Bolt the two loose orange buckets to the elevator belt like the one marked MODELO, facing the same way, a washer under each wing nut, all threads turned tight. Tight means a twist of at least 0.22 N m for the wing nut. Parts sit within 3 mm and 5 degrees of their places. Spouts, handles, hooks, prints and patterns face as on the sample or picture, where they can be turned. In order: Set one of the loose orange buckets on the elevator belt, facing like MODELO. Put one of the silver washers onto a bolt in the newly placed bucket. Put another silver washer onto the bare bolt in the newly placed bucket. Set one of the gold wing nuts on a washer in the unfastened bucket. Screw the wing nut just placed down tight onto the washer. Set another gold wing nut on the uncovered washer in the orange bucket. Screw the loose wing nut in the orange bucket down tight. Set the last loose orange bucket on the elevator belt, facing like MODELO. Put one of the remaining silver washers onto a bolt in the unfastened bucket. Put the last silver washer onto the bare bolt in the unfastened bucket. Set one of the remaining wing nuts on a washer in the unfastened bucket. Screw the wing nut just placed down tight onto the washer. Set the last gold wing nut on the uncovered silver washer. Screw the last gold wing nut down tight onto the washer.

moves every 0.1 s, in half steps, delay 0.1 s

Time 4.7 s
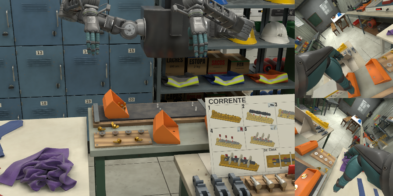C521 R444601664500600501517501402096t515488623i521606624m504606625r487607622e397575765 L547596648500600500484500599096t515512623i521394624m504394625r487393622e610587722

hold
B500499506
B500498521
B500496539
B500495553
B500494558
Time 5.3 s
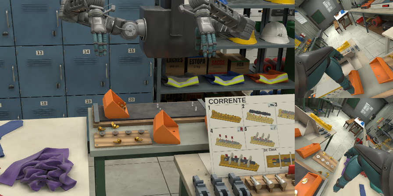C521 R457601656500600501527501404096t515488623i521606624m504606625r487607622e400575751 L562596650500600499473500596096t515512623i521394624m504394625r487393622e616587730

B499494555
B499495544
B500497526
hold
hold
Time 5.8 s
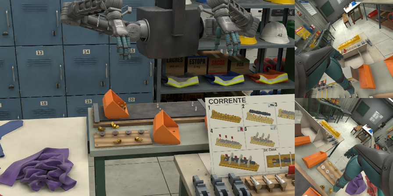C521 R475601647499600501540501408096t515488623i521606624m504606625r487607622e405575734 L579596655500600499461501592096t515512623i521394624m504394625r487393622e623587742

hold
hold
hold
hold
Ri501500500r500494501
Ri502500500m501500500r500467498
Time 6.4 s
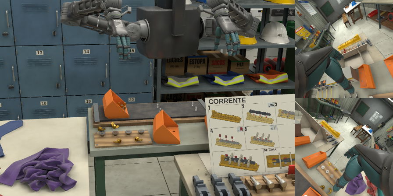C521 R474601647500600500539501408096t515488623i521606624m504606625r487606622e405575734 L579596655500600499461500592096t515512623i521394624m504394625r487393622e623587742

Rm502500500r502439474
Ri502500500m502500500r502447453
Rr504473451
Rr501494475
hold
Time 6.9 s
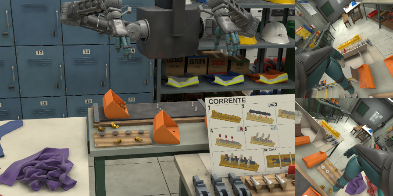C521 R474601647500600500539501408096t515488623i524605624m506606625r490541577e405575734 L579596655500600499461500592096t515512623i521394624m504394625r487393622e623587742

Rr500500496
R500506502t500510501i500486501m500489500r500500496
R499520506t500512501i500485501m500488500
R499540510502498502500t500514501i500488500m500488500
R498562516t500512500i500489500m500488500e484562496
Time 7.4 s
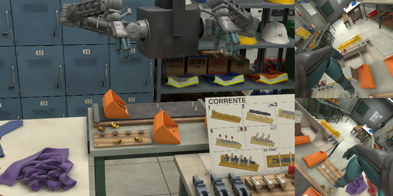C521 R474606648499600501540501408077t515500624i524590625m506594625r490540566e404580734 L579596655500600499461500592096t515512623i521394624m504394625r487393622e623587742

R499578520502496502500t500512500i500488500m500488500e482548509
R502588525502496502500t500512500i500488500m500488500e485504530
R500594524501496504500t500511500i500490500m500488500
R505594521503492505500t500510500i500495500m500493500
R514582512505486507500t500502500i500496500m500495500
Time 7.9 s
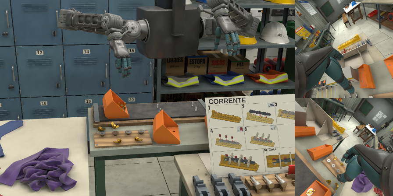C521 R474629654496600502544504410042t515518625i524574626m506576625r490540566e401583739 L579596655500600499461500592096t515512623i521394624m504394625r487393622e623587742

R526560502506482511500t500503500m500497500
R533542493508480513500i500497499r500500499
R534530487510480514500i499500500e528656423
R539522484510480512500i500501500e555662417
R545514483510478514500t500501500e568620421
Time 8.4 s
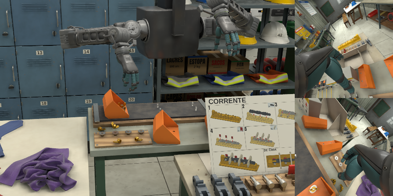C521 R482640652485599508559516421037t515521625i523572625m506573625r490540566e407612722 L579596655500600499461500592096t515512623i521394624m504394625r487393622e623587742

R547512481510476516500r500500501
R558512474513470520500
R571516470517462525500
R582516466517458525500
R582516466517456525500
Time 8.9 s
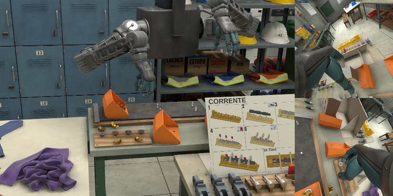C521 R498643645463592512575537445036t515521625i524572625m506573625r490540566e433627701 L579596655500600499461500592096t515512623i521394624m504394625r487393622e623587742

R582518468516456527500e608480439
R582518468516458527500e603458447
R580516468517458525500e602446455
R577516469517458523500e606450465
R565522473513464520500e596462478
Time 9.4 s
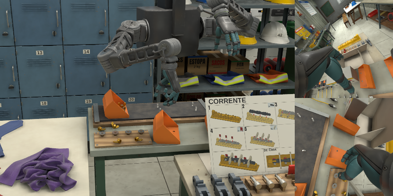C521 R519647636438578506577562484036t515521625i524572625m506573625r490540566e463617687 L579596655500600499461500592096t515512623i521394624m504394625r487393622e623587742

R548528479511470518500
R520536487506482511500
R501542494501492504500
R488536498
R490524500500500500500
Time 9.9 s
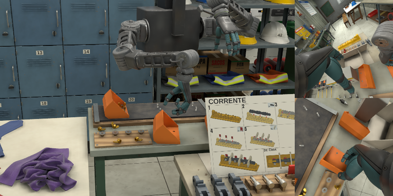C521 R524656633430572501572570499036t515521625i524572625m506573625r490540566e473616686 L579596655500600499461500592096t515512623i521394624m504394625r487393622e623587742

R496510499
R500504500
hold
hold
R496506501t500505500i500495500m500495500
R492514501
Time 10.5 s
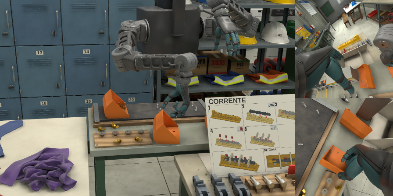C521 R523657632431572501572569499036t515521625i524572625m506573625r490540566e472617686 L579596655500600499461500592096t515512623i521394624m504394625r487393622e623587742

R484528502500498500500t500505500i500495500m500495500
R477536503t500501500i500499500m500499500
R471538504t500508498i499496499m500496499r500500499
R471532502t500503500i500497500m500497500
R478522501t501509498i499496499m500495498r500500499
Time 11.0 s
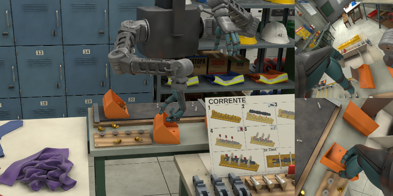C521 R518666633431572500572569500020t515530624i523565625m506566625r490540566e466622688 L579596655500600499461500592096t515512623i521394624m504394625r487393622e623587742

R488514500t500499501i500500501m500499501r500500501
R494506499t500505498i500497499m500497499r500500499
Rt499496501i501501501m500501501r500500501
hold
Rr500500501
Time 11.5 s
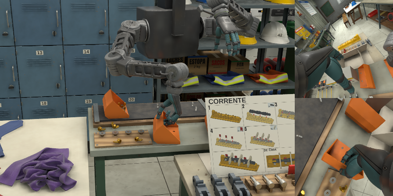C521 R515668633431572500572569500016t515532624i524564625m506563625r490540566e465622688 L579596655500600499461500592096t515512623i521394624m504394625r487393622e623587742

Rt500504500i500494500m500495500
Rt500505500
Rt500505500i500493499m500495500
Rt500504500i500493499m500495500
Rt500504500m500495500
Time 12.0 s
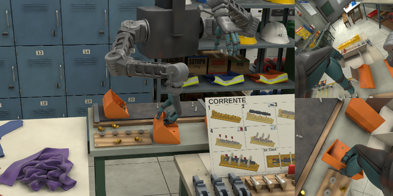C521 R515668633431572500572569500007t515535624i524557625m506558625r490540567e465622688 L579596655500600499461500592096t515512623i521394624m504394625r487393622e623587742

Rt500504500i500495500m500495500
Rt500501500i499501500m500495500
Rt501510496i498495498m500496497r500500498
Rt502521491i497490496m499492494r500500497
Rt504529486i497486494m499488492r500500497
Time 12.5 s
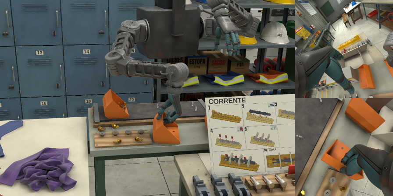C521 R515668633431572500572569500000t515539624i524554625m506554625r490540565e465622688 L579596655500600499461500592096t515512623i521394624m504394625r487393622e623587742

Rt503527488r500500497
Rm499487493r500500497
Rr500500497
Rr500500497
hold
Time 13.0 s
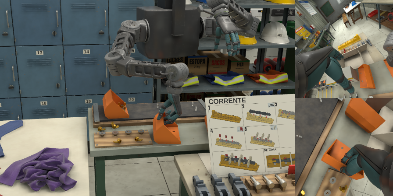C521 R515668633431572500572569500000t514539624i524553625m502554625r490540560e465622688 L579596655500600499461500592096t515512623i521394624m504394625r487393622e623587742

Rr500498499
hold
hold
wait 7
R500488500501500496500
R500472500499500492500
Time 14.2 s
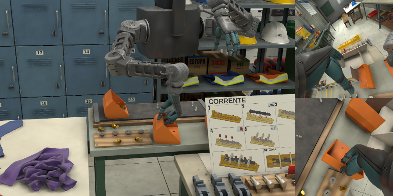C521 R515668633432573500573568500000t514539624i524553625m502554625r490538559e464622688 L579596655500600499461500592096t515512623i521394624m504394625r487393622e623587742

R493450505500500488500
R487436516500498486500
R474446541500494488500
R460466565499492494500
R452482580500492498500e415500528
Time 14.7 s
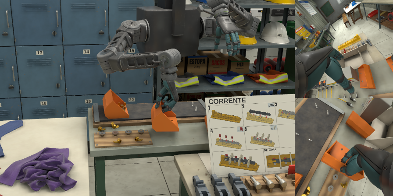C521 R510655642439579497579561502000t514540624i524554625m502554625r490538559e451621691 L579596655500600499461500592096t515512623i521394624m504394625r487393622e623587742

R451484584502490500500e416494532
R451486584502490500500
R451486584502490500500
R451486584502490500500
R454486578502492500500
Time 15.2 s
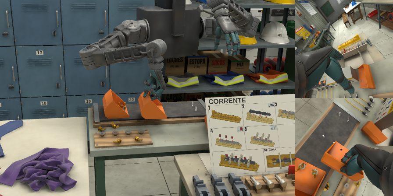C521 R497652664440579491579561510000t514540624i524554625m502554625r490538559e430619700 L579596655500600499461500592096t515512623i521394624m504394625r487393622e623587742

R465490557500494500500
R479494535500496500500
R491496517
hold
hold
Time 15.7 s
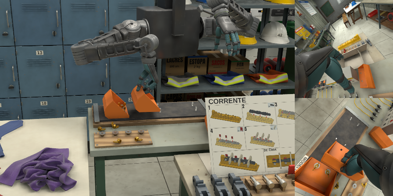C521 R492650673440579489578561513000t514540624i524554625m502554625r490538559e423616706 L579596655500600499461500592096t515512623i521394624m504394625r487393622e623587742

R500500498
hold
hold
R505502509
R511504520502500498500
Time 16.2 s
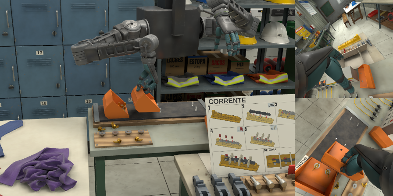C521 R492650674440579490578561513000t514540624i524554625m502554625r490538559e423617706 L579596655500600499461500592096t515512623i521394624m504394625r487393622e623587742

R519508537
R527510551502500498500
R528512555504500499500
R527514551505500497500
R517514533
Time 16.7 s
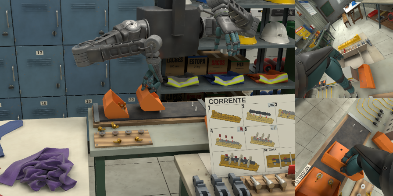C521 R498654686441581492579559515000t514540624i524554625m502554625r490538559e424619705 L579596655500600499461500592096t515512623i521394624m504394625r487393622e623587742

R508510513
R502506502
hold
hold
hold
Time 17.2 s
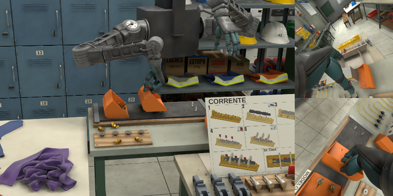C521 R499655688442581492580559515000t514540624i524554625m502554625r490538559e424619705 L579596655500600499461500592096t515512623i521394624m504394625r487393622e623587742

R500500500
R500502500
R500508500
R500512500
R500516500
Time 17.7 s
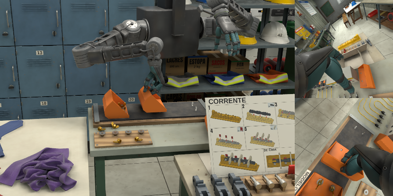C521 R499657688442581492580559515000t514540624i524554625m502554625r490538559e424620706 L579596655500600499461500592096t515512623i521394624m504394625r487393622e623587742

R500520500
R500520500498500500500
R500516500
hold
hold
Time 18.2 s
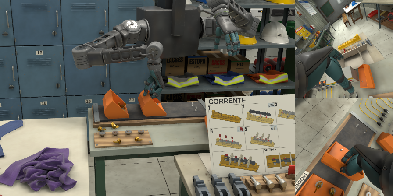C521 R499662688442581492580559515000t514540624i524554625m502554625r490538559e423621707 L579596655500600499461500592096t515512623i521394624m504394625r487393622e623587742

hold
R500500500t502514495i498493497m501493497
Rt499500500i500499500m500499500
Rt500498500i500502500m500502500
Rt500496500i500504500m499504500
Rt501490500i500510500m499511500r500500502
Rt501481500i499515500m501517500r500501504
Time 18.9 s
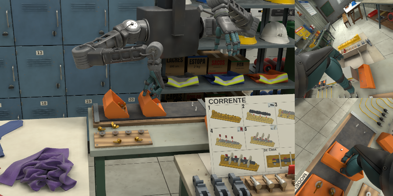C521 R499662688442581491580559515010t514534624i524559625m501559625r490538559e423621707 L579596655500600499461500592096t515512623i521394624m504394625r487393622e623587742

Rt500485500i500515500m502515500r500501504
Rm504508500r500502504
Rt500498500m503503500r500501503
Rm503501500
Rr500500501
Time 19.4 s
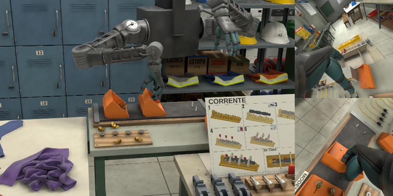C521 R499662688442581492580559515039t515519624i524574625m505574625r490540565e423621707 L579596655500600499461500592096t515512623i521394624m504394625r487393622e623587742

hold
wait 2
R504496501
R508488501
R516472500
R524454502e528492476
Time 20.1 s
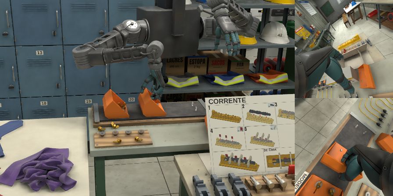C521 R501659688442581491580559515040t515519624i524574625m506574625r490540566e425621705 L579596655500600499461500592096t515512623i521394624m504394625r487393622e623587742

R526436504e530482472
R522416503e525462471
R514418502e518448476
R508438501e513458484
R504466503
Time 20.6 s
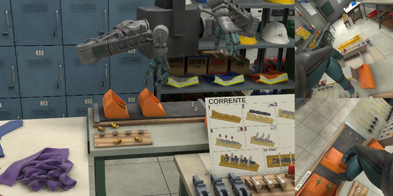C521 R506640689442581491580559515040t515519624i524574625m506574625r490540566e431612699 L579596655500600499461501592096t515512623i521394624m504394625r487393622e623587742

R502486502
hold
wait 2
Rt500499500i499502500m500499500
Rt500492502i498510502m499490495
Rt500481502i496518502m499478480
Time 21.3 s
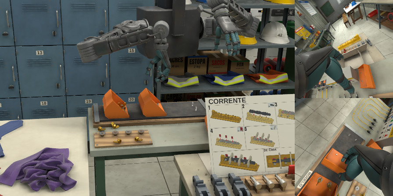C521 R506638689442581491580559515040t515519624i524575626m506573625r490540566e431611698 L579596655500600499461500592096t515512623i521394624m504394625r487393622e623587742

Rt500474499i495524499m500472461
Rt500478497i494520496m501482458
Ri495512496m501494474
Ri497505498m501499490
Rm500500496
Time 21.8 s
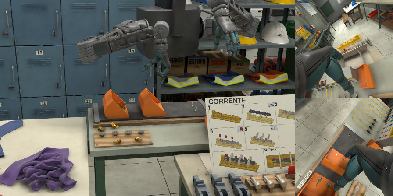C521 R506638689442581491580559515070t515489623i516605624m506544577r490540566e431611698 L579596655500600499461500592096t515512623i521394624m504394625r487393622e623587742

hold
Rt501499500
Rt501502500i500496501
R494504489500502498500t500511502i500483499
R485510478499506494500t500514501i500483497
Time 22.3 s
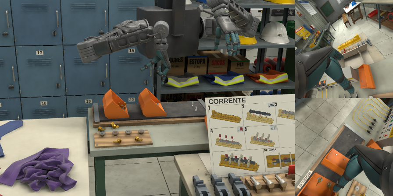C521 R506638689442581491580559515069t515489623i515602624m506544574r490540566e431611699 L579596655500600499461500592096t515512623i521394624m504394625r487393622e623587742

R470518455498514488500t500512501i500486490
R456528433497520481500t500507500i501487484
R446534415495524477500i501489488
R443536410493526477500t500500497i500497494
R441538410494526475500t500505493i500498499
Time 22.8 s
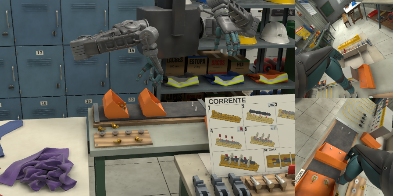C521 R496645673454589498589546499041t515504625i516576608m506544574r490540566e417610709 L579596655500600499461500592096t515512623i521394624m504394625r487393622e623587742

R441538410494526475500t501511485i501497500
R441538410494528475500t500511484
R441538410494528475500t500509489
R441538410493526477500t499499502i500497499
R441538410491526476500t500498501i499500500
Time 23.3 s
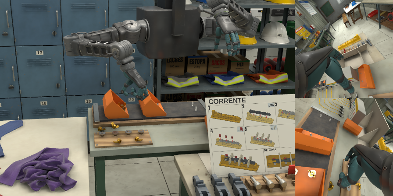C521 R481656649476597503594524474025t516518607i517573608m506544574r490540566e410609718 L579596655500600499461500592096t515512623i521394624m504394625r487393622e623587742

R442540412492526474500t501503497i500498499
R442540414494526475500t501511494i501494498m500500498r500501498
R452544428495522479500t501515494i502488495m500500497r500500497
R466548446496518485500t500499500i499504501m500500501r500500501e510514489
R482552469497510491500m500500502e507508493
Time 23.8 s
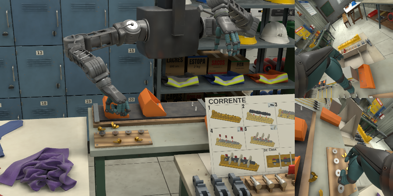C521 R467667627498600501588503452011t517528604i518564604m506544572r490540563e411613717 L579596655500600499461500592096t515512623i521394624m504394625r487393622e623587742

R492552487t500493502e507512493
R498544498
R502532500
R502514500
hold
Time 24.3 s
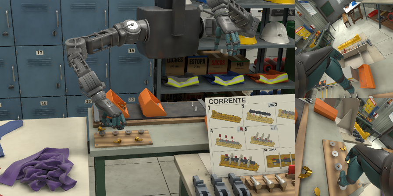C521 R466678624500600500587500450023t517520606i516574608m506544574r490540566e413615716 L579596655500600499461500592096t515512623i521394624m504394625r487393622e623587742

hold
R502506502
R505512505
R509518509
R509520509
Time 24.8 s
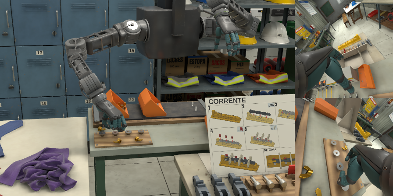C521 R467681625500600500587500450023t517520606i516574608m506544574r490540566e413616716 L579596655500600499461500592096t515512623i521394624m504394625r487393622e623587742

R505522507
R502520502
R500516500
R500512500
hold
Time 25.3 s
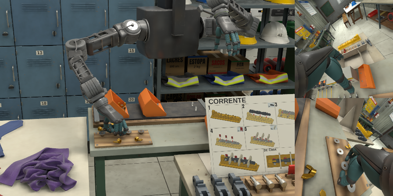C521 R468685626500600500587500450023t517520606i516574608m506544574r490540566e413617716 L579596655500600499461500592096t515512623i521394624m504394625r487393622e623587742

hold
hold
Rt500505500i500495500
hold
Ri501495500
Ri501495500
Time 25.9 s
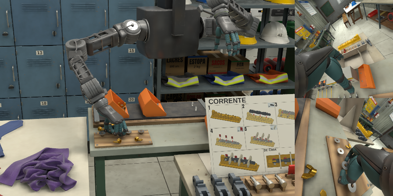C521 R468685626500600500587500450017t517525606i517569608m506544574r490540566e413617716 L579596655500600499461500592096t515512623i521394624m504394625r487393622e623587742

Rt501502500i501495500
Ri500495500
Rt500499500i500499500
Rt499501499i500498499m500500499r500500499
Rt500503499i501497498m500500497r500500497
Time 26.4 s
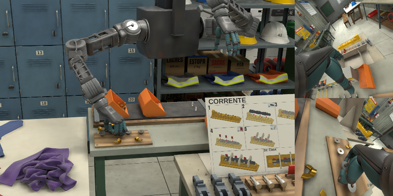C521 R468685626500600500587500450014t517525607i518565608m506544574r490540566e413617716 L579596655500600499461500592096t515512623i521394624m504394625r487393622e623587742

Rt500505499i501496498
Rm500500497r500500497
Ri500496499m500500497r500500497
Rt500503499i500497500m500500497
R502500498i500497500m500500497r500500497
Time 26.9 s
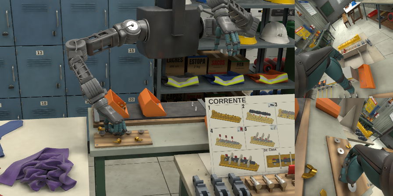C521 R468686626500600500587500450008t517529606i518561607m506544569r490540561e413617716 L579596655500600499461500592096t515512623i521394624m504394625r487393622e623587742

Rt501503499m500500497r500501497
R502498498t500503499i500497499m500500497
R502496498m500501498r500501499
R502488498r500501499
R502476498i501496499r500501499
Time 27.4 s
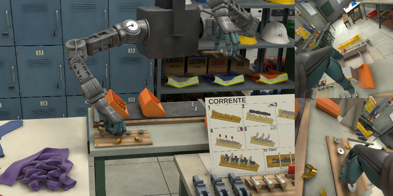C521 R467685626500600500587500450007t518530607i518561608m506545565r490542558e413617716 L579597655500600499461500592096t515512623i521394624m504394625r487393622e623587742

R502454498
R500428498t500503499i500496499
R498412500t500503500i500497500
R500406502t500503501i500497501m500499510r500498509
R511418510500494500500t500504501i500497501
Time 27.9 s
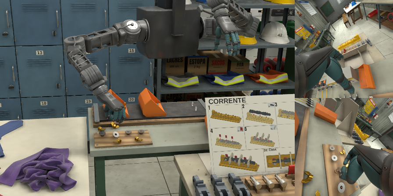C521 R468666626500600500587500450000t518535606i519555607m506544567r490541559e411612717 L579596655500600499461500592096t515512623i521394624m504394625r487393622e623587742

R524438526500482500500i500496501
R530464531500480500500t500503500
Rt500504500
R504498503t500504500
Rt500504500
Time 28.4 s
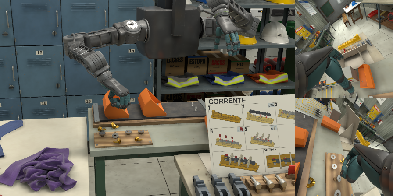C521 R472657630500600499591500459000t517540607i519552608m506544574r490540566e410610718 L579596655500600499461500592096t515512623i521394624m504394625r487393622e623587742

Rt500500499i500498499
R490508497t500496500i500502499
R479516491500502500500t500489501i499512500
R462530482500506500500t499483500i498520500
R445544476500510500500t499485500i498517500
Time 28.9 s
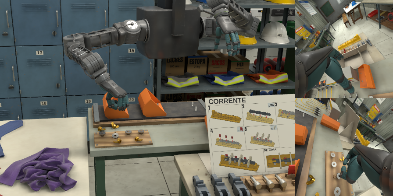C521 R468660628500600499590500457009t517530607i518564608m506544575r490540566e410611718 L579596655500600499461500592096t515512623i521394624m504394625r487393622e623587742

R434552470500512500500t499491500
R434556470502512500500t500496499
R449554476500508500500
R468552487500504500500i500501500
R485538494
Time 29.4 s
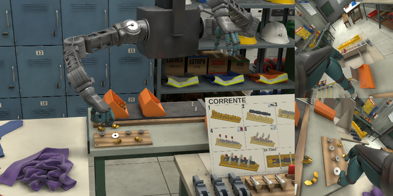C521 R453675622500600500587500450023t517520606i517573608m506544575r490540566e411614717 L579596655500600499461500592096t515512623i521394624m504394625r487393622e623587742

R496526497
R500512498
hold
hold
R503506507
R504514511
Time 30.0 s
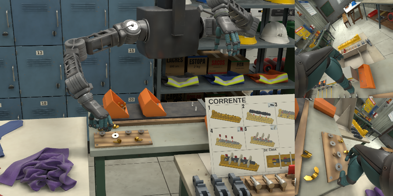C521 R453678621500600500586500450023t517520606i517574608m506544575r490540566e412616717 L579596655500600499461500592096t515512623i521394624m504394625r487393622e623587742

R504524511
R505528507
R505524505
R502516502
R500508500
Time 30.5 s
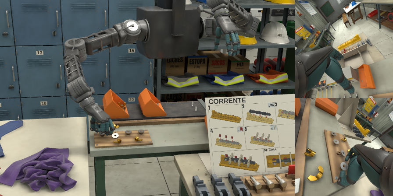C521 R454684624500600500587500450023t517520606i517574608m506544575r490540566e412617717 L579596655500600499461500592096t515512623i521394624m504394625r487393622e623587742

hold
hold
hold
Rt500504501i500495500
hold
Rt500504500i500495499
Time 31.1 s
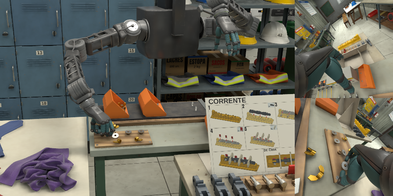C521 R454685624500600500587500450019t517523607i517570608m506544575r490540566e412617717 L579596655500600499461500592096t515512623i521394624m504394625r487393622e623587742

Rt501503500i501495500
Ri501495500
Rt500502500i500495500
Rt499499499i500499499
Rt499502499i500498499m500500498r500500499
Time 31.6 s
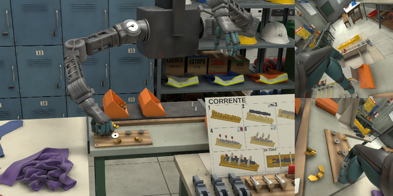C521 R454685623500600500587500450014t517525607i517565608m506544575r490540566e412617717 L579596655500600499461500592096t515512623i521394624m504394625r487393622e623587742

Ri501497498m500500497r500500497
Rt501504499i501496499m500500497
Ri501495499m500500497r500500497
Rt500503499m500500497r500500497
Rt500503499m500500497
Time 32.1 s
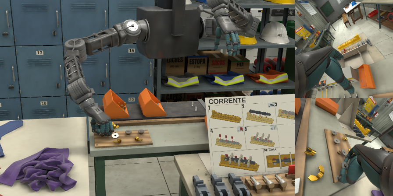C521 R454685623500600500586500450012t518527606i518564608m506544570r490540562e412617717 L579596655500600499461500592096t515512623i521394624m504394625r487393622e623587742

Rm500500497r500500497
hold
R500498500m500500497r500501498
R500496500
R500490500
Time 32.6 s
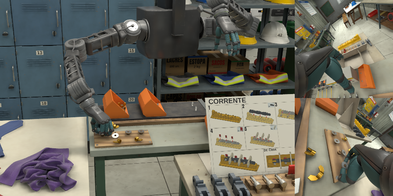C521 R454684624500600500587500450011t518528607i518564608m506544565r490541558e412617717 L579596655500600499461500592096t515512623i521394624m504394625r487393622e623587742

R500480500r500501499
R500458500
R500430498
R500412498
R500408500
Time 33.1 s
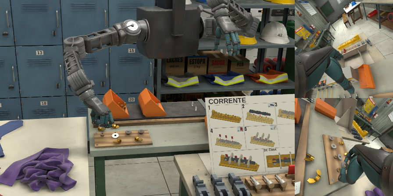C521 R454670623500600500586500450011t518528607i518565608m506544565r490542557e410613719 L579596655500600499461500592096t515512623i521394624m504394625r487393622e623587742

R511420510500494500500
R527440524500484500500
R550464542500472500500
R570484559500460500500
R581498569502454500500
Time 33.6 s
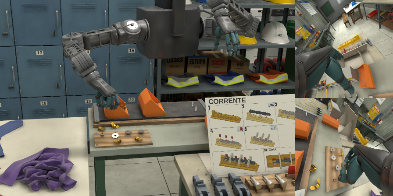C521 R464656632500600499595500468011t518528607i518565608m506544565r490542557e408609720 L579596655500600499461500592096t515512623i521394624m504394625r487393622e623587742

R582502571502452500500e503500496
R584500571500452498500
R584498571500452498500
R584502571502452500500
R584500571502452500500
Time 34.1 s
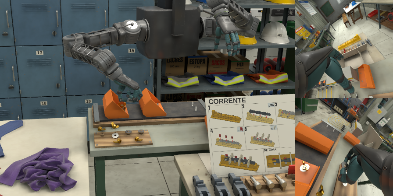C521 R486657651499600500599501512011t518528607i518565608m506544565r490542557e411611717 L579596655500600499461500592096t515512623i521394624m504394625r487393622e623587742

R585500569500452498500
R582500571500452498500
R582500571502452500500
R584500571502452500500e546526460
R585502569500454500500e553520457
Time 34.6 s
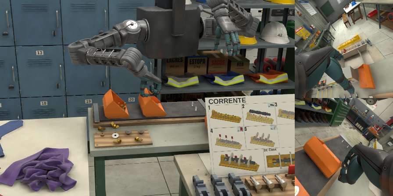C521 R509657671500600500584500554011t518528607i518565608m506544565r490542557e421618708 L579596655500600499461500592096t515512623i521394624m504394625r487393622e623587742

R581502569500454500500
R564518558500462500500
R541542537500476500500
R513558518502488500500
R491558503
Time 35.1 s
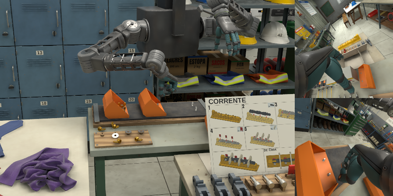C521 R523663683500600500565500576011t518528607i518565608m506544565r490542557e431624702 L579596655500600499461500592096t515512623i521394624m504394625r487393622e623587742

R482546497
R484530496
R490516497
hold
hold
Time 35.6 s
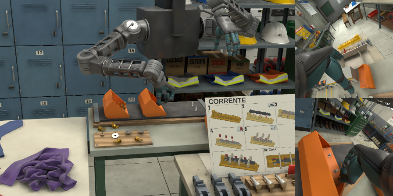C521 R520672683500600500565500576011t518528607i518565608m506544565r490542557e429627704 L579596655500600499461500592096t515512623i521394624m504394625r487393622e623587742

hold
R496506499
R490512499t499501499i501494497m500501499
R484520500
R480524499
R484520498
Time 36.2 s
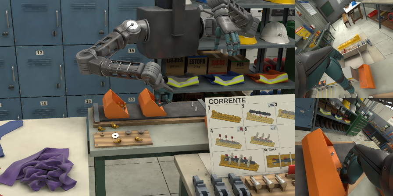C521 R517676683500600500565500576012t518527607i518564608m506545564r490542557e427627705 L579596655500600499461500592096t515512623i521394624m504394625r487393622e623587742

R492514499
hold
hold
hold
R498500500
R498504500
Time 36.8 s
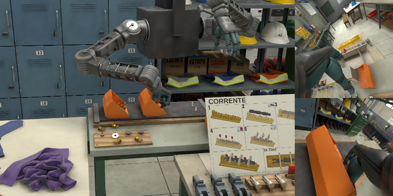C521 R516677682500600500565500576012t518527607i518564608m506545564r490542557e426627706 L579596655500600499461500592096t515512623i521394624m504394625r487393622e623587742

R500508500
R500512500
R500512500
R500510500
hold
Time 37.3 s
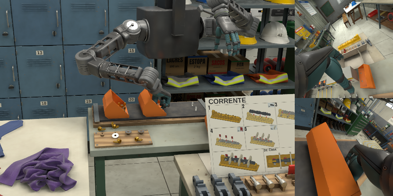C521 R515680683500600500565500576012t517527607i518564608m506545564r490542557e427628706 L579596655500600499461500592096t515512623i521394624m504394625r487393622e623587742

R500502498
hold
R500500500
Ri500496498
Rt500501500i500499500
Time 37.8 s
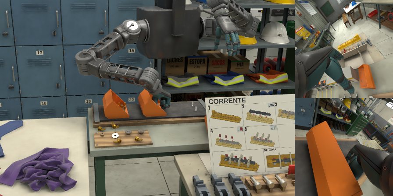C521 R516680682500600500565500576012t517527607i518564608m506545564r490542557e427628706 L579596655500600499461500592096t515512623i521394624m504394625r487393622e623587742

Rt500499500i500501500
Rt499496500i500503500
Rt499494499i500504499
Rt499494500i499507499m500499504r500499504
Rt500498500i499505500m500499507r500499505
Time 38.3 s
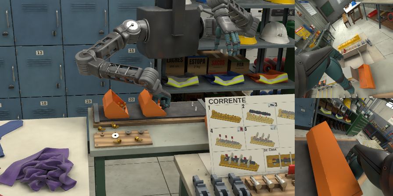C521 R515680682500600500565500576021t517521606i517570607m506545565r490542558e427628706 L579596655500600499461500592096t515512623i521394624m504394625r487393622e623587742

Rm500499507r500499506
Rm500500505r500499505
Rm500500503
R500498500m500500502
R504488501
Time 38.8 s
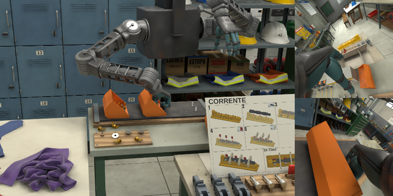C521 R516680682500600500565500576021t517521607i517572608m506544573r490540566e427628706 L579596655500600499461500592096t515512623i521394624m504394625r487393622e623587742

R508474501
R514466502
R518468503
R514480502
hold
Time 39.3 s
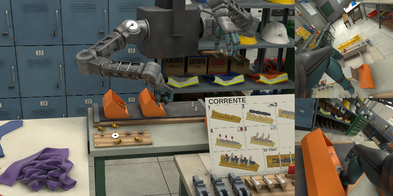C521 R519673683500600500565500576021t517521607i517572608m506544574r490540566e429627704 L579596655500600499461500592096t515512623i521394624m504394625r487393622e623587742

hold
hold
R506490501t500499500i500501500
R512476502
R520454503e510486487
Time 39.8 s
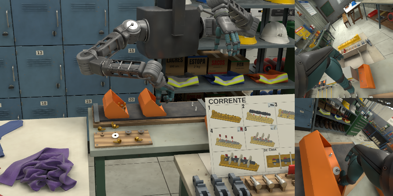C521 R520671683500600500565500576022t517521607i517573608m506544574r490540566e429627704 L579596655500600499461500592096t515512623i521394624m504394625r487393622e623587742

R520438501
R504436488
R484446473500498500500
R461468448500498500500
R449488426500496500500
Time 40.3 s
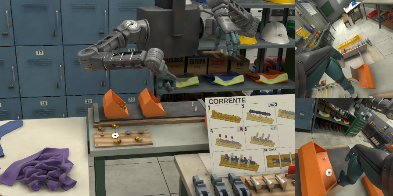C521 R520657679500600500564500577023t517521607i517573608m506544574r490540566e431623701 L579596655500600499461500592096t515512623i521394624m504394625r487393622e623587742

R442498416500496500500
R440500416500496500500
R440502416500496500500
R442500416500496500500
R442500416500496502500e527486480
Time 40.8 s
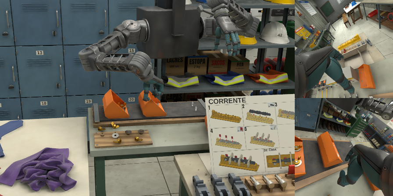C521 R504657657501600501562499579023t517521607i517573608m506544574r490540566e433621699 L579596655500600499461500592096t515512623i521394624m504394625r487393622e623587742

R442500414498496502500e532480476
R442502414498496502500
R443504419500496502500
R452510430
R462520444498498500500
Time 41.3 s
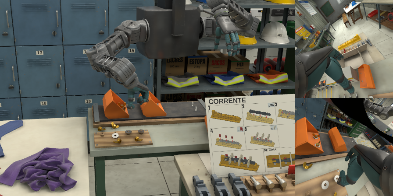C521 R487657632500600501559499581023t517521607i517573608m506544574r490540566e446617692 L579596655500600499461501592096t515512623i521394624m504394625r487393622e623587742

R475534466498498502500
R488544484
R497552493
R498556498
R500556500
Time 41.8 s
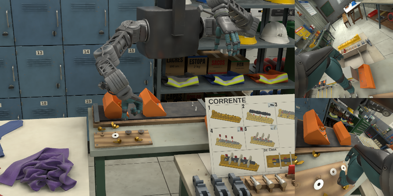C521 R484669627500600500558500581023t517521607i517573608m506544574r490540566e453619690 L579596655500600499461500592096t515512623i521394624m504394625r487393622e623587742

R502550500
R502538500
R500524500
R498510498
hold
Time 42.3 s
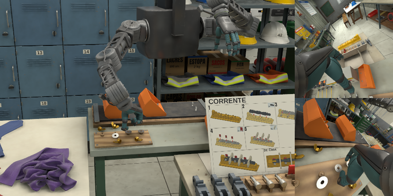C521 R484678627500600500558500581023t517521607i517573608m506544574r490540566e455622690 L579596655500600499461500592096t515512623i521394624m504394625r487393622e623587742

R500500500
hold
hold
R496506501
R491514503
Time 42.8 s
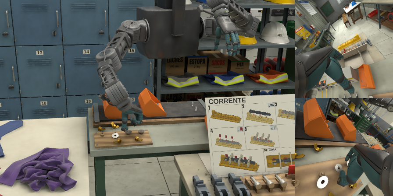C521 R483678627500600500558500581023t517521607i517573608m506544574r490540566e454622690 L579596655500600499461500592096t515512623i521394624m504394625r487393622e623587742

R489524504
R489526504
R494522501
R498516500
hold
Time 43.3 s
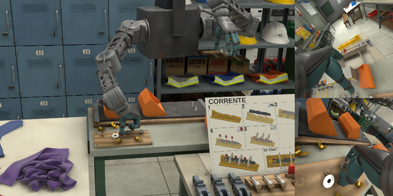C521 R481684628500600500558500581023t517521607i517573608m506544574r490540566e454624691 L579596655500600499461500592096t515512623i521394624m504394625r487393622e623587742

hold
R500500500
hold
Rt500505500i500495500
hold
Ri500495500
Rt500502500i500495500
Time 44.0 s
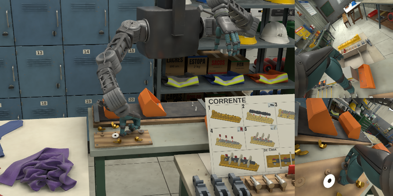C521 R481684628500600500558500581016t517525607i517569608m506544574r490540566e454624691 L579596655500600499461500592096t515512623i521394624m504394625r487393622e623587742

Ri500495500
Rt500502500i500497500
Rt500500499i500499499
Rt500502498i500497498m500500497r500500497
Ri501497498
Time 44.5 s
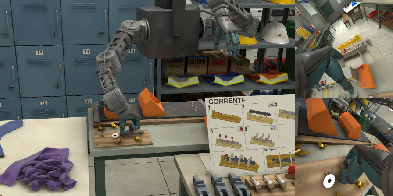C521 R481684628500600500558500581014t517525606i517566608m506544574r490540566e454624691 L579596655500600499461500592096t515512623i521394624m504394625r487393622e623587742

Rt501504499i501496499m500500497r500500497
Rm500500497r500500497
Ri500495499m500500497
Rt500501500i500497499m500500497r500501497
hold
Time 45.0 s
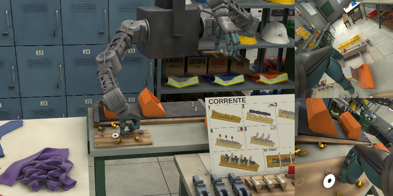C521 R481684628500600500558500581012t518527606i517565608m506544568r490540561e454624691 L579596655500600499461500592096t515512623i521394624m504394625r487393622e623587742

R500498500r500501500
R500494500
R500484500m500500501
R502470498
R500444498e484476500
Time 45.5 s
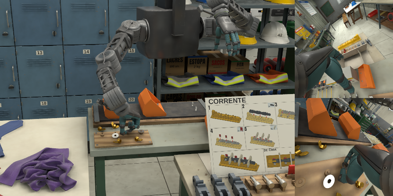C521 R481682628500600500558500581011t518527606i518564607m506544568r490542560e453623691 L579596655500600499461500592096t515512623i521394624m504394625r487393622e623587742

R500420500t500502500i500498500e478468499
R498408500t500504500i500496501m500500506r500499506e480466499
R501412504t500505500
R515430524t500505500i501496500
R525452546i501495500e449494519
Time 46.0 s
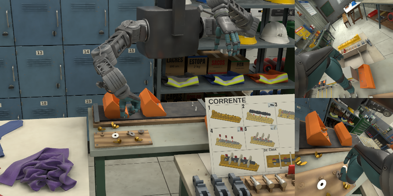C521 R482661629500600500558500581004t518532606i518559608m506543573r490540565e446616691 L579596655500600499461500592096t515512623i521394624m504394625r487393622e623587742

R525478550t500503500i501495500e450496521
R514494528t500503500i500495500e474498512
R505502507500500498500t500499500i500499500e493502503
Rt500501499i500497499m500500499r500500499e498498502
Rt500503500i500498500m500500501r500499500
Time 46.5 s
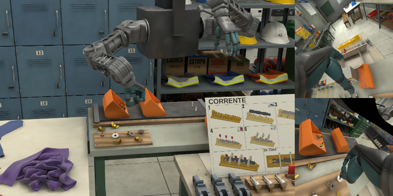C521 R486657637500600500558500581000t518536606i519553608m506544574r490541566e440616694 L579596655500600499461500592096t515512623i521394624m504394625r487393622e623587742

Rt500504500
R500500500t500498500i499506500r500500501
R502502498500508500500t499485500i498517500
R505506497500516500500t499484501i497520500
R505514493500532500500t499488501i498514500
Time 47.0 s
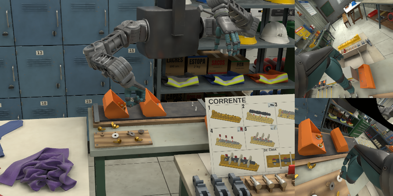C521 R486657637500600500561500579009t517529606i518563608m507544575r490540566e439616695 L579596655500600499461500592096t515512623i521394624m504394625r487393622e623587742

R508520487500550500500t499494500
R510524485500560500500
R510524485500562500500
R512524486500564500500
R513526484500564500500e459500530
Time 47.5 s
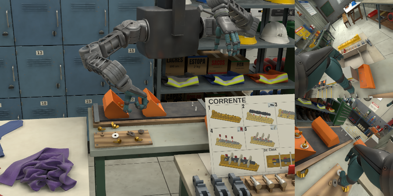C521 R489663633499600500591500541023t516520607i516573608m507544575r490540566e431619700 L579596655500600499461500592096t515512623i521394624m504394625r487393622e623587742

R513526484498564500500
R510526485498564498500
R510528485498562498500
R510528485500558500500
R510532489500548500500
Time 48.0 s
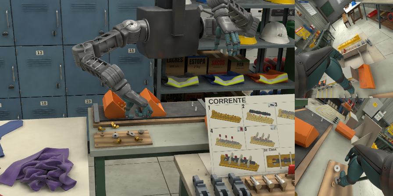C521 R492670629500600500599500483023t516520607i516573608m507544575r490540566e422619707 L579596655500600499461500592096t515512623i521394624m504394625r487393622e623587742

R507536493500536500500
R503534496500520500500
R500524498
R500514500
hold
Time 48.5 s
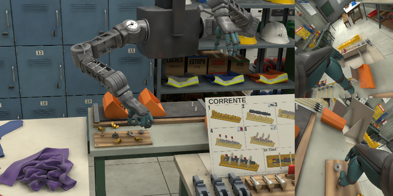C521 R494678628500600500592500462023t516520607i516573608m507544575r490540566e421620708 L579596655500600499461500592096t515512623i521394624m504394625r487393622e623587742

hold
hold
R503506505
R505514509
R504524511
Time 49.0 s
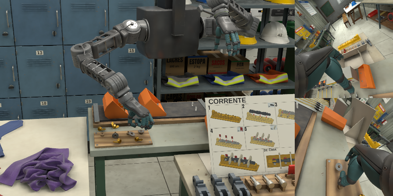C521 R494679629500600500592500462023t516520607i516573608m507544575r490540566e421620708 L579596655500600499461500592096t515512623i521394624m504394625r487393622e623587742

R504528511
R503524507
R502516502
R498508500
hold
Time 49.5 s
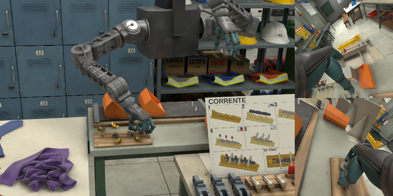C521 R495685630500600500593500462023t516520607i516573608m507544575r490540566e421622709 L579596655500600499461500592096t515512623i521394624m504394625r487393622e623587742

R500500500
hold
Rt501505500i501495500
hold
Ri501495500
Rt500502500i500495500
Rt500502500i500495500
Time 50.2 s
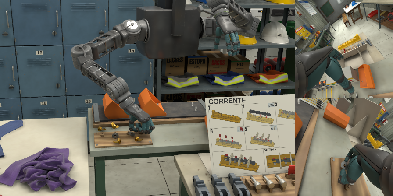C521 R495685630500600500593500462015t517525607i517567608m507544575r490540566e421622709 L579596655500600499461500592096t515512623i521394624m504394625r487393622e623587742

Rt500502500i500495500
Rt500499500i500499500
Rt500501499i500498499m500500498r500500499
Rt501503498i501497498m500500497r500500497
Rm500500497
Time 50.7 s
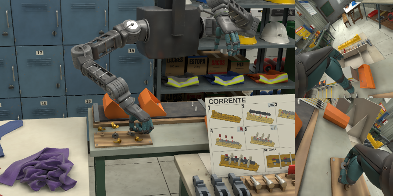C521 R495685630500600500593500462013t517526606i518564608m507544573r490540566e421622709 L579596655500600499461500592096t515512623i521394624m504394625r487393622e623587742

Rt500504499i501495498m500500497r500500497
Rm500500497r500500497
Rm500500497r500500497
Rm500500497r500500497
R500498500
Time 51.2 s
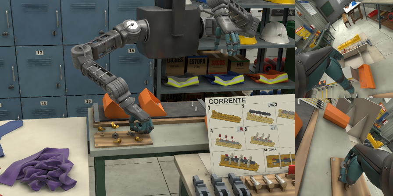C521 R495685630500600500593500462011t517528607i518564608m507544568r490540561e421622709 L579596655500600499461500592096t515512623i521394624m504394625r487393622e623587742

R500494500m500500497r500501498
R500486500
R500474500
R500448500m500501499r500501499e492478501
R500424500e490468500
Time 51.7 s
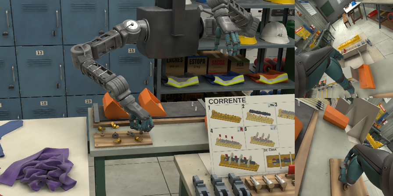C521 R495680631500600500592500462011t517528607i518564608m507544565r490541558e420619709 L579596655500600499461500592096t515512623i521394624m504394625r487393622e623587742

R500412498e492472501
R500414502
R508428517500490500500
R513444536500478500500
R525470562500464500500
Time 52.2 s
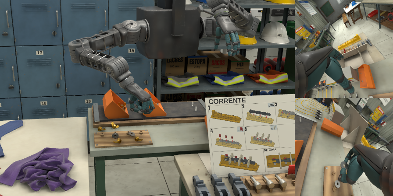C521 R495661632500600500593500464011t517528607i518564608m507545564r490542558e418614709 L579596655500600499461500592096t515512623i521394624m504394625r487393622e623587742

R534488586500450500500
R538500599502444500500
R536500598502442500500
R536500596500442498500
R538500597500442498500
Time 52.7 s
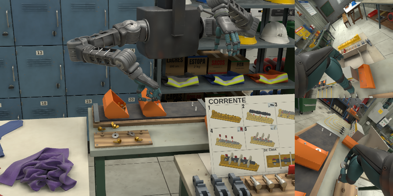C521 R504657656500600499599500513011t517528607i518564608m507545564r490542558e416614711 L579596655500600499461500592096t515512623i521394624m504394625r487393622e623587742

R538502599502442500500
R538502599502442500500
R538500599502444500500e521510483
R538500599502444500500e528512478
R536504594500446500500e534516475
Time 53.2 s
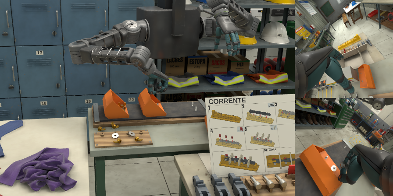C521 R514657683500600500578500562011t517528607i518564608m507545564r490542558e421617707 L579596655500600499461500592096t515512623i521394624m504394625r487393622e623587742

R534512586500450500500e536520475
R521534560502466500500e524520485
R508554529502482500500
R491560509
R482552499500498500500
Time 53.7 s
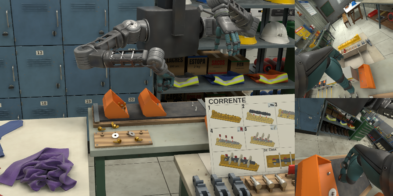C521 R520665700500600500554500584011t517528607i518564608m507545564r490542558e425622705 L579596655500600499461500592096t515512623i521394624m504394625r487393622e623587742

R482536497
R488522496
R494510497
hold
hold
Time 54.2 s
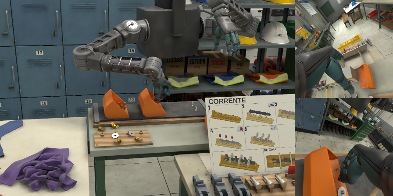C521 R516672699500600500554500584011t517528607i518564608m507545564r490542558e423623707 L579596655500600499461500592096t515512623i521394624m504394625r487393622e623587742

hold
R498504500
R494510499
R488518496
R484520496
R488518496
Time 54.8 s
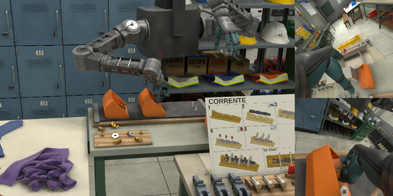C521 R515675699500600500554500584011t517528607i518564608m507545564r490542558e422623708 L579596655500600499461500592096t515512623i521394624m504394625r487393622e623587742

R494512499
R498506500
hold
hold
hold
R498504500
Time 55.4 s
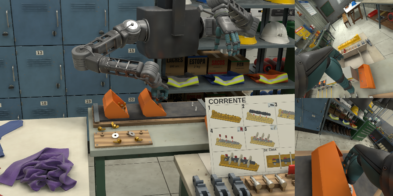C521 R513677698500600500554500584011t517528607i518564608m507545564r490542558e422623709 L579596655500600499461500592096t515512623i521394624m504394625r487393622e623587742

R498508500
R500512500
R500512500
R500510500
R500506500
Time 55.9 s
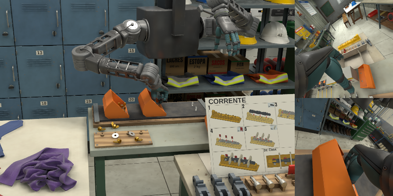C521 R513679698500600500554500584011t517528607i518564608m507545564r490542558e422624709 L579596655500600499461500592096t515512623i521394624m504394625r487393622e623587742

hold
hold
hold
Rt499501499i500497499
Rt501500500i500499500
Rt500498500i500502500
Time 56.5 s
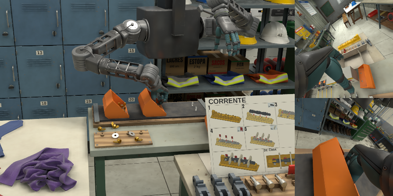C521 R513680698500600500554500584012t517528607i517565608m507545564r490542558e422624709 L579596655500600499461500592096t515512623i521394624m504394625r487393622e623587742

Rt500495501i500504499
Rt499493500i500507499m500499502r500499502
Rt499495500i499506500m500499505r500499505
Rt499499499i499503500m500500506r500499506
Rm500500506r500499505
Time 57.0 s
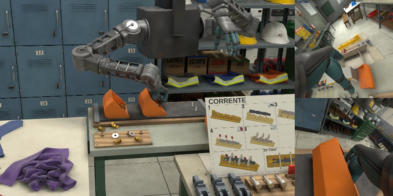C521 R513680698500600500554500584022t517521607i517572608m507544568r490541561e422624709 L579596655500600499461500592096t515512623i521394624m504394625r487393622e623587742

Rm500500505r500499503
Rr500500502
R500496500
R502488500r500500501
R510474501
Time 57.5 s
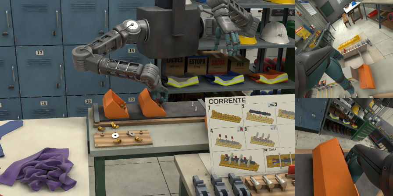C521 R513679698500600500554500584021t516522606i517572608m507544574r490540566e422624709 L579596655500600499461500592096t515512623i521394624m504394625r487393622e623587742

R520460503
R526456504
R524460504
R518472503
hold
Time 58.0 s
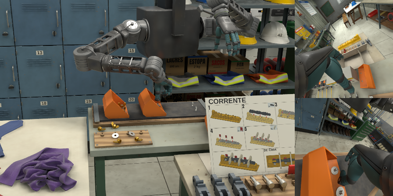C521 R518670699500600500554500584021t516522606i517572608m507544574r490540566e425623705 L579596655500600499461500592096t515512623i521394624m504394625r487393622e623587742

hold
hold
Rt501499501i500501502
Rt501495508i499508510
Rt501484516i498520516
Rt501474516i499526513
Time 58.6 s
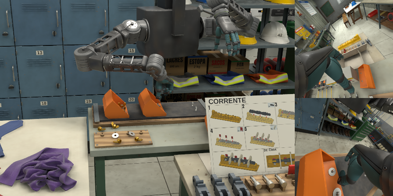C521 R519669699500600500554500584027t517518612i516578616m507544574r490540566e425623705 L579596655500600499461500592096t515512623i521394624m504394625r487393622e623587742

Rt498473507i500519505
Rt499484501
Rt498493499i501505499
Rt498497499i500504499
hold
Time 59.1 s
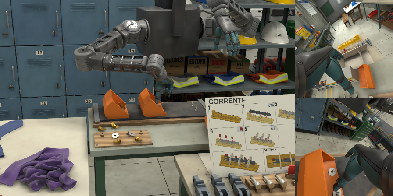C521 R519669699500600500554500584070t516489623i515605624m507544574r490540566e425623705 L579596655500600499461500592096t515512623i521394624m504394625r487393622e623587742

hold
R500486500t500516502i500489502
R500470500t500517502
R500448500t500514501i500487501e499478494
R498432498500502500500t500510500i500489500
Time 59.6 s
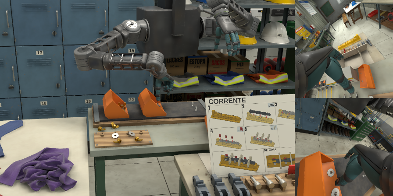C521 R519663699500600500554500584049t515504625i515593626m507544574r490540566e425621705 L579596655500600499461500592096t515512623i521394624m504394625r487393622e623587742

R489434480500510500500t500510500i500490500
R480450461500520500500t500512500i500490500
R465472436500532500500t500510500i500490500
R456490417500542500500t500508500i500489500
R451498406500546500500t500509500i500488500
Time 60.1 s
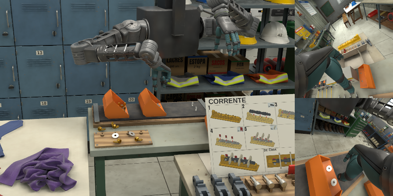C521 R512652686500600500572500570025t515519625i515576626m507544574r490540566e420615708 L579596655500600499461500592096t515512623i521394624m504394625r487393622e623587742

R451500406500546500500t500501499i500496499
R451500406500548500500t501512497i501486497m500500498r500500498
R450502405500548500500t500504499i500494499m499500500r500500499
R450502405500548500500t501514497i502486497m500500498r500500498
R451500406498548500500t499498501i499504501m500500501r500500501
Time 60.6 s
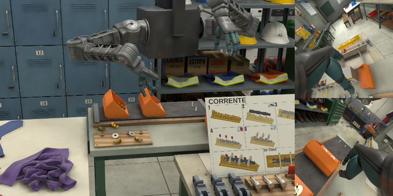C521 R499652660500600501595500532007t515530623i516561624m506544573r490540565e415613712 L579596655500600499461500592096t515512623i521394624m504394625r487393622e623587742

R451500406498546500500t500504499i500496499m500499500r500500501
R451500406500546500500t500494502i499508502m500500502e503494496
R451500406500548502500t500496501r500500501e507494491
R453498406498548502500e510498489
R453500406498546500500
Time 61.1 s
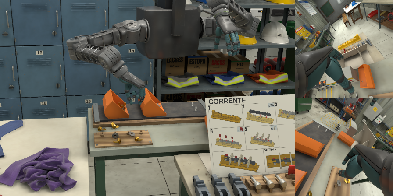C521 R486652634500600501599500488012t515528624i516566625m506544574r490540566e417612710 L579596655500600499461501592096t515512623i521394624m504394625r487393622e623587742

R451502408498546500500
R451500406498548500500
R455502410500546502500
R464512428500536502500
R476526448498526500500
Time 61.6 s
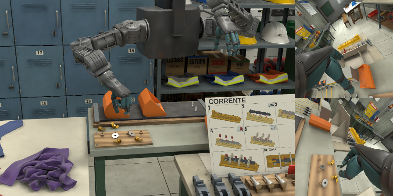C521 R473653611500600501586500450013t515527624i516567625m506544575r490540566e424613704 L579596655500600499461501592096t515512623i521394624m504394625r487393622e623587742

R486542470498516500500
R494550487500508502500
R499554496
R500556498
R500556500
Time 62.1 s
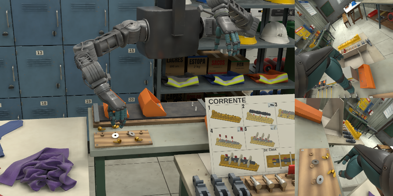C521 R471666606500600500582500443013t515527624i516567625m506544575r490540566e426617703 L579596655500600499461500592096t515512623i521394624m504394625r487393622e623587742

R500552502e502510502
R500540500
R500524500
R500512500
hold
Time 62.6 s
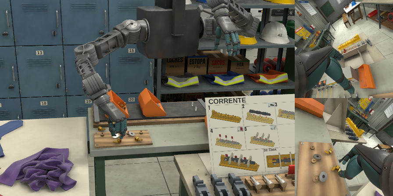C521 R471675606500600500582500443013t515527624i516567625m506544575r490540566e427620703 L579596655500600499461500592096t515512623i521394624m504394625r487393622e623587742

hold
hold
R505504505
R509512509500498500500
R509522509
R505526507500498500500
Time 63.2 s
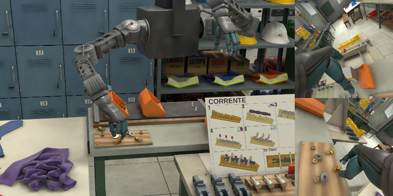C521 R472677608500600500583500444013t515527624i516567625m506544575r490540566e426621704 L579596655500600499461500592096t515512623i521394624m504394625r487393622e623587742

R504522503
R500514500
R500508500
hold
hold
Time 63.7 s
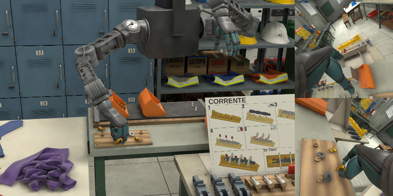C521 R473681608500600500583500444013t515527624i516567625m506544575r490540566e427622704 L579596655500600499461500592096t515512623i521394624m504394625r487393622e623587742

hold
Rt500505500i500495500
hold
Ri500495500
Rt500504500i500495500
Ri500495500
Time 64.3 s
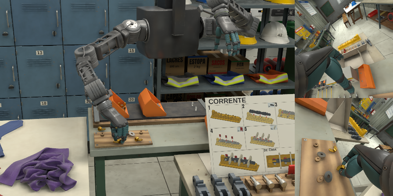C521 R473681608500600500583500444005t515533624i516561626m506544574r490540566e427622704 L579596655500600499461500592096t515512623i521394624m504394625r487393622e623587742

Rt500503500i501494500
Rt500504500i501494500
Rt500504500
Rt500503499i500496498m500500499
Rt500507497i501492496m500500497r500500498
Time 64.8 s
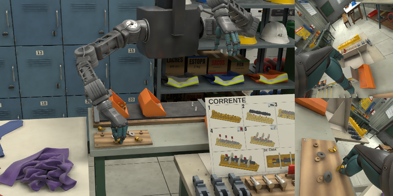C521 R473681608500600500583500444000t515535625i516556626m506544574r490540566e427622704 L579596655500600499461500592096t515512623i521394624m504394625r487393622e623587742

Rt501511496i502488495r500500497
Ri502490496m500500497r500500497
Rm500500497r500500497
Rm500500497r500500497
Rm500500497r500500497
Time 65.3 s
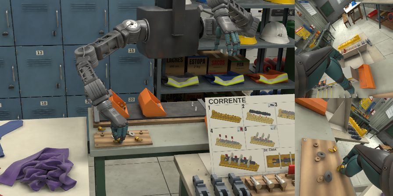C521 R473681608500600500583500444000t515536624i517554625m507544569r490540562e427622704 L579596655500600499461500592096t515512623i521394624m504394625r487393622e623587742

hold
Rm500500497r500501497
Lm500501500
Ri501491497m500500497r500501498 Li498500500m500515500r500508501
Li496500500m500547485r500538496
Rt502511497m500501498r500501498 Li495500500m501554465r502562471
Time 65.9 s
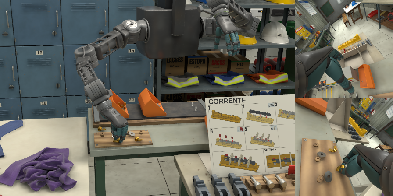C521 R473681608500600500583500444000t515536624i516555625m507544565r490541557e427622704 L579596655500600499461500592096t515512623i520394624m504405625r487400622e623587742

Lm502539454r502552450
Li498500500m502516466r503525455
Lr501504475
hold
Lr500499496
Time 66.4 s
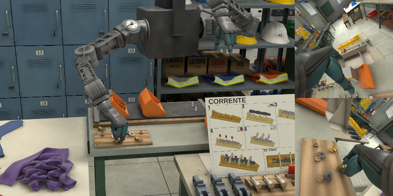C521 R473681608500600500583500444000t515536624i516555625m507545564r490542556e427622704 L579596655500600499461500592072t515512623i515395624m506456575r490460569e623587742

R500496500 L496504501498504498500t500489501i500511501m500500499
R500488500 L487510506495510493500i500511502
R502476502 L472522512488522484500t500486501i500514501
R507462507500502502500 L455534517482536473500t500488500i500512500
R525456522503510505500 L444544522479544466500t500487500i500511500
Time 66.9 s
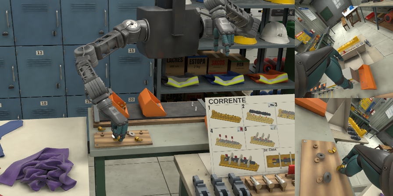C521 R473677609500600500583500444000t515536624i516555625m507545564r490542556e425620705 L575600656508599493473509596050t515498625i515409626m506456574r490460566e626590742

R549454540507518509500 L440548525477548464500t500488500i500510500
R569456555508524511500 L438552525475550462500m500500499r500500499
R578458562510526514500 L440552525475552462500t500498500m499500500r500501500
R580460563510528514500e503480492 L439552527475552464500t500498500i500505500m499500500r500501500e519514509
R580458563510528514500 L442552526475550464500t501487498i501516497m500500498r500500498e515508508
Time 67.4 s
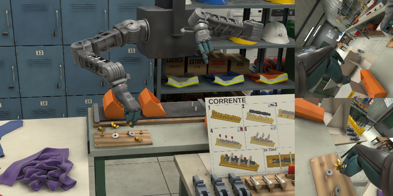C521 R488666622490599508570512430000t515536624i516555625m507545563r490542556e422614706 L559613662531587461525532592031t515485625i515422626m506456574r490460566e631596745

R580458563510528512500 L444552526475550464500t500497499i500504499m501500500r500499500
R580460563510528512500 L444552526477552464500t499503500i499495500
R579460565510528514500 L444552526477552462500t499507501r500500501
R581458565512528514500 L444552524475550462500
R579458565512530514500 L446552524475550464500t500501500e506506503
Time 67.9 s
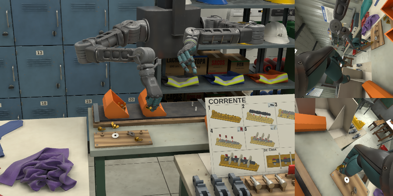C521 R509655640482596520548526416000t515536624i516555625m507545563r490542556e432613698 L544626667531562428574531560029t515484624i515423625m507456574r490460566e633599746

R580460563510528514500e573486458 L450550523477548466500i500499500
R578462562510526514500 L459542518480540471500
R574460560510526514500 L470530512487528480500
R561468552508522511500e569482474 L483516506494516489500
R545478535507516507500e549474483 L493506503
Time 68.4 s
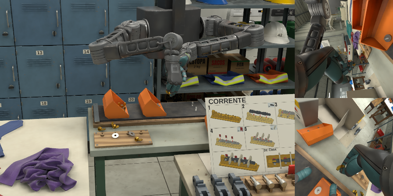C521 R529644657476591533522538410000t515536624i516555625m507545563r490542556e452609689 L532636671516541410595516525030t515484624i515422625m507456574r490460566e633600746

R523488520503510505500e524474491 L498500502500502500500
R509494507 L500500500
hold
hold
hold
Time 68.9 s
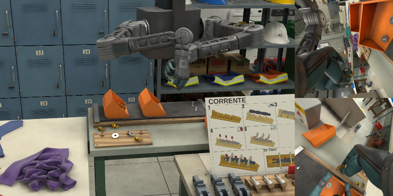C521 R534641661476590537515541410000t516536624i516555625m507545563r490542556e455606687 L532636672515541410596516523030t515484624i515422625m507456574r490460566e633600746

L499502494502498502500
L500506486504498503500
L501508480506496503500
L501510478506496503500
L501510480504498503500
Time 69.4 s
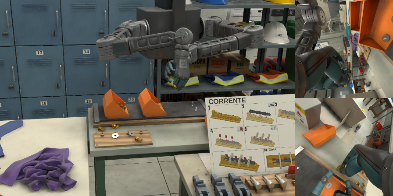C521 R534641661476590537515541410000t516536624i516555625m507545563r490542556e455606687 L532637668516544411595517526030t515484624i515422625m507456574r490460566e632601745

L503510480
L502508484
L503506490
L501502496
L500502498
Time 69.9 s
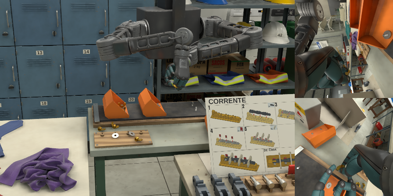C521 R534641660476590537515541410000t516536624i516555625m507545563r490542556e455606687 L533639664516545412595517526030t515484624i515422625m507456574r490460566e631603744

hold
hold
Lt500495500i500505500
L500498500
Lt500495500i500505500
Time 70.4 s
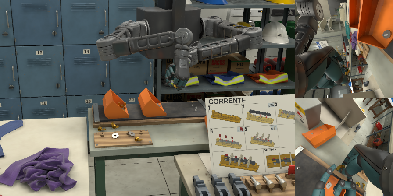C521 R534641661476590537515541410000t516536624i516555625m507545563r490542556e455606687 L533640664516545412595517526026t515482624i515425625m507456574r490460566e631603744

Lt500496500i500504500
Lt500501500i500504500
Li500504500
Lt500496499
Rt501508497i501492497m500500499r500501500 Lt501491499i501507499m500500498r500500498
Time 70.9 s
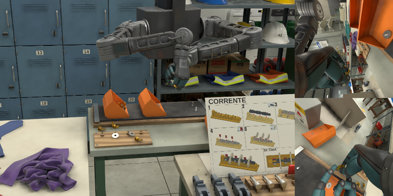C521 R534641661476590537515541410000t516536624i516555625m507545563r490542556e455606687 L533639664516545412595517526022t515480624i515430625m507456574r490460566e631603744

Rt501505498i501495498 Lt501487498i502510498m500500497r500500497
Rt501504499i500497499m500499501r500500502 Lt501489498m500500497r500500497
Rt501504499m500499503 Lt500488498i501512497m500500497r500500497
Rr500499503 Lm500500497r500500497
Rm500500502 Lt501488498m500500497r500500497
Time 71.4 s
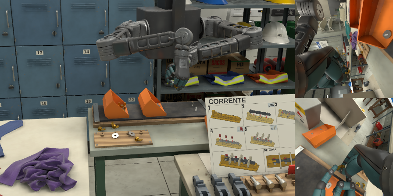C521 R534641661476590537515541410000t515536624i516556625m507544565r490542558e455606687 L533639664516545412595517526020t515478624i515430625m507456569r490460561e631603744

Lm500500497r500499497
hold
Lm500500497r500499497
hold
hold
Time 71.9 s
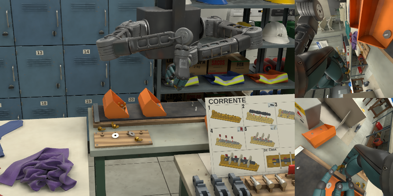C521 R534641661476590537515541410000t515536624i516556625m507544566r490542559e455606687 L533639664516545412595517526020t515478624i515430625m507456564r490458557e631603744

Rt500502499i500498499 Lm500499498r500499499
Rt501500500i500499500
Rt500498500i500502500
Rt500496500i499504500
Rt500491500i499511500m500500502r500499502
Rt500493500r500499504
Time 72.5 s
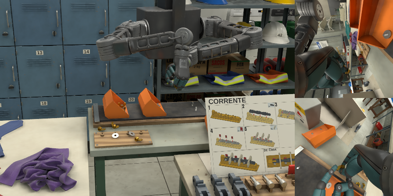C521 R534641661476590537515541410007t515531624i515561625m507544567r490542560e455606687 L533639664516545412595517526021t515478624i515430625m507455563r490457556e631603744

Ri500506500m500500502r500499505
Ri500501500m500500502r500499504
hold
Rm499500502r500500502
R500496498m499500502
R503486494m500500502e504488499
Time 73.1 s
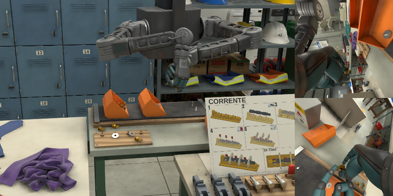C521 R534641660476590537515541410014t515527624i515567626m506544570r490540566e455606687 L533639664516545412595517526021t515478624i515430625m507455563r490457556e631603744

R506474487m500500502e507472497
R507462479498504500500m500500502e510466498 L500500500
R491474466494512499500m500500502e500480500 L498502502504498503500
R466502456488526498500m500500502e479498505 L495506505507496505500
R443532449484536500500e462510508 L491512509517490509500
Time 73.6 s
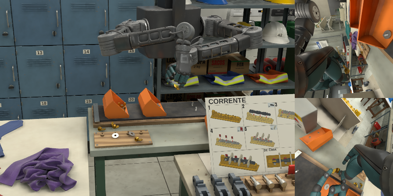C521 R533635654479591535509538408014t515527624i515567626m506544573r490540566e455600687 L533640665517546413594518528021t515478624i515430625m507455563r490457556e631602744

R431546445482542501500e458516512 L484518514528484514500
R430552441480544499500e457518514 L480520515534480519500
R430554441480546499500 L480524515537478522500
R430554443480546501500 L479526517537476522500e470504485
R427554445478544501500 L481526515537476520500e474510488
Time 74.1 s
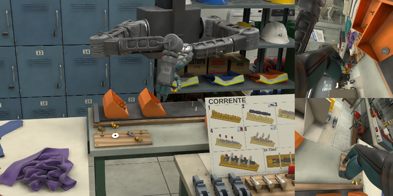C521 R516648639492596525471522407014t515527624i515567626m506544574r490540566e445605691 L528646669520571433585522548021t515478624i515430625m507455563r490457556e624604741

R428552443478544501500 L481526515539476520500e477516490
R430554443480544501500 L480526515539476522500e475516490
R432554443480544499500 L481528515537478522500
R431554445480544499500 L483528516537478522500
R442554453482538499500 L481528515537478522500
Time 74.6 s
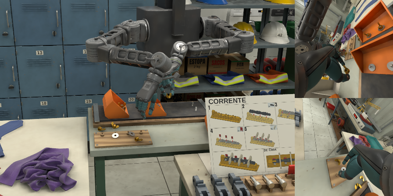C521 R497663623499600508435506424014t515527624i515567626m506544574r490540566e441611693 L523655675515593467568515572021t515478624i515430625m507455563r490457556e618609738

R458554467486528500500 L482528513537478522500
R476544482492516501500 L486532512534480519500t500488498r500499500
R491530493 L488534512528482514500
R500516498 L491530507519488511500
L496524501
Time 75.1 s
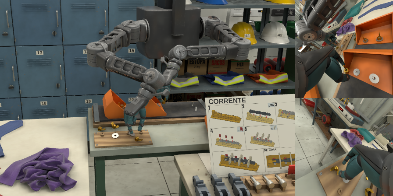C521 R489674616500600500423500437014t515527624i515567626m506544574r490540566e442615693 L518663679501600498551501586021t515478624i515430625m507455563r490457556e614617738

R500502500 L500516500502498500500
hold
R500500500
hold
hold
L495502503
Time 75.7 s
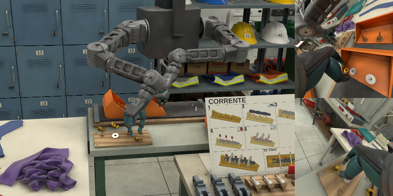C521 R489675616499600500423500437014t515527624i515567626m506544574r490540566e442615693 L518666679500600500550500587021t515478624i515430625m507455563r490456556e614618738

L491504505
L487508506
L487510506
L491510503
L498508502
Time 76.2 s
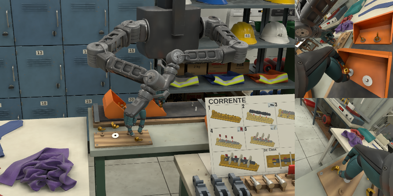C521 R489675616499600500423500437014t515527624i515567626m506544574r490540566e442615693 L515668681500600500550500586021t515478624i515430625m507455563r490456556e612619738

L500506500
hold
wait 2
L500500500
L500502500e498494498
L500508500
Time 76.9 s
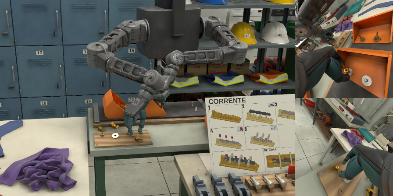C521 R489675616499600500423500437014t515527624i515567626m506544574r490540566e442615693 L515669681500600500550500586021t515478624i515430625m507455563r490456556e612619738

L500510500
L500510500
L500508500
hold
hold
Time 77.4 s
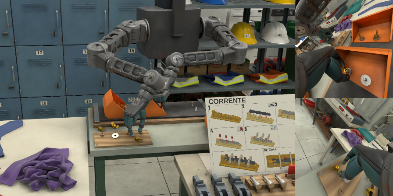C521 R489675616499600500423500437014t515527624i515567626m506544574r490540566e442615693 L515671681500600500550500586021t515479624i515431625m507455563r490456556e612620738

L500502498500512500500
L500502500500524500500
L500502500500532500500
L498502498500536500500
L498502500500534502500
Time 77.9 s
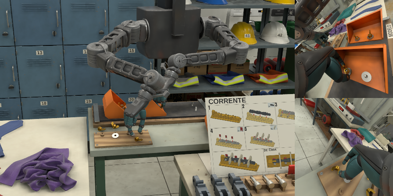C521 R489675616499600500423500437014t515527624i515567626m506544574r490540566e442615693 L515671681500600500568500574021t515479625i515431625m507455563r490456556e613620739

L500502500500528502500
L500502500500518500500
hold
hold
L498502500t500490498i502508499
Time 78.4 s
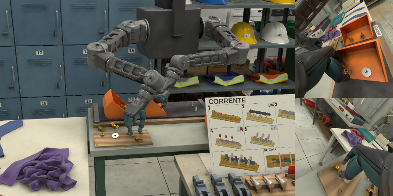C521 R489675616499600500423500437014t515527624i515567626m506544574r490540566e442615693 L515671681500600500577500564021t515479625i515431625m507455563r490456556e614620739

Lt500497500i501503500
L498500502t500501500i500499500
L500500502t500503500i499497500
L504502501t500505500i499495500
L509502497t500515500i500483500m500501505r500502504
L512502498t500520500i500477500m500502507r500503506
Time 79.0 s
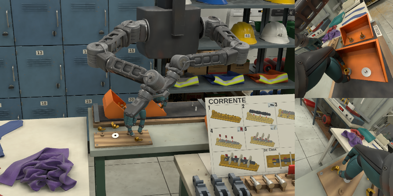C521 R489675616499600500423500437014t515527624i515567626m506544574r490540566e442615693 L515671681500600500577500564028t515484625i514426625m507455563r490457556e614620739

L512500498m500502507r500503507e510492501
L512500500m499500506r500501505
L514500500i501498500r500500504
L514502500m500499503
L514502500t500499500
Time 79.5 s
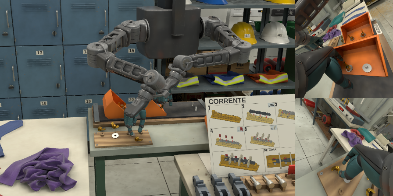C521 R489675616500600500423500437014t515527624i515567626m506544574r490540566e442615693 L519671681500600500577500564057t515502625i515405625m506457573r490460565e617620740

L514502500
L514502500
L514500502
L516500504
L516502504
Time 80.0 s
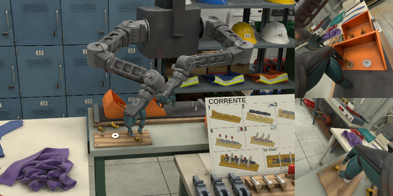C521 R489675616499600500423500437014t515527624i515567626m506544574r490540566e442615693 L523672681500600500577500564056t515501625i515404625m506456574r490460566e621620741

L514502504
L507500507
L500500512
L498500512
L499500510
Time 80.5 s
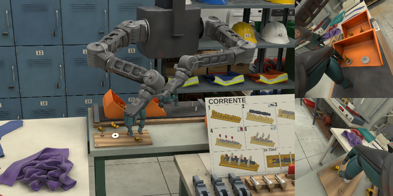C521 R489675616499600500423500437014t515527624i515567626m506544574r490540566e442615693 L525672683500600500577500564056t515501625i515404625m506456574r490460566e623620742

L499500506
hold
hold
hold
L493500503
L487500508
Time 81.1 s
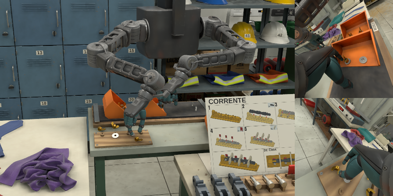C521 R489675616499600500423500437014t515527624i515567626m506544574r490540566e442615693 L525672684500600500577500564056t515501625i515404625m506456574r490460566e623620742

L482500511
L484500514
L485500520
L488500526
L494500529
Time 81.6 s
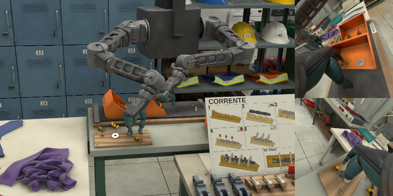C521 R489675616499600500423500437014t515527624i515567626m506544574r490540566e442615693 L521672687500600500577500564056t515501625i514404625m506456574r490460566e622621742

L504500529
L515502524i502503501
L523502520i502504501e526496512
L529502508i501505501e528492512
L531500497i500506501
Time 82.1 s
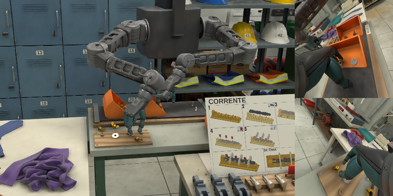C521 R489675616499600500423500437014t515527624i515567626m506544574r490540566e442615693 L524672693500600500577500564057t515501625i516401625m506456574r490460566e627620745

L527500484i499506501
L522500475i499506501
L513500470i498504500
L505500466
L493500469i497499499
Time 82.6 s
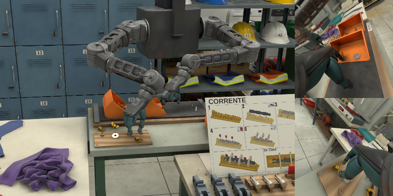C521 R489675616499600500423500437014t515527624i515567626m506544574r490540566e442615693 L529672689500600500577500563053t515501625i517410626m506456574r490460566e628620745

L482498473
L474500484i498495499
L470500496i499493499
L473500508i499492499
L475500517i500493499
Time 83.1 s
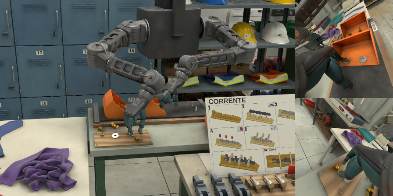C521 R489675616499600500423500437014t515527624i515567626m506544574r490540566e442615693 L525672684500600500577500564053t515501625i514410626m506456574r490460566e623620743

L480500523i501494499
L486500528i502496500
L496500530i503498500
L503502531i503501501e515496506
L514502526i503503501e523494510
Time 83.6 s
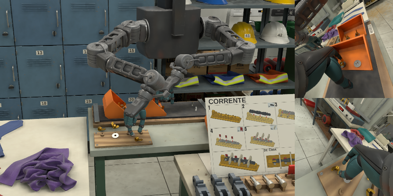C521 R489675616499600500423500437014t515527624i515567626m506544574r490540566e442615693 L521672690500600500577500564059t515501625i514399624m506456574r490460566e623621743

L523500520i502505502
L529502506i501507502
L529502496i500508502
L526502486i499508501
L522500477i499507501
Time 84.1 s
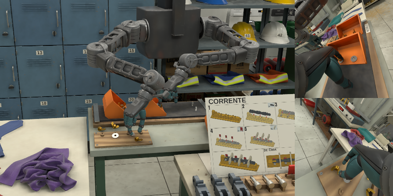C521 R489675616499600500423500437014t515527624i515567626m506544574r490540566e442615693 L527672693500600500577500563057t515501625i517403626m506456574r490460566e629620745

L515500470i498505500
L505500464
L493500467i497500499
L482498473i498497499
L474500486i498495499
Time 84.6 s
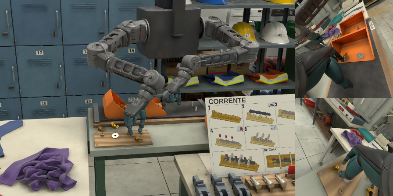C521 R489675616499600500423500437014t515527624i515567626m506544574r490540566e442615693 L528673686500600500577500563053t515501625i516411626m506456574r490460566e627620744

L470500496i499493499
L473500508i499492499
L475500517i500492499
L480500523i501493499
L486500526e504494501
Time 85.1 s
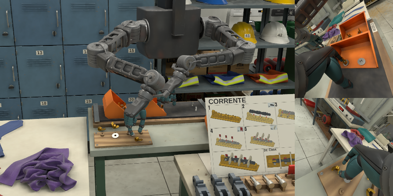C521 R489675616499600500423500437014t515527624i515567626m506544574r490540566e442615693 L522672686500600500577500564056t515501625i513404625m506456574r490460566e622621742

L496500530i503498500
L504500529i503501501
L514502526i503503501
L521502519i502505502
L529502508i501507502
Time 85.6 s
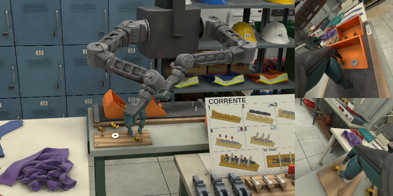C521 R489675616499600500423500437014t515527624i515567626m506544574r490540566e442615693 L523672693500600500577500564059t515501625i515399624m506456574r490460566e626620744

L531502497i500508502
L528502486i500508501
L522500477i499507501
L513500470i498505500
L505500464
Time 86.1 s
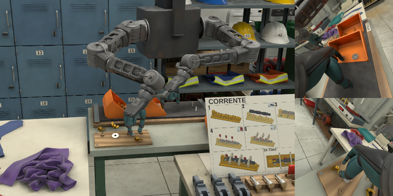C521 R489675616499600500423500437014t515527624i515567626m506544574r490540566e442615693 L528673691500600500577500563055t515501625i518407626m506456574r490460566e629620745

L495498467i497500499
L484498473i497497499
L474498484i498495499
L471500494i499493499
L471500508i499492499
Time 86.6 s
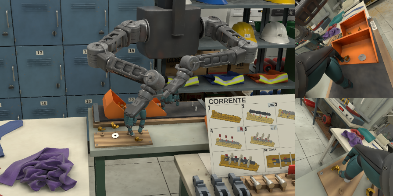C521 R489675616499600500423500437014t515527624i515567626m506544574r490540566e442615693 L525673684500600500577500564053t515501625i514411626m506456574r490460566e623620743

L475500517i500492499e489498494
L480500523e498494498
L488500525i502496500
L493500519i503498500
Li503501501
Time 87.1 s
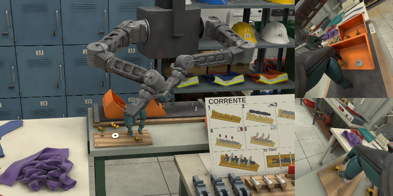C521 R489675616499600500423500437014t515527624i515567626m506544574r490540566e442615693 L521672688500600500577500564058t515501625i513400624m506456574r490460566e622620742

L499502504i503503501
Li502504501
Li502505501
hold
L501502506i501505501
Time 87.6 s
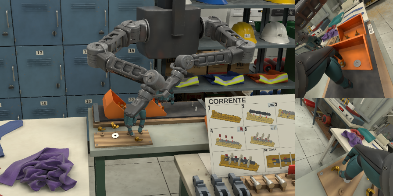C521 R489675616499600500423500437014t515527624i515567626m506544574r490540566e442615693 L521673689500600500577500564057t515501625i515402625m506456574r490460566e622620742

L502500514
L507500521i501505501
L513502522
L519502519i500505501
L525500508i500506501
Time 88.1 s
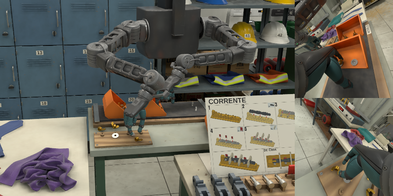C521 R489675616499600500423500437014t515527624i515567626m506544574r490540566e442615693 L522673693500600500577500564057t515501625i516403625m506456574r490460566e626620744

L527500498i499506501
L526500488
L523500481
L516500476
L508500473i498501500
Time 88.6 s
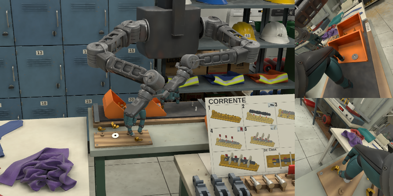C521 R489675616499600500423500437014t515527624i515567626m506544574r490540566e442615693 L528673691500600500577500563054t515501625i517408626m506456574r490460566e629620746

L500500472i498499500
L494500473i498497499
L483498477i498495499
L476498484i498494499
L473498494i499493499
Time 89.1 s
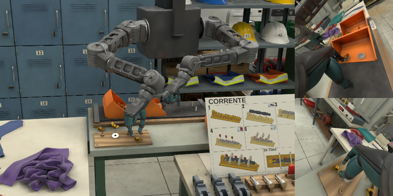C521 R489675616499600500423500437014t515527624i515567626m506544574r490540566e442615693 L527673685500600500577500564053t515501625i514410626m506456574r490460566e625620743

L473500504e485494492
L478500513i500494499
L481500517i501494499
L485500518i502495499
L487500520i503496499
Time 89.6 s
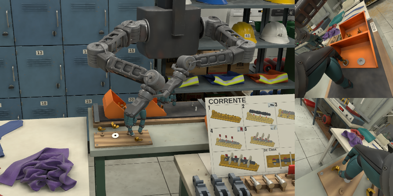C521 R489675616500600500423500437014t515527624i515567626m506544574r490540566e442615693 L522673686500600500577500564056t515501625i512404625m506456574r490460566e622619742

L489502521
L492502523i504499500
L494502523i505501501
L494502523i506504501
Li507507502
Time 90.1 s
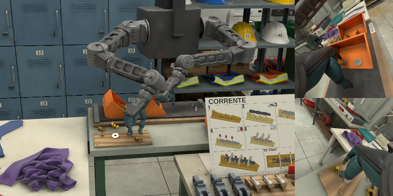C521 R489674615500600500423500437014t515527624i515567626m506544574r490540566e442615693 L522673689500600499576500565059t515501625i511397623m506456574r490460566e623620742

Li507509503
Li507511503
Li508512504
R500504502 Li508513504
R504510499 Li508515504
R507520497 Li507516503
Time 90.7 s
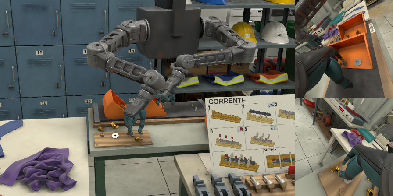C521 R489675615500600500423499437014t515527624i515567626m506544574r490540566e442615693 L522673689500600499575500566059t515501625i514398624m506456574r490460566e623620742

R507528497 Li507516503
R504528501e511502496 Li507517503
R503524505 Li507517503
R499516504 Li506518503
R499510506 Li506519503
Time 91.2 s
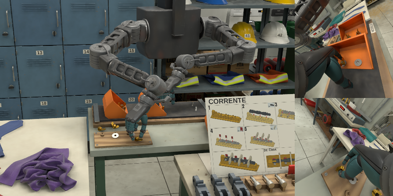C521 R491680613499600500423499437014t515527624i515567626m506544574r490540566e445617692 L522672688500600499575500566058t515501625i515401625m506456574r490460566e623620742

hold
Li506519502
R499504506 Li506520502
Li505520502
Li505520502
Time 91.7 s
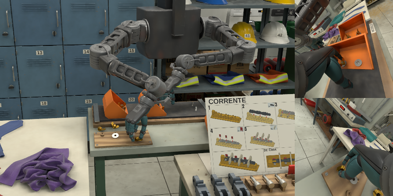C521 R490681613499600500423499437014t515527624i515567626m506544574r490540566e445617692 L522672688500600499575500566057t515501625i515402625m506456574r490460566e623620742

R500506510 Li505520502
R500508512 Li505521502
hold
R501504508
Li505522502
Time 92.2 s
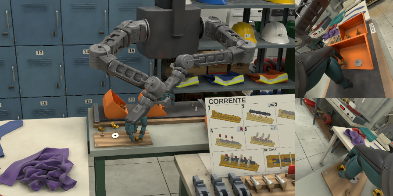C521 R490681614499600500423499437014t515527624i515567626m506544574r490540566e444617692 L522672688500600499575500566057t515501625i515403625m506456574r490460566e623620742

hold
Rt500503501i500494500
Rt500504501 Li505523502
Rt499504500i500494500
Rt500506500i501494500
Rt500506500i501494500
Rt500505500i501493500 Li504523501
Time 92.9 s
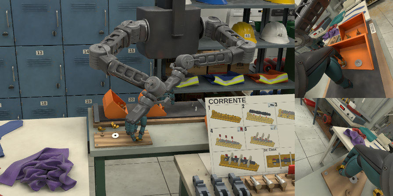C521 R490681614499600500423499437002t515534625i516558626m506544574r490540566e444617692 L521672688500600499575500566056t515501625i515403625m506456574r490460566e623620742

Rt500506500i501494500
Rt500504499i500495498 Li504524501
Rt501508497i501492496m500500498r500500498
Rt502513495i502489495m500500497r500500497
Rt502514495m500500497r500500497
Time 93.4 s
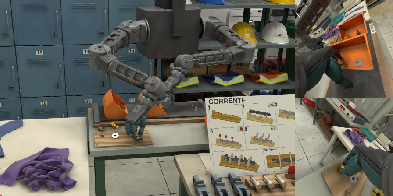C521 R490681614499600500423499437000t515535624i516554626m506544572r490541564e444617692 L521672688500600499575500566056t515501625i515404625m506456574r490460566e623620742

Rt501512496m500500497r500500497
Rm500500497r500500497
Rt501510497m500500497r500500497
hold
Rm500500497r500501497
Li505524502
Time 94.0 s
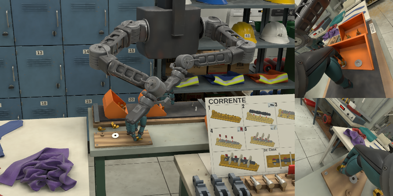C521 R490681614499600500423499437000t515536624i517555626m506544568r490541560e444617692 L521672688500600499575500566056t515501625i515404625m506456574r490460566e623620742

Rm500500497r500501497
R503504509
Rm500501497r500501499 Li505525501
hold
hold
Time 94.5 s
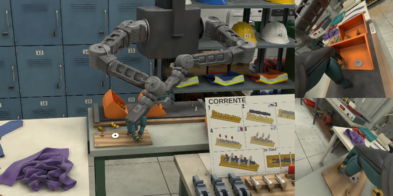C521 R490681614499600500423499437000t515536624i517555626m506545563r490542556e444617692 L521672688500600499575501566056t515501625i515404625m506456574r490460566e623620742

hold
R503496509 L497504518t500491500i502507501
R503488509 L498502512t500490499i501501500
R504474511502498498500 L498500500t500490500i501500500
R512460514504492499500 L496496485t500490500
R528450528510480500500 L493476481t500496500i501510501m500500499
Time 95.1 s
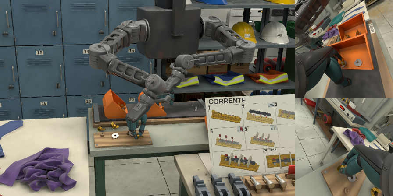C521 R492677616500600501424501436000t515536624i517555626m506545563r490543556e443615693 L521672687500600500576500565046t515491624i514403625m506456574r490460566e621620742

R546450545516468500500 L496454483498502500500t501486499i501521501m500500497r500500497
R560452558518458501500 L502442486486504496500t502476496i502531498
R565454564520456501500e496476499 L508440489473508490500t499500500i500503499m500500502r500500501e512458498
R565452566520454501500t502511497r500501499 L514442488458512484500t499505500i499500499m500500503e516454500
R565452566520454501500 L519446485446516480500t499512501i499493500e523456506
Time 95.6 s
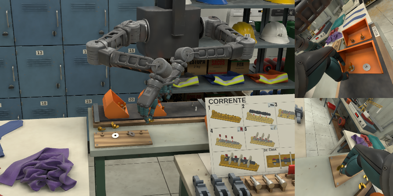C521 R505664630497599515449511415000t515536624i517555626m506545563r490543556e442609692 L521659683505599486579505561020t516476624i516425625m506457573r490460565e622611740

R567452567522454499500 L521452483440518479500
R567452567522456499500 L523452483439518479500
R565452566522456501500 L523454483439518479500
R565454564520456501500 L523454481439518479500
R565454562520456499500 L523458481440516479500
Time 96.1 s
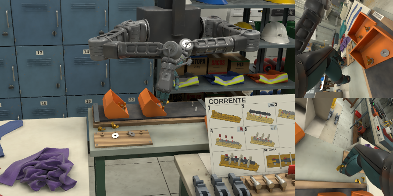C521 R522651649486594530488529405000t515536624i517555626m506545563r490544555e447606690 L528645676516574434590516540029t515484624i515422625m506456574r490460566e630605744

R560458560520460499500e534482487 L521460481444514481500e528502516
R546468545514470500500 L516470486458512486500
R528480528508480499500 L512480490473508490500
R512490514 L505492495487504494500
R503496505502498500500
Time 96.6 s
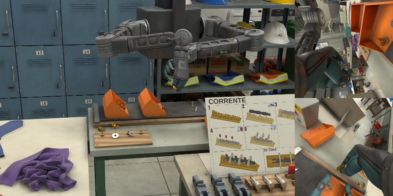C521 R534642661477590536515540410000t515536624i517555626m506545563r490544555e454603688 L532636672515541410596516523029t515484624i515422625m506456574r490460566e634606747

hold
hold
hold
hold
R498500498
R497498493
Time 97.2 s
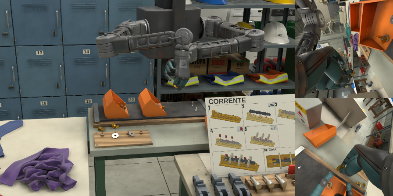C521 R534642661476590537515541410000t515536624i517555626m506545563r490544555e454603688 L532636671515540410596516523029t515484624i515422625m506456574r490460566e634606746

R497498493
R499498496
hold
Rt503511496
hold
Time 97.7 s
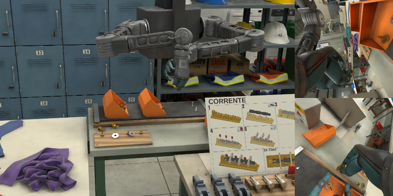C521 R534642660476590537515541410000t515536624i517555626m506545563r490544555e454603688 L532636671515540410596516523029t515484624i515422625m506456574r490460566e634606746

L500502498502500500500
L499504494504498499500
L498508486507496497500
L497512479507494497500
L497514477506494499500
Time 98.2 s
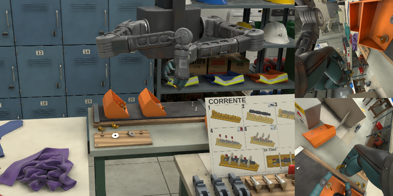C521 R534642660476590537515541410000t517536624i517555626m506545563r490544555e454603688 L532637669517543412596514526029t515484624i515422625m506456574r490460566e632605745

L501514480
L503510482
L504508486500500498500
L501504490
Rt501510497
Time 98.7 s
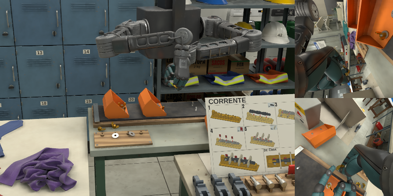C521 R534642660476590537515541410000t517536624i517555626m506545563r490544555e454603688 L532640665520545413595512528029t515484624i515422625m506456574r490460566e630606744

hold
hold
Lt500495500i500504500
hold
Lt500495500i500504500
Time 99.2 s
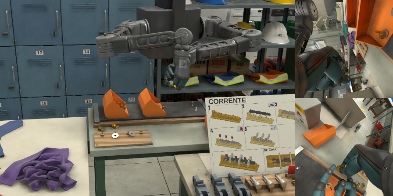C521 R534642660476590537515541410000t516536624i517555626m506545563r490544555e454603688 L532640664520545413595512528026t515481624i515424625m506456574r490460566e630606744

Lt500501500i500504500
hold
Li500503500
Li500504500
hold
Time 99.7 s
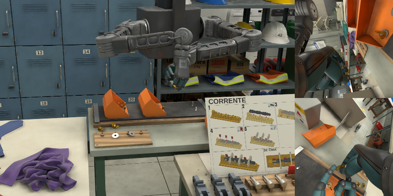C521 R534642660476590537515541410000t516536624i517555626m506545563r490544555e454603688 L532640664520545413595512528024t515481624i515429625m506456574r490460566e630606744

Lt500498500i500501500
Lt500493500i500505499m500500498r500500499
Lt501489499i501509498m500500497r500500497
Li501510498m500500497
Lt500488498i501512498m500500497r500500497
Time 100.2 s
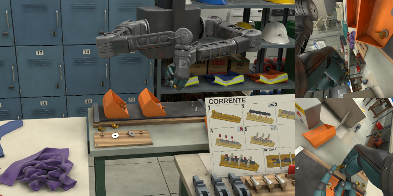C521 R534642660476590537515541410000t516536624i517555626m506545563r490544555e454603688 L532640664520545413595512528021t515479624i515430625m507456573r490460565e630606744

Lm500500497r500500497
Lm500500497
Li502512497m500500497r500500497
hold
Rt500506498i501493497 Lt501488498m500500497r500499497
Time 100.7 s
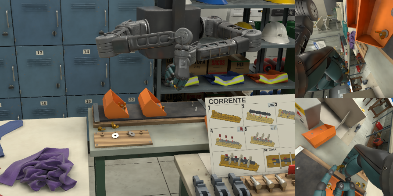C521 R534642660476590537515541410000t516536624i517555626m506545563r490544555e454603688 L532640664520545413595512528021t515479624i515431625m507456567r490459559e630606744

Rt500501500i500499500
Rt500498500i500502500 Li501511497m500500497r500499498
Rt500496500i500503500
Rt500492500i499509500m500500502r500499502
Rt499492500i498512499r500499505 Lm500499499r500498499
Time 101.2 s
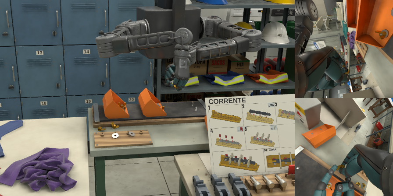C521 R534642660476590537515541410002t516534624i517557626m506545563r490544555e454603688 L532640664520545413595512528021t515479624i515431625m507456564r490458556e630606744

Rt499495500i498508500m500499507r500499505
Ri499503500m500497506r500499505
Rm500499506r500499505
Rm500500505r500499504
R502496498i500499500r500499503
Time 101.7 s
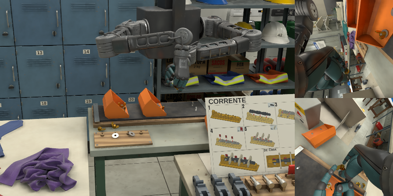C521 R534642660476590537515541410013t515527624i515568626m506543570r490541563e454603688 L532640664520545413595512528021t515479624i515431625m507455563r490456555e630606744

R503488494
R505478491
R504464484498498498500
R495462477495496495500 L500502502502500502500
R468476471485492490500 L495504507507496505500
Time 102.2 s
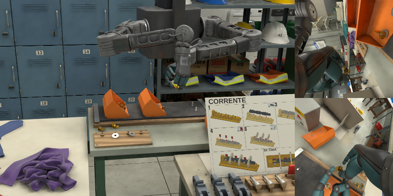C521 R535636658477591536516540410014t515526624i515567626m507543574r490540566e455600687 L532640664520545413595512528021t515479624i515431625m507455563r490456555e630606744

R440496469478488485500 L490508515515490508500
R418512469473486480500 L480514527524484516500
R410518468471484475500e375514562 L477522533531480521500e477506489
R412520469471484475500m500500501 L476524537535478521500e475510488
R423518472475486480500 L476522537537476522500e472516488
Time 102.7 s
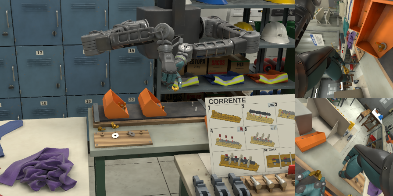C521 R517637648491599513532515407014t515526624i515567626m507543574r490540566e427603701 L529645671523564427589517543021t515479624i515431625m507455563r490456555e626608742

R446514480482490485500 L476524537537476524500
R468506487489494490500 L478524537537476524500
R487502494 L480524535537476522500
R498500500498500500500 L479526535537476522500
L476526537537476524500
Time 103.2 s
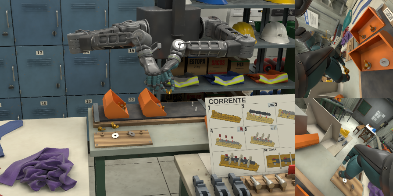C521 R507639644500600500539500408014t515526624i515567626m507543574r490540566e417604709 L522652682519589459573516567021t515479624i515431625m507455563r490456555e619616740

L478526537537476524500
L480528535537476522500e486530502
L481530532533478521500e489530504
L484532526528482518500
L489532521520488513500
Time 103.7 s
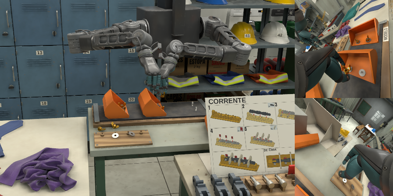C521 R507639644500600500539500408014t515526624i515567626m507543574r490540566e417604709 L516660693504600493554504584021t515479624i515431625m507455563r490456555e615625741

L494526511
L499516504
L500506500500500500500
L500502500
hold
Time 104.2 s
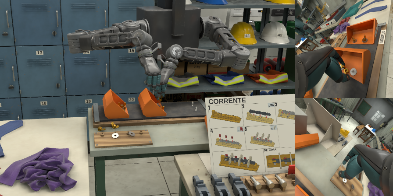C521 R507639644500600500539500408014t515526624i515567626m507543574r490540566e417604709 L515665695500600500550500586021t515479624i515431625m507455563r490456555e615628742

hold
L496502501
L491506503
L487512506502500498500
L485514506
L491512505
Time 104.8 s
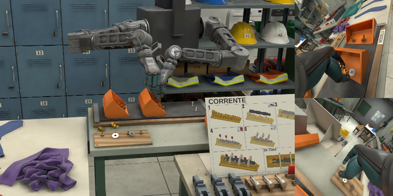C521 R507639644500600500539500408014t515526624i515567626m507543574r490540566e417604709 L513667696501600501551499586021t515479624i515431625m507455563r490456555e613629741

L498510502
hold
hold
hold
L500502500
L498504500
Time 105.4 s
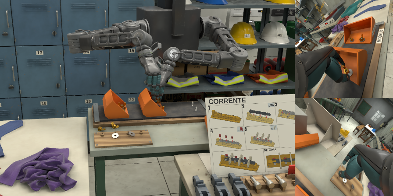C521 R507639644500600500539500408014t515526624i515567626m507543574r490540566e417604709 L512669697501600501551499586021t515479624i515431625m507455563r490456555e613629741

L498508500
L500510500
L500510500t502488498i501510498
L500510500
hold
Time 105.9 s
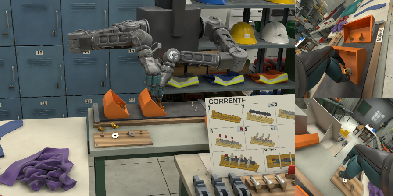C521 R507639644500600500539500408014t515526624i515567626m507543574r490540566e417604709 L512671697501600501551499586021t515479624i515431625m507455563r490456555e612631742

hold
L500502500500512500500
L500502500500524500500
L500500500500532500500
L500502500500536500500
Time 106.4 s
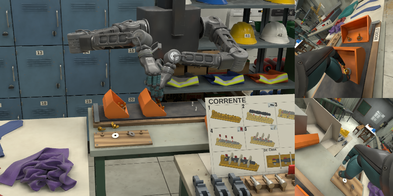C521 R507639644500600500539500408014t515526624i515567626m507543574r490540566e417604709 L512671697501600501560499580021t516479625i515431625m507455563r490456555e614630742

L498502500500534502500e514488500
L498500500500528502500
L500500500500516500500t499487498
hold
R498500500
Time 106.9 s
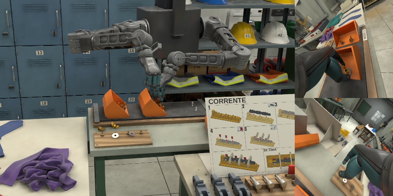C521 R507639644500600500539500408014t515526624i515567626m507543574r490540566e417604709 L512671697501600500577499564021t516479625i515431625m507455563r490456555e616628742

hold
Lt499491498i501508498
Lt500497500i501503500
Lt500501500i500499500
Lt500503500i500497500
Lt500505500i500495500
Lt499516500i500483500m500501505r500502504
Lt499520500i500477500m500502507r500501505
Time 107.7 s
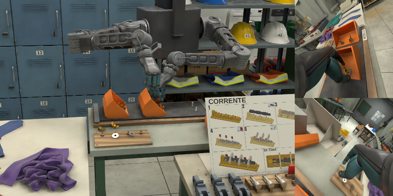C521 R507639644500600500539500408014t515526624i515567626m507543574r490540566e417604709 L512671697501600500577499564029t516484625i515426626m507455563r490456556e616628742

Lt499515499m500502507r500501505
Lm500500506r500501505
Lr500501505
Li500498500m500499503r500501504
Lr500501502
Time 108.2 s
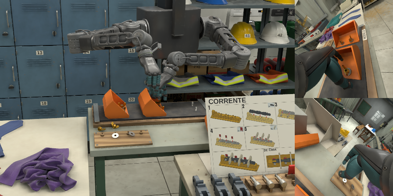C521 R507639644500600500539500408014t515526624i515567626m507543574r490540566e417604709 L512671697501600500577499564056t515502624i515405626m507457573r490459564e616628742

Lr500501501
L504500499
L510500498i501500499
L512500498i500501499
L512500498i500501500
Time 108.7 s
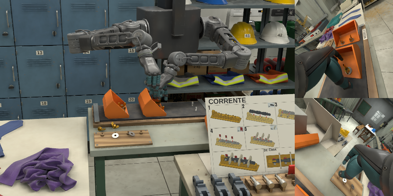C521 R507639644500600500539500408014t515526624i515567626m507543574r490540566e417604709 L513671696501600501577499564057t515502624i515404625m507456574r490460566e617628742

L512502500
L512502500
L514502500500500502500
L514500500
L514502502
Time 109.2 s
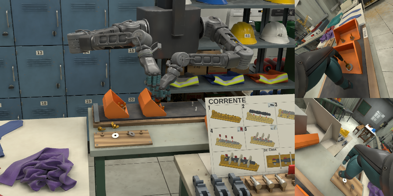C521 R507639644500600500539500408014t515526624i515567626m507543574r490540566e417604709 L517672696500600500577500564056t515502624i515405625m507456574r490460566e621628744

L514502502
L514502502
L514500504
L516502504
L514502504
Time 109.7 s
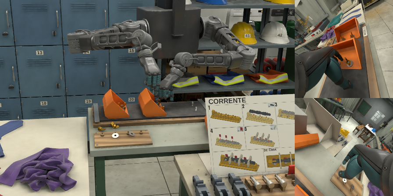C521 R507639644500600500539500408014t515526624i515567626m507543574r490540566e417604709 L521672697500600500577500564056t515502624i515405625m507456574r490460566e624629746

L507500509
L502500510
L500500510
L499500510
L499500506
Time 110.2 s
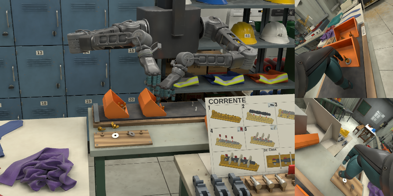C521 R507639644500600500539500408014t515526624i515567626m507543574r490540566e417604709 L522672699500600500577500564056t515502624i515405625m507456574r490460566e626629747

hold
L500500500
hold
L498500502
L491500505
L487502508
L482502511
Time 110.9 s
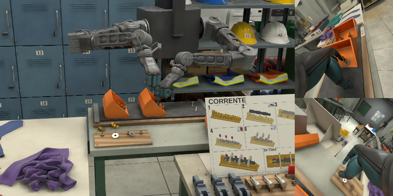C521 R507639644500600500539500408014t515526624i515567626m507543574r490540566e417604709 L521672701500600500577500564056t515502624i515405625m507456574r490460566e625629746

L483500516
L485500522
L488500526i502499500
L494500529
L504500529
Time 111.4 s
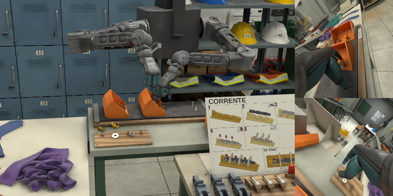C521 R507639644500600500539500408014t515526624i515567626m507543574r490540566e417604709 L518672706500600500577500564058t515502624i514402625m507456574r490460566e624630746

L515502524
L524502518i501503501
L529502508i501505501e528492512
L531500497
L529500484i499506501
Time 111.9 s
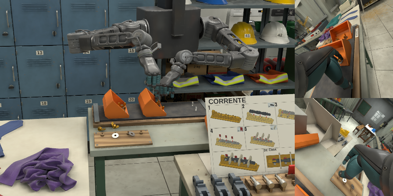C521 R507639644500600500539500408014t515526624i515567626m507543574r490540566e417604709 L523672709500600500577500564058t515502624i517402625m507456574r490460566e630630749

L522500475i499506501
L513500470i498505501
L503500466
L491500468
L482498473i497497499
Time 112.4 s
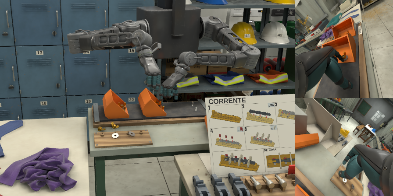C521 R507639644500600500539500408014t515526624i515567626m507543574r490540566e417604709 L525673703500600501577500564053t515502624i516411627m507456574r490460566e629629749

L474500482i497495498
L471500494i498493498
L471500508i499491498
L473500516i501492499
L480500523i502494499
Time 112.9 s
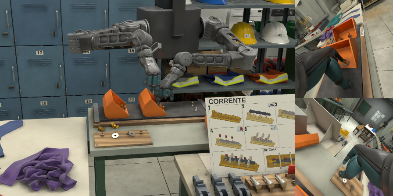C521 R507639644500600500539500408014t515526624i515567626m507543574r490540566e417604709 L519673702500600500577500564057t515502624i512405625m507456574r490460566e624630746

L486500526i503496500
L494500529
L501500531i503501501
L514500526i502504501
L523502520i502506502
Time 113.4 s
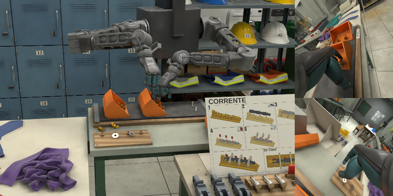C521 R507639644500600500539500408014t515526624i515567626m507543574r490540566e417604709 L519672708500600500577500564060t515502624i515399624m507456574r490460566e626631747

L529502506i501507502
L531500497i500507502
L527500484i499507501e519488507
L522500475i498506501
L513500470i498505500
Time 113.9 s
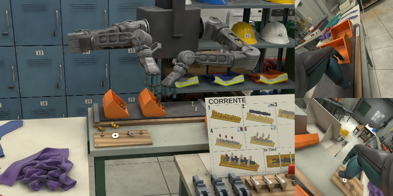C521 R507639644500600500539500408014t515526624i515567626m507543574r490540566e417604709 L525673707500600500577500564056t515502624i517406626m507456574r490460566e631629750

L503500468
L491500468
L482500473i497497499
L476500482i497495499
L471500494i498493499
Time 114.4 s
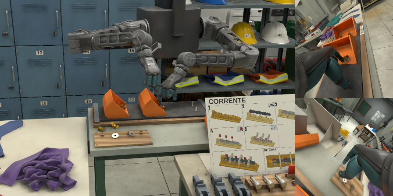C521 R507639644500600500539500408014t515526624i515567626m507543574r490540566e417604709 L523673701500600500577500564053t515502624i514411626m507456574r490460566e627629747

L471500506i500492499
L473500516i501492499
L478500523i502493499
L486500528
L494500529i503499500
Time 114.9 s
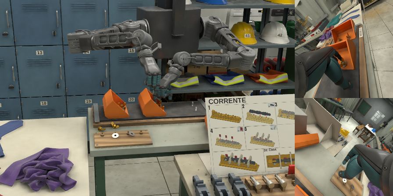C521 R507639644500600500539500408014t515526624i515567626m507543574r490540566e417604709 L518673704500600500576500564059t515502624i513400624m507456574r490460566e624630746

L504500529
L512500526i502503501
L521502519i502505502
L529502508i501506502
L531500497i500508502
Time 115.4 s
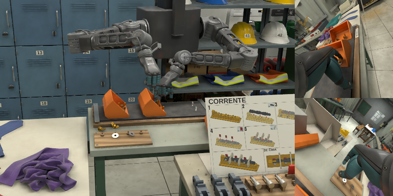C521 R507639644500600500539500408014t515526624i515567626m507543574r490540566e417604709 L522673709500600500577500564059t515502624i517400625m507456574r490460566e629631749

L527500484i499508501e519488507
L520500475i499507501
L513500470
L505500466i498503500
L493500469i497500499
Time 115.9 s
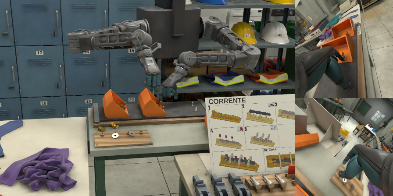C521 R507639644500600500539500408014t515526624i515567626m507543574r490540566e417604709 L526673704500600501577500564054t515502624i517410626m507456574r490460566e631629749

L482500473i497497499
L474500482i498495499
L471500494t500499500i498493499
L471500506i499492499
L473500516i500492499
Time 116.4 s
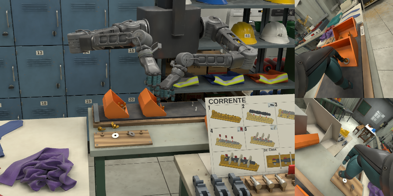C521 R507639644500600500539500408014t515526624i515567626m507543574r490540566e417604709 L521673701500600500577500564054t515502624i513408626m507456574r490460566e625629746

L480500523i502493499
L488500526
L493500519i503498500
Li503501500
Li503503501
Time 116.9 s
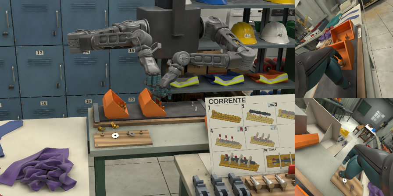C521 R507639644500600500539500408014t515526624i515567626m507543574r490540566e417604709 L518673705500600500577500564058t515501624i514400624m507456574r490460566e624630746

Li502504501
Li501504501
Li501505501
hold
L501500504i501505501
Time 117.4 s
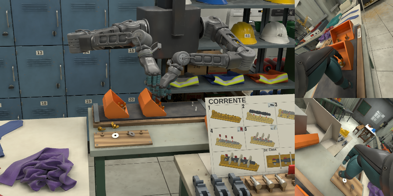C521 R507639644500600500539500408014t515526624i515567626m507543574r490540566e417604709 L518673705500600500577500564057t515501624i515402625m507456574r490460566e624630746

L502500514i501505501
L507500521
L513502524i500505501
L520502517
L525500508i500505501
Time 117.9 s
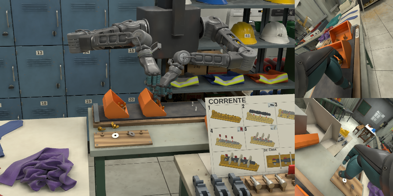C521 R507639644500600500539500408014t515526624i515567626m507543574r490540566e417604709 L520673709500600500577500564056t515501624i516404625m507456574r490460566e627631748

L527500498
L526500490i499504501
L523500481e516488504
L516500476
L508500473i498500500
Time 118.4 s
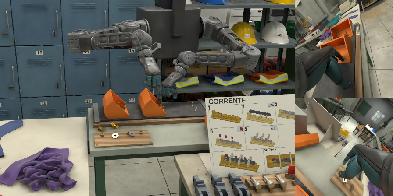C521 R507639644500600500539500408014t515526624i515567626m507543574r490540566e417604709 L526673707500600500577500564054t515501624i516409627m507456574r490460566e631629750

L500500472
L494500473i497497499
L483500477i498496499
L476500482i498494498
L473500492i499493498
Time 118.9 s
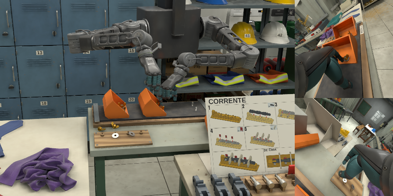C521 R507639644500600500539500408014t515526624i515567626m507543574r490540566e417604709 L523673701500600500577500564053t515501624i514410626m507456574r490460566e627629747

L473500504i500492498
L476500513i501493499
L481500517
L485500518i502497500
L489500521i503498500
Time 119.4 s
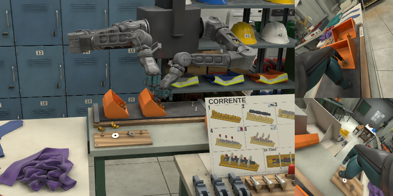C521 R507639644500600500539500408014t515526624i515567626m507543574r490540566e417604709 L519673702500600500576500565057t515501624i513402625m507456574r490460566e624629746

L491500521i503499500
L493500521i504501501
L495500521i504503501
L495502521i505505502
R500502502 L495502519i505507502
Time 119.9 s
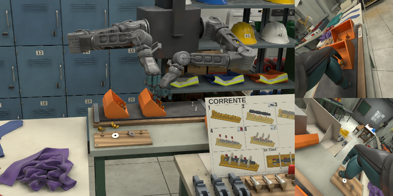C521 R507639644500600500539500408014t515526624i515567626m507543574r490540566e417604709 L519673705500600500576500565059t515501624i512398623m507456574r490460566e624630746

Li505509503
Li506511503
Li506513503
L494500513i507514503
L495500509i506515503
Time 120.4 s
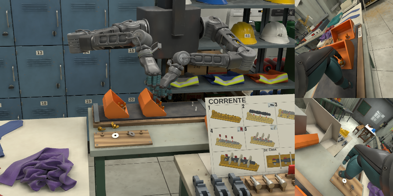C521 R507639644500600500539500408014t515526624i515567626m507543574r490540566e417604709 L519673705500600500575500566058t515501624i514399624m507456574r490460566e624630746

L496500501i506515503
L497498491i505515503
L498488488
L500464490i502511501
L501438496i502507500e502464488
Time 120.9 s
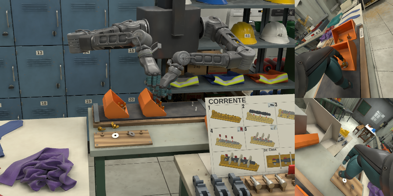C521 R507639644500600500539500408014t515526624i515567626m507543574r490540566e417604709 L518670701500600500576500565052t515501624i519412627m507456574r490460566e623628745

L500422500i500503500e502456486
L500424500i497492499
L500442500i495490499
L500464500
L500484500i498496499
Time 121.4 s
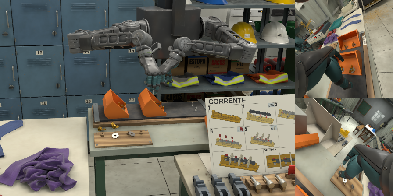C521 R507639644500600500539500408014t515526624i515567626m507543574r490540566e417604709 L518653701500600500577500564055t515501624i515406626m507456574r490460566e623619742

hold
hold
hold
B500499503
B499497514
B498493530
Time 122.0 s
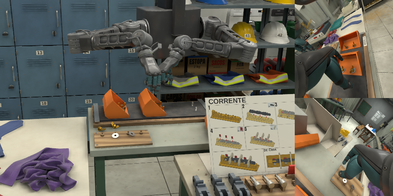C521 R509639644500600500540500409014t515526624i515567626m507543574r490540566e418604707 L519652701500600500576500565056t515501624i515404625m507456574r490460566e624619744

B497489547
B496487559
B495485565
B495485566
B495487560
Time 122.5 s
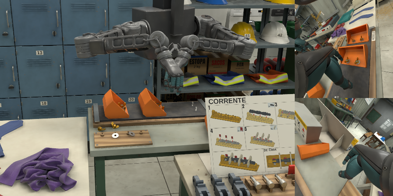C521 R535640642500600500559500419014t515526624i515567626m507543574r490540566e433604685 L533653700500600500560500580056t515501624i515404625m507456574r490460566e626619764

B495490549
B496493534
B498497516
hold
hold
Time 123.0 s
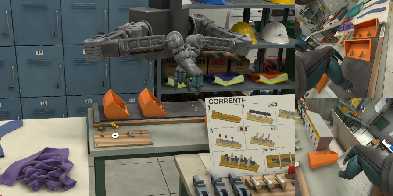C521 R548639644500600500567500426014t515526624i515567626m507543574r490540566e442604675 L540652702500600500551500586056t515501624i515404625m507456574r490460566e626619775

hold
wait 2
Rt500498501i500504501m499500503
Rt500487502i500515502m499501515
Rt500474501i502526501m498518538
Rt500469498i506528498m498551545
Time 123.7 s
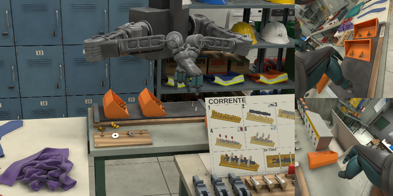C521 R548639644500600500567500426027t515518626i515578628m506543586r490540566e442604676 L540652702500600500551500586056t515501624i515404625m507456574r490460566e626619775

Rt500475497i507521497m500555532
Rt500485497i506512497m502542510
Rm502520500
Rm501508499
hold
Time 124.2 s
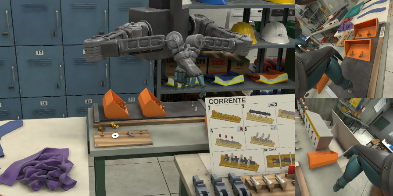C521 R548639644500600500567500426096t515488623i523602626m506605625r490540566e442604675 L540652702500600500551500586056t515501624i515404625m507456574r490460566e626619775

Rt500505501i501500500m500498500
R506502501502496502500t500517502i501491500m500488500 L510498500
R512504500503490507500t500516501m500488500 L524496500
R527508498506480513500t500512500i500493499m500488500 L553490500
R539512498509470520500t500510500i500492499m500488500 L579486500500498500500
R547516499512464526500t500513500i500490500m500488500 L595482498
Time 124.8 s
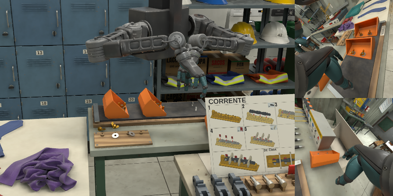C521 R552641644493600503575508434070t515506624i524591626m506591625r490540566e450605672 L548651702500600500551500586056t515501624i515404625m507456574r490460566e631619781

R551516500512462528500t500513500i500489500m500488500 L599482499500498500500
R551516500512460528500t500510500i500489500m500488500 L601482499500498500500
R548518501512460526500t500498500i500496500m500496500 L601482499500498500500
R548520501512460526500t501507498i500496499m500496499r500500499 L601482499500498500500
R551518500512460528500t500503500i500495500m500496500r500500501 L601482499500498500500
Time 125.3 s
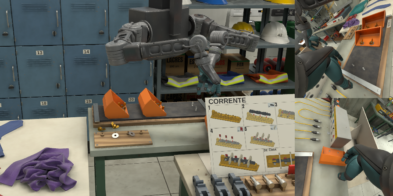C521 R564645644466594507588534466043t515518625i524577626m506576625r490540566e475606667 L575646701500600500549500587056t515501624i515404625m507456574r490460566e641617794

R548520501512462526500i500495500r500500501 L601482499e522484540
R542522502511466524500t500507499i500495499m500496499r500500499 L602482497500498498500
R534526501508474517500t500501500i500499500m500499500r500500499 L599482499500496498500
R524528500504482511500t500499500r500499500 L593484500
R514532500501490506500r500500501 L575486499500498500500
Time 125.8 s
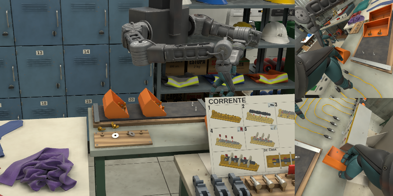C521 R574651643446584502584554497031t515525624i524571625m506571625r490540565e497606670 L602641701500600500547500588056t515501624i515404625m507456574r490460566e645614804

R508532499 L551492500
R504528499t500499500 L524496500
R502520500e500502500 L508498499
R502510500
hold
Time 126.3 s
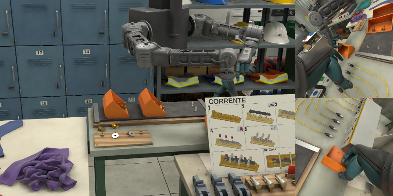C521 R576658643444583500583556500034t515522624i524571626m506571625r490540566e499608670 L612639701500600500547500588056t515501624i515404625m507456574r490460566e646614805

hold
R498506500t500502500i500497500m500498500
R496514499t500505500i500495500m500495500
R492526499i500495500
R490532497t500500501i500499500m501500500
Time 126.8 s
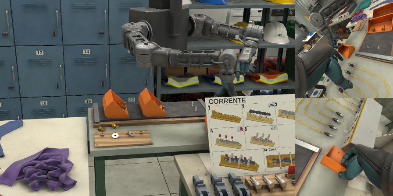C521 R576660643444583500583556499027t515526624i524568626m506568625r490540566e498609670 L611639701500600500547500588056t515501624i515404625m507456574r490460566e646614805

R490534497t500507499i499496499m500497499r500500499
R492532499t500501500i500499500m500499500r500499500
R494524499t501507498i500496499m500496499r500500499
R496516499t500499500i500501500m500500501r500500501
R498508500
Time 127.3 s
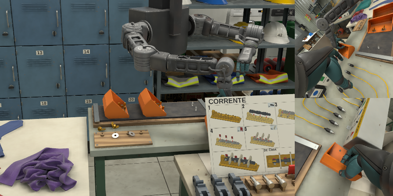C521 R573667643444583500583556499018t515531624i524564625m506565625r490540565e496612670 L611639701500600500547500588056t515501624i515404625m507456574r490460566e646614805

hold
hold
Rt500504500i500496500m500494499
hold
Ri500496500m500495500
Rt500503500i500496500m500496500
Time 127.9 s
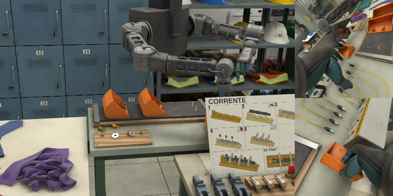C521 R573668643444583500583556499014t515532624i523562625m506560625r490540566e496612670 L611639701500600500547500588056t515501624i515404625m507456574r490460566e646614805

Rt500503500i500496500m500496500
Rt500503500i500496500m500495500
Rt500503500i500496500m500495500
Rt500503500i500496500m500495500
Rt500504500i500496500m500500499
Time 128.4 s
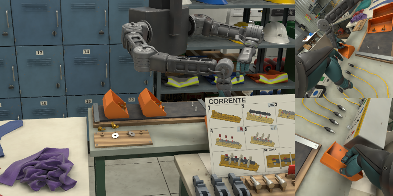C521 R573668643444583500583556499004t515536624i523556625m506554626r490540566e496612670 L611639701500600500547500588056t515501624i515404625m507456574r490460566e646614805

Rt500499500i500495500m500500499
Rt500505498i500498499m500496498r500500499
Rt501516494i498493497m499490496r500500497
Rt503527488i497489494m499486493
Rt504529487i497488494m499486493r500500497
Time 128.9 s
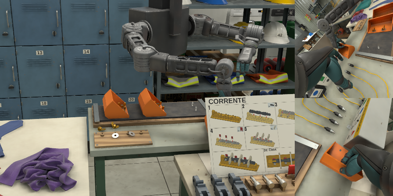C521 R573668643444583500583556499000t515538624i523553625m506553625r490540564e496612670 L611639701500600500547500588056t515501624i515404625m507456574r490460566e646614805

Ri497488494r500500497
Rt503527488r500500497
Rm498485492r500500497
Rr500500497
hold
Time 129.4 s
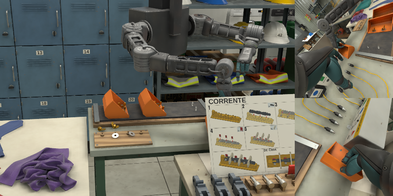C521 R573668643444583500583556500000t515539624i522553625m506553625r490540560e496612670 L611639701500600500547500588056t515501624i515404625m507456574r490460566e646614805

Rr500497499
Ri499487494
hold
hold
Rm501486492
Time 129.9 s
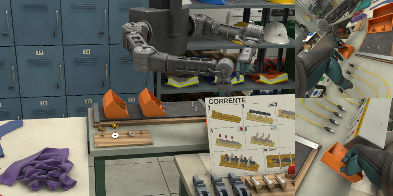C521 R573668643444583500583556499000t515539624i523553625m504552625r490537558e496612670 L611639701500600500547500588056t515501624i515404625m507456574r490460566e646614805

hold
hold
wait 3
R496494499
R492486499
R486472500
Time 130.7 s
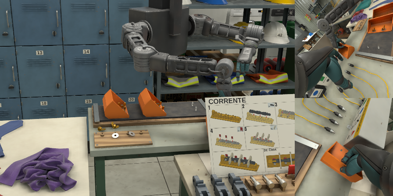C521 R573668643444583500583556499000t515539624i524553625m505553625r490537558e495612670 L611639701500600500547500588056t515501624i515404625m507456574r490460566e646614805

R482462501
R470458514500498500500
R459464532500494500500e447480490
R446472552500492500500
R438478565500492500500
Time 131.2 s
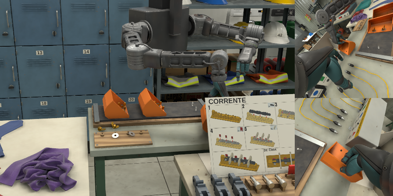C521 R565659647444583498583556502000t515539624i524553625m505553625r490537558e483608668 L612639701500600500547500588056t515501624i515404625m507456574r490460566e646614805

R434480573502492500500
R434480575502492502500
R434480575502490502500
R434480575500490500500
R434482573500492500500
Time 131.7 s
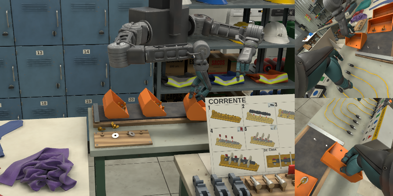C521 R547653667445583493582556509000t515539624i524553625m505553625r490537558e463607669 L611639701500600500547500588056t515501624i515404625m507456574r490460566e646614805

R439484568502492500500e439490513
R456486550502494500500e460488510
R473490532502496500500e477490507
R488496514
hold
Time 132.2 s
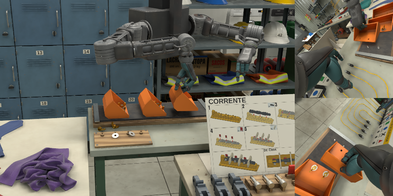C521 R534650681445583490582556514000t515539624i524553625m505553625r490537558e453605671 L611639701500600500547500588056t515501624i515404625m507456574r490460566e646614805

hold
hold
R505500509
R511504520500498500500
R521508536500494500500
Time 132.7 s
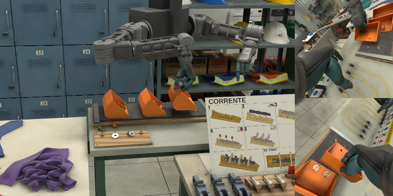C521 R535650682445583491582556514000t515539624i524553625m505553625r490537558e454606671 L611639701500600500547500588056t515501624i515404625m507456574r490460566e646614805

R529510549500492500500
R532512555500492498500
R529514551502494498500
R517514533
R506510513500498500500
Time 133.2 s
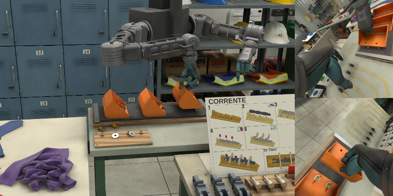C521 R542654695446583488581555520000t515539624i524553625m505553625r490537558e464608669 L611639701500600500547500588056t515501624i515404625m507456574r490460566e646614805

R502506502
hold
hold
hold
hold
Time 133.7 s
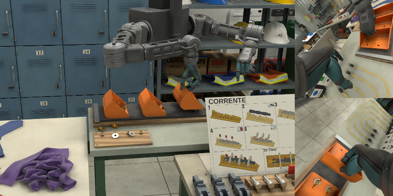C521 R542655695446583487581555520000t515539624i524553625m505553625r490537558e464609669 L611639701500600500547500588056t515501624i515404625m507456574r490460566e646614805

R498502500498500498500
R498508500
R500512500
R502516500
R502520500
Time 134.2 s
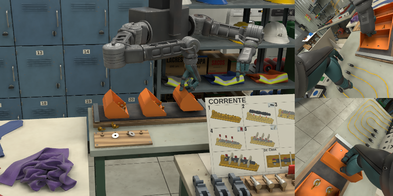C521 R542658695447584487581555520000t515539624i524553625m505553625r490537558e463609669 L611639701500600500547500588056t515501624i515404625m507456574r490460566e646614805

R500520500
R500516500
R500508498
hold
hold
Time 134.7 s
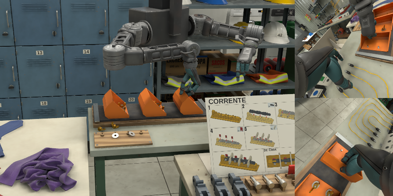C521 R542661695447584487581555520000t515539624i524553625m505553625r490537558e463611669 L611639701500600500547500588056t515501624i515404625m507456574r490460566e646614805

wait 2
R500500500t502520492i498490496m500489494
Rt501507498i499497499m500496498
Rt500499500i500501500m500501500
Rt500497500i500503500m499503500
Rt500495500i500505500m499504500
Rt500483500i500513500m500520500r500501504
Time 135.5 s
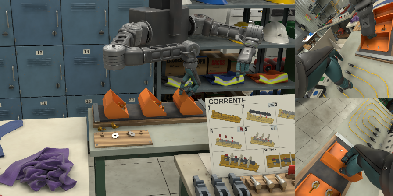C521 R542661695447584487581555520006t515535624i524557625m505556626r490537558e463611669 L611639701500600500547500588056t515501624i515404625m507456574r490460566e646614805

Rt500484500i500518500m501516499r500502506
Ri500513500m501513499r500502506
hold
Rm501502500r500501502
hold
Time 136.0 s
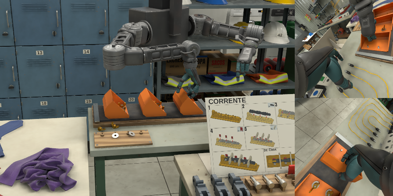C521 R542661695447584487581555520039t515519624i524574625m506574625r490540566e463611669 L611639701500600500547500588056t515501624i515404625m507456574r490460566e646614805

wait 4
R504494503
R508486503
R514474504
R518464505
R520452503
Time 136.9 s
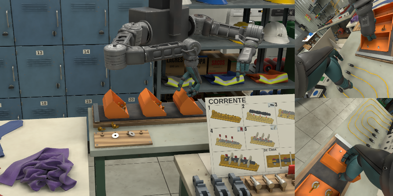C521 R544657696447584487581555520040t515519624i524574625m506574625r490540566e466609668 L611639701500600500547500588056t515501624i515404625m507456574r490460566e646614805

R518442503e527476496
R514434504e519468495
R510430503
R504444503
R504462503 L500498500
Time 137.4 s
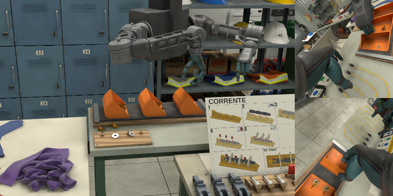C521 R548641697447584487581555519040t515519624i524574625m506574625r490540566e472603667 L611639701500600500547500588056t515501624i515404625m507456574r490460566e646615805

R502484500
hold
hold
Ri500501500
Rt499497501i499505501m500496498
Rt500487502i497515502m499483488
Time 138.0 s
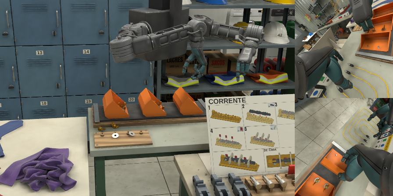C521 R548638697447584487581555520041t515518624i524576626m506573624r490540566e472602667 L611639701500600500547500588056t515501624i515404625m507456574r490460566e646615805

Rt500477501i495521501m499471468
Rt500474498i494523498m500477459
Rt500482497i494516497m501489466
Rm501497486
Rm500499494
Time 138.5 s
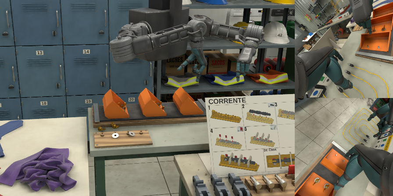C521 R548638697447584487581555520070t515489623i515604624m506543578r490540566e472602667 L611639701500600500547500588056t515501624i515404625m507456574r490460566e646615805

Rm500500497
Ri500501500
R500500500500502500500t500504501i500493501
R493504491496508499500t500511501i500482498
R481508477492516499500t500514501
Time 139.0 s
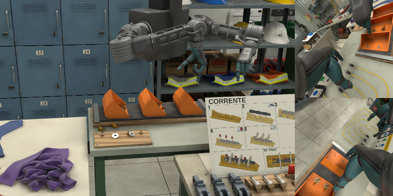C521 R548638696447584487582555517061t515493624i515595625m506543575r490540566e471602668 L612639701500600500547500588056t515501624i515404625m507456574r490460566e646615805

R464516458488530500500t500512498i500486487
R448524442482544499500t500510493i501488485
R440528430476554498500t500512485i501490488
R436530426474556498500t501510485i501497495
R435530423474558498500t501510489i500498499
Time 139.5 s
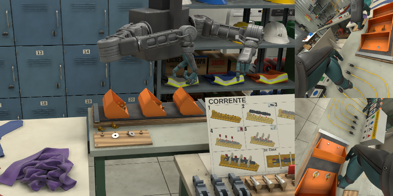C521 R534644681444583495581553473030t516514611i516576608m506543575r490540566e454603671 L611639701500600500547500588056t515501624i515404625m507456574r490460566e646615805

R434530425474558498500t500502501i501495499m500500499
R434530425474556498500t499499500i500498500
R434530425474556498500t500503498i500498500
R434530425476556498500t501511495i501494498m500500498r500501498
R434530425476556500500t501502498i500501500m500500501r500500501
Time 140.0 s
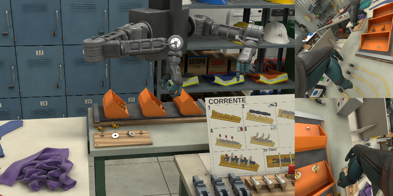C521 R517652661446584506553539425020t516521606i517571607m506543573r490540565e439605677 L611639701500600500547500588056t515501624i515404625m507456574r490460566e646615805

R434528425474556500500t500499500m500500501r500500501
R434528425474556498500
R434530425474558498500
R434530427474558498500
R434528427474556498500
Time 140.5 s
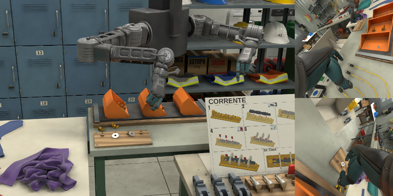C521 R499660641453587514505518402023t516520606i517574607m506543574r490540566e432606681 L611639701500600500547500588056t515501624i515404625m507456574r490460566e646615805

R434530427474554498500e496500501
R441536434476550500500e505500497
R451542446480542499500
R466550471488526498500
R479554493
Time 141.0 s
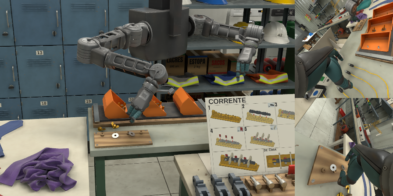C521 R485671626460590516465500406023t516520606i517574607m506543574r490540566e433608681 L612639701500600500547500588056t515501624i515404625m507456574r490460566e646615805

R487542504
R491526503
R496512501
hold
hold
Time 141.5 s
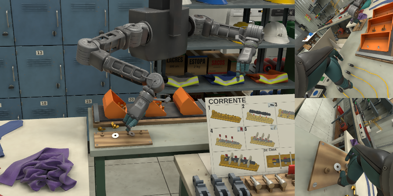C521 R483678626460590515465500406023t516520606i517574607m506543574r490540566e432609682 L611639701500600500547500588056t515501624i515404625m507456574r490460566e646615805

hold
R502506500
R504514499
R506522499
R504524501
R500524502
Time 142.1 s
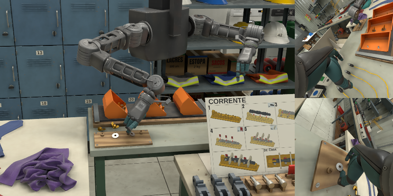C521 R484680626460590515465500406023t516520606i517574607m506543574r490540566e433609681 L611639701500600500547500588056t515501624i515404625m507456574r490460566e646615805

R496520501
R494514501
R496508501
hold
hold
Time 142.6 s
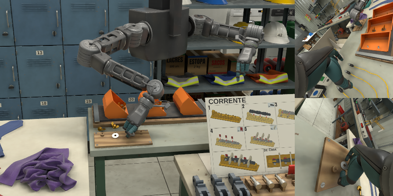C521 R483685627460590515465500406023t516520606i517574607m506543574r490540566e433610681 L611639701500600500547500588056t515501624i515404625m507456574r490460566e646615805

hold
Rt501505500i500495500
R498502500
Ri501495500
Rt500502500i500495500
Ri500495500
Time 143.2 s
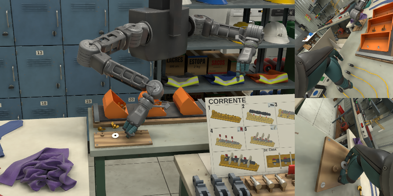C521 R483686627460590515465500406015t517526606i517567607m506543574r490540566e433610681 L611639701500600500547500588056t515501624i515404625m507456574r490460566e646615805

Rt500502500i500495500
Rt501503500i501495500
Rt500500499i500499499
Rt500502498i500497498m500500497r500500497
R500500500
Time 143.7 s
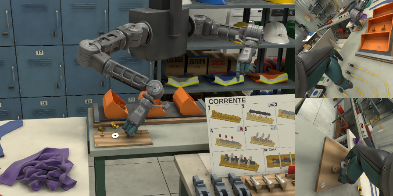C521 R483685627460590515465500406012t517526606i518564607m506543573r490540566e433610681 L611639701500600500547500588056t515501624i515404625m507456574r490460566e646615805

Rt500504499i500496499m500500497r500500497
Ri501496499m500500497r500500497
Rm500500497r500500497
Rm500500497r500500497
hold
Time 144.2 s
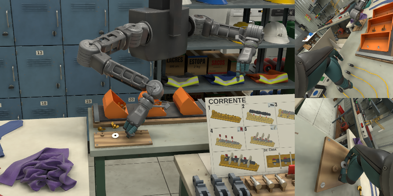C521 R483685627460590515465500406011t517528606i518565608m506543568r490540560e433610681 L611639701500600500547500588056t515501624i515404625m507456574r490460566e646615805

Rm500500497r500501498
R502496498
R504490499
R507482497m500501499r500501499
R507468497
R507450497
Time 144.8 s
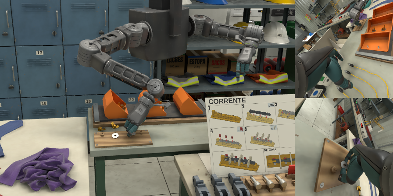C521 R483683627460590515465500406011t517528606i518565608m506544565r490542558e434610681 L611639701500600500547500588056t515501624i515404625m507456574r490460566e646615805

R504432499
R502418500
R502412500
R502412500
R511422510502490500500
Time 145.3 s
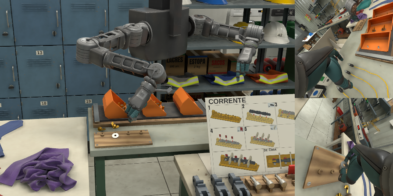C521 R485662626460590515465500406011t517528606i518565608m506544565r490542558e431606682 L611639701500600500547500588056t515501624i515404625m507456574r490460566e646615805

R525442522504476499500
R541466535509462495500
R556488547511448494500
R565498552511440492500
R567502555513438492500
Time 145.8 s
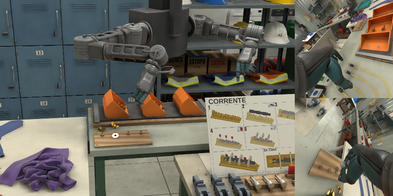C521 R493651633460591509491506401011t517528606i518565608m506544565r490542558e428604684 L611639701500600500547500588056t515501624i515404625m507456574r490460566e646615805

R567500555513438492500
R567500555513438492500
R567500555511438492500
R565500554511438492500
R565498554513438492500
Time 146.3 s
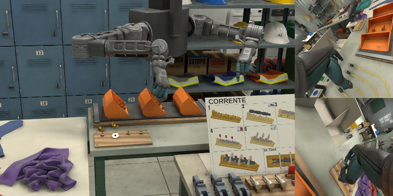C521 R513652649465594495553516417011t517528606i518565608m506544565r490542558e426604686 L611639701500600500547500588056t515501624i515404625m507456574r490460566e646615805

R565498554513438492500
R567500553514438490500
R567500553514438490500
R565500552513438492500e523496483 Le500500498
R565500552513438492500
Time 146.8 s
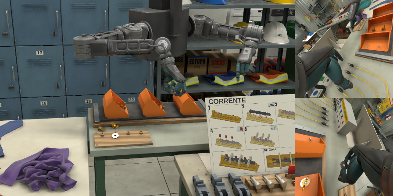C521 R531652663477597490591518463011t517528606i518565608m506544565r490542558e430604682 L611639701500600500547500588056t515501624i515404625m507456574r490460566e646615805

R565498550511438492500
R565502552513438492500
R565502552513438492500
R565500552511436492500
R565498552511436492500
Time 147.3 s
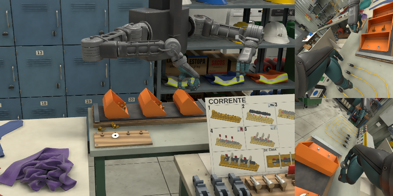C521 R549652678490599492597512521011t517528606i518565608m506544565r490542558e443606675 L611639701500600500547500588056t515501624i515404625m507456574r490460566e646615805

R565500552513438492500
R560508547511444492500e572516477
R551522540509452493500e567514482
R534544527507466495500
R514566512504484499500
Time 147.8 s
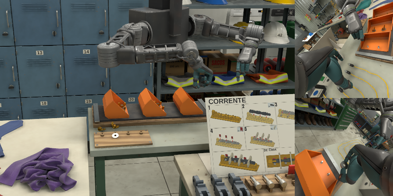C521 R565655690499600499574501567011t517528606i518565608m506544565r490542558e461611669 L612639701500600500547500588056t515501624i515404625m507456574r490460566e646615805

R498572502502494500500
R484566498
R480548497
R484530498
R490514497
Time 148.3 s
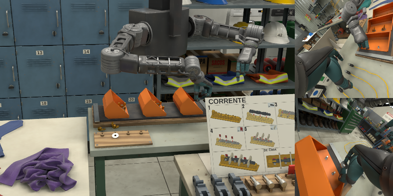C521 R563671691500600501571500570011t517528606i518565608m506544565r490542558e459616670 L611639701500600500547500588056t515501624i515404625m507456574r490460566e646615805

R496506497
hold
hold
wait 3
R502498500
hold
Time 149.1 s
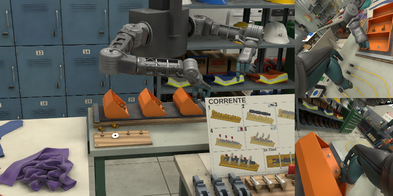C521 R562672690500600500571500570011t517528606i518565608m506544565r490542558e459616670 L611639701500600500547500588056t515501624i515404625m507456574r490460566e646615805

hold
hold
R494506499t500501499i500495497e496490501
R490512499e491492503
R486518496e487500504
R482524495
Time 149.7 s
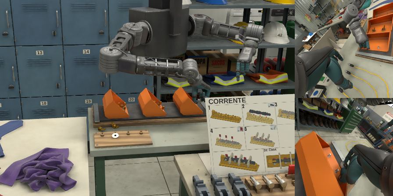C521 R561673690500600500571500570011t518528606i518564607m506544565r490542558e458615671 L611639701500600500547500588056t515501624i515404625m507456574r490460566e646614805

R486518496
R492512497
R498506498
hold
hold
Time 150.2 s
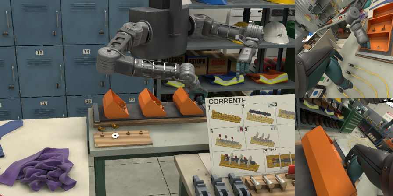C521 R559677689500600500571500570011t518528606i518564607m506544565r490542558e456616672 L611639701500600500547500588056t515501624i515404625m507456574r490460566e646614805

hold
R500500500
R500502502
R500508502
R500512500
R500512500
R500510500
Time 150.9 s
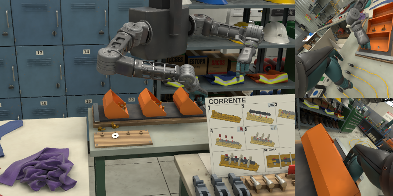C521 R559679690500600501571500570011t518528606i518564607m506544565r490542558e456617672 L611639701500600500547500588056t515501624i515404625m507456574r490460566e646614805

hold
hold
hold
Rt500501499i501498499
Rt499500500i500499500
Rt500498500i500502500
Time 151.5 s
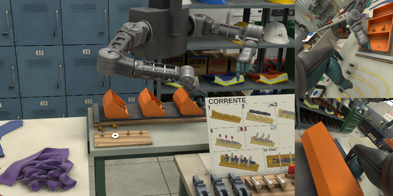C521 R559680690500600500571500570012t518528606i518565607m506544565r490542558e456617672 L611639701500600500547500588056t515501624i515404625m507456574r490460566e646614805

Rt499495501i499504500
Rt499494500i499506500m500500502r500499502
Ri499505500m500499505r500499505
Rm500499507r500499506
Rm500500506r500499505
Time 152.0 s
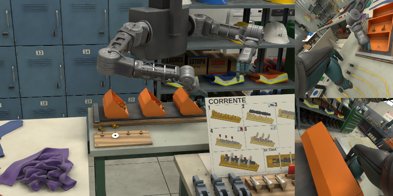C521 R559680690500600500571500570021t517521607i517572607m506543570r490541562e456617672 L611639701500600500547500588056t515501624i515404625m507456574r490460566e646614805

Rt500501500m500500504r500499503
hold
R502494500m500500501r500500501
R506482501
R512470502
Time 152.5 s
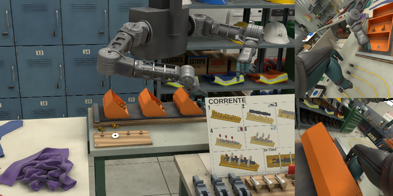C521 R559678690500600500571500570021t517522607i517572607m506543574r490540566e456617672 L611639701500600500547500588056t515501624i515404625m507456574r490460566e646614805

R518466503
R516472504
hold
hold
hold
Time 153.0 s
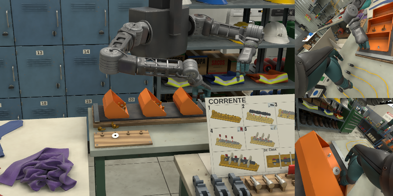C521 R562673690500600500571500570021t517522607i517572607m506543574r490540566e459616671 L611639701500600500547500588056t515501624i515404625m507456574r490460566e646614805

hold
R508488501t500498500i500502500
R514474502
R520454503i500501500
R520436503
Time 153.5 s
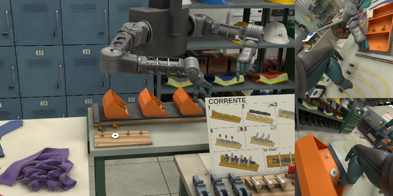C521 R564667691500600500571500570023t517520607i517574607m506543574r490540566e461614670 L611639701500600500547500588056t515501624i515404625m507456574r490460566e646614805

R510424500e505474495
R493426491500502500500e490472499
R466448473502508500500e467474505
R442472455506512503500
R426488442508514503500
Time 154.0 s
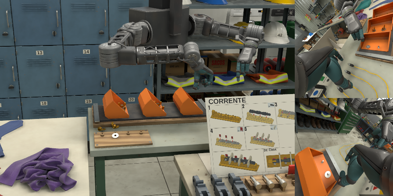C521 R559652685499600502575499567023t517520607i517573607m506543574r490540566e455608671 L612639701500600500547500588056t515501624i515404625m507456574r490460566e646614805

R418496437508514503500
R417502435507514505500
R417502435507516505500
R417500433508516503500
R415500435508516503500
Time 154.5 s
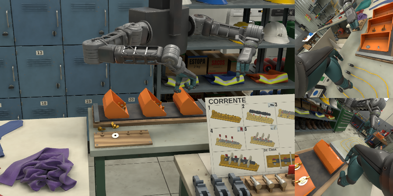C521 R537651668497600509583497555023t517520607i517573607m506543574r490540566e437606678 L611639701500600500547500588056t515501624i515404625m507456574r490460566e646614805

R415500435507516505500
R417500435507514505500
R419500435507514505500
R417502435507516505500
R417500435506516503500
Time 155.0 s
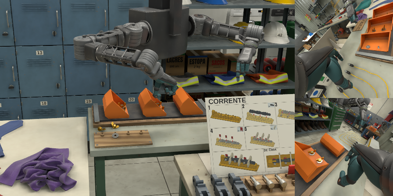C521 R514652651495598517591497542023t517520607i517573607m506543574r490540566e427604685 L611639701500600500547500588056t515501624i515404625m507456574r490460566e646614805

R417500433506516503500
R417500435507516505500
R417502435507516505500
R417500435507514505500
R417500435507514505500
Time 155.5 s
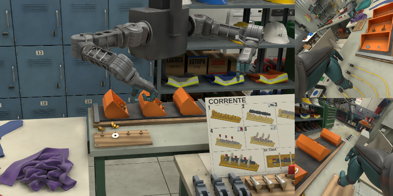C521 R492651633495597524596498528023t517520607i517573607m506543574r490540566e426604686 L611639701500600500547500588056t515501624i515404625m507456574r490460566e646614805

R417500435507516505500
R418504437506516503500e521502483
R427512445506514503500e525504480
R440526453505510505500e532504476
R464548470503506505500e529512482
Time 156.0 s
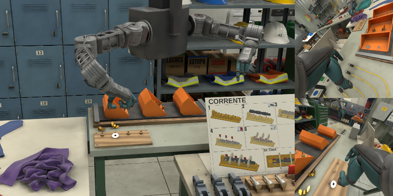C521 R471654618496595531599499515023t517520607i517573607m506543574r490540566e432605681 L611639701500600500547500588056t515501624i515404625m507456574r490460566e646614805

R484568485
R494584497
R498586500
R499576504
R499562508
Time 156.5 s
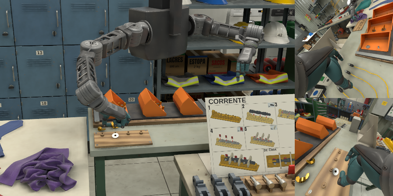C521 R469674616495595532599500514023t517520607i517573607m506543574r490540566e437611679 L612639701500600500547500588056t515501624i515404625m507456574r490460566e646614805

R499542508
R499524506
R499510504
hold
R500500500
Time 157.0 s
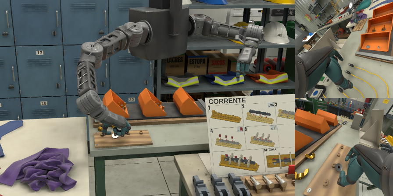C521 R469681618495595531599500514023t517520607i517573607m506543574r490540566e436612679 L611639701500600500547500588056t515501624i515404625m507456574r490460566e646614805

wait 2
R499502504496502499500
R496506512492500499500
R491510517490500499500
R494512515492500499500
R496514512494500499500
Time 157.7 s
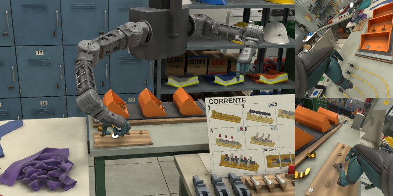C521 R468682620496596526599500514023t517520607i517573607m506543574r490540566e430610683 L611639701500600500547500588056t515501624i515404625m507456574r490460566e646614805

R499514506
R499512504
R500510502
hold
hold
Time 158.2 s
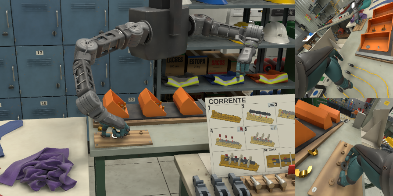C521 R468686621496597525599500514023t517520607i517573607m506543574r490540566e429610684 L611639701500600500547500588056t515501624i515404625m507456574r490460566e646614805

hold
Rt500505500i500495500
hold
Ri501495500
Rt501502499i501495500
Ri501495500
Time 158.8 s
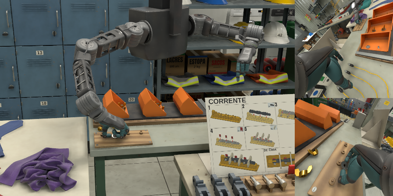C521 R468686621496597525599500514016t517525607i517568607m506543574r490540566e429610684 L611639701500600500547500588056t515501624i515404625m507456574r490460566e646614805

Rt500502500i500495500
Ri499500500
Ri500499499
Rt500503498i501497498m500500497r500500497
hold
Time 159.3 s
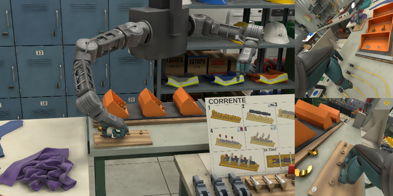C521 R467685621496597524599500514013t517526607i518565607m506543574r490540566e429610684 L611639701500600500547500588056t515501624i515404625m507456574r490460566e646614805

Rt500503499i500495499m500500497r500500497
Rm500500497r500500497
Rt500501499i500497500m500500497
Rm500500497r500501498
Rt500501499
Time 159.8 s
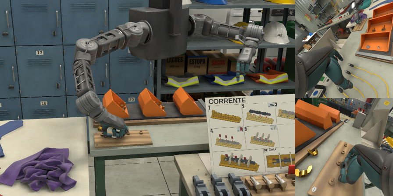C521 R468685621496597524599500514011t517527606i518564607m506544568r490540561e429610684 L611639701500600500547500588056t515501624i515404625m507456574r490460566e646614805

hold
Rm500500501
R500502502
hold
hold
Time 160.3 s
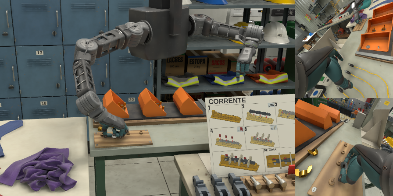C521 R468685621497597524599500514011t517527606i518564608m506544568r490541560e429610684 L611639701500600500547500588056t515501624i515404625m507456574r490460566e646614805

R500500500
R500494500t500502499
R500488500496500499500t500501499m500500499
R500480498488500498500
R498476500476498496500
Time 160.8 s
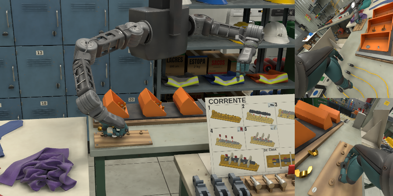C521 R468684621497597522599500514011t517527607i518564608m506544568r490541560e427608685 L612639701500600500547500588056t515501624i515404625m507456574r490460566e646614805

R500474502470496496500m500500501
R499478504472496496500
R500484502481498495500
R500492500490500497500
R500498500496500499500
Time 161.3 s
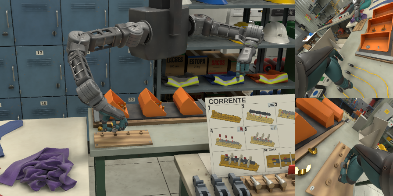C521 R468678621500600501599500516012t517527607i518564608m506544568r490541560e419602693 L611639701500600500547500588056t515501624i515404625m507456574r490460566e646614805

hold
hold
R498488500
R500472500
R500446500
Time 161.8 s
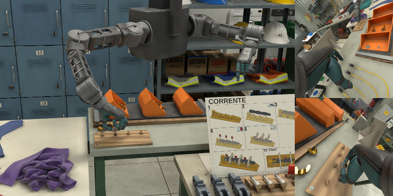C521 R468677621500600500599500516012t517527607i518564608m506544568r490541560e418601693 L612639701500600500547500588056t515501624i515404625m507456574r490460566e646614805

R502428500
R503422505
R512426512500496500500
R536450532500490500500
R559476551498486502500e488496514
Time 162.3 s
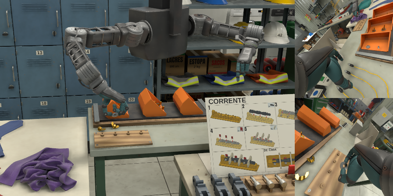C521 R470658623500600499598500518012t517527607i518564608m506544568r490541560e415597697 L611639701500600500547500588056t515501624i515404625m507456574r490460566e646614805

R573492564496484501500e488502514
R578498570496482501500e492496511
R578500572498480502500e500496500
R580502571498480502500
R582500571496482501500
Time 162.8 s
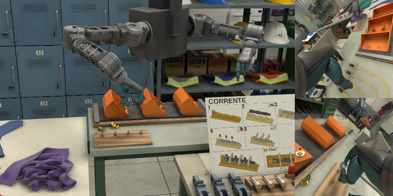C521 R489657641498600496594503534012t517527607i518564608m506544568r490541560e414597699 L611639701500600500547500588056t515501624i515404625m507456574r490460566e646614805

R580500573498482502500
R580500571498480502500
R580500571496480501500
R580500571496482501500
R580500573498482502500
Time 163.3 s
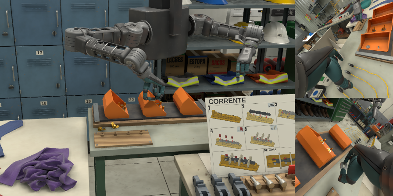C521 R511657660497600492586507550012t517527607i518564608m506544568r490541560e418600693 L611639701500600500547500588056t515501624i515404625m507456574r490460566e646614805

R580500573498480502500
R580500571496480501500
R580500571496482501500
R580500573498482502500
R580500573498480502500e574524452
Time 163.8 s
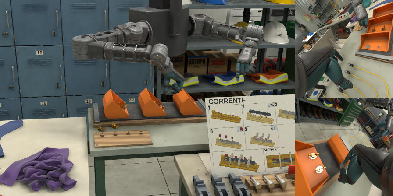C521 R533657679497599488576511564012t517527607i518564608m506544568r490541560e433608681 L611639701500600500547500588056t515501624i515404625m507456574r490460566e646614805

R580500573496480501500e586522454
R580500571496482501500
R580502573498482502500
R576502570498482502500
R571508563496484501500
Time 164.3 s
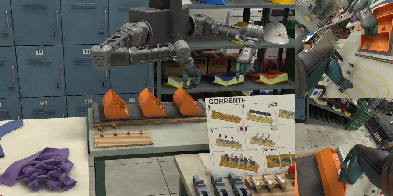C521 R554657699497599484563514576012t517527607i518564608m506544568r490541560e458614671 L611639701500600500547500588056t515501624i515404625m507456574r490460566e646614805

R548532544496488499500
R523554524498492500500
R497560508
R482554499
R482538497
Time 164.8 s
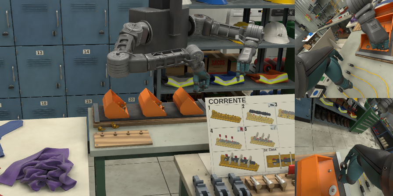C521 R562668707498598482556516581012t517527607i518564608m506544568r490541560e465620670 L611639701500600500547500588056t515501624i515404625m507456574r490460566e646614805

R488522498
R494510497
hold
hold
hold
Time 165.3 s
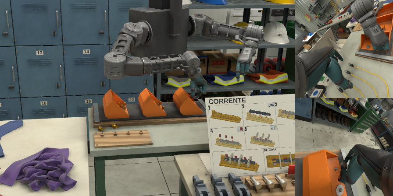C521 R560672706498598482556516581012t517527607i518564608m506544568r490541560e463621671 L611639701500600500547500588056t515501624i515404625m507456574r490460566e646614805

hold
hold
R500498500
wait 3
R496504499
R492510497
R486516496
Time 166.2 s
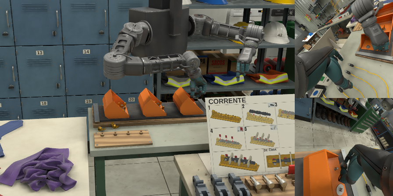C521 R559673706498598482556516581012t517527607i518564608m506544568r490541560e463621671 L612639701500600500547500588056t515501624i515404625m507456574r490460566e646614805

R484520496
R486518496
R492512499
hold
hold
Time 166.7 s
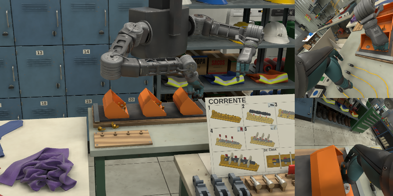C521 R556676705498598482556516581012t517527607i518564608m506544568r490541560e459622672 L611639701500600500547500588056t515501624i515404625m507456574r490460566e646614805

hold
R500502500
R500504500e502492498
R500508500e502498500
R500512498e500500500
R500514500e502502500
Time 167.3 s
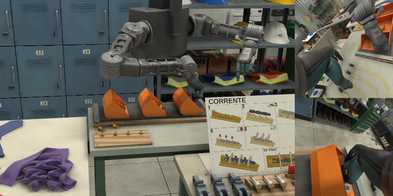C521 R556678705498598482556516581012t517527607i518564608m506544568r490541560e460622672 L611639701500600500547500588056t515501624i515404625m507456574r490460566e646614805

R500510500e500502500
Re500506502
R500502500
hold
hold
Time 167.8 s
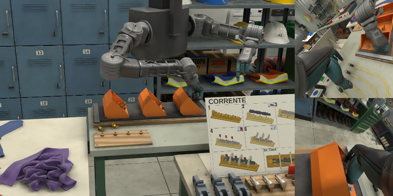C521 R556680705498598482556516581012t517527607i518564608m506544568r490541560e460622672 L611639701500600500547500588056t515501624i515404625m507456574r490460566e646614805

R500500500i500499500
Rt501500500i500499500
Rt500498500i500502500
Rt499495500i499504499
Rt499494500i499508499m500500502r500500502
Rt499497500i499506500m500500504r500499504
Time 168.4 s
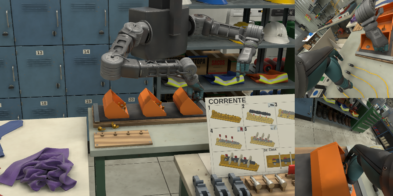C521 R556680705498598482556516581017t517523607i517567607m506544568r490541560e460622672 L611639701500600500547500588056t515501624i515404625m507456574r490460566e646614805

Rt500499500m500500504r500499504
Rm500500503r500499503
Rm500500502r500500502
Rr500500502
R500496500m500500501
R502488500
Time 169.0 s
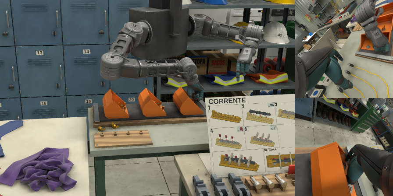C521 R556680705498598482556516581021t517521607i517572608m506543574r490540566e460622672 L611639701500600500547500588056t515501624i515404625m507456574r490460566e646614805

R508474501
R520460503
R525454506
R525458506
R518472503
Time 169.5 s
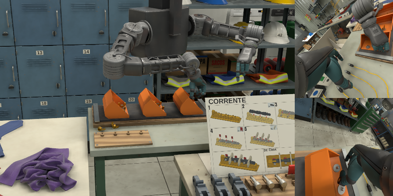C521 R560671706498598482557516581021t517521607i517572608m506543574r490540566e465620670 L612639701500600500547500588056t515501624i515404625m507456574r490460566e646614805

hold
hold
R500500500
hold
Rt500500501i500501502
Rt501495508i499508510
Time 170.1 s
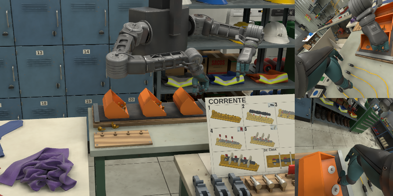C521 R562668706498598482556516581021t517521607i517572608m506543574r490540566e466620670 L611639701500600500547500588056t515501624i515404625m507456574r490460566e646614805

Rt501484516i498520516
Rt501474515i499526513
Rt498473507i500520505
Rt499484501
Rt498494499i500505499
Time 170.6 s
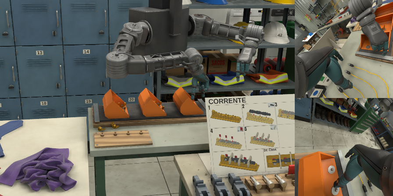C521 R562668706498598482556516581069t516489624i515603624m506543574r490540566e466620670 L611639701500600500547500588056t515501624i515404625m507456574r490460566e646614805

Rt499498499i500503499
hold
hold
hold
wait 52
R506488501t500514502i500486502
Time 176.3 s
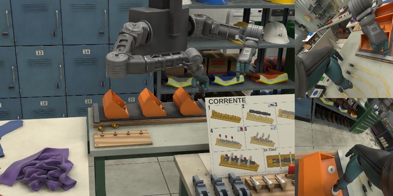C521 R562668706498598482556516581071t515488623i515605624m506543574r490540566e466620670 L611639701500600500547500588056t515501624i515404625m507456574r490460566e646614805

R512476502t500518502i500482502
R519458497500502500500i500485501
R516448488502504500500t499511500i500488500e517478494
R495452463502510502500t499512500i500489500e488472496
R471462437499516504500t500505500i500497500
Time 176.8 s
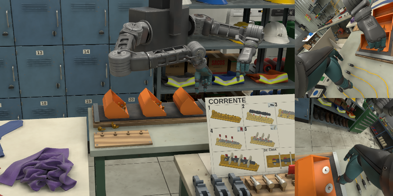C521 R564658703497598482559516579037t515511625i515581626m506543574r490540566e468616669 L612639701500600500547500588056t515501624i515404625m507456574r490460566e646614805

R453472420499520504500t501513499i501488499m500500498r500500498
R448476413499520504500t500502500i500497500m500500501r499500500
R447476411501520504500t500501500i500499500m500500501r500500501
R446476413501522504500t500498500m500500501r500500501
R444478415499522504500
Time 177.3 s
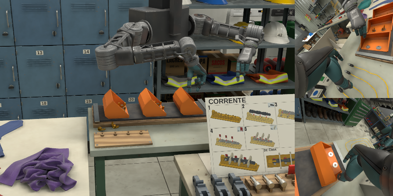C521 R551651680490598484573518566028t515516625i515577625m506543574r490540566e452611672 L612639701500600500547500588056t515501624i515404625m507456574r490460566e646614805

R439482422499522504500
R433490433499522504500
R426498442499524506500
R418506453499524506500
R410512464499526506500
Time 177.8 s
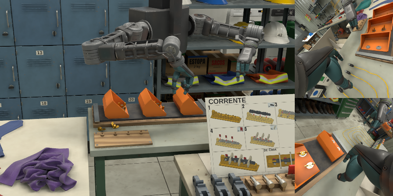C521 R532649663483598487584522549028t515517624i515577625m506543574r490540566e436607679 L612639701500600500547500588056t515501624i515404625m507456574r490460566e646614805

R403516473499526504500
R400520477501526504500
R400522479501526506500
R400524479501526506500e441474558
R400522479499526506500e444478562
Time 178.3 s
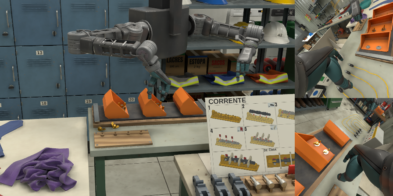C521 R505654656476597492593525527028t515517624i515577625m506543574r490540566e418599694 L611639701500600500547500588056t515501624i515404625m507456574r490460566e646614805

R400522479499528504500
R398522479499528506500
R398522479501526506500
R402522479501524504500
R410526480499524504500
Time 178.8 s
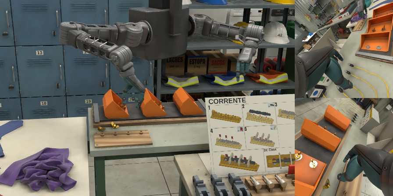C521 R478660651471596500596529504028t515517624i515577625m506543574r490540566e407592710 L611639701500600500547500588056t515501624i515404625m507456574r490460566e646614805

R433534486499518504500
R459542492499510504500
R482548495
R496550497
R500538500
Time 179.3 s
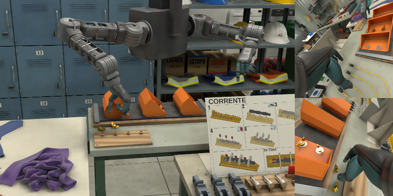C521 R467671649469595502595531495028t515517624i515577625m506543574r490540566e406591712 L611639701500600500547500588056t515501624i515404625m507456574r490460566e646614805

R500524500
R500512500
hold
hold
R500498500500502500500
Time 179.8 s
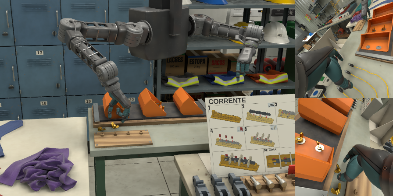C521 R467675649468595502595532495028t515517624i515577625m506543574r490540566e406591711 L611639701500600500547500588056t515501624i515404625m507456574r490460566e646614805

hold
R500500500500500500500
hold
R501504504
R499508510
R496514514
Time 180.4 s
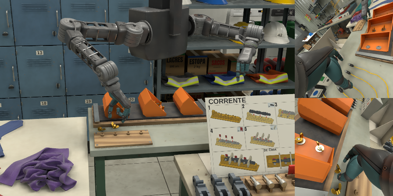C521 R467675650469595502595532494028t515517624i515577625m506543574r490540566e406591711 L611639701500600500547500588056t515501624i515404625m507456574r490460566e646614805

R494518513500500498500
R495518507
R495518503
R496516501
R496510499
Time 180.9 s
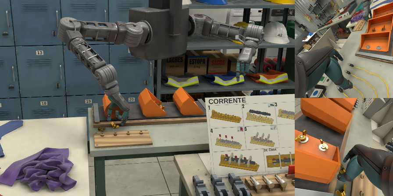C521 R466680652469595502595531494028t515517624i515577625m506543574r490540566e406591712 L611639701500600500547500588056t515501624i515404625m507456574r490460566e646614805

R498504500
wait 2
Rt500506500i500495500
hold
Rt500505500i500495500
Rt500504500i500495500
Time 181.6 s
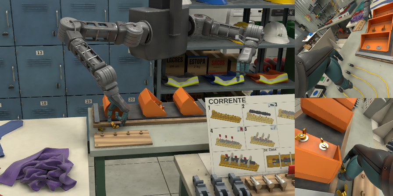C521 R466681652469595502595531494021t515521624i515573625m506543574r490540566e406591712 L611639701500600500547500588056t515501624i515404625m507456574r490460566e646614805

Rt500504500i500495500
Rt500504500i500495500
Rt500505500i500495500
Rt500505500i500495500
Rt500502500i500494500
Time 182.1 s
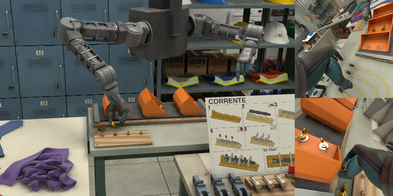C521 R466681652469595502595531494012t515527625i515566626m506543574r490540566e406591712 L611639701500600500547500588056t515501624i515404625m507456574r490460566e646614805

Rt499499500i500494500
R500502500t500499500i501494500
Ri501493500
Ri501493500
Ri501493499
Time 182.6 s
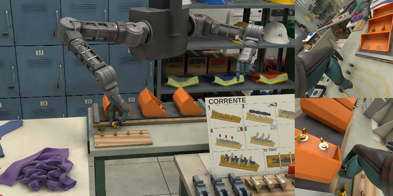C521 R466681652469595502595531494008t515527625i516558626m506543574r490540566e406591712 L612639701500600500547500588056t515501624i515404625m507456574r490460566e646614805

Rt500506499i501494498
Rt500511498i501490497m500500497r500500497
Ri501491497
Rm500500497r500500497
Rt501505499i502492497m500500497r500500497
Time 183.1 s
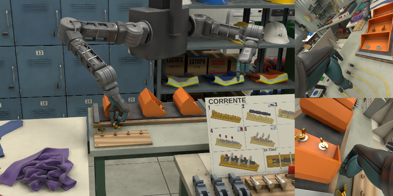C521 R466681652469595502595531494000t515534624i516553626m506543572r490540563e406591712 L612639701500600500547500588056t515501624i515404625m507456574r490460566e646614805

Rm500500497
Rt501506499i501493498m500500497r500500497
Rm500500497r500501497
Rm500500497
R498502500
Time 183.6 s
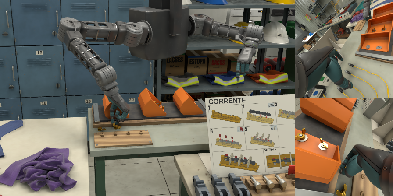C521 R466681652470595502595531494000t515535624i517550625m506544567r490541559e406591712 L612639701500600500547500588056t515501624i515404625m507456574r490460566e646614805

R499502496t501506498i501493498m500501498r500501499
R501502490
R504500484r500501499
R507502483t500506499
R504502486
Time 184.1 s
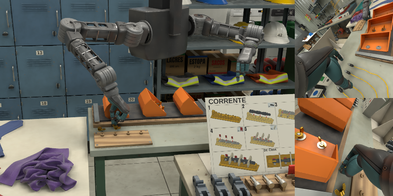C521 R466681649469595502595531494000t515536623i517548624m506544564r490542557e407592710 L611639701500600500547500588056t515501624i515404625m507456574r490460566e646614805

R501502490
Rt501507498
Rt500504499i500498499
Rm500500502r500500501
R502490500t501501499i500501500m500499503r500499502
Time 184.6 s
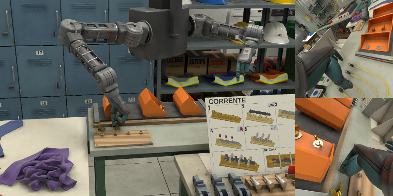C521 R467681648469595502595531494000t515537624i517548625m506544564r490542557e408593709 L611639701500600500547500588056t515501624i515404625m507456574r490460566e646614805

R508476499t500493500i499512502m500499505r500499505
R510468500t500486501i498518502m500499507r500498507
R510468500t500486501i498521501m500500506r500499506
R508478499i499513499m500500502
R504490501m500500502
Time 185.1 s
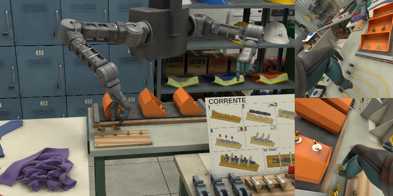C521 R469675647469595502595531494017t515524625i515569626m506543573r490540565e407592710 L611639701500600500547500588056t515501624i515404625m507456574r490460566e646614805

hold
hold
R498494500t500505500i500498500
R498486500500504500500i500495500
R498484498494518499500t500502500i500498500
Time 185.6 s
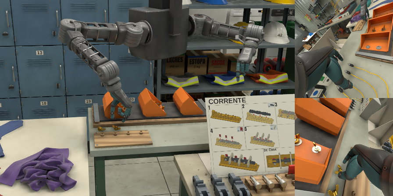C521 R469673647469595502595531494017t515525625i515571625m506543574r490540566e407591710 L611639701500600500547500588056t515501624i515404625m507456574r490460566e646614805

R498486498490536499500t501508498i501493498m500500499
R496492499486550500500t500501500i500499500m500501500
R494496497482560499500t500506499i500494499m500500499r500500499
R496498497480564499500t500510498i501490498m500500497r500500497e492478529
R496498497480564497500t499497500i499501500m500500501r500500501
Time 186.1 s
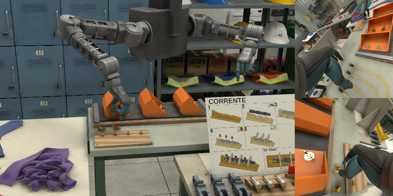C521 R468671647471596503584527453007t515531624i516564625m506543574r490540565e404586718 L611639701500600500547500588056t515501624i515404625m507456574r490460566e646614805

R496498497480566497500
R496500497480566497500i499506502m500500502r500500502e497498510
R496502497480566499500t500497501
R496502497480566499500
R496502497480564497500
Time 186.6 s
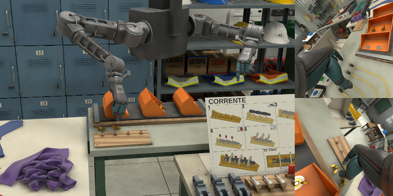C521 R467671646474596503541514410013t514527624i515567626m507543575r490540566e404586719 L611639701500600500547500588056t515501624i515404625m507456574r490460566e646614805

R496506497482560497500
R496514497486550500500
R498520498488536500500
R500520500494520499500
R500520502
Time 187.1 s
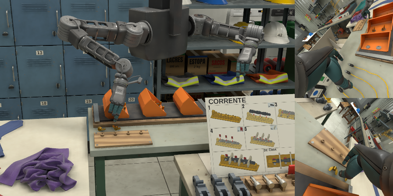C521 R466674646476597501498500400013t515527625i515567626m507543574r490540566e406590712 L612639701500600500547500588056t515501624i515404625m507456574r490460566e646614805

hold
hold
hold
R502506498
R506512499
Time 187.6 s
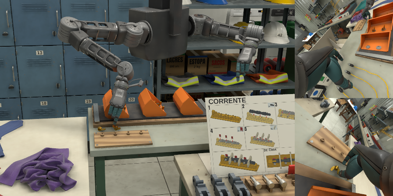C521 R466676646476597501497500400013t515527625i515567626m507543574r490540566e406590711 L611639701500600500547500588056t515501624i515404625m507456574r490460566e646614805

R510518500500498500500
R510522500
R504524499
R498520500
R496516501
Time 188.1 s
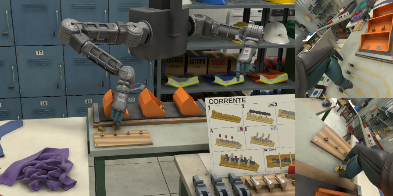C521 R468682646476597501497500400013t515527625i515567626m507543574r490540566e408592708 L611639701500600500547500588056t515501624i515404625m507456574r490460566e646614805

R496512501
R498506500
hold
hold
Rt500506500i500494500
hold
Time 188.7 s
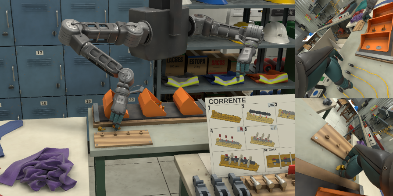C521 R467683646476597501497501400011t515528625i515565626m507543574r490540566e408592708 L611639701500600500547500588056t515501624i515404625m507456574r490460566e646614805

Rt500506500i500493500
Rt500505500i501493500
Rt500505500i501493500
Rt500505500i501493500
Rt501504498i501494498
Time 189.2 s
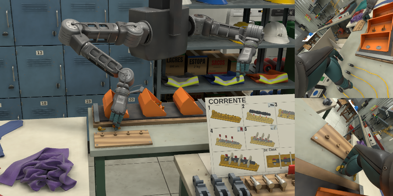C521 R467683646476597501497500400000t515535625i516557627m507543574r490540566e408592708 L611639701500600500547500588056t515501624i515404625m507456574r490460566e646614805

Rt501509497i501491496m500500497r500500498
Rt502513495i502488495r500500497
Rm500500497r500500497
Rm500500497r500500497
Rm500500497r500500497
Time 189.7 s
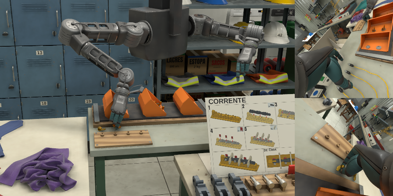C521 R467683646476597501497500400000t515536624i516555625m507543571r490540563e408592708 L611639701500600500547500588056t515501624i515404625m507456574r490460566e646614805

Rm500500497r500500497
Lt500492500i500507500
R500492500m500500497r500501497e495508507 Lt500486500i500513500
R502482500e495506509 L498500500t500487500i500513500
R508468501m500500497r500501498e495496509 L486500496494504497500t500498500i500502500
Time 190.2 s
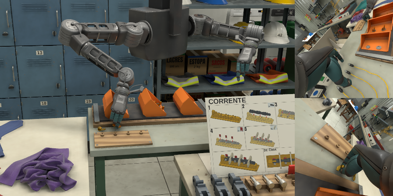C521 R468682646476597501497500400000t515536624i516555625m507544566r490541558e407593709 L611639701500600500547500588038t515489624i515416625m507456574r490460566e646614805

R520456503502498500500 L469498489489508492500t501491500i501508500m500500499r500500499
R547450509509496497500m500501498r500501498 L442498481480514487500t500497500i500505500m499500500r500500501
R575448515515496496500 L417496475470518483500t500497500r500500501
R590448518517494494500 L403496471466522481500t500493499i500508499r500500499
R596448519519494495500 L402496469465522480500t501483497i502517497m500500497r500500497
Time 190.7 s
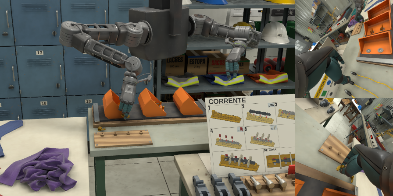C521 R482669649478597509501509400000t515536624i516555625m507545564r490543556e410595704 L595638695511597479559511580028t515483624i515424625m506457574r490460566e644616801

R596450519519494495500 L400498469463524480500t500501500i500498500m501500500r500499500e483510467
R598450519519494495500 L400498469463524478500m500500501r500500501
R598450521519494495500 L402498469465524479500m500500502
R596450521519494495500 L402500469465524480500
R596450521517492494500 L402500469463524480500
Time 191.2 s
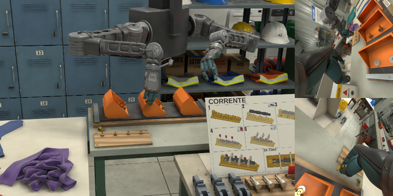C521 R508655655482595524507526404000t515536624i516555625m507545564r490543556e425603686 L568637685520581445578521559030t515484624i515422625m506457574r490460566e638620790

R596450519517492494500 L402500469463524478500
R594452518519494495500e583510448 L403500469463524478500
R586456517517496494500e579502457 L404500467465522479500
R565466514513496496500e561500471 L406500468465522480500
R539480510509496497500 L413502471468522483500
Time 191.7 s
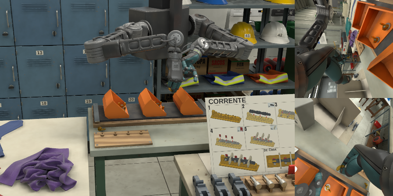C521 R531643660484591537514539409000t515536624i516555625m507545564r490543556e446606674 L542636675519553417592519533030t515484624i515422625m506457574r490460566e625627778

R518490505 L436502480476516486500
R506496501500500498500 L459500488483510491500
L483500493
L496500497498502498500
hold
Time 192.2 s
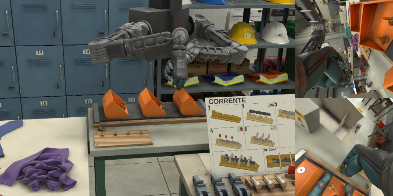C521 R534641660485591538515541410000t515536624i516555625m507545564r490543556e448606673 L532636672515541410596516523030t515484624i515422625m506457574r490460566e620630774

hold
L499502494502500498500
L500504486507498495500
L499508478509498491500
L502510476510498489500
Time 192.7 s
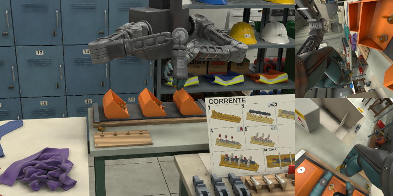C521 R534641660485591538515541410000t515536624i516555625m507545564r490543556e448606673 L532637669517543412596511524030t515484624i515422625m506457574r490460566e619625771

L501510478
L503508480502500498500
L504508486
L501506490
L501504494
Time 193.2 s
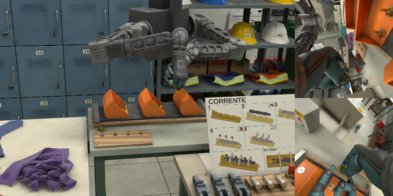C521 R534641660485591538515541410000t515536624i516555625m507545564r490543556e448606673 L533639664519545413597507525030t515484624i515422625m506457574r490460566e617623768

hold
hold
Lt500494500i500505500
hold
hold
Lt500496500i500504500
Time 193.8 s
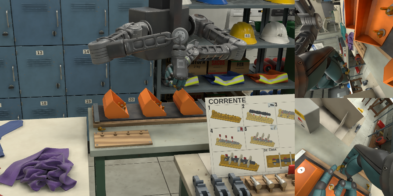C521 R534641660485591538515541410000t515536624i516555625m507545564r490543556e448606673 L533640664519545413597507525023t515479624i515426625m506457574r490460566e617623768

Lt500502500i500504500
Lt500502500
Lt500497500i500501500
Lt501492499i501505499m500500498r500500498
L502500500t501488498i501510498m500500497r500500497
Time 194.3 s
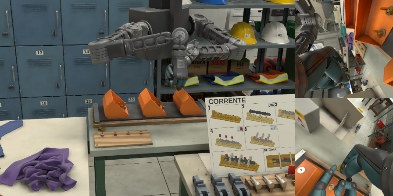C521 R534641660485591538515541410000t515536624i516555625m507545564r490543556e448606673 L533639664519545413597507525021t515479624i515429625m506457574r490460565e617623768

Lm500500497r500500497
Lt500489498i501511498m500500497r500500497
Lm500500497r500500497
Lm500500497r500500497
Lm500500497r500499497
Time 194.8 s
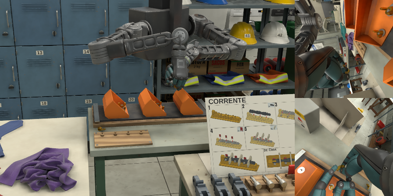C521 R534641660485591538515541410000t515536624i516555625m507545564r490543556e448606673 L533640664519545413597507525020t515477624i515429625m506457568r490460560e617623768

hold
Lt501490498m500500497r500499498
hold
Lm500499497r500499498
hold
hold
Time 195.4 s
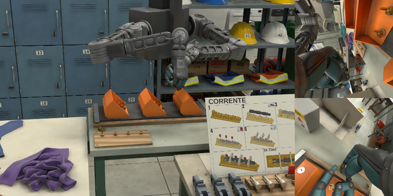C521 R534641660485591538515541410000t515536624i516555625m507545564r490543556e448606673 L533640664519545413597507525020t515477624i515429625m506456563r490458556e617623768

Rt501506498i501495498
Rt501500500i500499500
Rt500498500i500502500
Rt500496500i500504500
Rt500491500i499511499m500500502r500499503
Ri499511500m500499505r500499505
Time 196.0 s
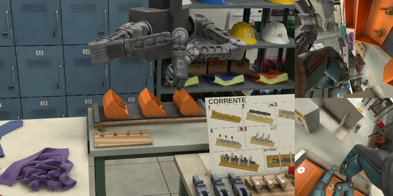C521 R534641660485591538515541410006t515531624i516560625m507545564r490542556e448606673 L533640664519545413597507525020t515477624i515429625m506456563r490458556e617623768

Rt500496500i499507500m500499504r500498506
Rm500498505r500499506
Rm500498504r500499505
Ri500499500
R500496498m500500502r500500502
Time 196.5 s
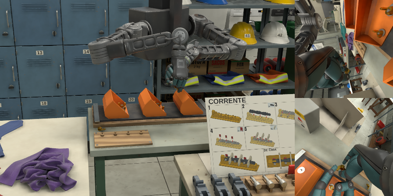C521 R534641660485591538515541410012t515527624i515567625m507542571r490540565e448606673 L533640664519545413597507525020t515477624i515429625m506456563r490458556e617623768

R503486494
R502472488
R499460480500502500500m499501501
R479470479496508501500 L502500502504498503500
R448498482492516501500m500501501 L507504507509494505500
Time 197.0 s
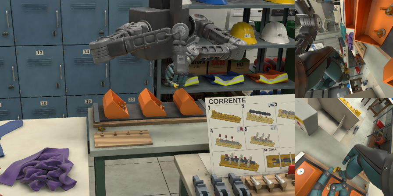C521 R533635657485591538513540409012t515527624i515567625m506543573r490540566e449604673 L533640664519546413596508525020t515477624i515429625m506456563r490458556e617623768

R420524484488522500500m500501501 L516510515519488511500
R405540486486526502500m500501501 L527514522528480518500
R403544487486528502500 L537518526535474523500e513500510
R402544489486528500500 L542520529539472526500
R403544487486526500500 L542520529541472526500
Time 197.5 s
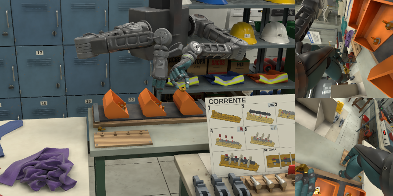C521 R509644653493596529490528404013t515527624i515567625m506543574r490540566e426602686 L541644671523570433588515546020t515477624i515429625m506456563r490458556e620623771

R401544487486526502500 L542522529541470526500
R401544487486528502500 L542522529541470526500
R403544487486528502500e443480568 L542524529541472526500
R403544487486526502500 L544524527541472526500
R403544487486526502500 L544524527541470526500
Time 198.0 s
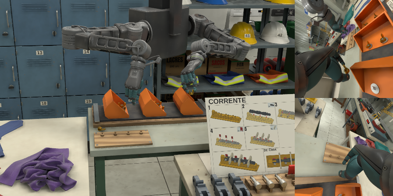C521 R483656649498599517466515407013t515527624i515567625m506543574r490540566e410596704 L552652680515594470568512572020t515477624i515429625m506456563r490458556e623626775

R401544489486526502500 L543528527539472524500
R401544489486526502500 L539530524535476521500
R402544489486528502500 L528538518526482516500
R405544488486528500500 L517544511515490510500
R417544489488522500500 L507542505507496505500
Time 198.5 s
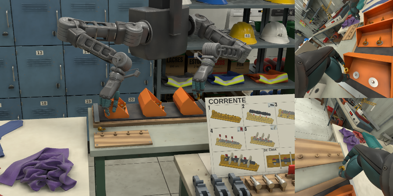C521 R456668645500600504444504417013t515527624i515567625m506543574r490540566e403590719 L560661687501600499551501586020t515477624i515429625m506456563r490458556e625631779

R438546493490516500500e493500517 L502530500
R466542495494510501500 L500518498
R488530498
R498518500
L500500500
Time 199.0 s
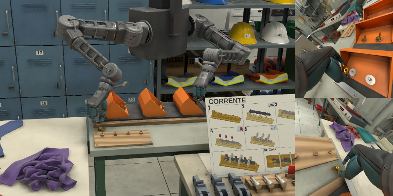C521 R448678644500600500437500422013t515527624i515567625m506543574r490540566e403590720 L561666687500600500551500586020t515477624i515429625m506456563r490458556e625633780

hold
hold
L493504505
L489508508
L489512508
L493514505e502500500
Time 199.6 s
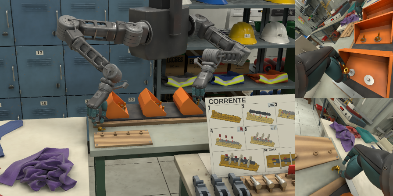C521 R448678644500600500437500422013t515527624i515567625m506543574r490540566e403590720 L559667688500600500551500586020t515477624i515429625m506456563r490458556e625634781

L498510502
hold
hold
hold
L500504498
L500508498
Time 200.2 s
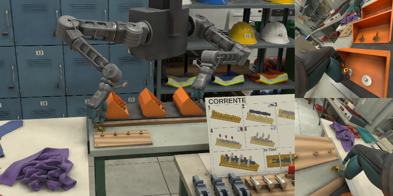C521 R448678644500600500437500422013t515527624i515567625m506543574r490540566e403590720 L559669688500600500551500586020t515477624i515429625m506456563r490458556e625634781

L500510500
L500510502
L500510500
L500506500
hold
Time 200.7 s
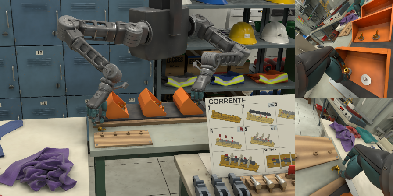C521 R448678644500600500437500422013t515527624i515567625m506543574r490540566e403590720 L559671688500600500551500586020t515478624i515430625m506456563r490458556e625635781

hold
L500500500500510500500
L500500500500522500500
L498502498500532500500
L500502498500536500500
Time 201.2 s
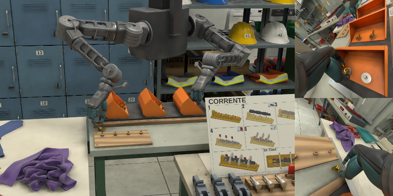C521 R448678644500600500437500422013t515527624i515567625m506543574r490540566e403590720 L559671688500600500563500578020t516478624i515430625m506456563r490458556e624634780

L500500500500534500500
L498500500500528500500
L500500500500516500500
hold
hold
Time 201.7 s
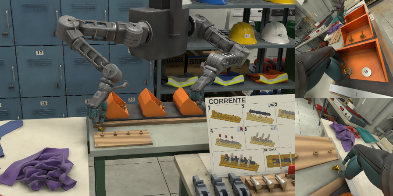C521 R448678644500600500437500422013t515527624i515567625m506543574r490540566e403590720 L559671688500600499577500564020t516478624i515430625m506456563r490458556e623634779

Lt500491499i501507499r500499500
L498500502t500497500i500502500r500499500
Lt500501500i500499500r500501500
L500500500t500503500i500497500r500501500
R500500500 L504502499t500505500i500495500
L510502498t500516500i500483500m500501505r500501504
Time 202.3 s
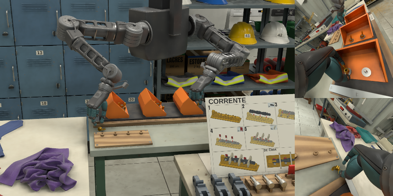C521 R448678644500600500437500422013t515527624i515567625m506543574r490540566e403590720 L559671688500600499577500564026t516481625i515426625m506456563r490458556e623634779

L512500498t499520500i500479500m500500506r500502506
L514500498m500500506r500502506
L514500498m500500506r500501505
L512502500i500498500r500500504
L512502500m500500503
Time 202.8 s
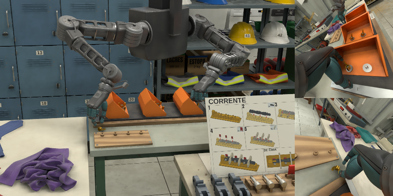C521 R448678644500600500437500422013t515527624i515567625m506543574r490540566e403590720 L562671688500600499577500564056t515501625i515405625m506456572r490460564e624634780

L514502500m500500502
L514500502
L514500502
L514502502
L516502502
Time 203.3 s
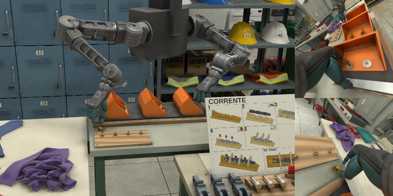C521 R448678644500600500437500422013t515527624i515567625m506543574r490540566e403590720 L566672688500600499577500564056t515502624i515405625m506456574r490460566e626634782

L514502502
L512500504
L505500507
L500500512
L498502512
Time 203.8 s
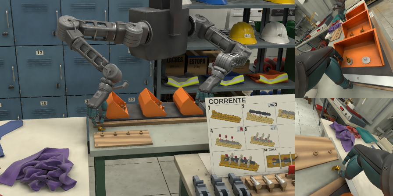C521 R448678644500600500437500422013t515527624i515567625m506543574r490540566e403590720 L568672690500600499577500564056t515502625i515405625m506456574r490460566e627634784

L499502510
L499500506
hold
hold
hold
L493500503
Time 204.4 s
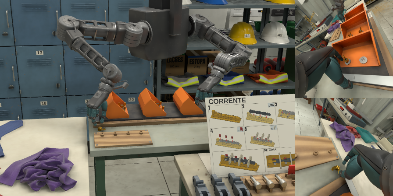C521 R448678644500600500437500422013t515527624i515567625m506543574r490540566e403590720 L568672691500600499577500564056t515502625i515405625m506456574r490460566e628635785

L485502508
L482502513
L483500516
L485500520
L488502525502502500500
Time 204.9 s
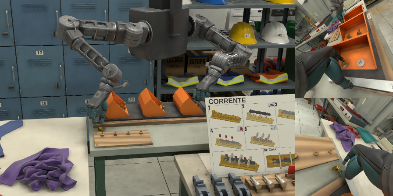C521 R448678644500600500437500422013t515527624i515567625m506543574r490540566e403590720 L564672694500600499577500564056t515502625i514405625m506456574r490460566e628636786

L496502528i502500500e514496516
L506500529
L517500525
L524500518i501504501
L529500506i501505501
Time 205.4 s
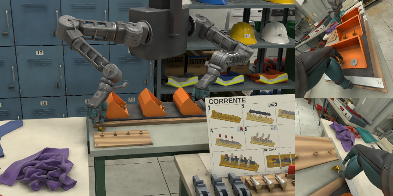C521 R448678644500600500437500422013t515527624i515567625m506543574r490540566e403590720 L566672701500600500577500564058t515502625i516401625m506456574r490460566e632635791

L531500497
L526502486i500506501
L522500475i499506501
L513500470i498505501
L505498468
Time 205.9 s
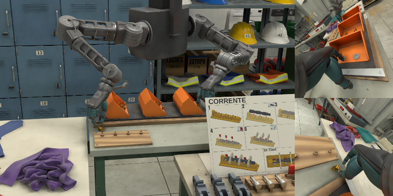C521 R448678644500600500437500422013t515527624i515567625m506543574r490540566e403590720 L572672697500600500578500563054t515502625i517409626m506456574r490460566e632635790

L493498469i497499500
L482500473
L472502486i498495499
L470500498i498494498
L471500508i499493498
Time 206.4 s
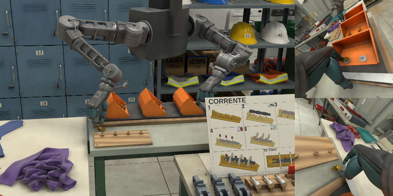C521 R448678644500600500437500422013t515527624i515567625m506543574r490540566e403590720 L568672692500600500577500564054t515502625i514410626m506456574r490460566e628634785

L473500516i500493498
L478502523i501494499
L486502528i502496500
L496502530i503498500
L504502529i503501501
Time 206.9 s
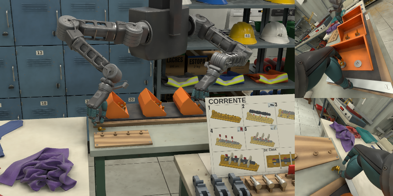C521 R448678644500600500437500422013t515527624i515567625m506543574r490540566e403590720 L564672697500600500577500564059t515502625i513400624m506456574r490460566e629636787

L515502524i503503501
L523500520i502505502
L529500508i501506502
L531500497i500507502
L527500484i500508501
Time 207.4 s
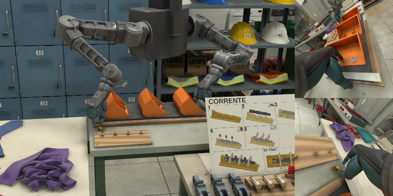C521 R447678644500600500437500422013t515527624i515567625m506543574r490540566e403590720 L569672701500600500577500563058t515502625i517401625m506456574r490460566e632636792

L522500475i499507501e500488490
L513500470i498505500
L505500468i498503500
L493498469i497500500
L482498475i497497499
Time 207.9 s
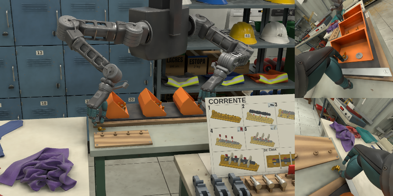C521 R448678644500600500437500422013t515527624i515567625m506543574r490540566e403590720 L572672694500600500577500563053t515502625i516411626m506456574r490460566e630634787

L472500486i498495499
L470502496i499494499
L471502506i499492499
L473500516i500492499
L478500523i501493499
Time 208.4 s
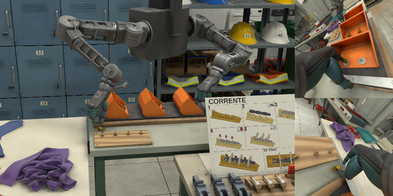C521 R448678644500600500437500422013t515527624i515567625m506543574r490540566e403590720 L566672693500600500577500564056t515502625i513405625m506456574r490460566e628634785

L486502528i502496499
L495502532i503499500
L503502531
L515502524i503503501
L524500518i502505501
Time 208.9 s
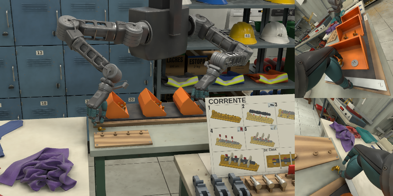C521 R448678644500600500437500422013t515527624i515567625m506543574r490540566e403590720 L565673700500600500577500564059t515502625i515399624m506456574r490460566e631635790

L529500506i501506501
L531500497i500507501
L526500486
L522500475i499506501
L513500470i498505501
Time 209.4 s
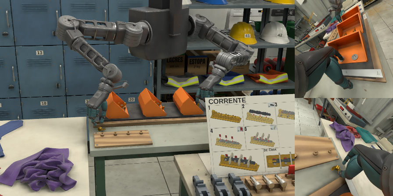C521 R448678644500600500437500422013t515527624i515567625m506543574r490540566e403590720 L571673698500600500578500563056t515502625i518405625m506456574r490460566e632635791

L505500468
L493498469i497500500
L482498473i497497500
L474500484i497495499
L470500496i498494499
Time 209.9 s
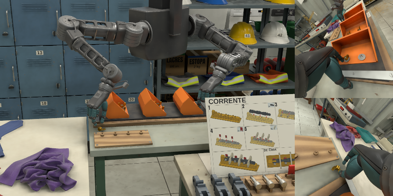C521 R448678644500600500437500422013t515527624i515567625m506543574r490540566e403590720 L569673692500600500577500563053t515502625i514411626m506456574r490460566e628635785

L471500508i499493499
L473500516i501493499
L480500523i502494499e509498509
L486502526i503495499
L493502519
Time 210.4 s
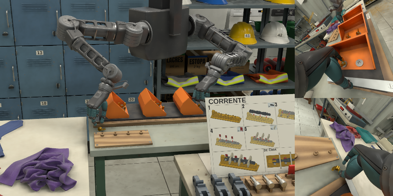C521 R448678644500600500437500422013t515527624i515567625m506543574r490540566e403590720 L564673695500600500577500564058t515502625i513401625m506456574r490460566e629635786

Li503501500
Li502503501
Li502504501
Li502505501
L501500506i502505501
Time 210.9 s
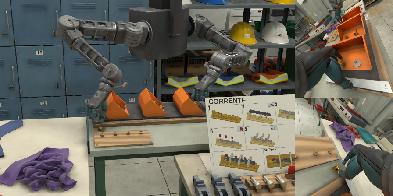C521 R448678644500600500437500422013t515527624i515567625m506543574r490540566e403590720 L564673696500600500577500564058t515502625i515402625m506456574r490460566e629635787

L502500514i501505501
L507500521i501505501
L515502522
L522502517i500505501
L527500508i500505501
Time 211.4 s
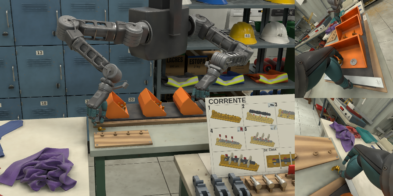C521 R448678644500600500437500422013t515527624i515567625m506543574r490540566e403590720 L566673701500600500577500564057t515502625i516403625m506456574r490460566e632635791

L527500498i499505501
L526500488
L521500481
L514500476i498501500
L506498473
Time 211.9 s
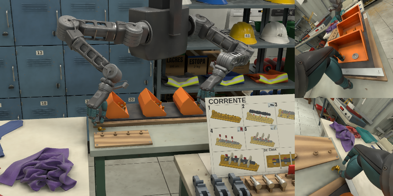C521 R448678644500600500437500422013t515527624i515567625m506543574r490540566e403590720 L572673698500600500577500563055t515502625i517408626m506456574r490460566e632635791

L501498470i497499500
L492498473
L483500477i498496499
L476500486i498495499
L472500496i499493499
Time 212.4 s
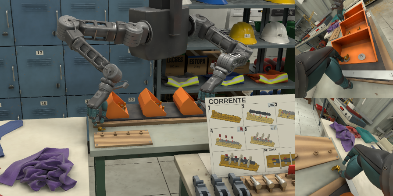C521 R448678644500600500437500422013t515527624i515567625m506543574r490540566e403590720 L570673692500600500577500563054t515502625i514410626m506456574r490460566e629634785

L473500504i500493499
L476500513i501494499
L479502517i502494498
L485502518
L487502520i503496499
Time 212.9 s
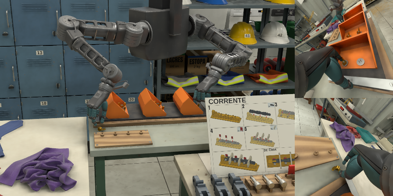C521 R448678644500600500437500422013t515527624i515567625m506543574r490540566e403590720 L565673694501600500577500564057t515502625i512403624m506456574r490460566e628635786

L491502521i504498500
L491500521i505500501
L493500521i506503502
L493502521i506505502
Li507508503
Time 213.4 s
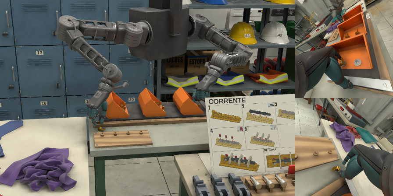C521 R448678643500600499437499422013t515527624i515567625m506543574r490540566e403590720 L565673696501600499576500565060t515502625i511397623m506456574r490460566e630635788

Li508510503
Li508512503
Li508514504
Li508515504
R501504504 Li508515504
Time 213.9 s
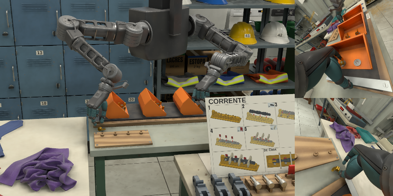C521 R448677643500600499437499422013t515527624i515567625m506543574r490540566e403590720 L565673696501600499576500565059t515501625i513398624m506456574r490460566e630636788

R506512501 Li508516503
R509520497 Li508517503
R506526499502502500500 Li507518503
R504526503 Li507518503
R501522504
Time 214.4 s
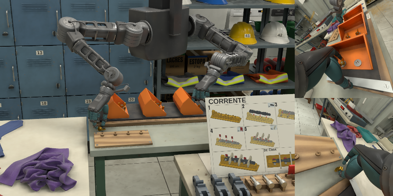C521 R449682642500600500436500423013t515527624i515567625m506543574r490540566e404592715 L565672696500600499576500565058t515501625i515401625m506456574r490460566e630636788

R499516506 Li506519502
Li506519502
Li506520502
R501504506 Li506520502
Li506520502
Rt500504500i500495500
Li506521502
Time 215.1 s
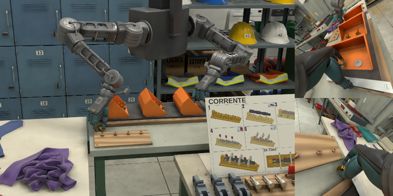C521 R449684642500600500436500423013t515527624i515567625m506543574r490540566e405592715 L565672696500600499575500566057t515502625i515402625m506456574r490460566e630636788

Rt500504500i500495500
Rt500504500i500495500 Li506522502
Ri501495500
Rt500504500i501495500 Li506523502
Rt500504500i501495500
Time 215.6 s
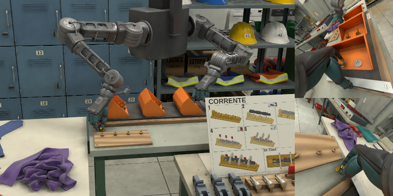C521 R449684642500600500436500423002t515533624i516558626m506544574r490540566e405592715 L565672696500600499575500566057t515502625i515403625m506456574r490460566e630636788

Rt500502500i500496500
Rt500503499i500495498 Li505523502
Rt500508497i501492496m500500497r500500497
Rt501512496i502490495 Li505524502
Rm500500497r500500497
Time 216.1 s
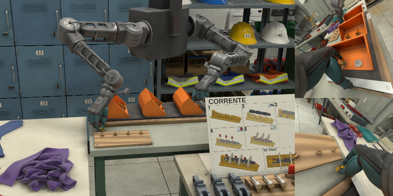C521 R449684642500600500436500423000t515535624i516555625m506544572r490540564e405592715 L564672696500600499576500566057t515502625i515403625m506456574r490460566e630636788

Rm500500497r500500497
Ri501491497m500500497
Rm500500497r500500497
Li505524501
Rm500500497r500501497
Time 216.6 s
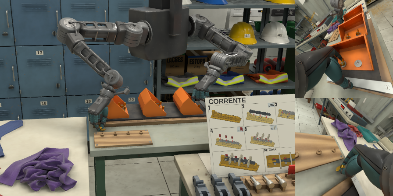C521 R449684642500600500436500423000t515536624i516555625m506544568r490540560e405592715 L564672696500600499576500566057t515502625i515404625m506456574r490460566e630636788

hold
hold
R502506512m500500497r500501498 Li506524501
R502506514
R502506514
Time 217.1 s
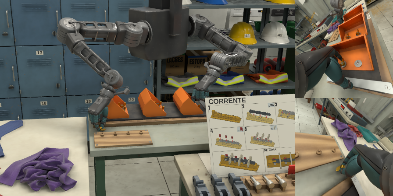C521 R449684642500600500436500423000t515536624i516555625m506544564r490542557e405592715 L564672696500600499576500565056t515502625i515404625m506456574r490460566e630636787

hold
hold
Li505521501
R501496508 L500504516t500489500i502506501
R501488508 L499504510i500502501e501494496
R507474507500498498500 L496502497t500489500i500501501e496492489
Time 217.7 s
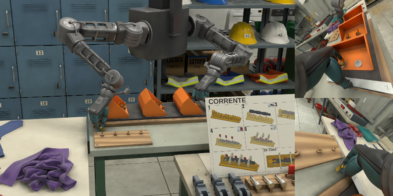C521 R449683643500600500436500423000t515536624i516555625m506544563r490542556e404592716 L564672696500600499576500565051t515496625i514403625m506456574r490460566e629635787

R517462507502496498500 L496496483t500495500i501502501
R541456508505488497500 L495476479t500496500i501510501m500500499
R567456510509482493500 L494452483t501486499i501520501m500500497r500500498
R585458515511478492500 L495434491498502500500t502475496i502530498r500500497
R592460518512474490500 L491426493492504497500t500499500i500501499m500500501r500500501
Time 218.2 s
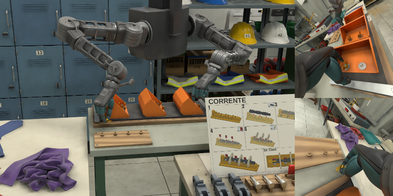C521 R460673646503600505445506417000t515536624i516555625m506544563r490542556e404591715 L563666692500600500577500564028t515481624i515419627m506456572r490460564e628630782

R594460518512474490500 L474434488480512487500t499506501i499500499
R594460518514474490500 L457448479463522478500t499512502i499494500
R592462518513474492500e518526458 L445458474453530475500
R594462518512474490500 L441464473450532472500t500503500
R596460519512474490500 L441468473448532470500
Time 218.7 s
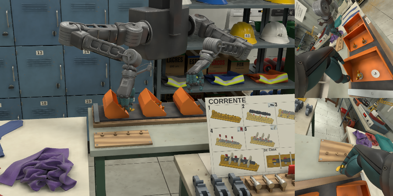C521 R486662651509598518468519407000t515536624i516555625m506544563r490542556e409596705 L554650686514595470588503548029t515484625i515422626m506456574r490460566e625624776

R594460518513474492500 L442468471446532470500
R595460516512474490500 L442468469446532472500
R595462516512474490500 L444470469448532472500e487486482
R594462518514474490500 L448470472450530472500
R594460518514474490500 L452472472454528473500
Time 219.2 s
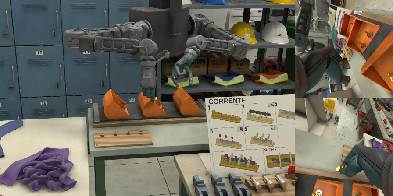C521 R511652657511594531493532405000t515536624i516555625m506544563r490542556e421601690 L539641676520563425598494521030t515484625i515422626m506456574r490460566e621620771

R590462518511476492500 L463480478465522480500
R584466517509478491500 L478488487477514489500
R565474512507484493500 L491494495489508494500
R541482508505490495500
R518492505503494496500
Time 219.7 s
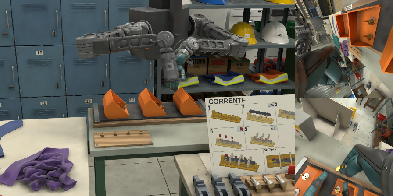C521 R532643661510590541513540409000t515536624i516555625m506544563r490542556e435603680 L531636672515540410598484509030t515484625i515422626m506456574r490460566e619619769

R504498501
hold
Rt502510496i501492497m500501500r500501500
L500500500
hold
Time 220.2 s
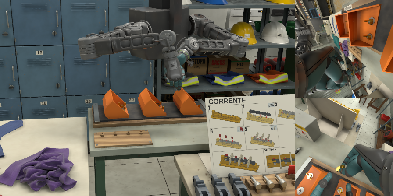C521 R533642661511590542515540410000t515536624i516555625m506544563r490542556e435603679 L531636672515541410598484509030t515484625i515422626m506456574r490460566e619620769

R500500498
R499498494
hold
R498498498
hold
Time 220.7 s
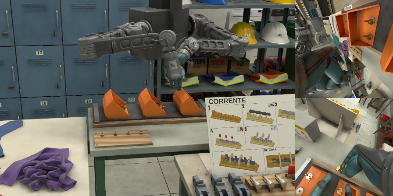C521 R533642661511590542515540410000t516536623i516555625m506545563r490543556e435603679 L531636672515541410598484509030t515484625i515422626m506456574r490460566e619620769

hold
L501502496499496506500
L501502494500490512500
L500504490501484520500
L500506486502480525500
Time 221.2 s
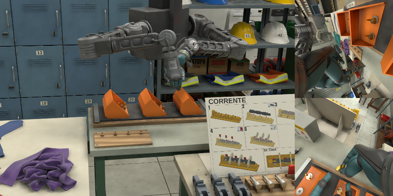C521 R533642661511590542515540410000t516536623i516555625m506545563r490543556e435603679 L531636670517542411599493515030t515484625i515422626m506456574r490460566e617625770

L500508484502480527500
L502506484501482522500
L503510482500488514500
L505510481499494506500
L505508482e497498495
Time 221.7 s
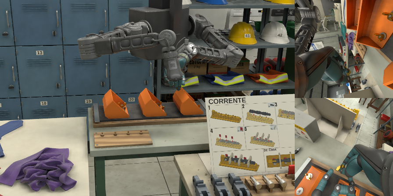C521 R533642661511590542515540410000t516536623i516555625m506545563r490543556e435603679 L532639666521547414595509528030t515484625i515422626m506456574r490460566e612634770

L502506488e503488494
L501504494e503488496
hold
hold
hold
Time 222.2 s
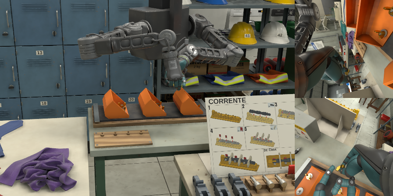C521 R533642661511590542515540410000t516536623i516555625m506545563r490543556e435603679 L533640664521546414595509528030t515484625i515422626m506456574r490460566e613632770

Lt500494500i500506500
hold
Lt500494500i500506500
Lt500495500i500506500
Lt500500499i500506500
Lt500497499i500505499
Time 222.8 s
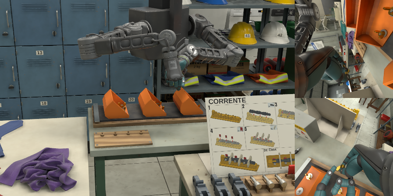C521 R533642661511590542515540410000t516536623i516555625m506545563r490543556e435603679 L533640664521546414596509528022t515479625i515429626m506456574r490460566e613632770

Lt500492498i501508498m500500498r500500498
Lt501487498i502511497m500500497r500500497
Lm500500497r500500497
Li501512498m500500497r500500497
Lt501488498m500500497r500500497
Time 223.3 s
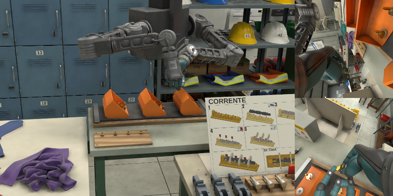C521 R533642661511590542515540410000t516536623i516555625m506545563r490543556e435603679 L533640664521546414596509528020t515478624i515430625m506456570r490460562e613632770

Li501512497m500500497r500500497
hold
Rt501507499i501493498 Lm500500497r500499497
Rt500502499i500498499
Rt500499500i500501500 Lm500500497r500499498
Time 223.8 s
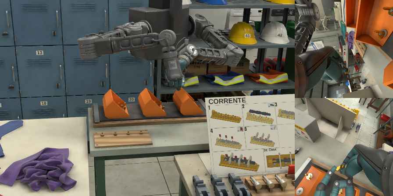C521 R533642661511590542515540410000t516536624i516555625m506545563r490543556e435603679 L533640664521546414596509528020t515478624i515430625m506456566r490459558e613632770

Rt500497500i500503500
Rt500495500i499505500 Lm500499498r500499499
Rt500492500i499510500m500498503r500498504
Rt500495500m500499503r500499505
Rt500497501m500499507r500499505 Lr500499499
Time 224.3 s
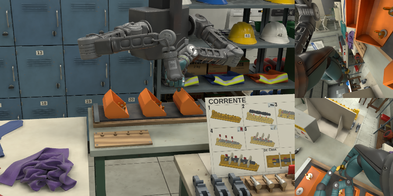C521 R533642661511590542515540410011t515528624i515565625m507544565r490542559e435603679 L533640664521546414596509528020t515478624i515430625m506455563r490458557e613632770

Rm500500505r500499505
Rr500499505
R500498498m500500502
R499492496m500500502
R497482491m500500502
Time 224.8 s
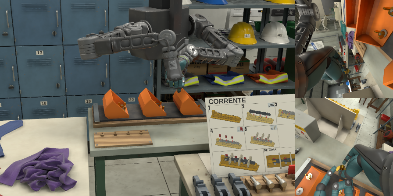C521 R533641660511590542515540410013t515527624i515567625m507543571r490541566e435603679 L533640664521546414596509528020t515478624i515430625m506455563r490457556e613632770

R494468483m500500502
R488458474498500502500m500500502 L500500500502500502500
R471468461489500504500 L505502507505496505500
R455486453483500506500 L512504516511492508500
R439504448477500507500 L520506531522486515500
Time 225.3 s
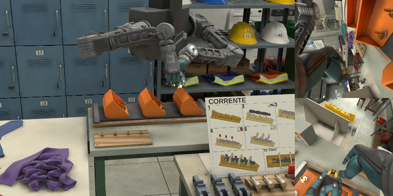C521 R527634651509593536515534407013t515527624i515567625m507543573r490541566e433602681 L534640666522551417594510531020t515478624i515430625m506455563r490457556e613633770

R432512443473502506500 L530510543531478521500
R430516441471502508500 L535512550537474524500
R432516443471500508500 L537512552539474524500
R433516445473500508500 L539512552539474526500
R437514448475500506500 L539514550539474526500
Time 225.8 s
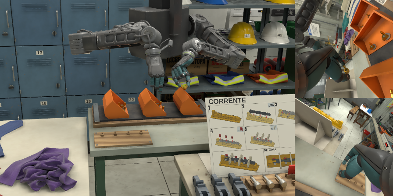C521 R509638635502599511513511401013t515527624i515567625m507543574r490541566e421600691 L543644680523579443582516556020t515478624i515430625m506455563r490457556e617637775

R453510461479500505500 L539516550541472526500
R471508475487500504500 L539514550541472524500
R488504488494500501500 L539514550539474524500
L539516548539474524500
L538520546535476523500
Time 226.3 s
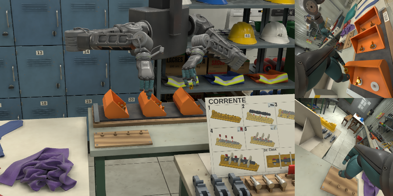C521 R502639629500600500513500401013t515527624i515567625m507543574r490541566e417599695 L553649695511597481561508579020t515478624i515430625m506455563r490457556e621641782

L533526539531480521500
L524534528522486513500
L513542518515490508500
L505550509
L502550502
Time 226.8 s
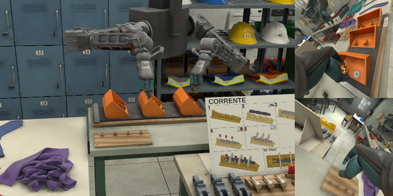C521 R502639629500600500513500401013t515527624i515567625m507543574r490541566e417599695 L558658703500600500551500586020t515478624i515430625m506455563r490457556e623645787

L500540500500500500500
L500524500
hold
L500502500
hold
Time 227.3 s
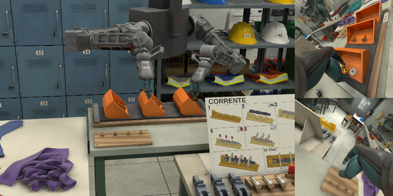C521 R502639629500600500513500401013t515527624i515567625m507543574r490541566e417599695 L558665703500600500551500586020t515478624i515430625m506455563r490457556e622649791

hold
L496502501
L491506503
L487510506
L487512506
L491512505
L498510502
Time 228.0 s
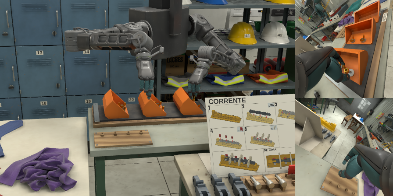C521 R502639629500600500513500401013t515527624i515567625m507543574r490541566e417599695 L556667704500600500551500586020t515478624i515430625m506455563r490457556e621650791

hold
hold
hold
L500502500
L502504502
L502508502
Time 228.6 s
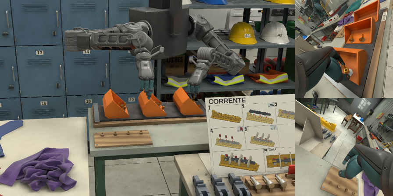C521 R502639629500600500513500401013t515527624i515567625m507543574r490541566e417599695 L556669704500600500551500586020t515478624i515430625m506455563r490457556e621651792

L500510500
L500512500
L500510500
hold
R500500500
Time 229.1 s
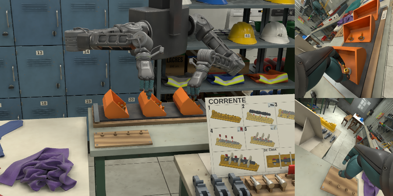C521 R502639629500600500513500401013t515527624i515567625m507543574r490541566e417599695 L556671704500600500551500586020t515478624i515430625m506455563r490457556e621652793

L500502500
hold
L500502500500502500500
L500502500500512500500
L500502500500522500500
L500502500500530500500
L500502500500536500500
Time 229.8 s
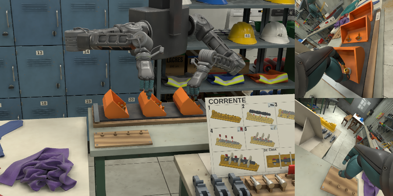C521 R502639629500600500513500401013t515527624i515567625m507543574r490541566e417599695 L556671704501600500562500578020t516478624i515430625m506455563r490457556e622650792

L500500500500534500500t499488498
L500500500500528502500
L500502500500518502500
hold
hold
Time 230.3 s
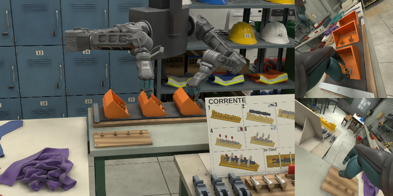C521 R502639629500600500513500401013t515527624i515567625m507543574r490541566e417599695 L556671704500600500577500564020t516478625i515430625m506455563r490457556e622649790

Lt499491498i501509498
Lt500497500i501503500
L502500500t500501500i500499500
Lt500503500i500497500
Lt500505500i500495500
Lt500516500i500483500m500501505r500502504
Lt499521500i500478500m500502507r500501505
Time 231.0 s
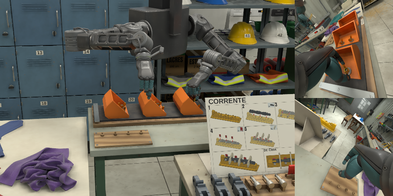C521 R502639629500600500513500401013t515527624i515567625m507543574r490541566e417599695 L556671704500600500577500564032t516485625i515421626m506456564r490458557e622649790

Li500484500m500501507r500501506
Lm500500506r500501506
hold
Lr500501503
Lm500500501
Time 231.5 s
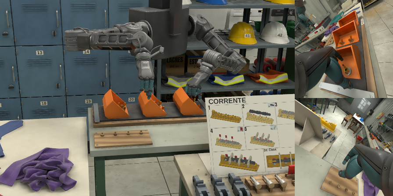C521 R502639629500600500513500401013t515527624i515567625m507543574r490541566e417599695 L556671704500600500577500564056t515502625i515405626m506457574r490460566e622649790

hold
L504500499
L509500497
L512502498
L514502498
L514502498
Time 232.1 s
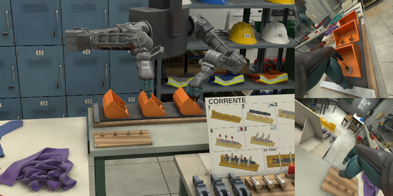C521 R502639629500600500513500401013t515527624i515567625m507543574r490541566e417599695 L558671704500600500577500564056t515502625i515405626m506457574r490460566e623648791

L512500500
L512500500
L514502500
L514502502
L514502502
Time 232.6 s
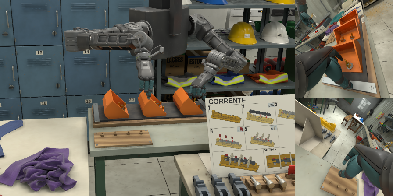C521 R502639629500600500513500401013t515527624i515567625m507543574r490541566e417599695 L562672704500600500577500564056t515502625i515405626m506457574r490460566e624648793

L514502502
L514502504
L514500504
L514500504
L507500507
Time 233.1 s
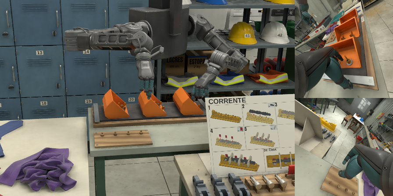C521 R502639629500600500513500401013t515527624i515567625m507543574r490541566e417599695 L566672705500600500577500564056t515502625i515405626m506457574r490460566e626648795

L500500510
L499500510
L499500510
hold
hold
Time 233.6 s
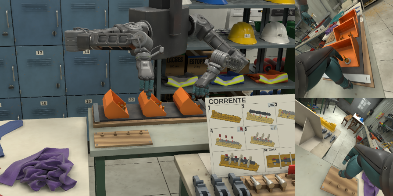C521 R502639629500600500513500401013t515527624i515567625m507543574r490541566e417599695 L566672707500600500577500564056t515502625i515405626m506457574r490460566e627649797

hold
L491500503
L485502508e502496498
L482502511e502498500
L484500514
L485502520
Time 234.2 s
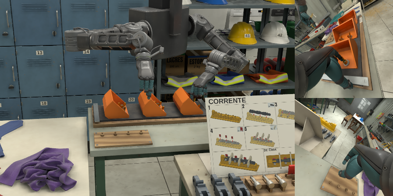C521 R502639629500600500513500401013t515527624i515567625m507543574r490541566e417599695 L563672709500600499577500564056t515502625i514405626m506457574r490460566e627649797

L488502526i502500500
L494500529
L503500531i503501500
L517502525i502502500
L524502518i501503501
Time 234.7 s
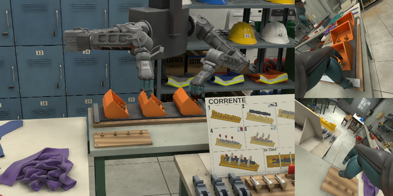C521 R501639629500600500513500401013t515527624i515567625m507543574r490541566e417599695 L562672715500600499577500564058t515502625i515402625m506457574r490460566e629650802

L529500506i500505501
L531500497i500506501
L529500484i500507501
L522500477i499506501
L513500470
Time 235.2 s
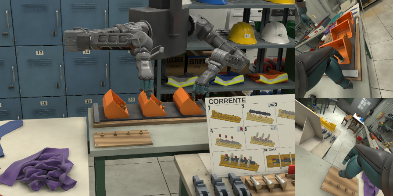C521 R501639629500600500513500401013t515527624i515567625m507543574r490541566e417599695 L568672715500600500577500563056t515502625i517405626m506457574r490460566e631648803

L503500466i498502500
L493500469i497499500
L482500475i497497499
L474500486i497495499
L468500495i498494499
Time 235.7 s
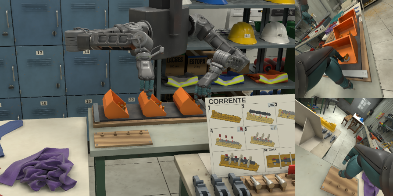C521 R502639629500600500513500401013t515527624i515567625m507543574r490541566e417599695 L567672708500600500577500564053t515502625i515411626m506457574r490460566e628648797

L471500506i499493499
L473500516i500493499
L480502523i501494499
L486502528i502496499
L494500529i503499500
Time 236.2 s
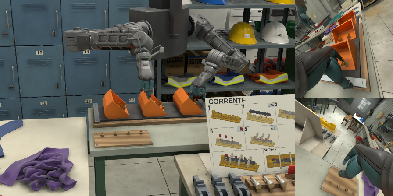C521 R502639629500600500513500401013t515527624i515567625m507543574r490541566e417599695 L562672711500600499577500564058t515502625i512402625m506457574r490460566e627649798

L504502529i504501500
L515502524i503503501
L523500520i503504501
L529500508i502506502
L531500497i500507502
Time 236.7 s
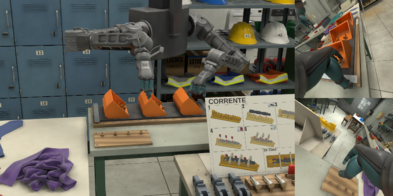C521 R501639629500600500513500401013t515527624i515567625m507543574r490541566e417599695 L564673717500600499577500564059t515502625i517399624m506457574r490460566e630649804

L527500484i499508502
L522500477i499507501
L513500470
L503500466i498503500
L493500469i497500500
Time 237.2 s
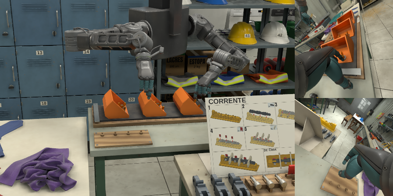C521 R502639629500600500513500401013t515527624i515567625m507543574r490541566e417599695 L569673712500600500577500563054t515502625i518409626m506457574r490460566e630648801

L482498473i497497499
L474500484i497495499
L468500495i497494499
L471500508i498492499
L473500516i500493499
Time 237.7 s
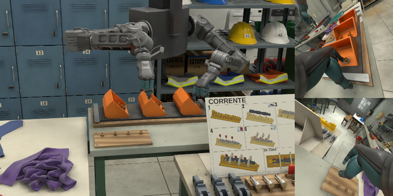C521 R502639629500600500513500401013t515527624i515567625m507543574r490541566e417599695 L565673708500600500577500564054t515502625i513409626m506457574r490460566e627649797

L480502523i501494499
L486502526i502496499
L494502529i503498500
L501502531i504500500
L514500526i504503501
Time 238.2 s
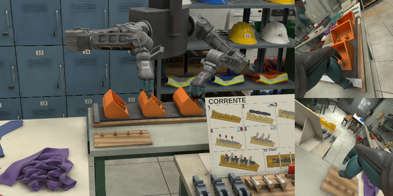C521 R501639629500600500513500401013t515527624i515567625m507543574r490541566e417599695 L561673714500600499577500564059t515502625i513399624m506457574r490460566e628650801

L524500518i503505501
L529500506i501506501
L529500496i500507501
L527500484i499507502
L522500475
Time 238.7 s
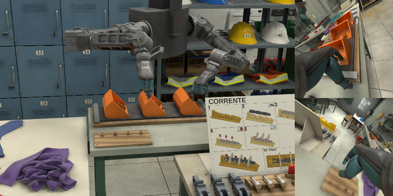C521 R501639629500600500513500401013t515527624i515567625m507543574r490541566e417599695 L567673716500600500577500564058t515502625i517402625m506457574r490460566e630649804

L513500470i498505501
L505500466i498503500
L493498469
L482498475i497498499
L474500486i497495499
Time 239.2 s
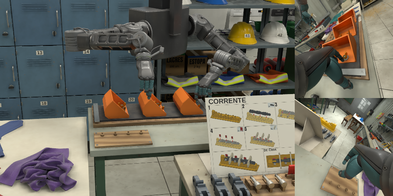C521 R502639629500600500513500401013t515527624i515567625m507543574r490541566e417599695 L568673709500600500577500563053t515502625i516411626m506457574r490460566e628648798

L470500496i497493499
L471500506i499492499
L473500516i500492499
L480502523i501494499
L488502525i502495499
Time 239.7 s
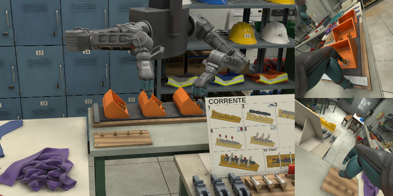C521 R502639629500600500513500401013t515527624i515567625m507543574r490541566e417599695 L562673709500600499577500564057t515502625i512404625m506457574r490460566e627649798

L493502517i503498500
Li503501500
L497500504i503503501
Li503504501
Li502504501
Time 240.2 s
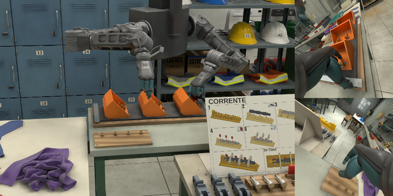C521 R502639629500600500513500401013t515527624i515567625m507543574r490541566e417599695 L561673712500600500577500564058t515502625i515401624m506457574r490460566e627650799

Li502505501
L501500504
L502500512i501505501
L505500521
L513500522i500505501
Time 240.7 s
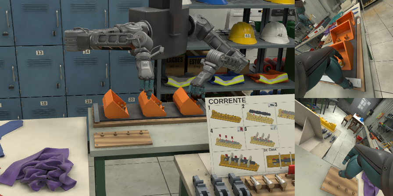C521 R501639629500600500513500401013t515527624i515567625m507543574r490541566e417599695 L561673714500600500577500564057t515502625i516403625m506457574r490460566e628650801

L519502519
L525502510i500505501
L528500500
L528500490i499505501
L523500483
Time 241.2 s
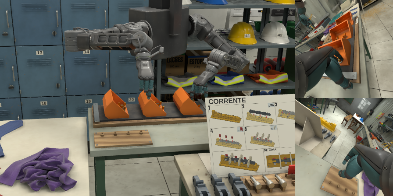C521 R501639629500600500513500401013t515527624i515567625m507543574r490541566e417599695 L567673716500600500577500564056t515502625i517405626m506457574r490460566e630649805

L516500476
L508498473i498501500
L500498472i498499500
L494500473i497497499
L483500477i498495499
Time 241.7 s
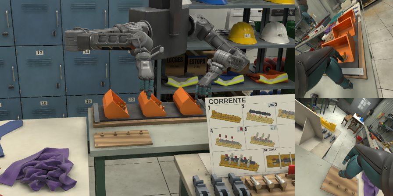C521 R502639629500600500513500401013t515527624i515567625m507543574r490541566e417599695 L569673710500600500577500564054t515502625i516410627m506457574r490460566e629648800

L478500483i498494499
L473500492i499493499
L473500502
L476500513i501494499
L479500517i501495499
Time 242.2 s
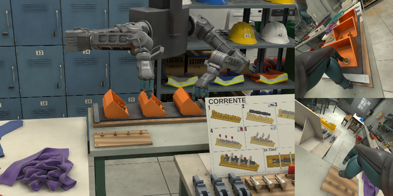C521 R502639629500600500513500401013t515527624i515567625m507543574r490541566e417599695 L564673708500600500577500564056t515502625i513406626m506457574r490460566e627649797

L485502518i502496499
L489502519i503497499
L491502519
L493502519i504501500
L497502522
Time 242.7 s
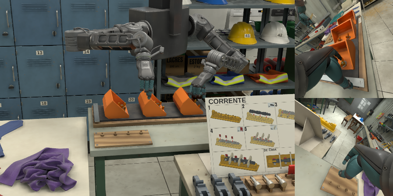C521 R502639628500600500513500401013t515527624i515567625m507543574r490541566e417599695 L562673711500600499576500565059t515502625i512400624m506457574r490460566e627650799

L497502520i505505502
L496500516i505507503
Li506510503
Li506512503
Li507513503
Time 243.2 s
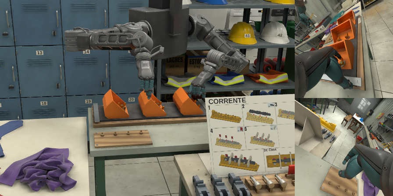C521 R502639628500600500513500401013t515527624i515567625m507543574r490541566e417599695 L562673712500600499576500565060t515502625i513398623m506457574r490460566e628650800

Li507513503
Li507514503
L496502514i506515503
Li506516503
Li506517503
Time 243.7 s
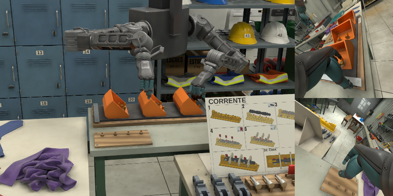C521 R501639628500600500513500401013t515527624i515567625m507543574r490541566e417599695 L562673712500600499576500565059t515502625i514399624m506457574r490460566e628650800

L499502518i506518503
L503502523
L502504525i505519503
Li505520503
Li505522504
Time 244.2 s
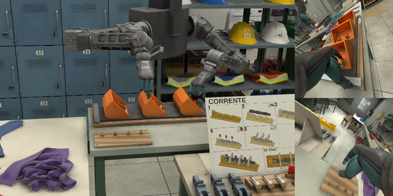C521 R501639628500600500513500401013t515527624i515567625m507543574r490541566e417599695 L562673713500600499576501566059t515502625i515399624m506457574r490460566e628650801

Li505523503
Li505525503
L500504516i505526503
L500502512i505526503
L497502504i505526502
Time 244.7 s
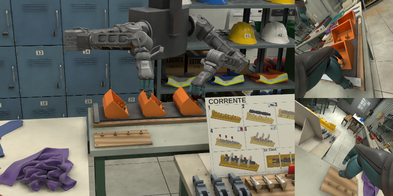C521 R501639628500600500513500401013t515527624i515567625m507543574r490541566e417599695 L562673712500600499576501565058t515502625i515402625m506457574r490460566e628650800

L495500493i505526502
L495484491i504523501
L499458496
L509436507i502514500
L523426524i499502500e527464498
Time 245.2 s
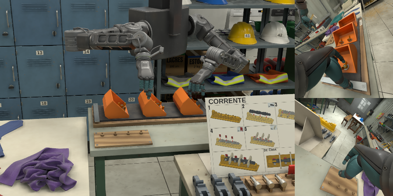C521 R502639629500600500513500401013t515527624i515567625m507543574r490541566e417599695 L561665711500600500577500564046t515502625i520425627m506457574r490460566e627647795

L533420533i496484499e535462511
L542418543i495482499e535466521
L547420548i497486499
L547424548i499494499
L539438538
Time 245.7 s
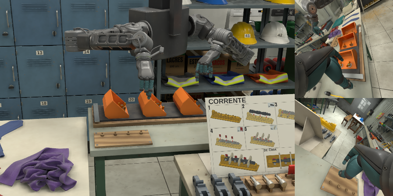C521 R502639629500600500513500401013t515527624i515567625m507543574r490541566e417599695 L571645720500600499577501564056t515502625i515406626m506457574r490460566e635639799

L525456524
L512476512
L505492505
hold
hold
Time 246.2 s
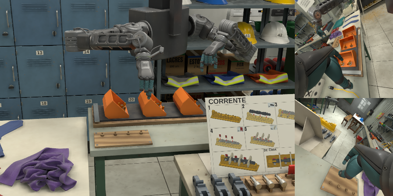C521 R501639629500600500513500401013t515527624i515567625m507543574r490541566e417599695 L576637725500600500577500564056t515502625i515405625m506457574r490460566e639635803

hold
hold
hold
hold
hold
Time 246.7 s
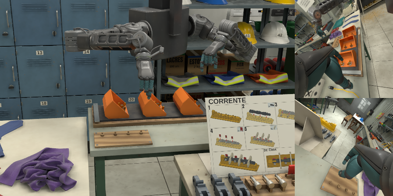C521 R502639629500600500513500401013t515527624i515567625m507543574r490541566e417599695 L576637725500600500577500564056t515502625i515405625m506457574r490460566e639635803

hold
hold
hold
hold
hold
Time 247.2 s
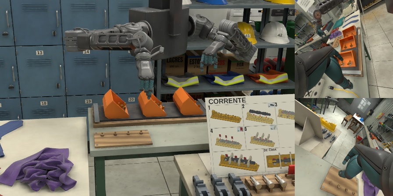C521 R502639629500600500513500401013t515527624i515567625m507543574r490541566e417599695 L576637725500600500577500564056t515502625i515405625m506457574r490460566e639635803

done
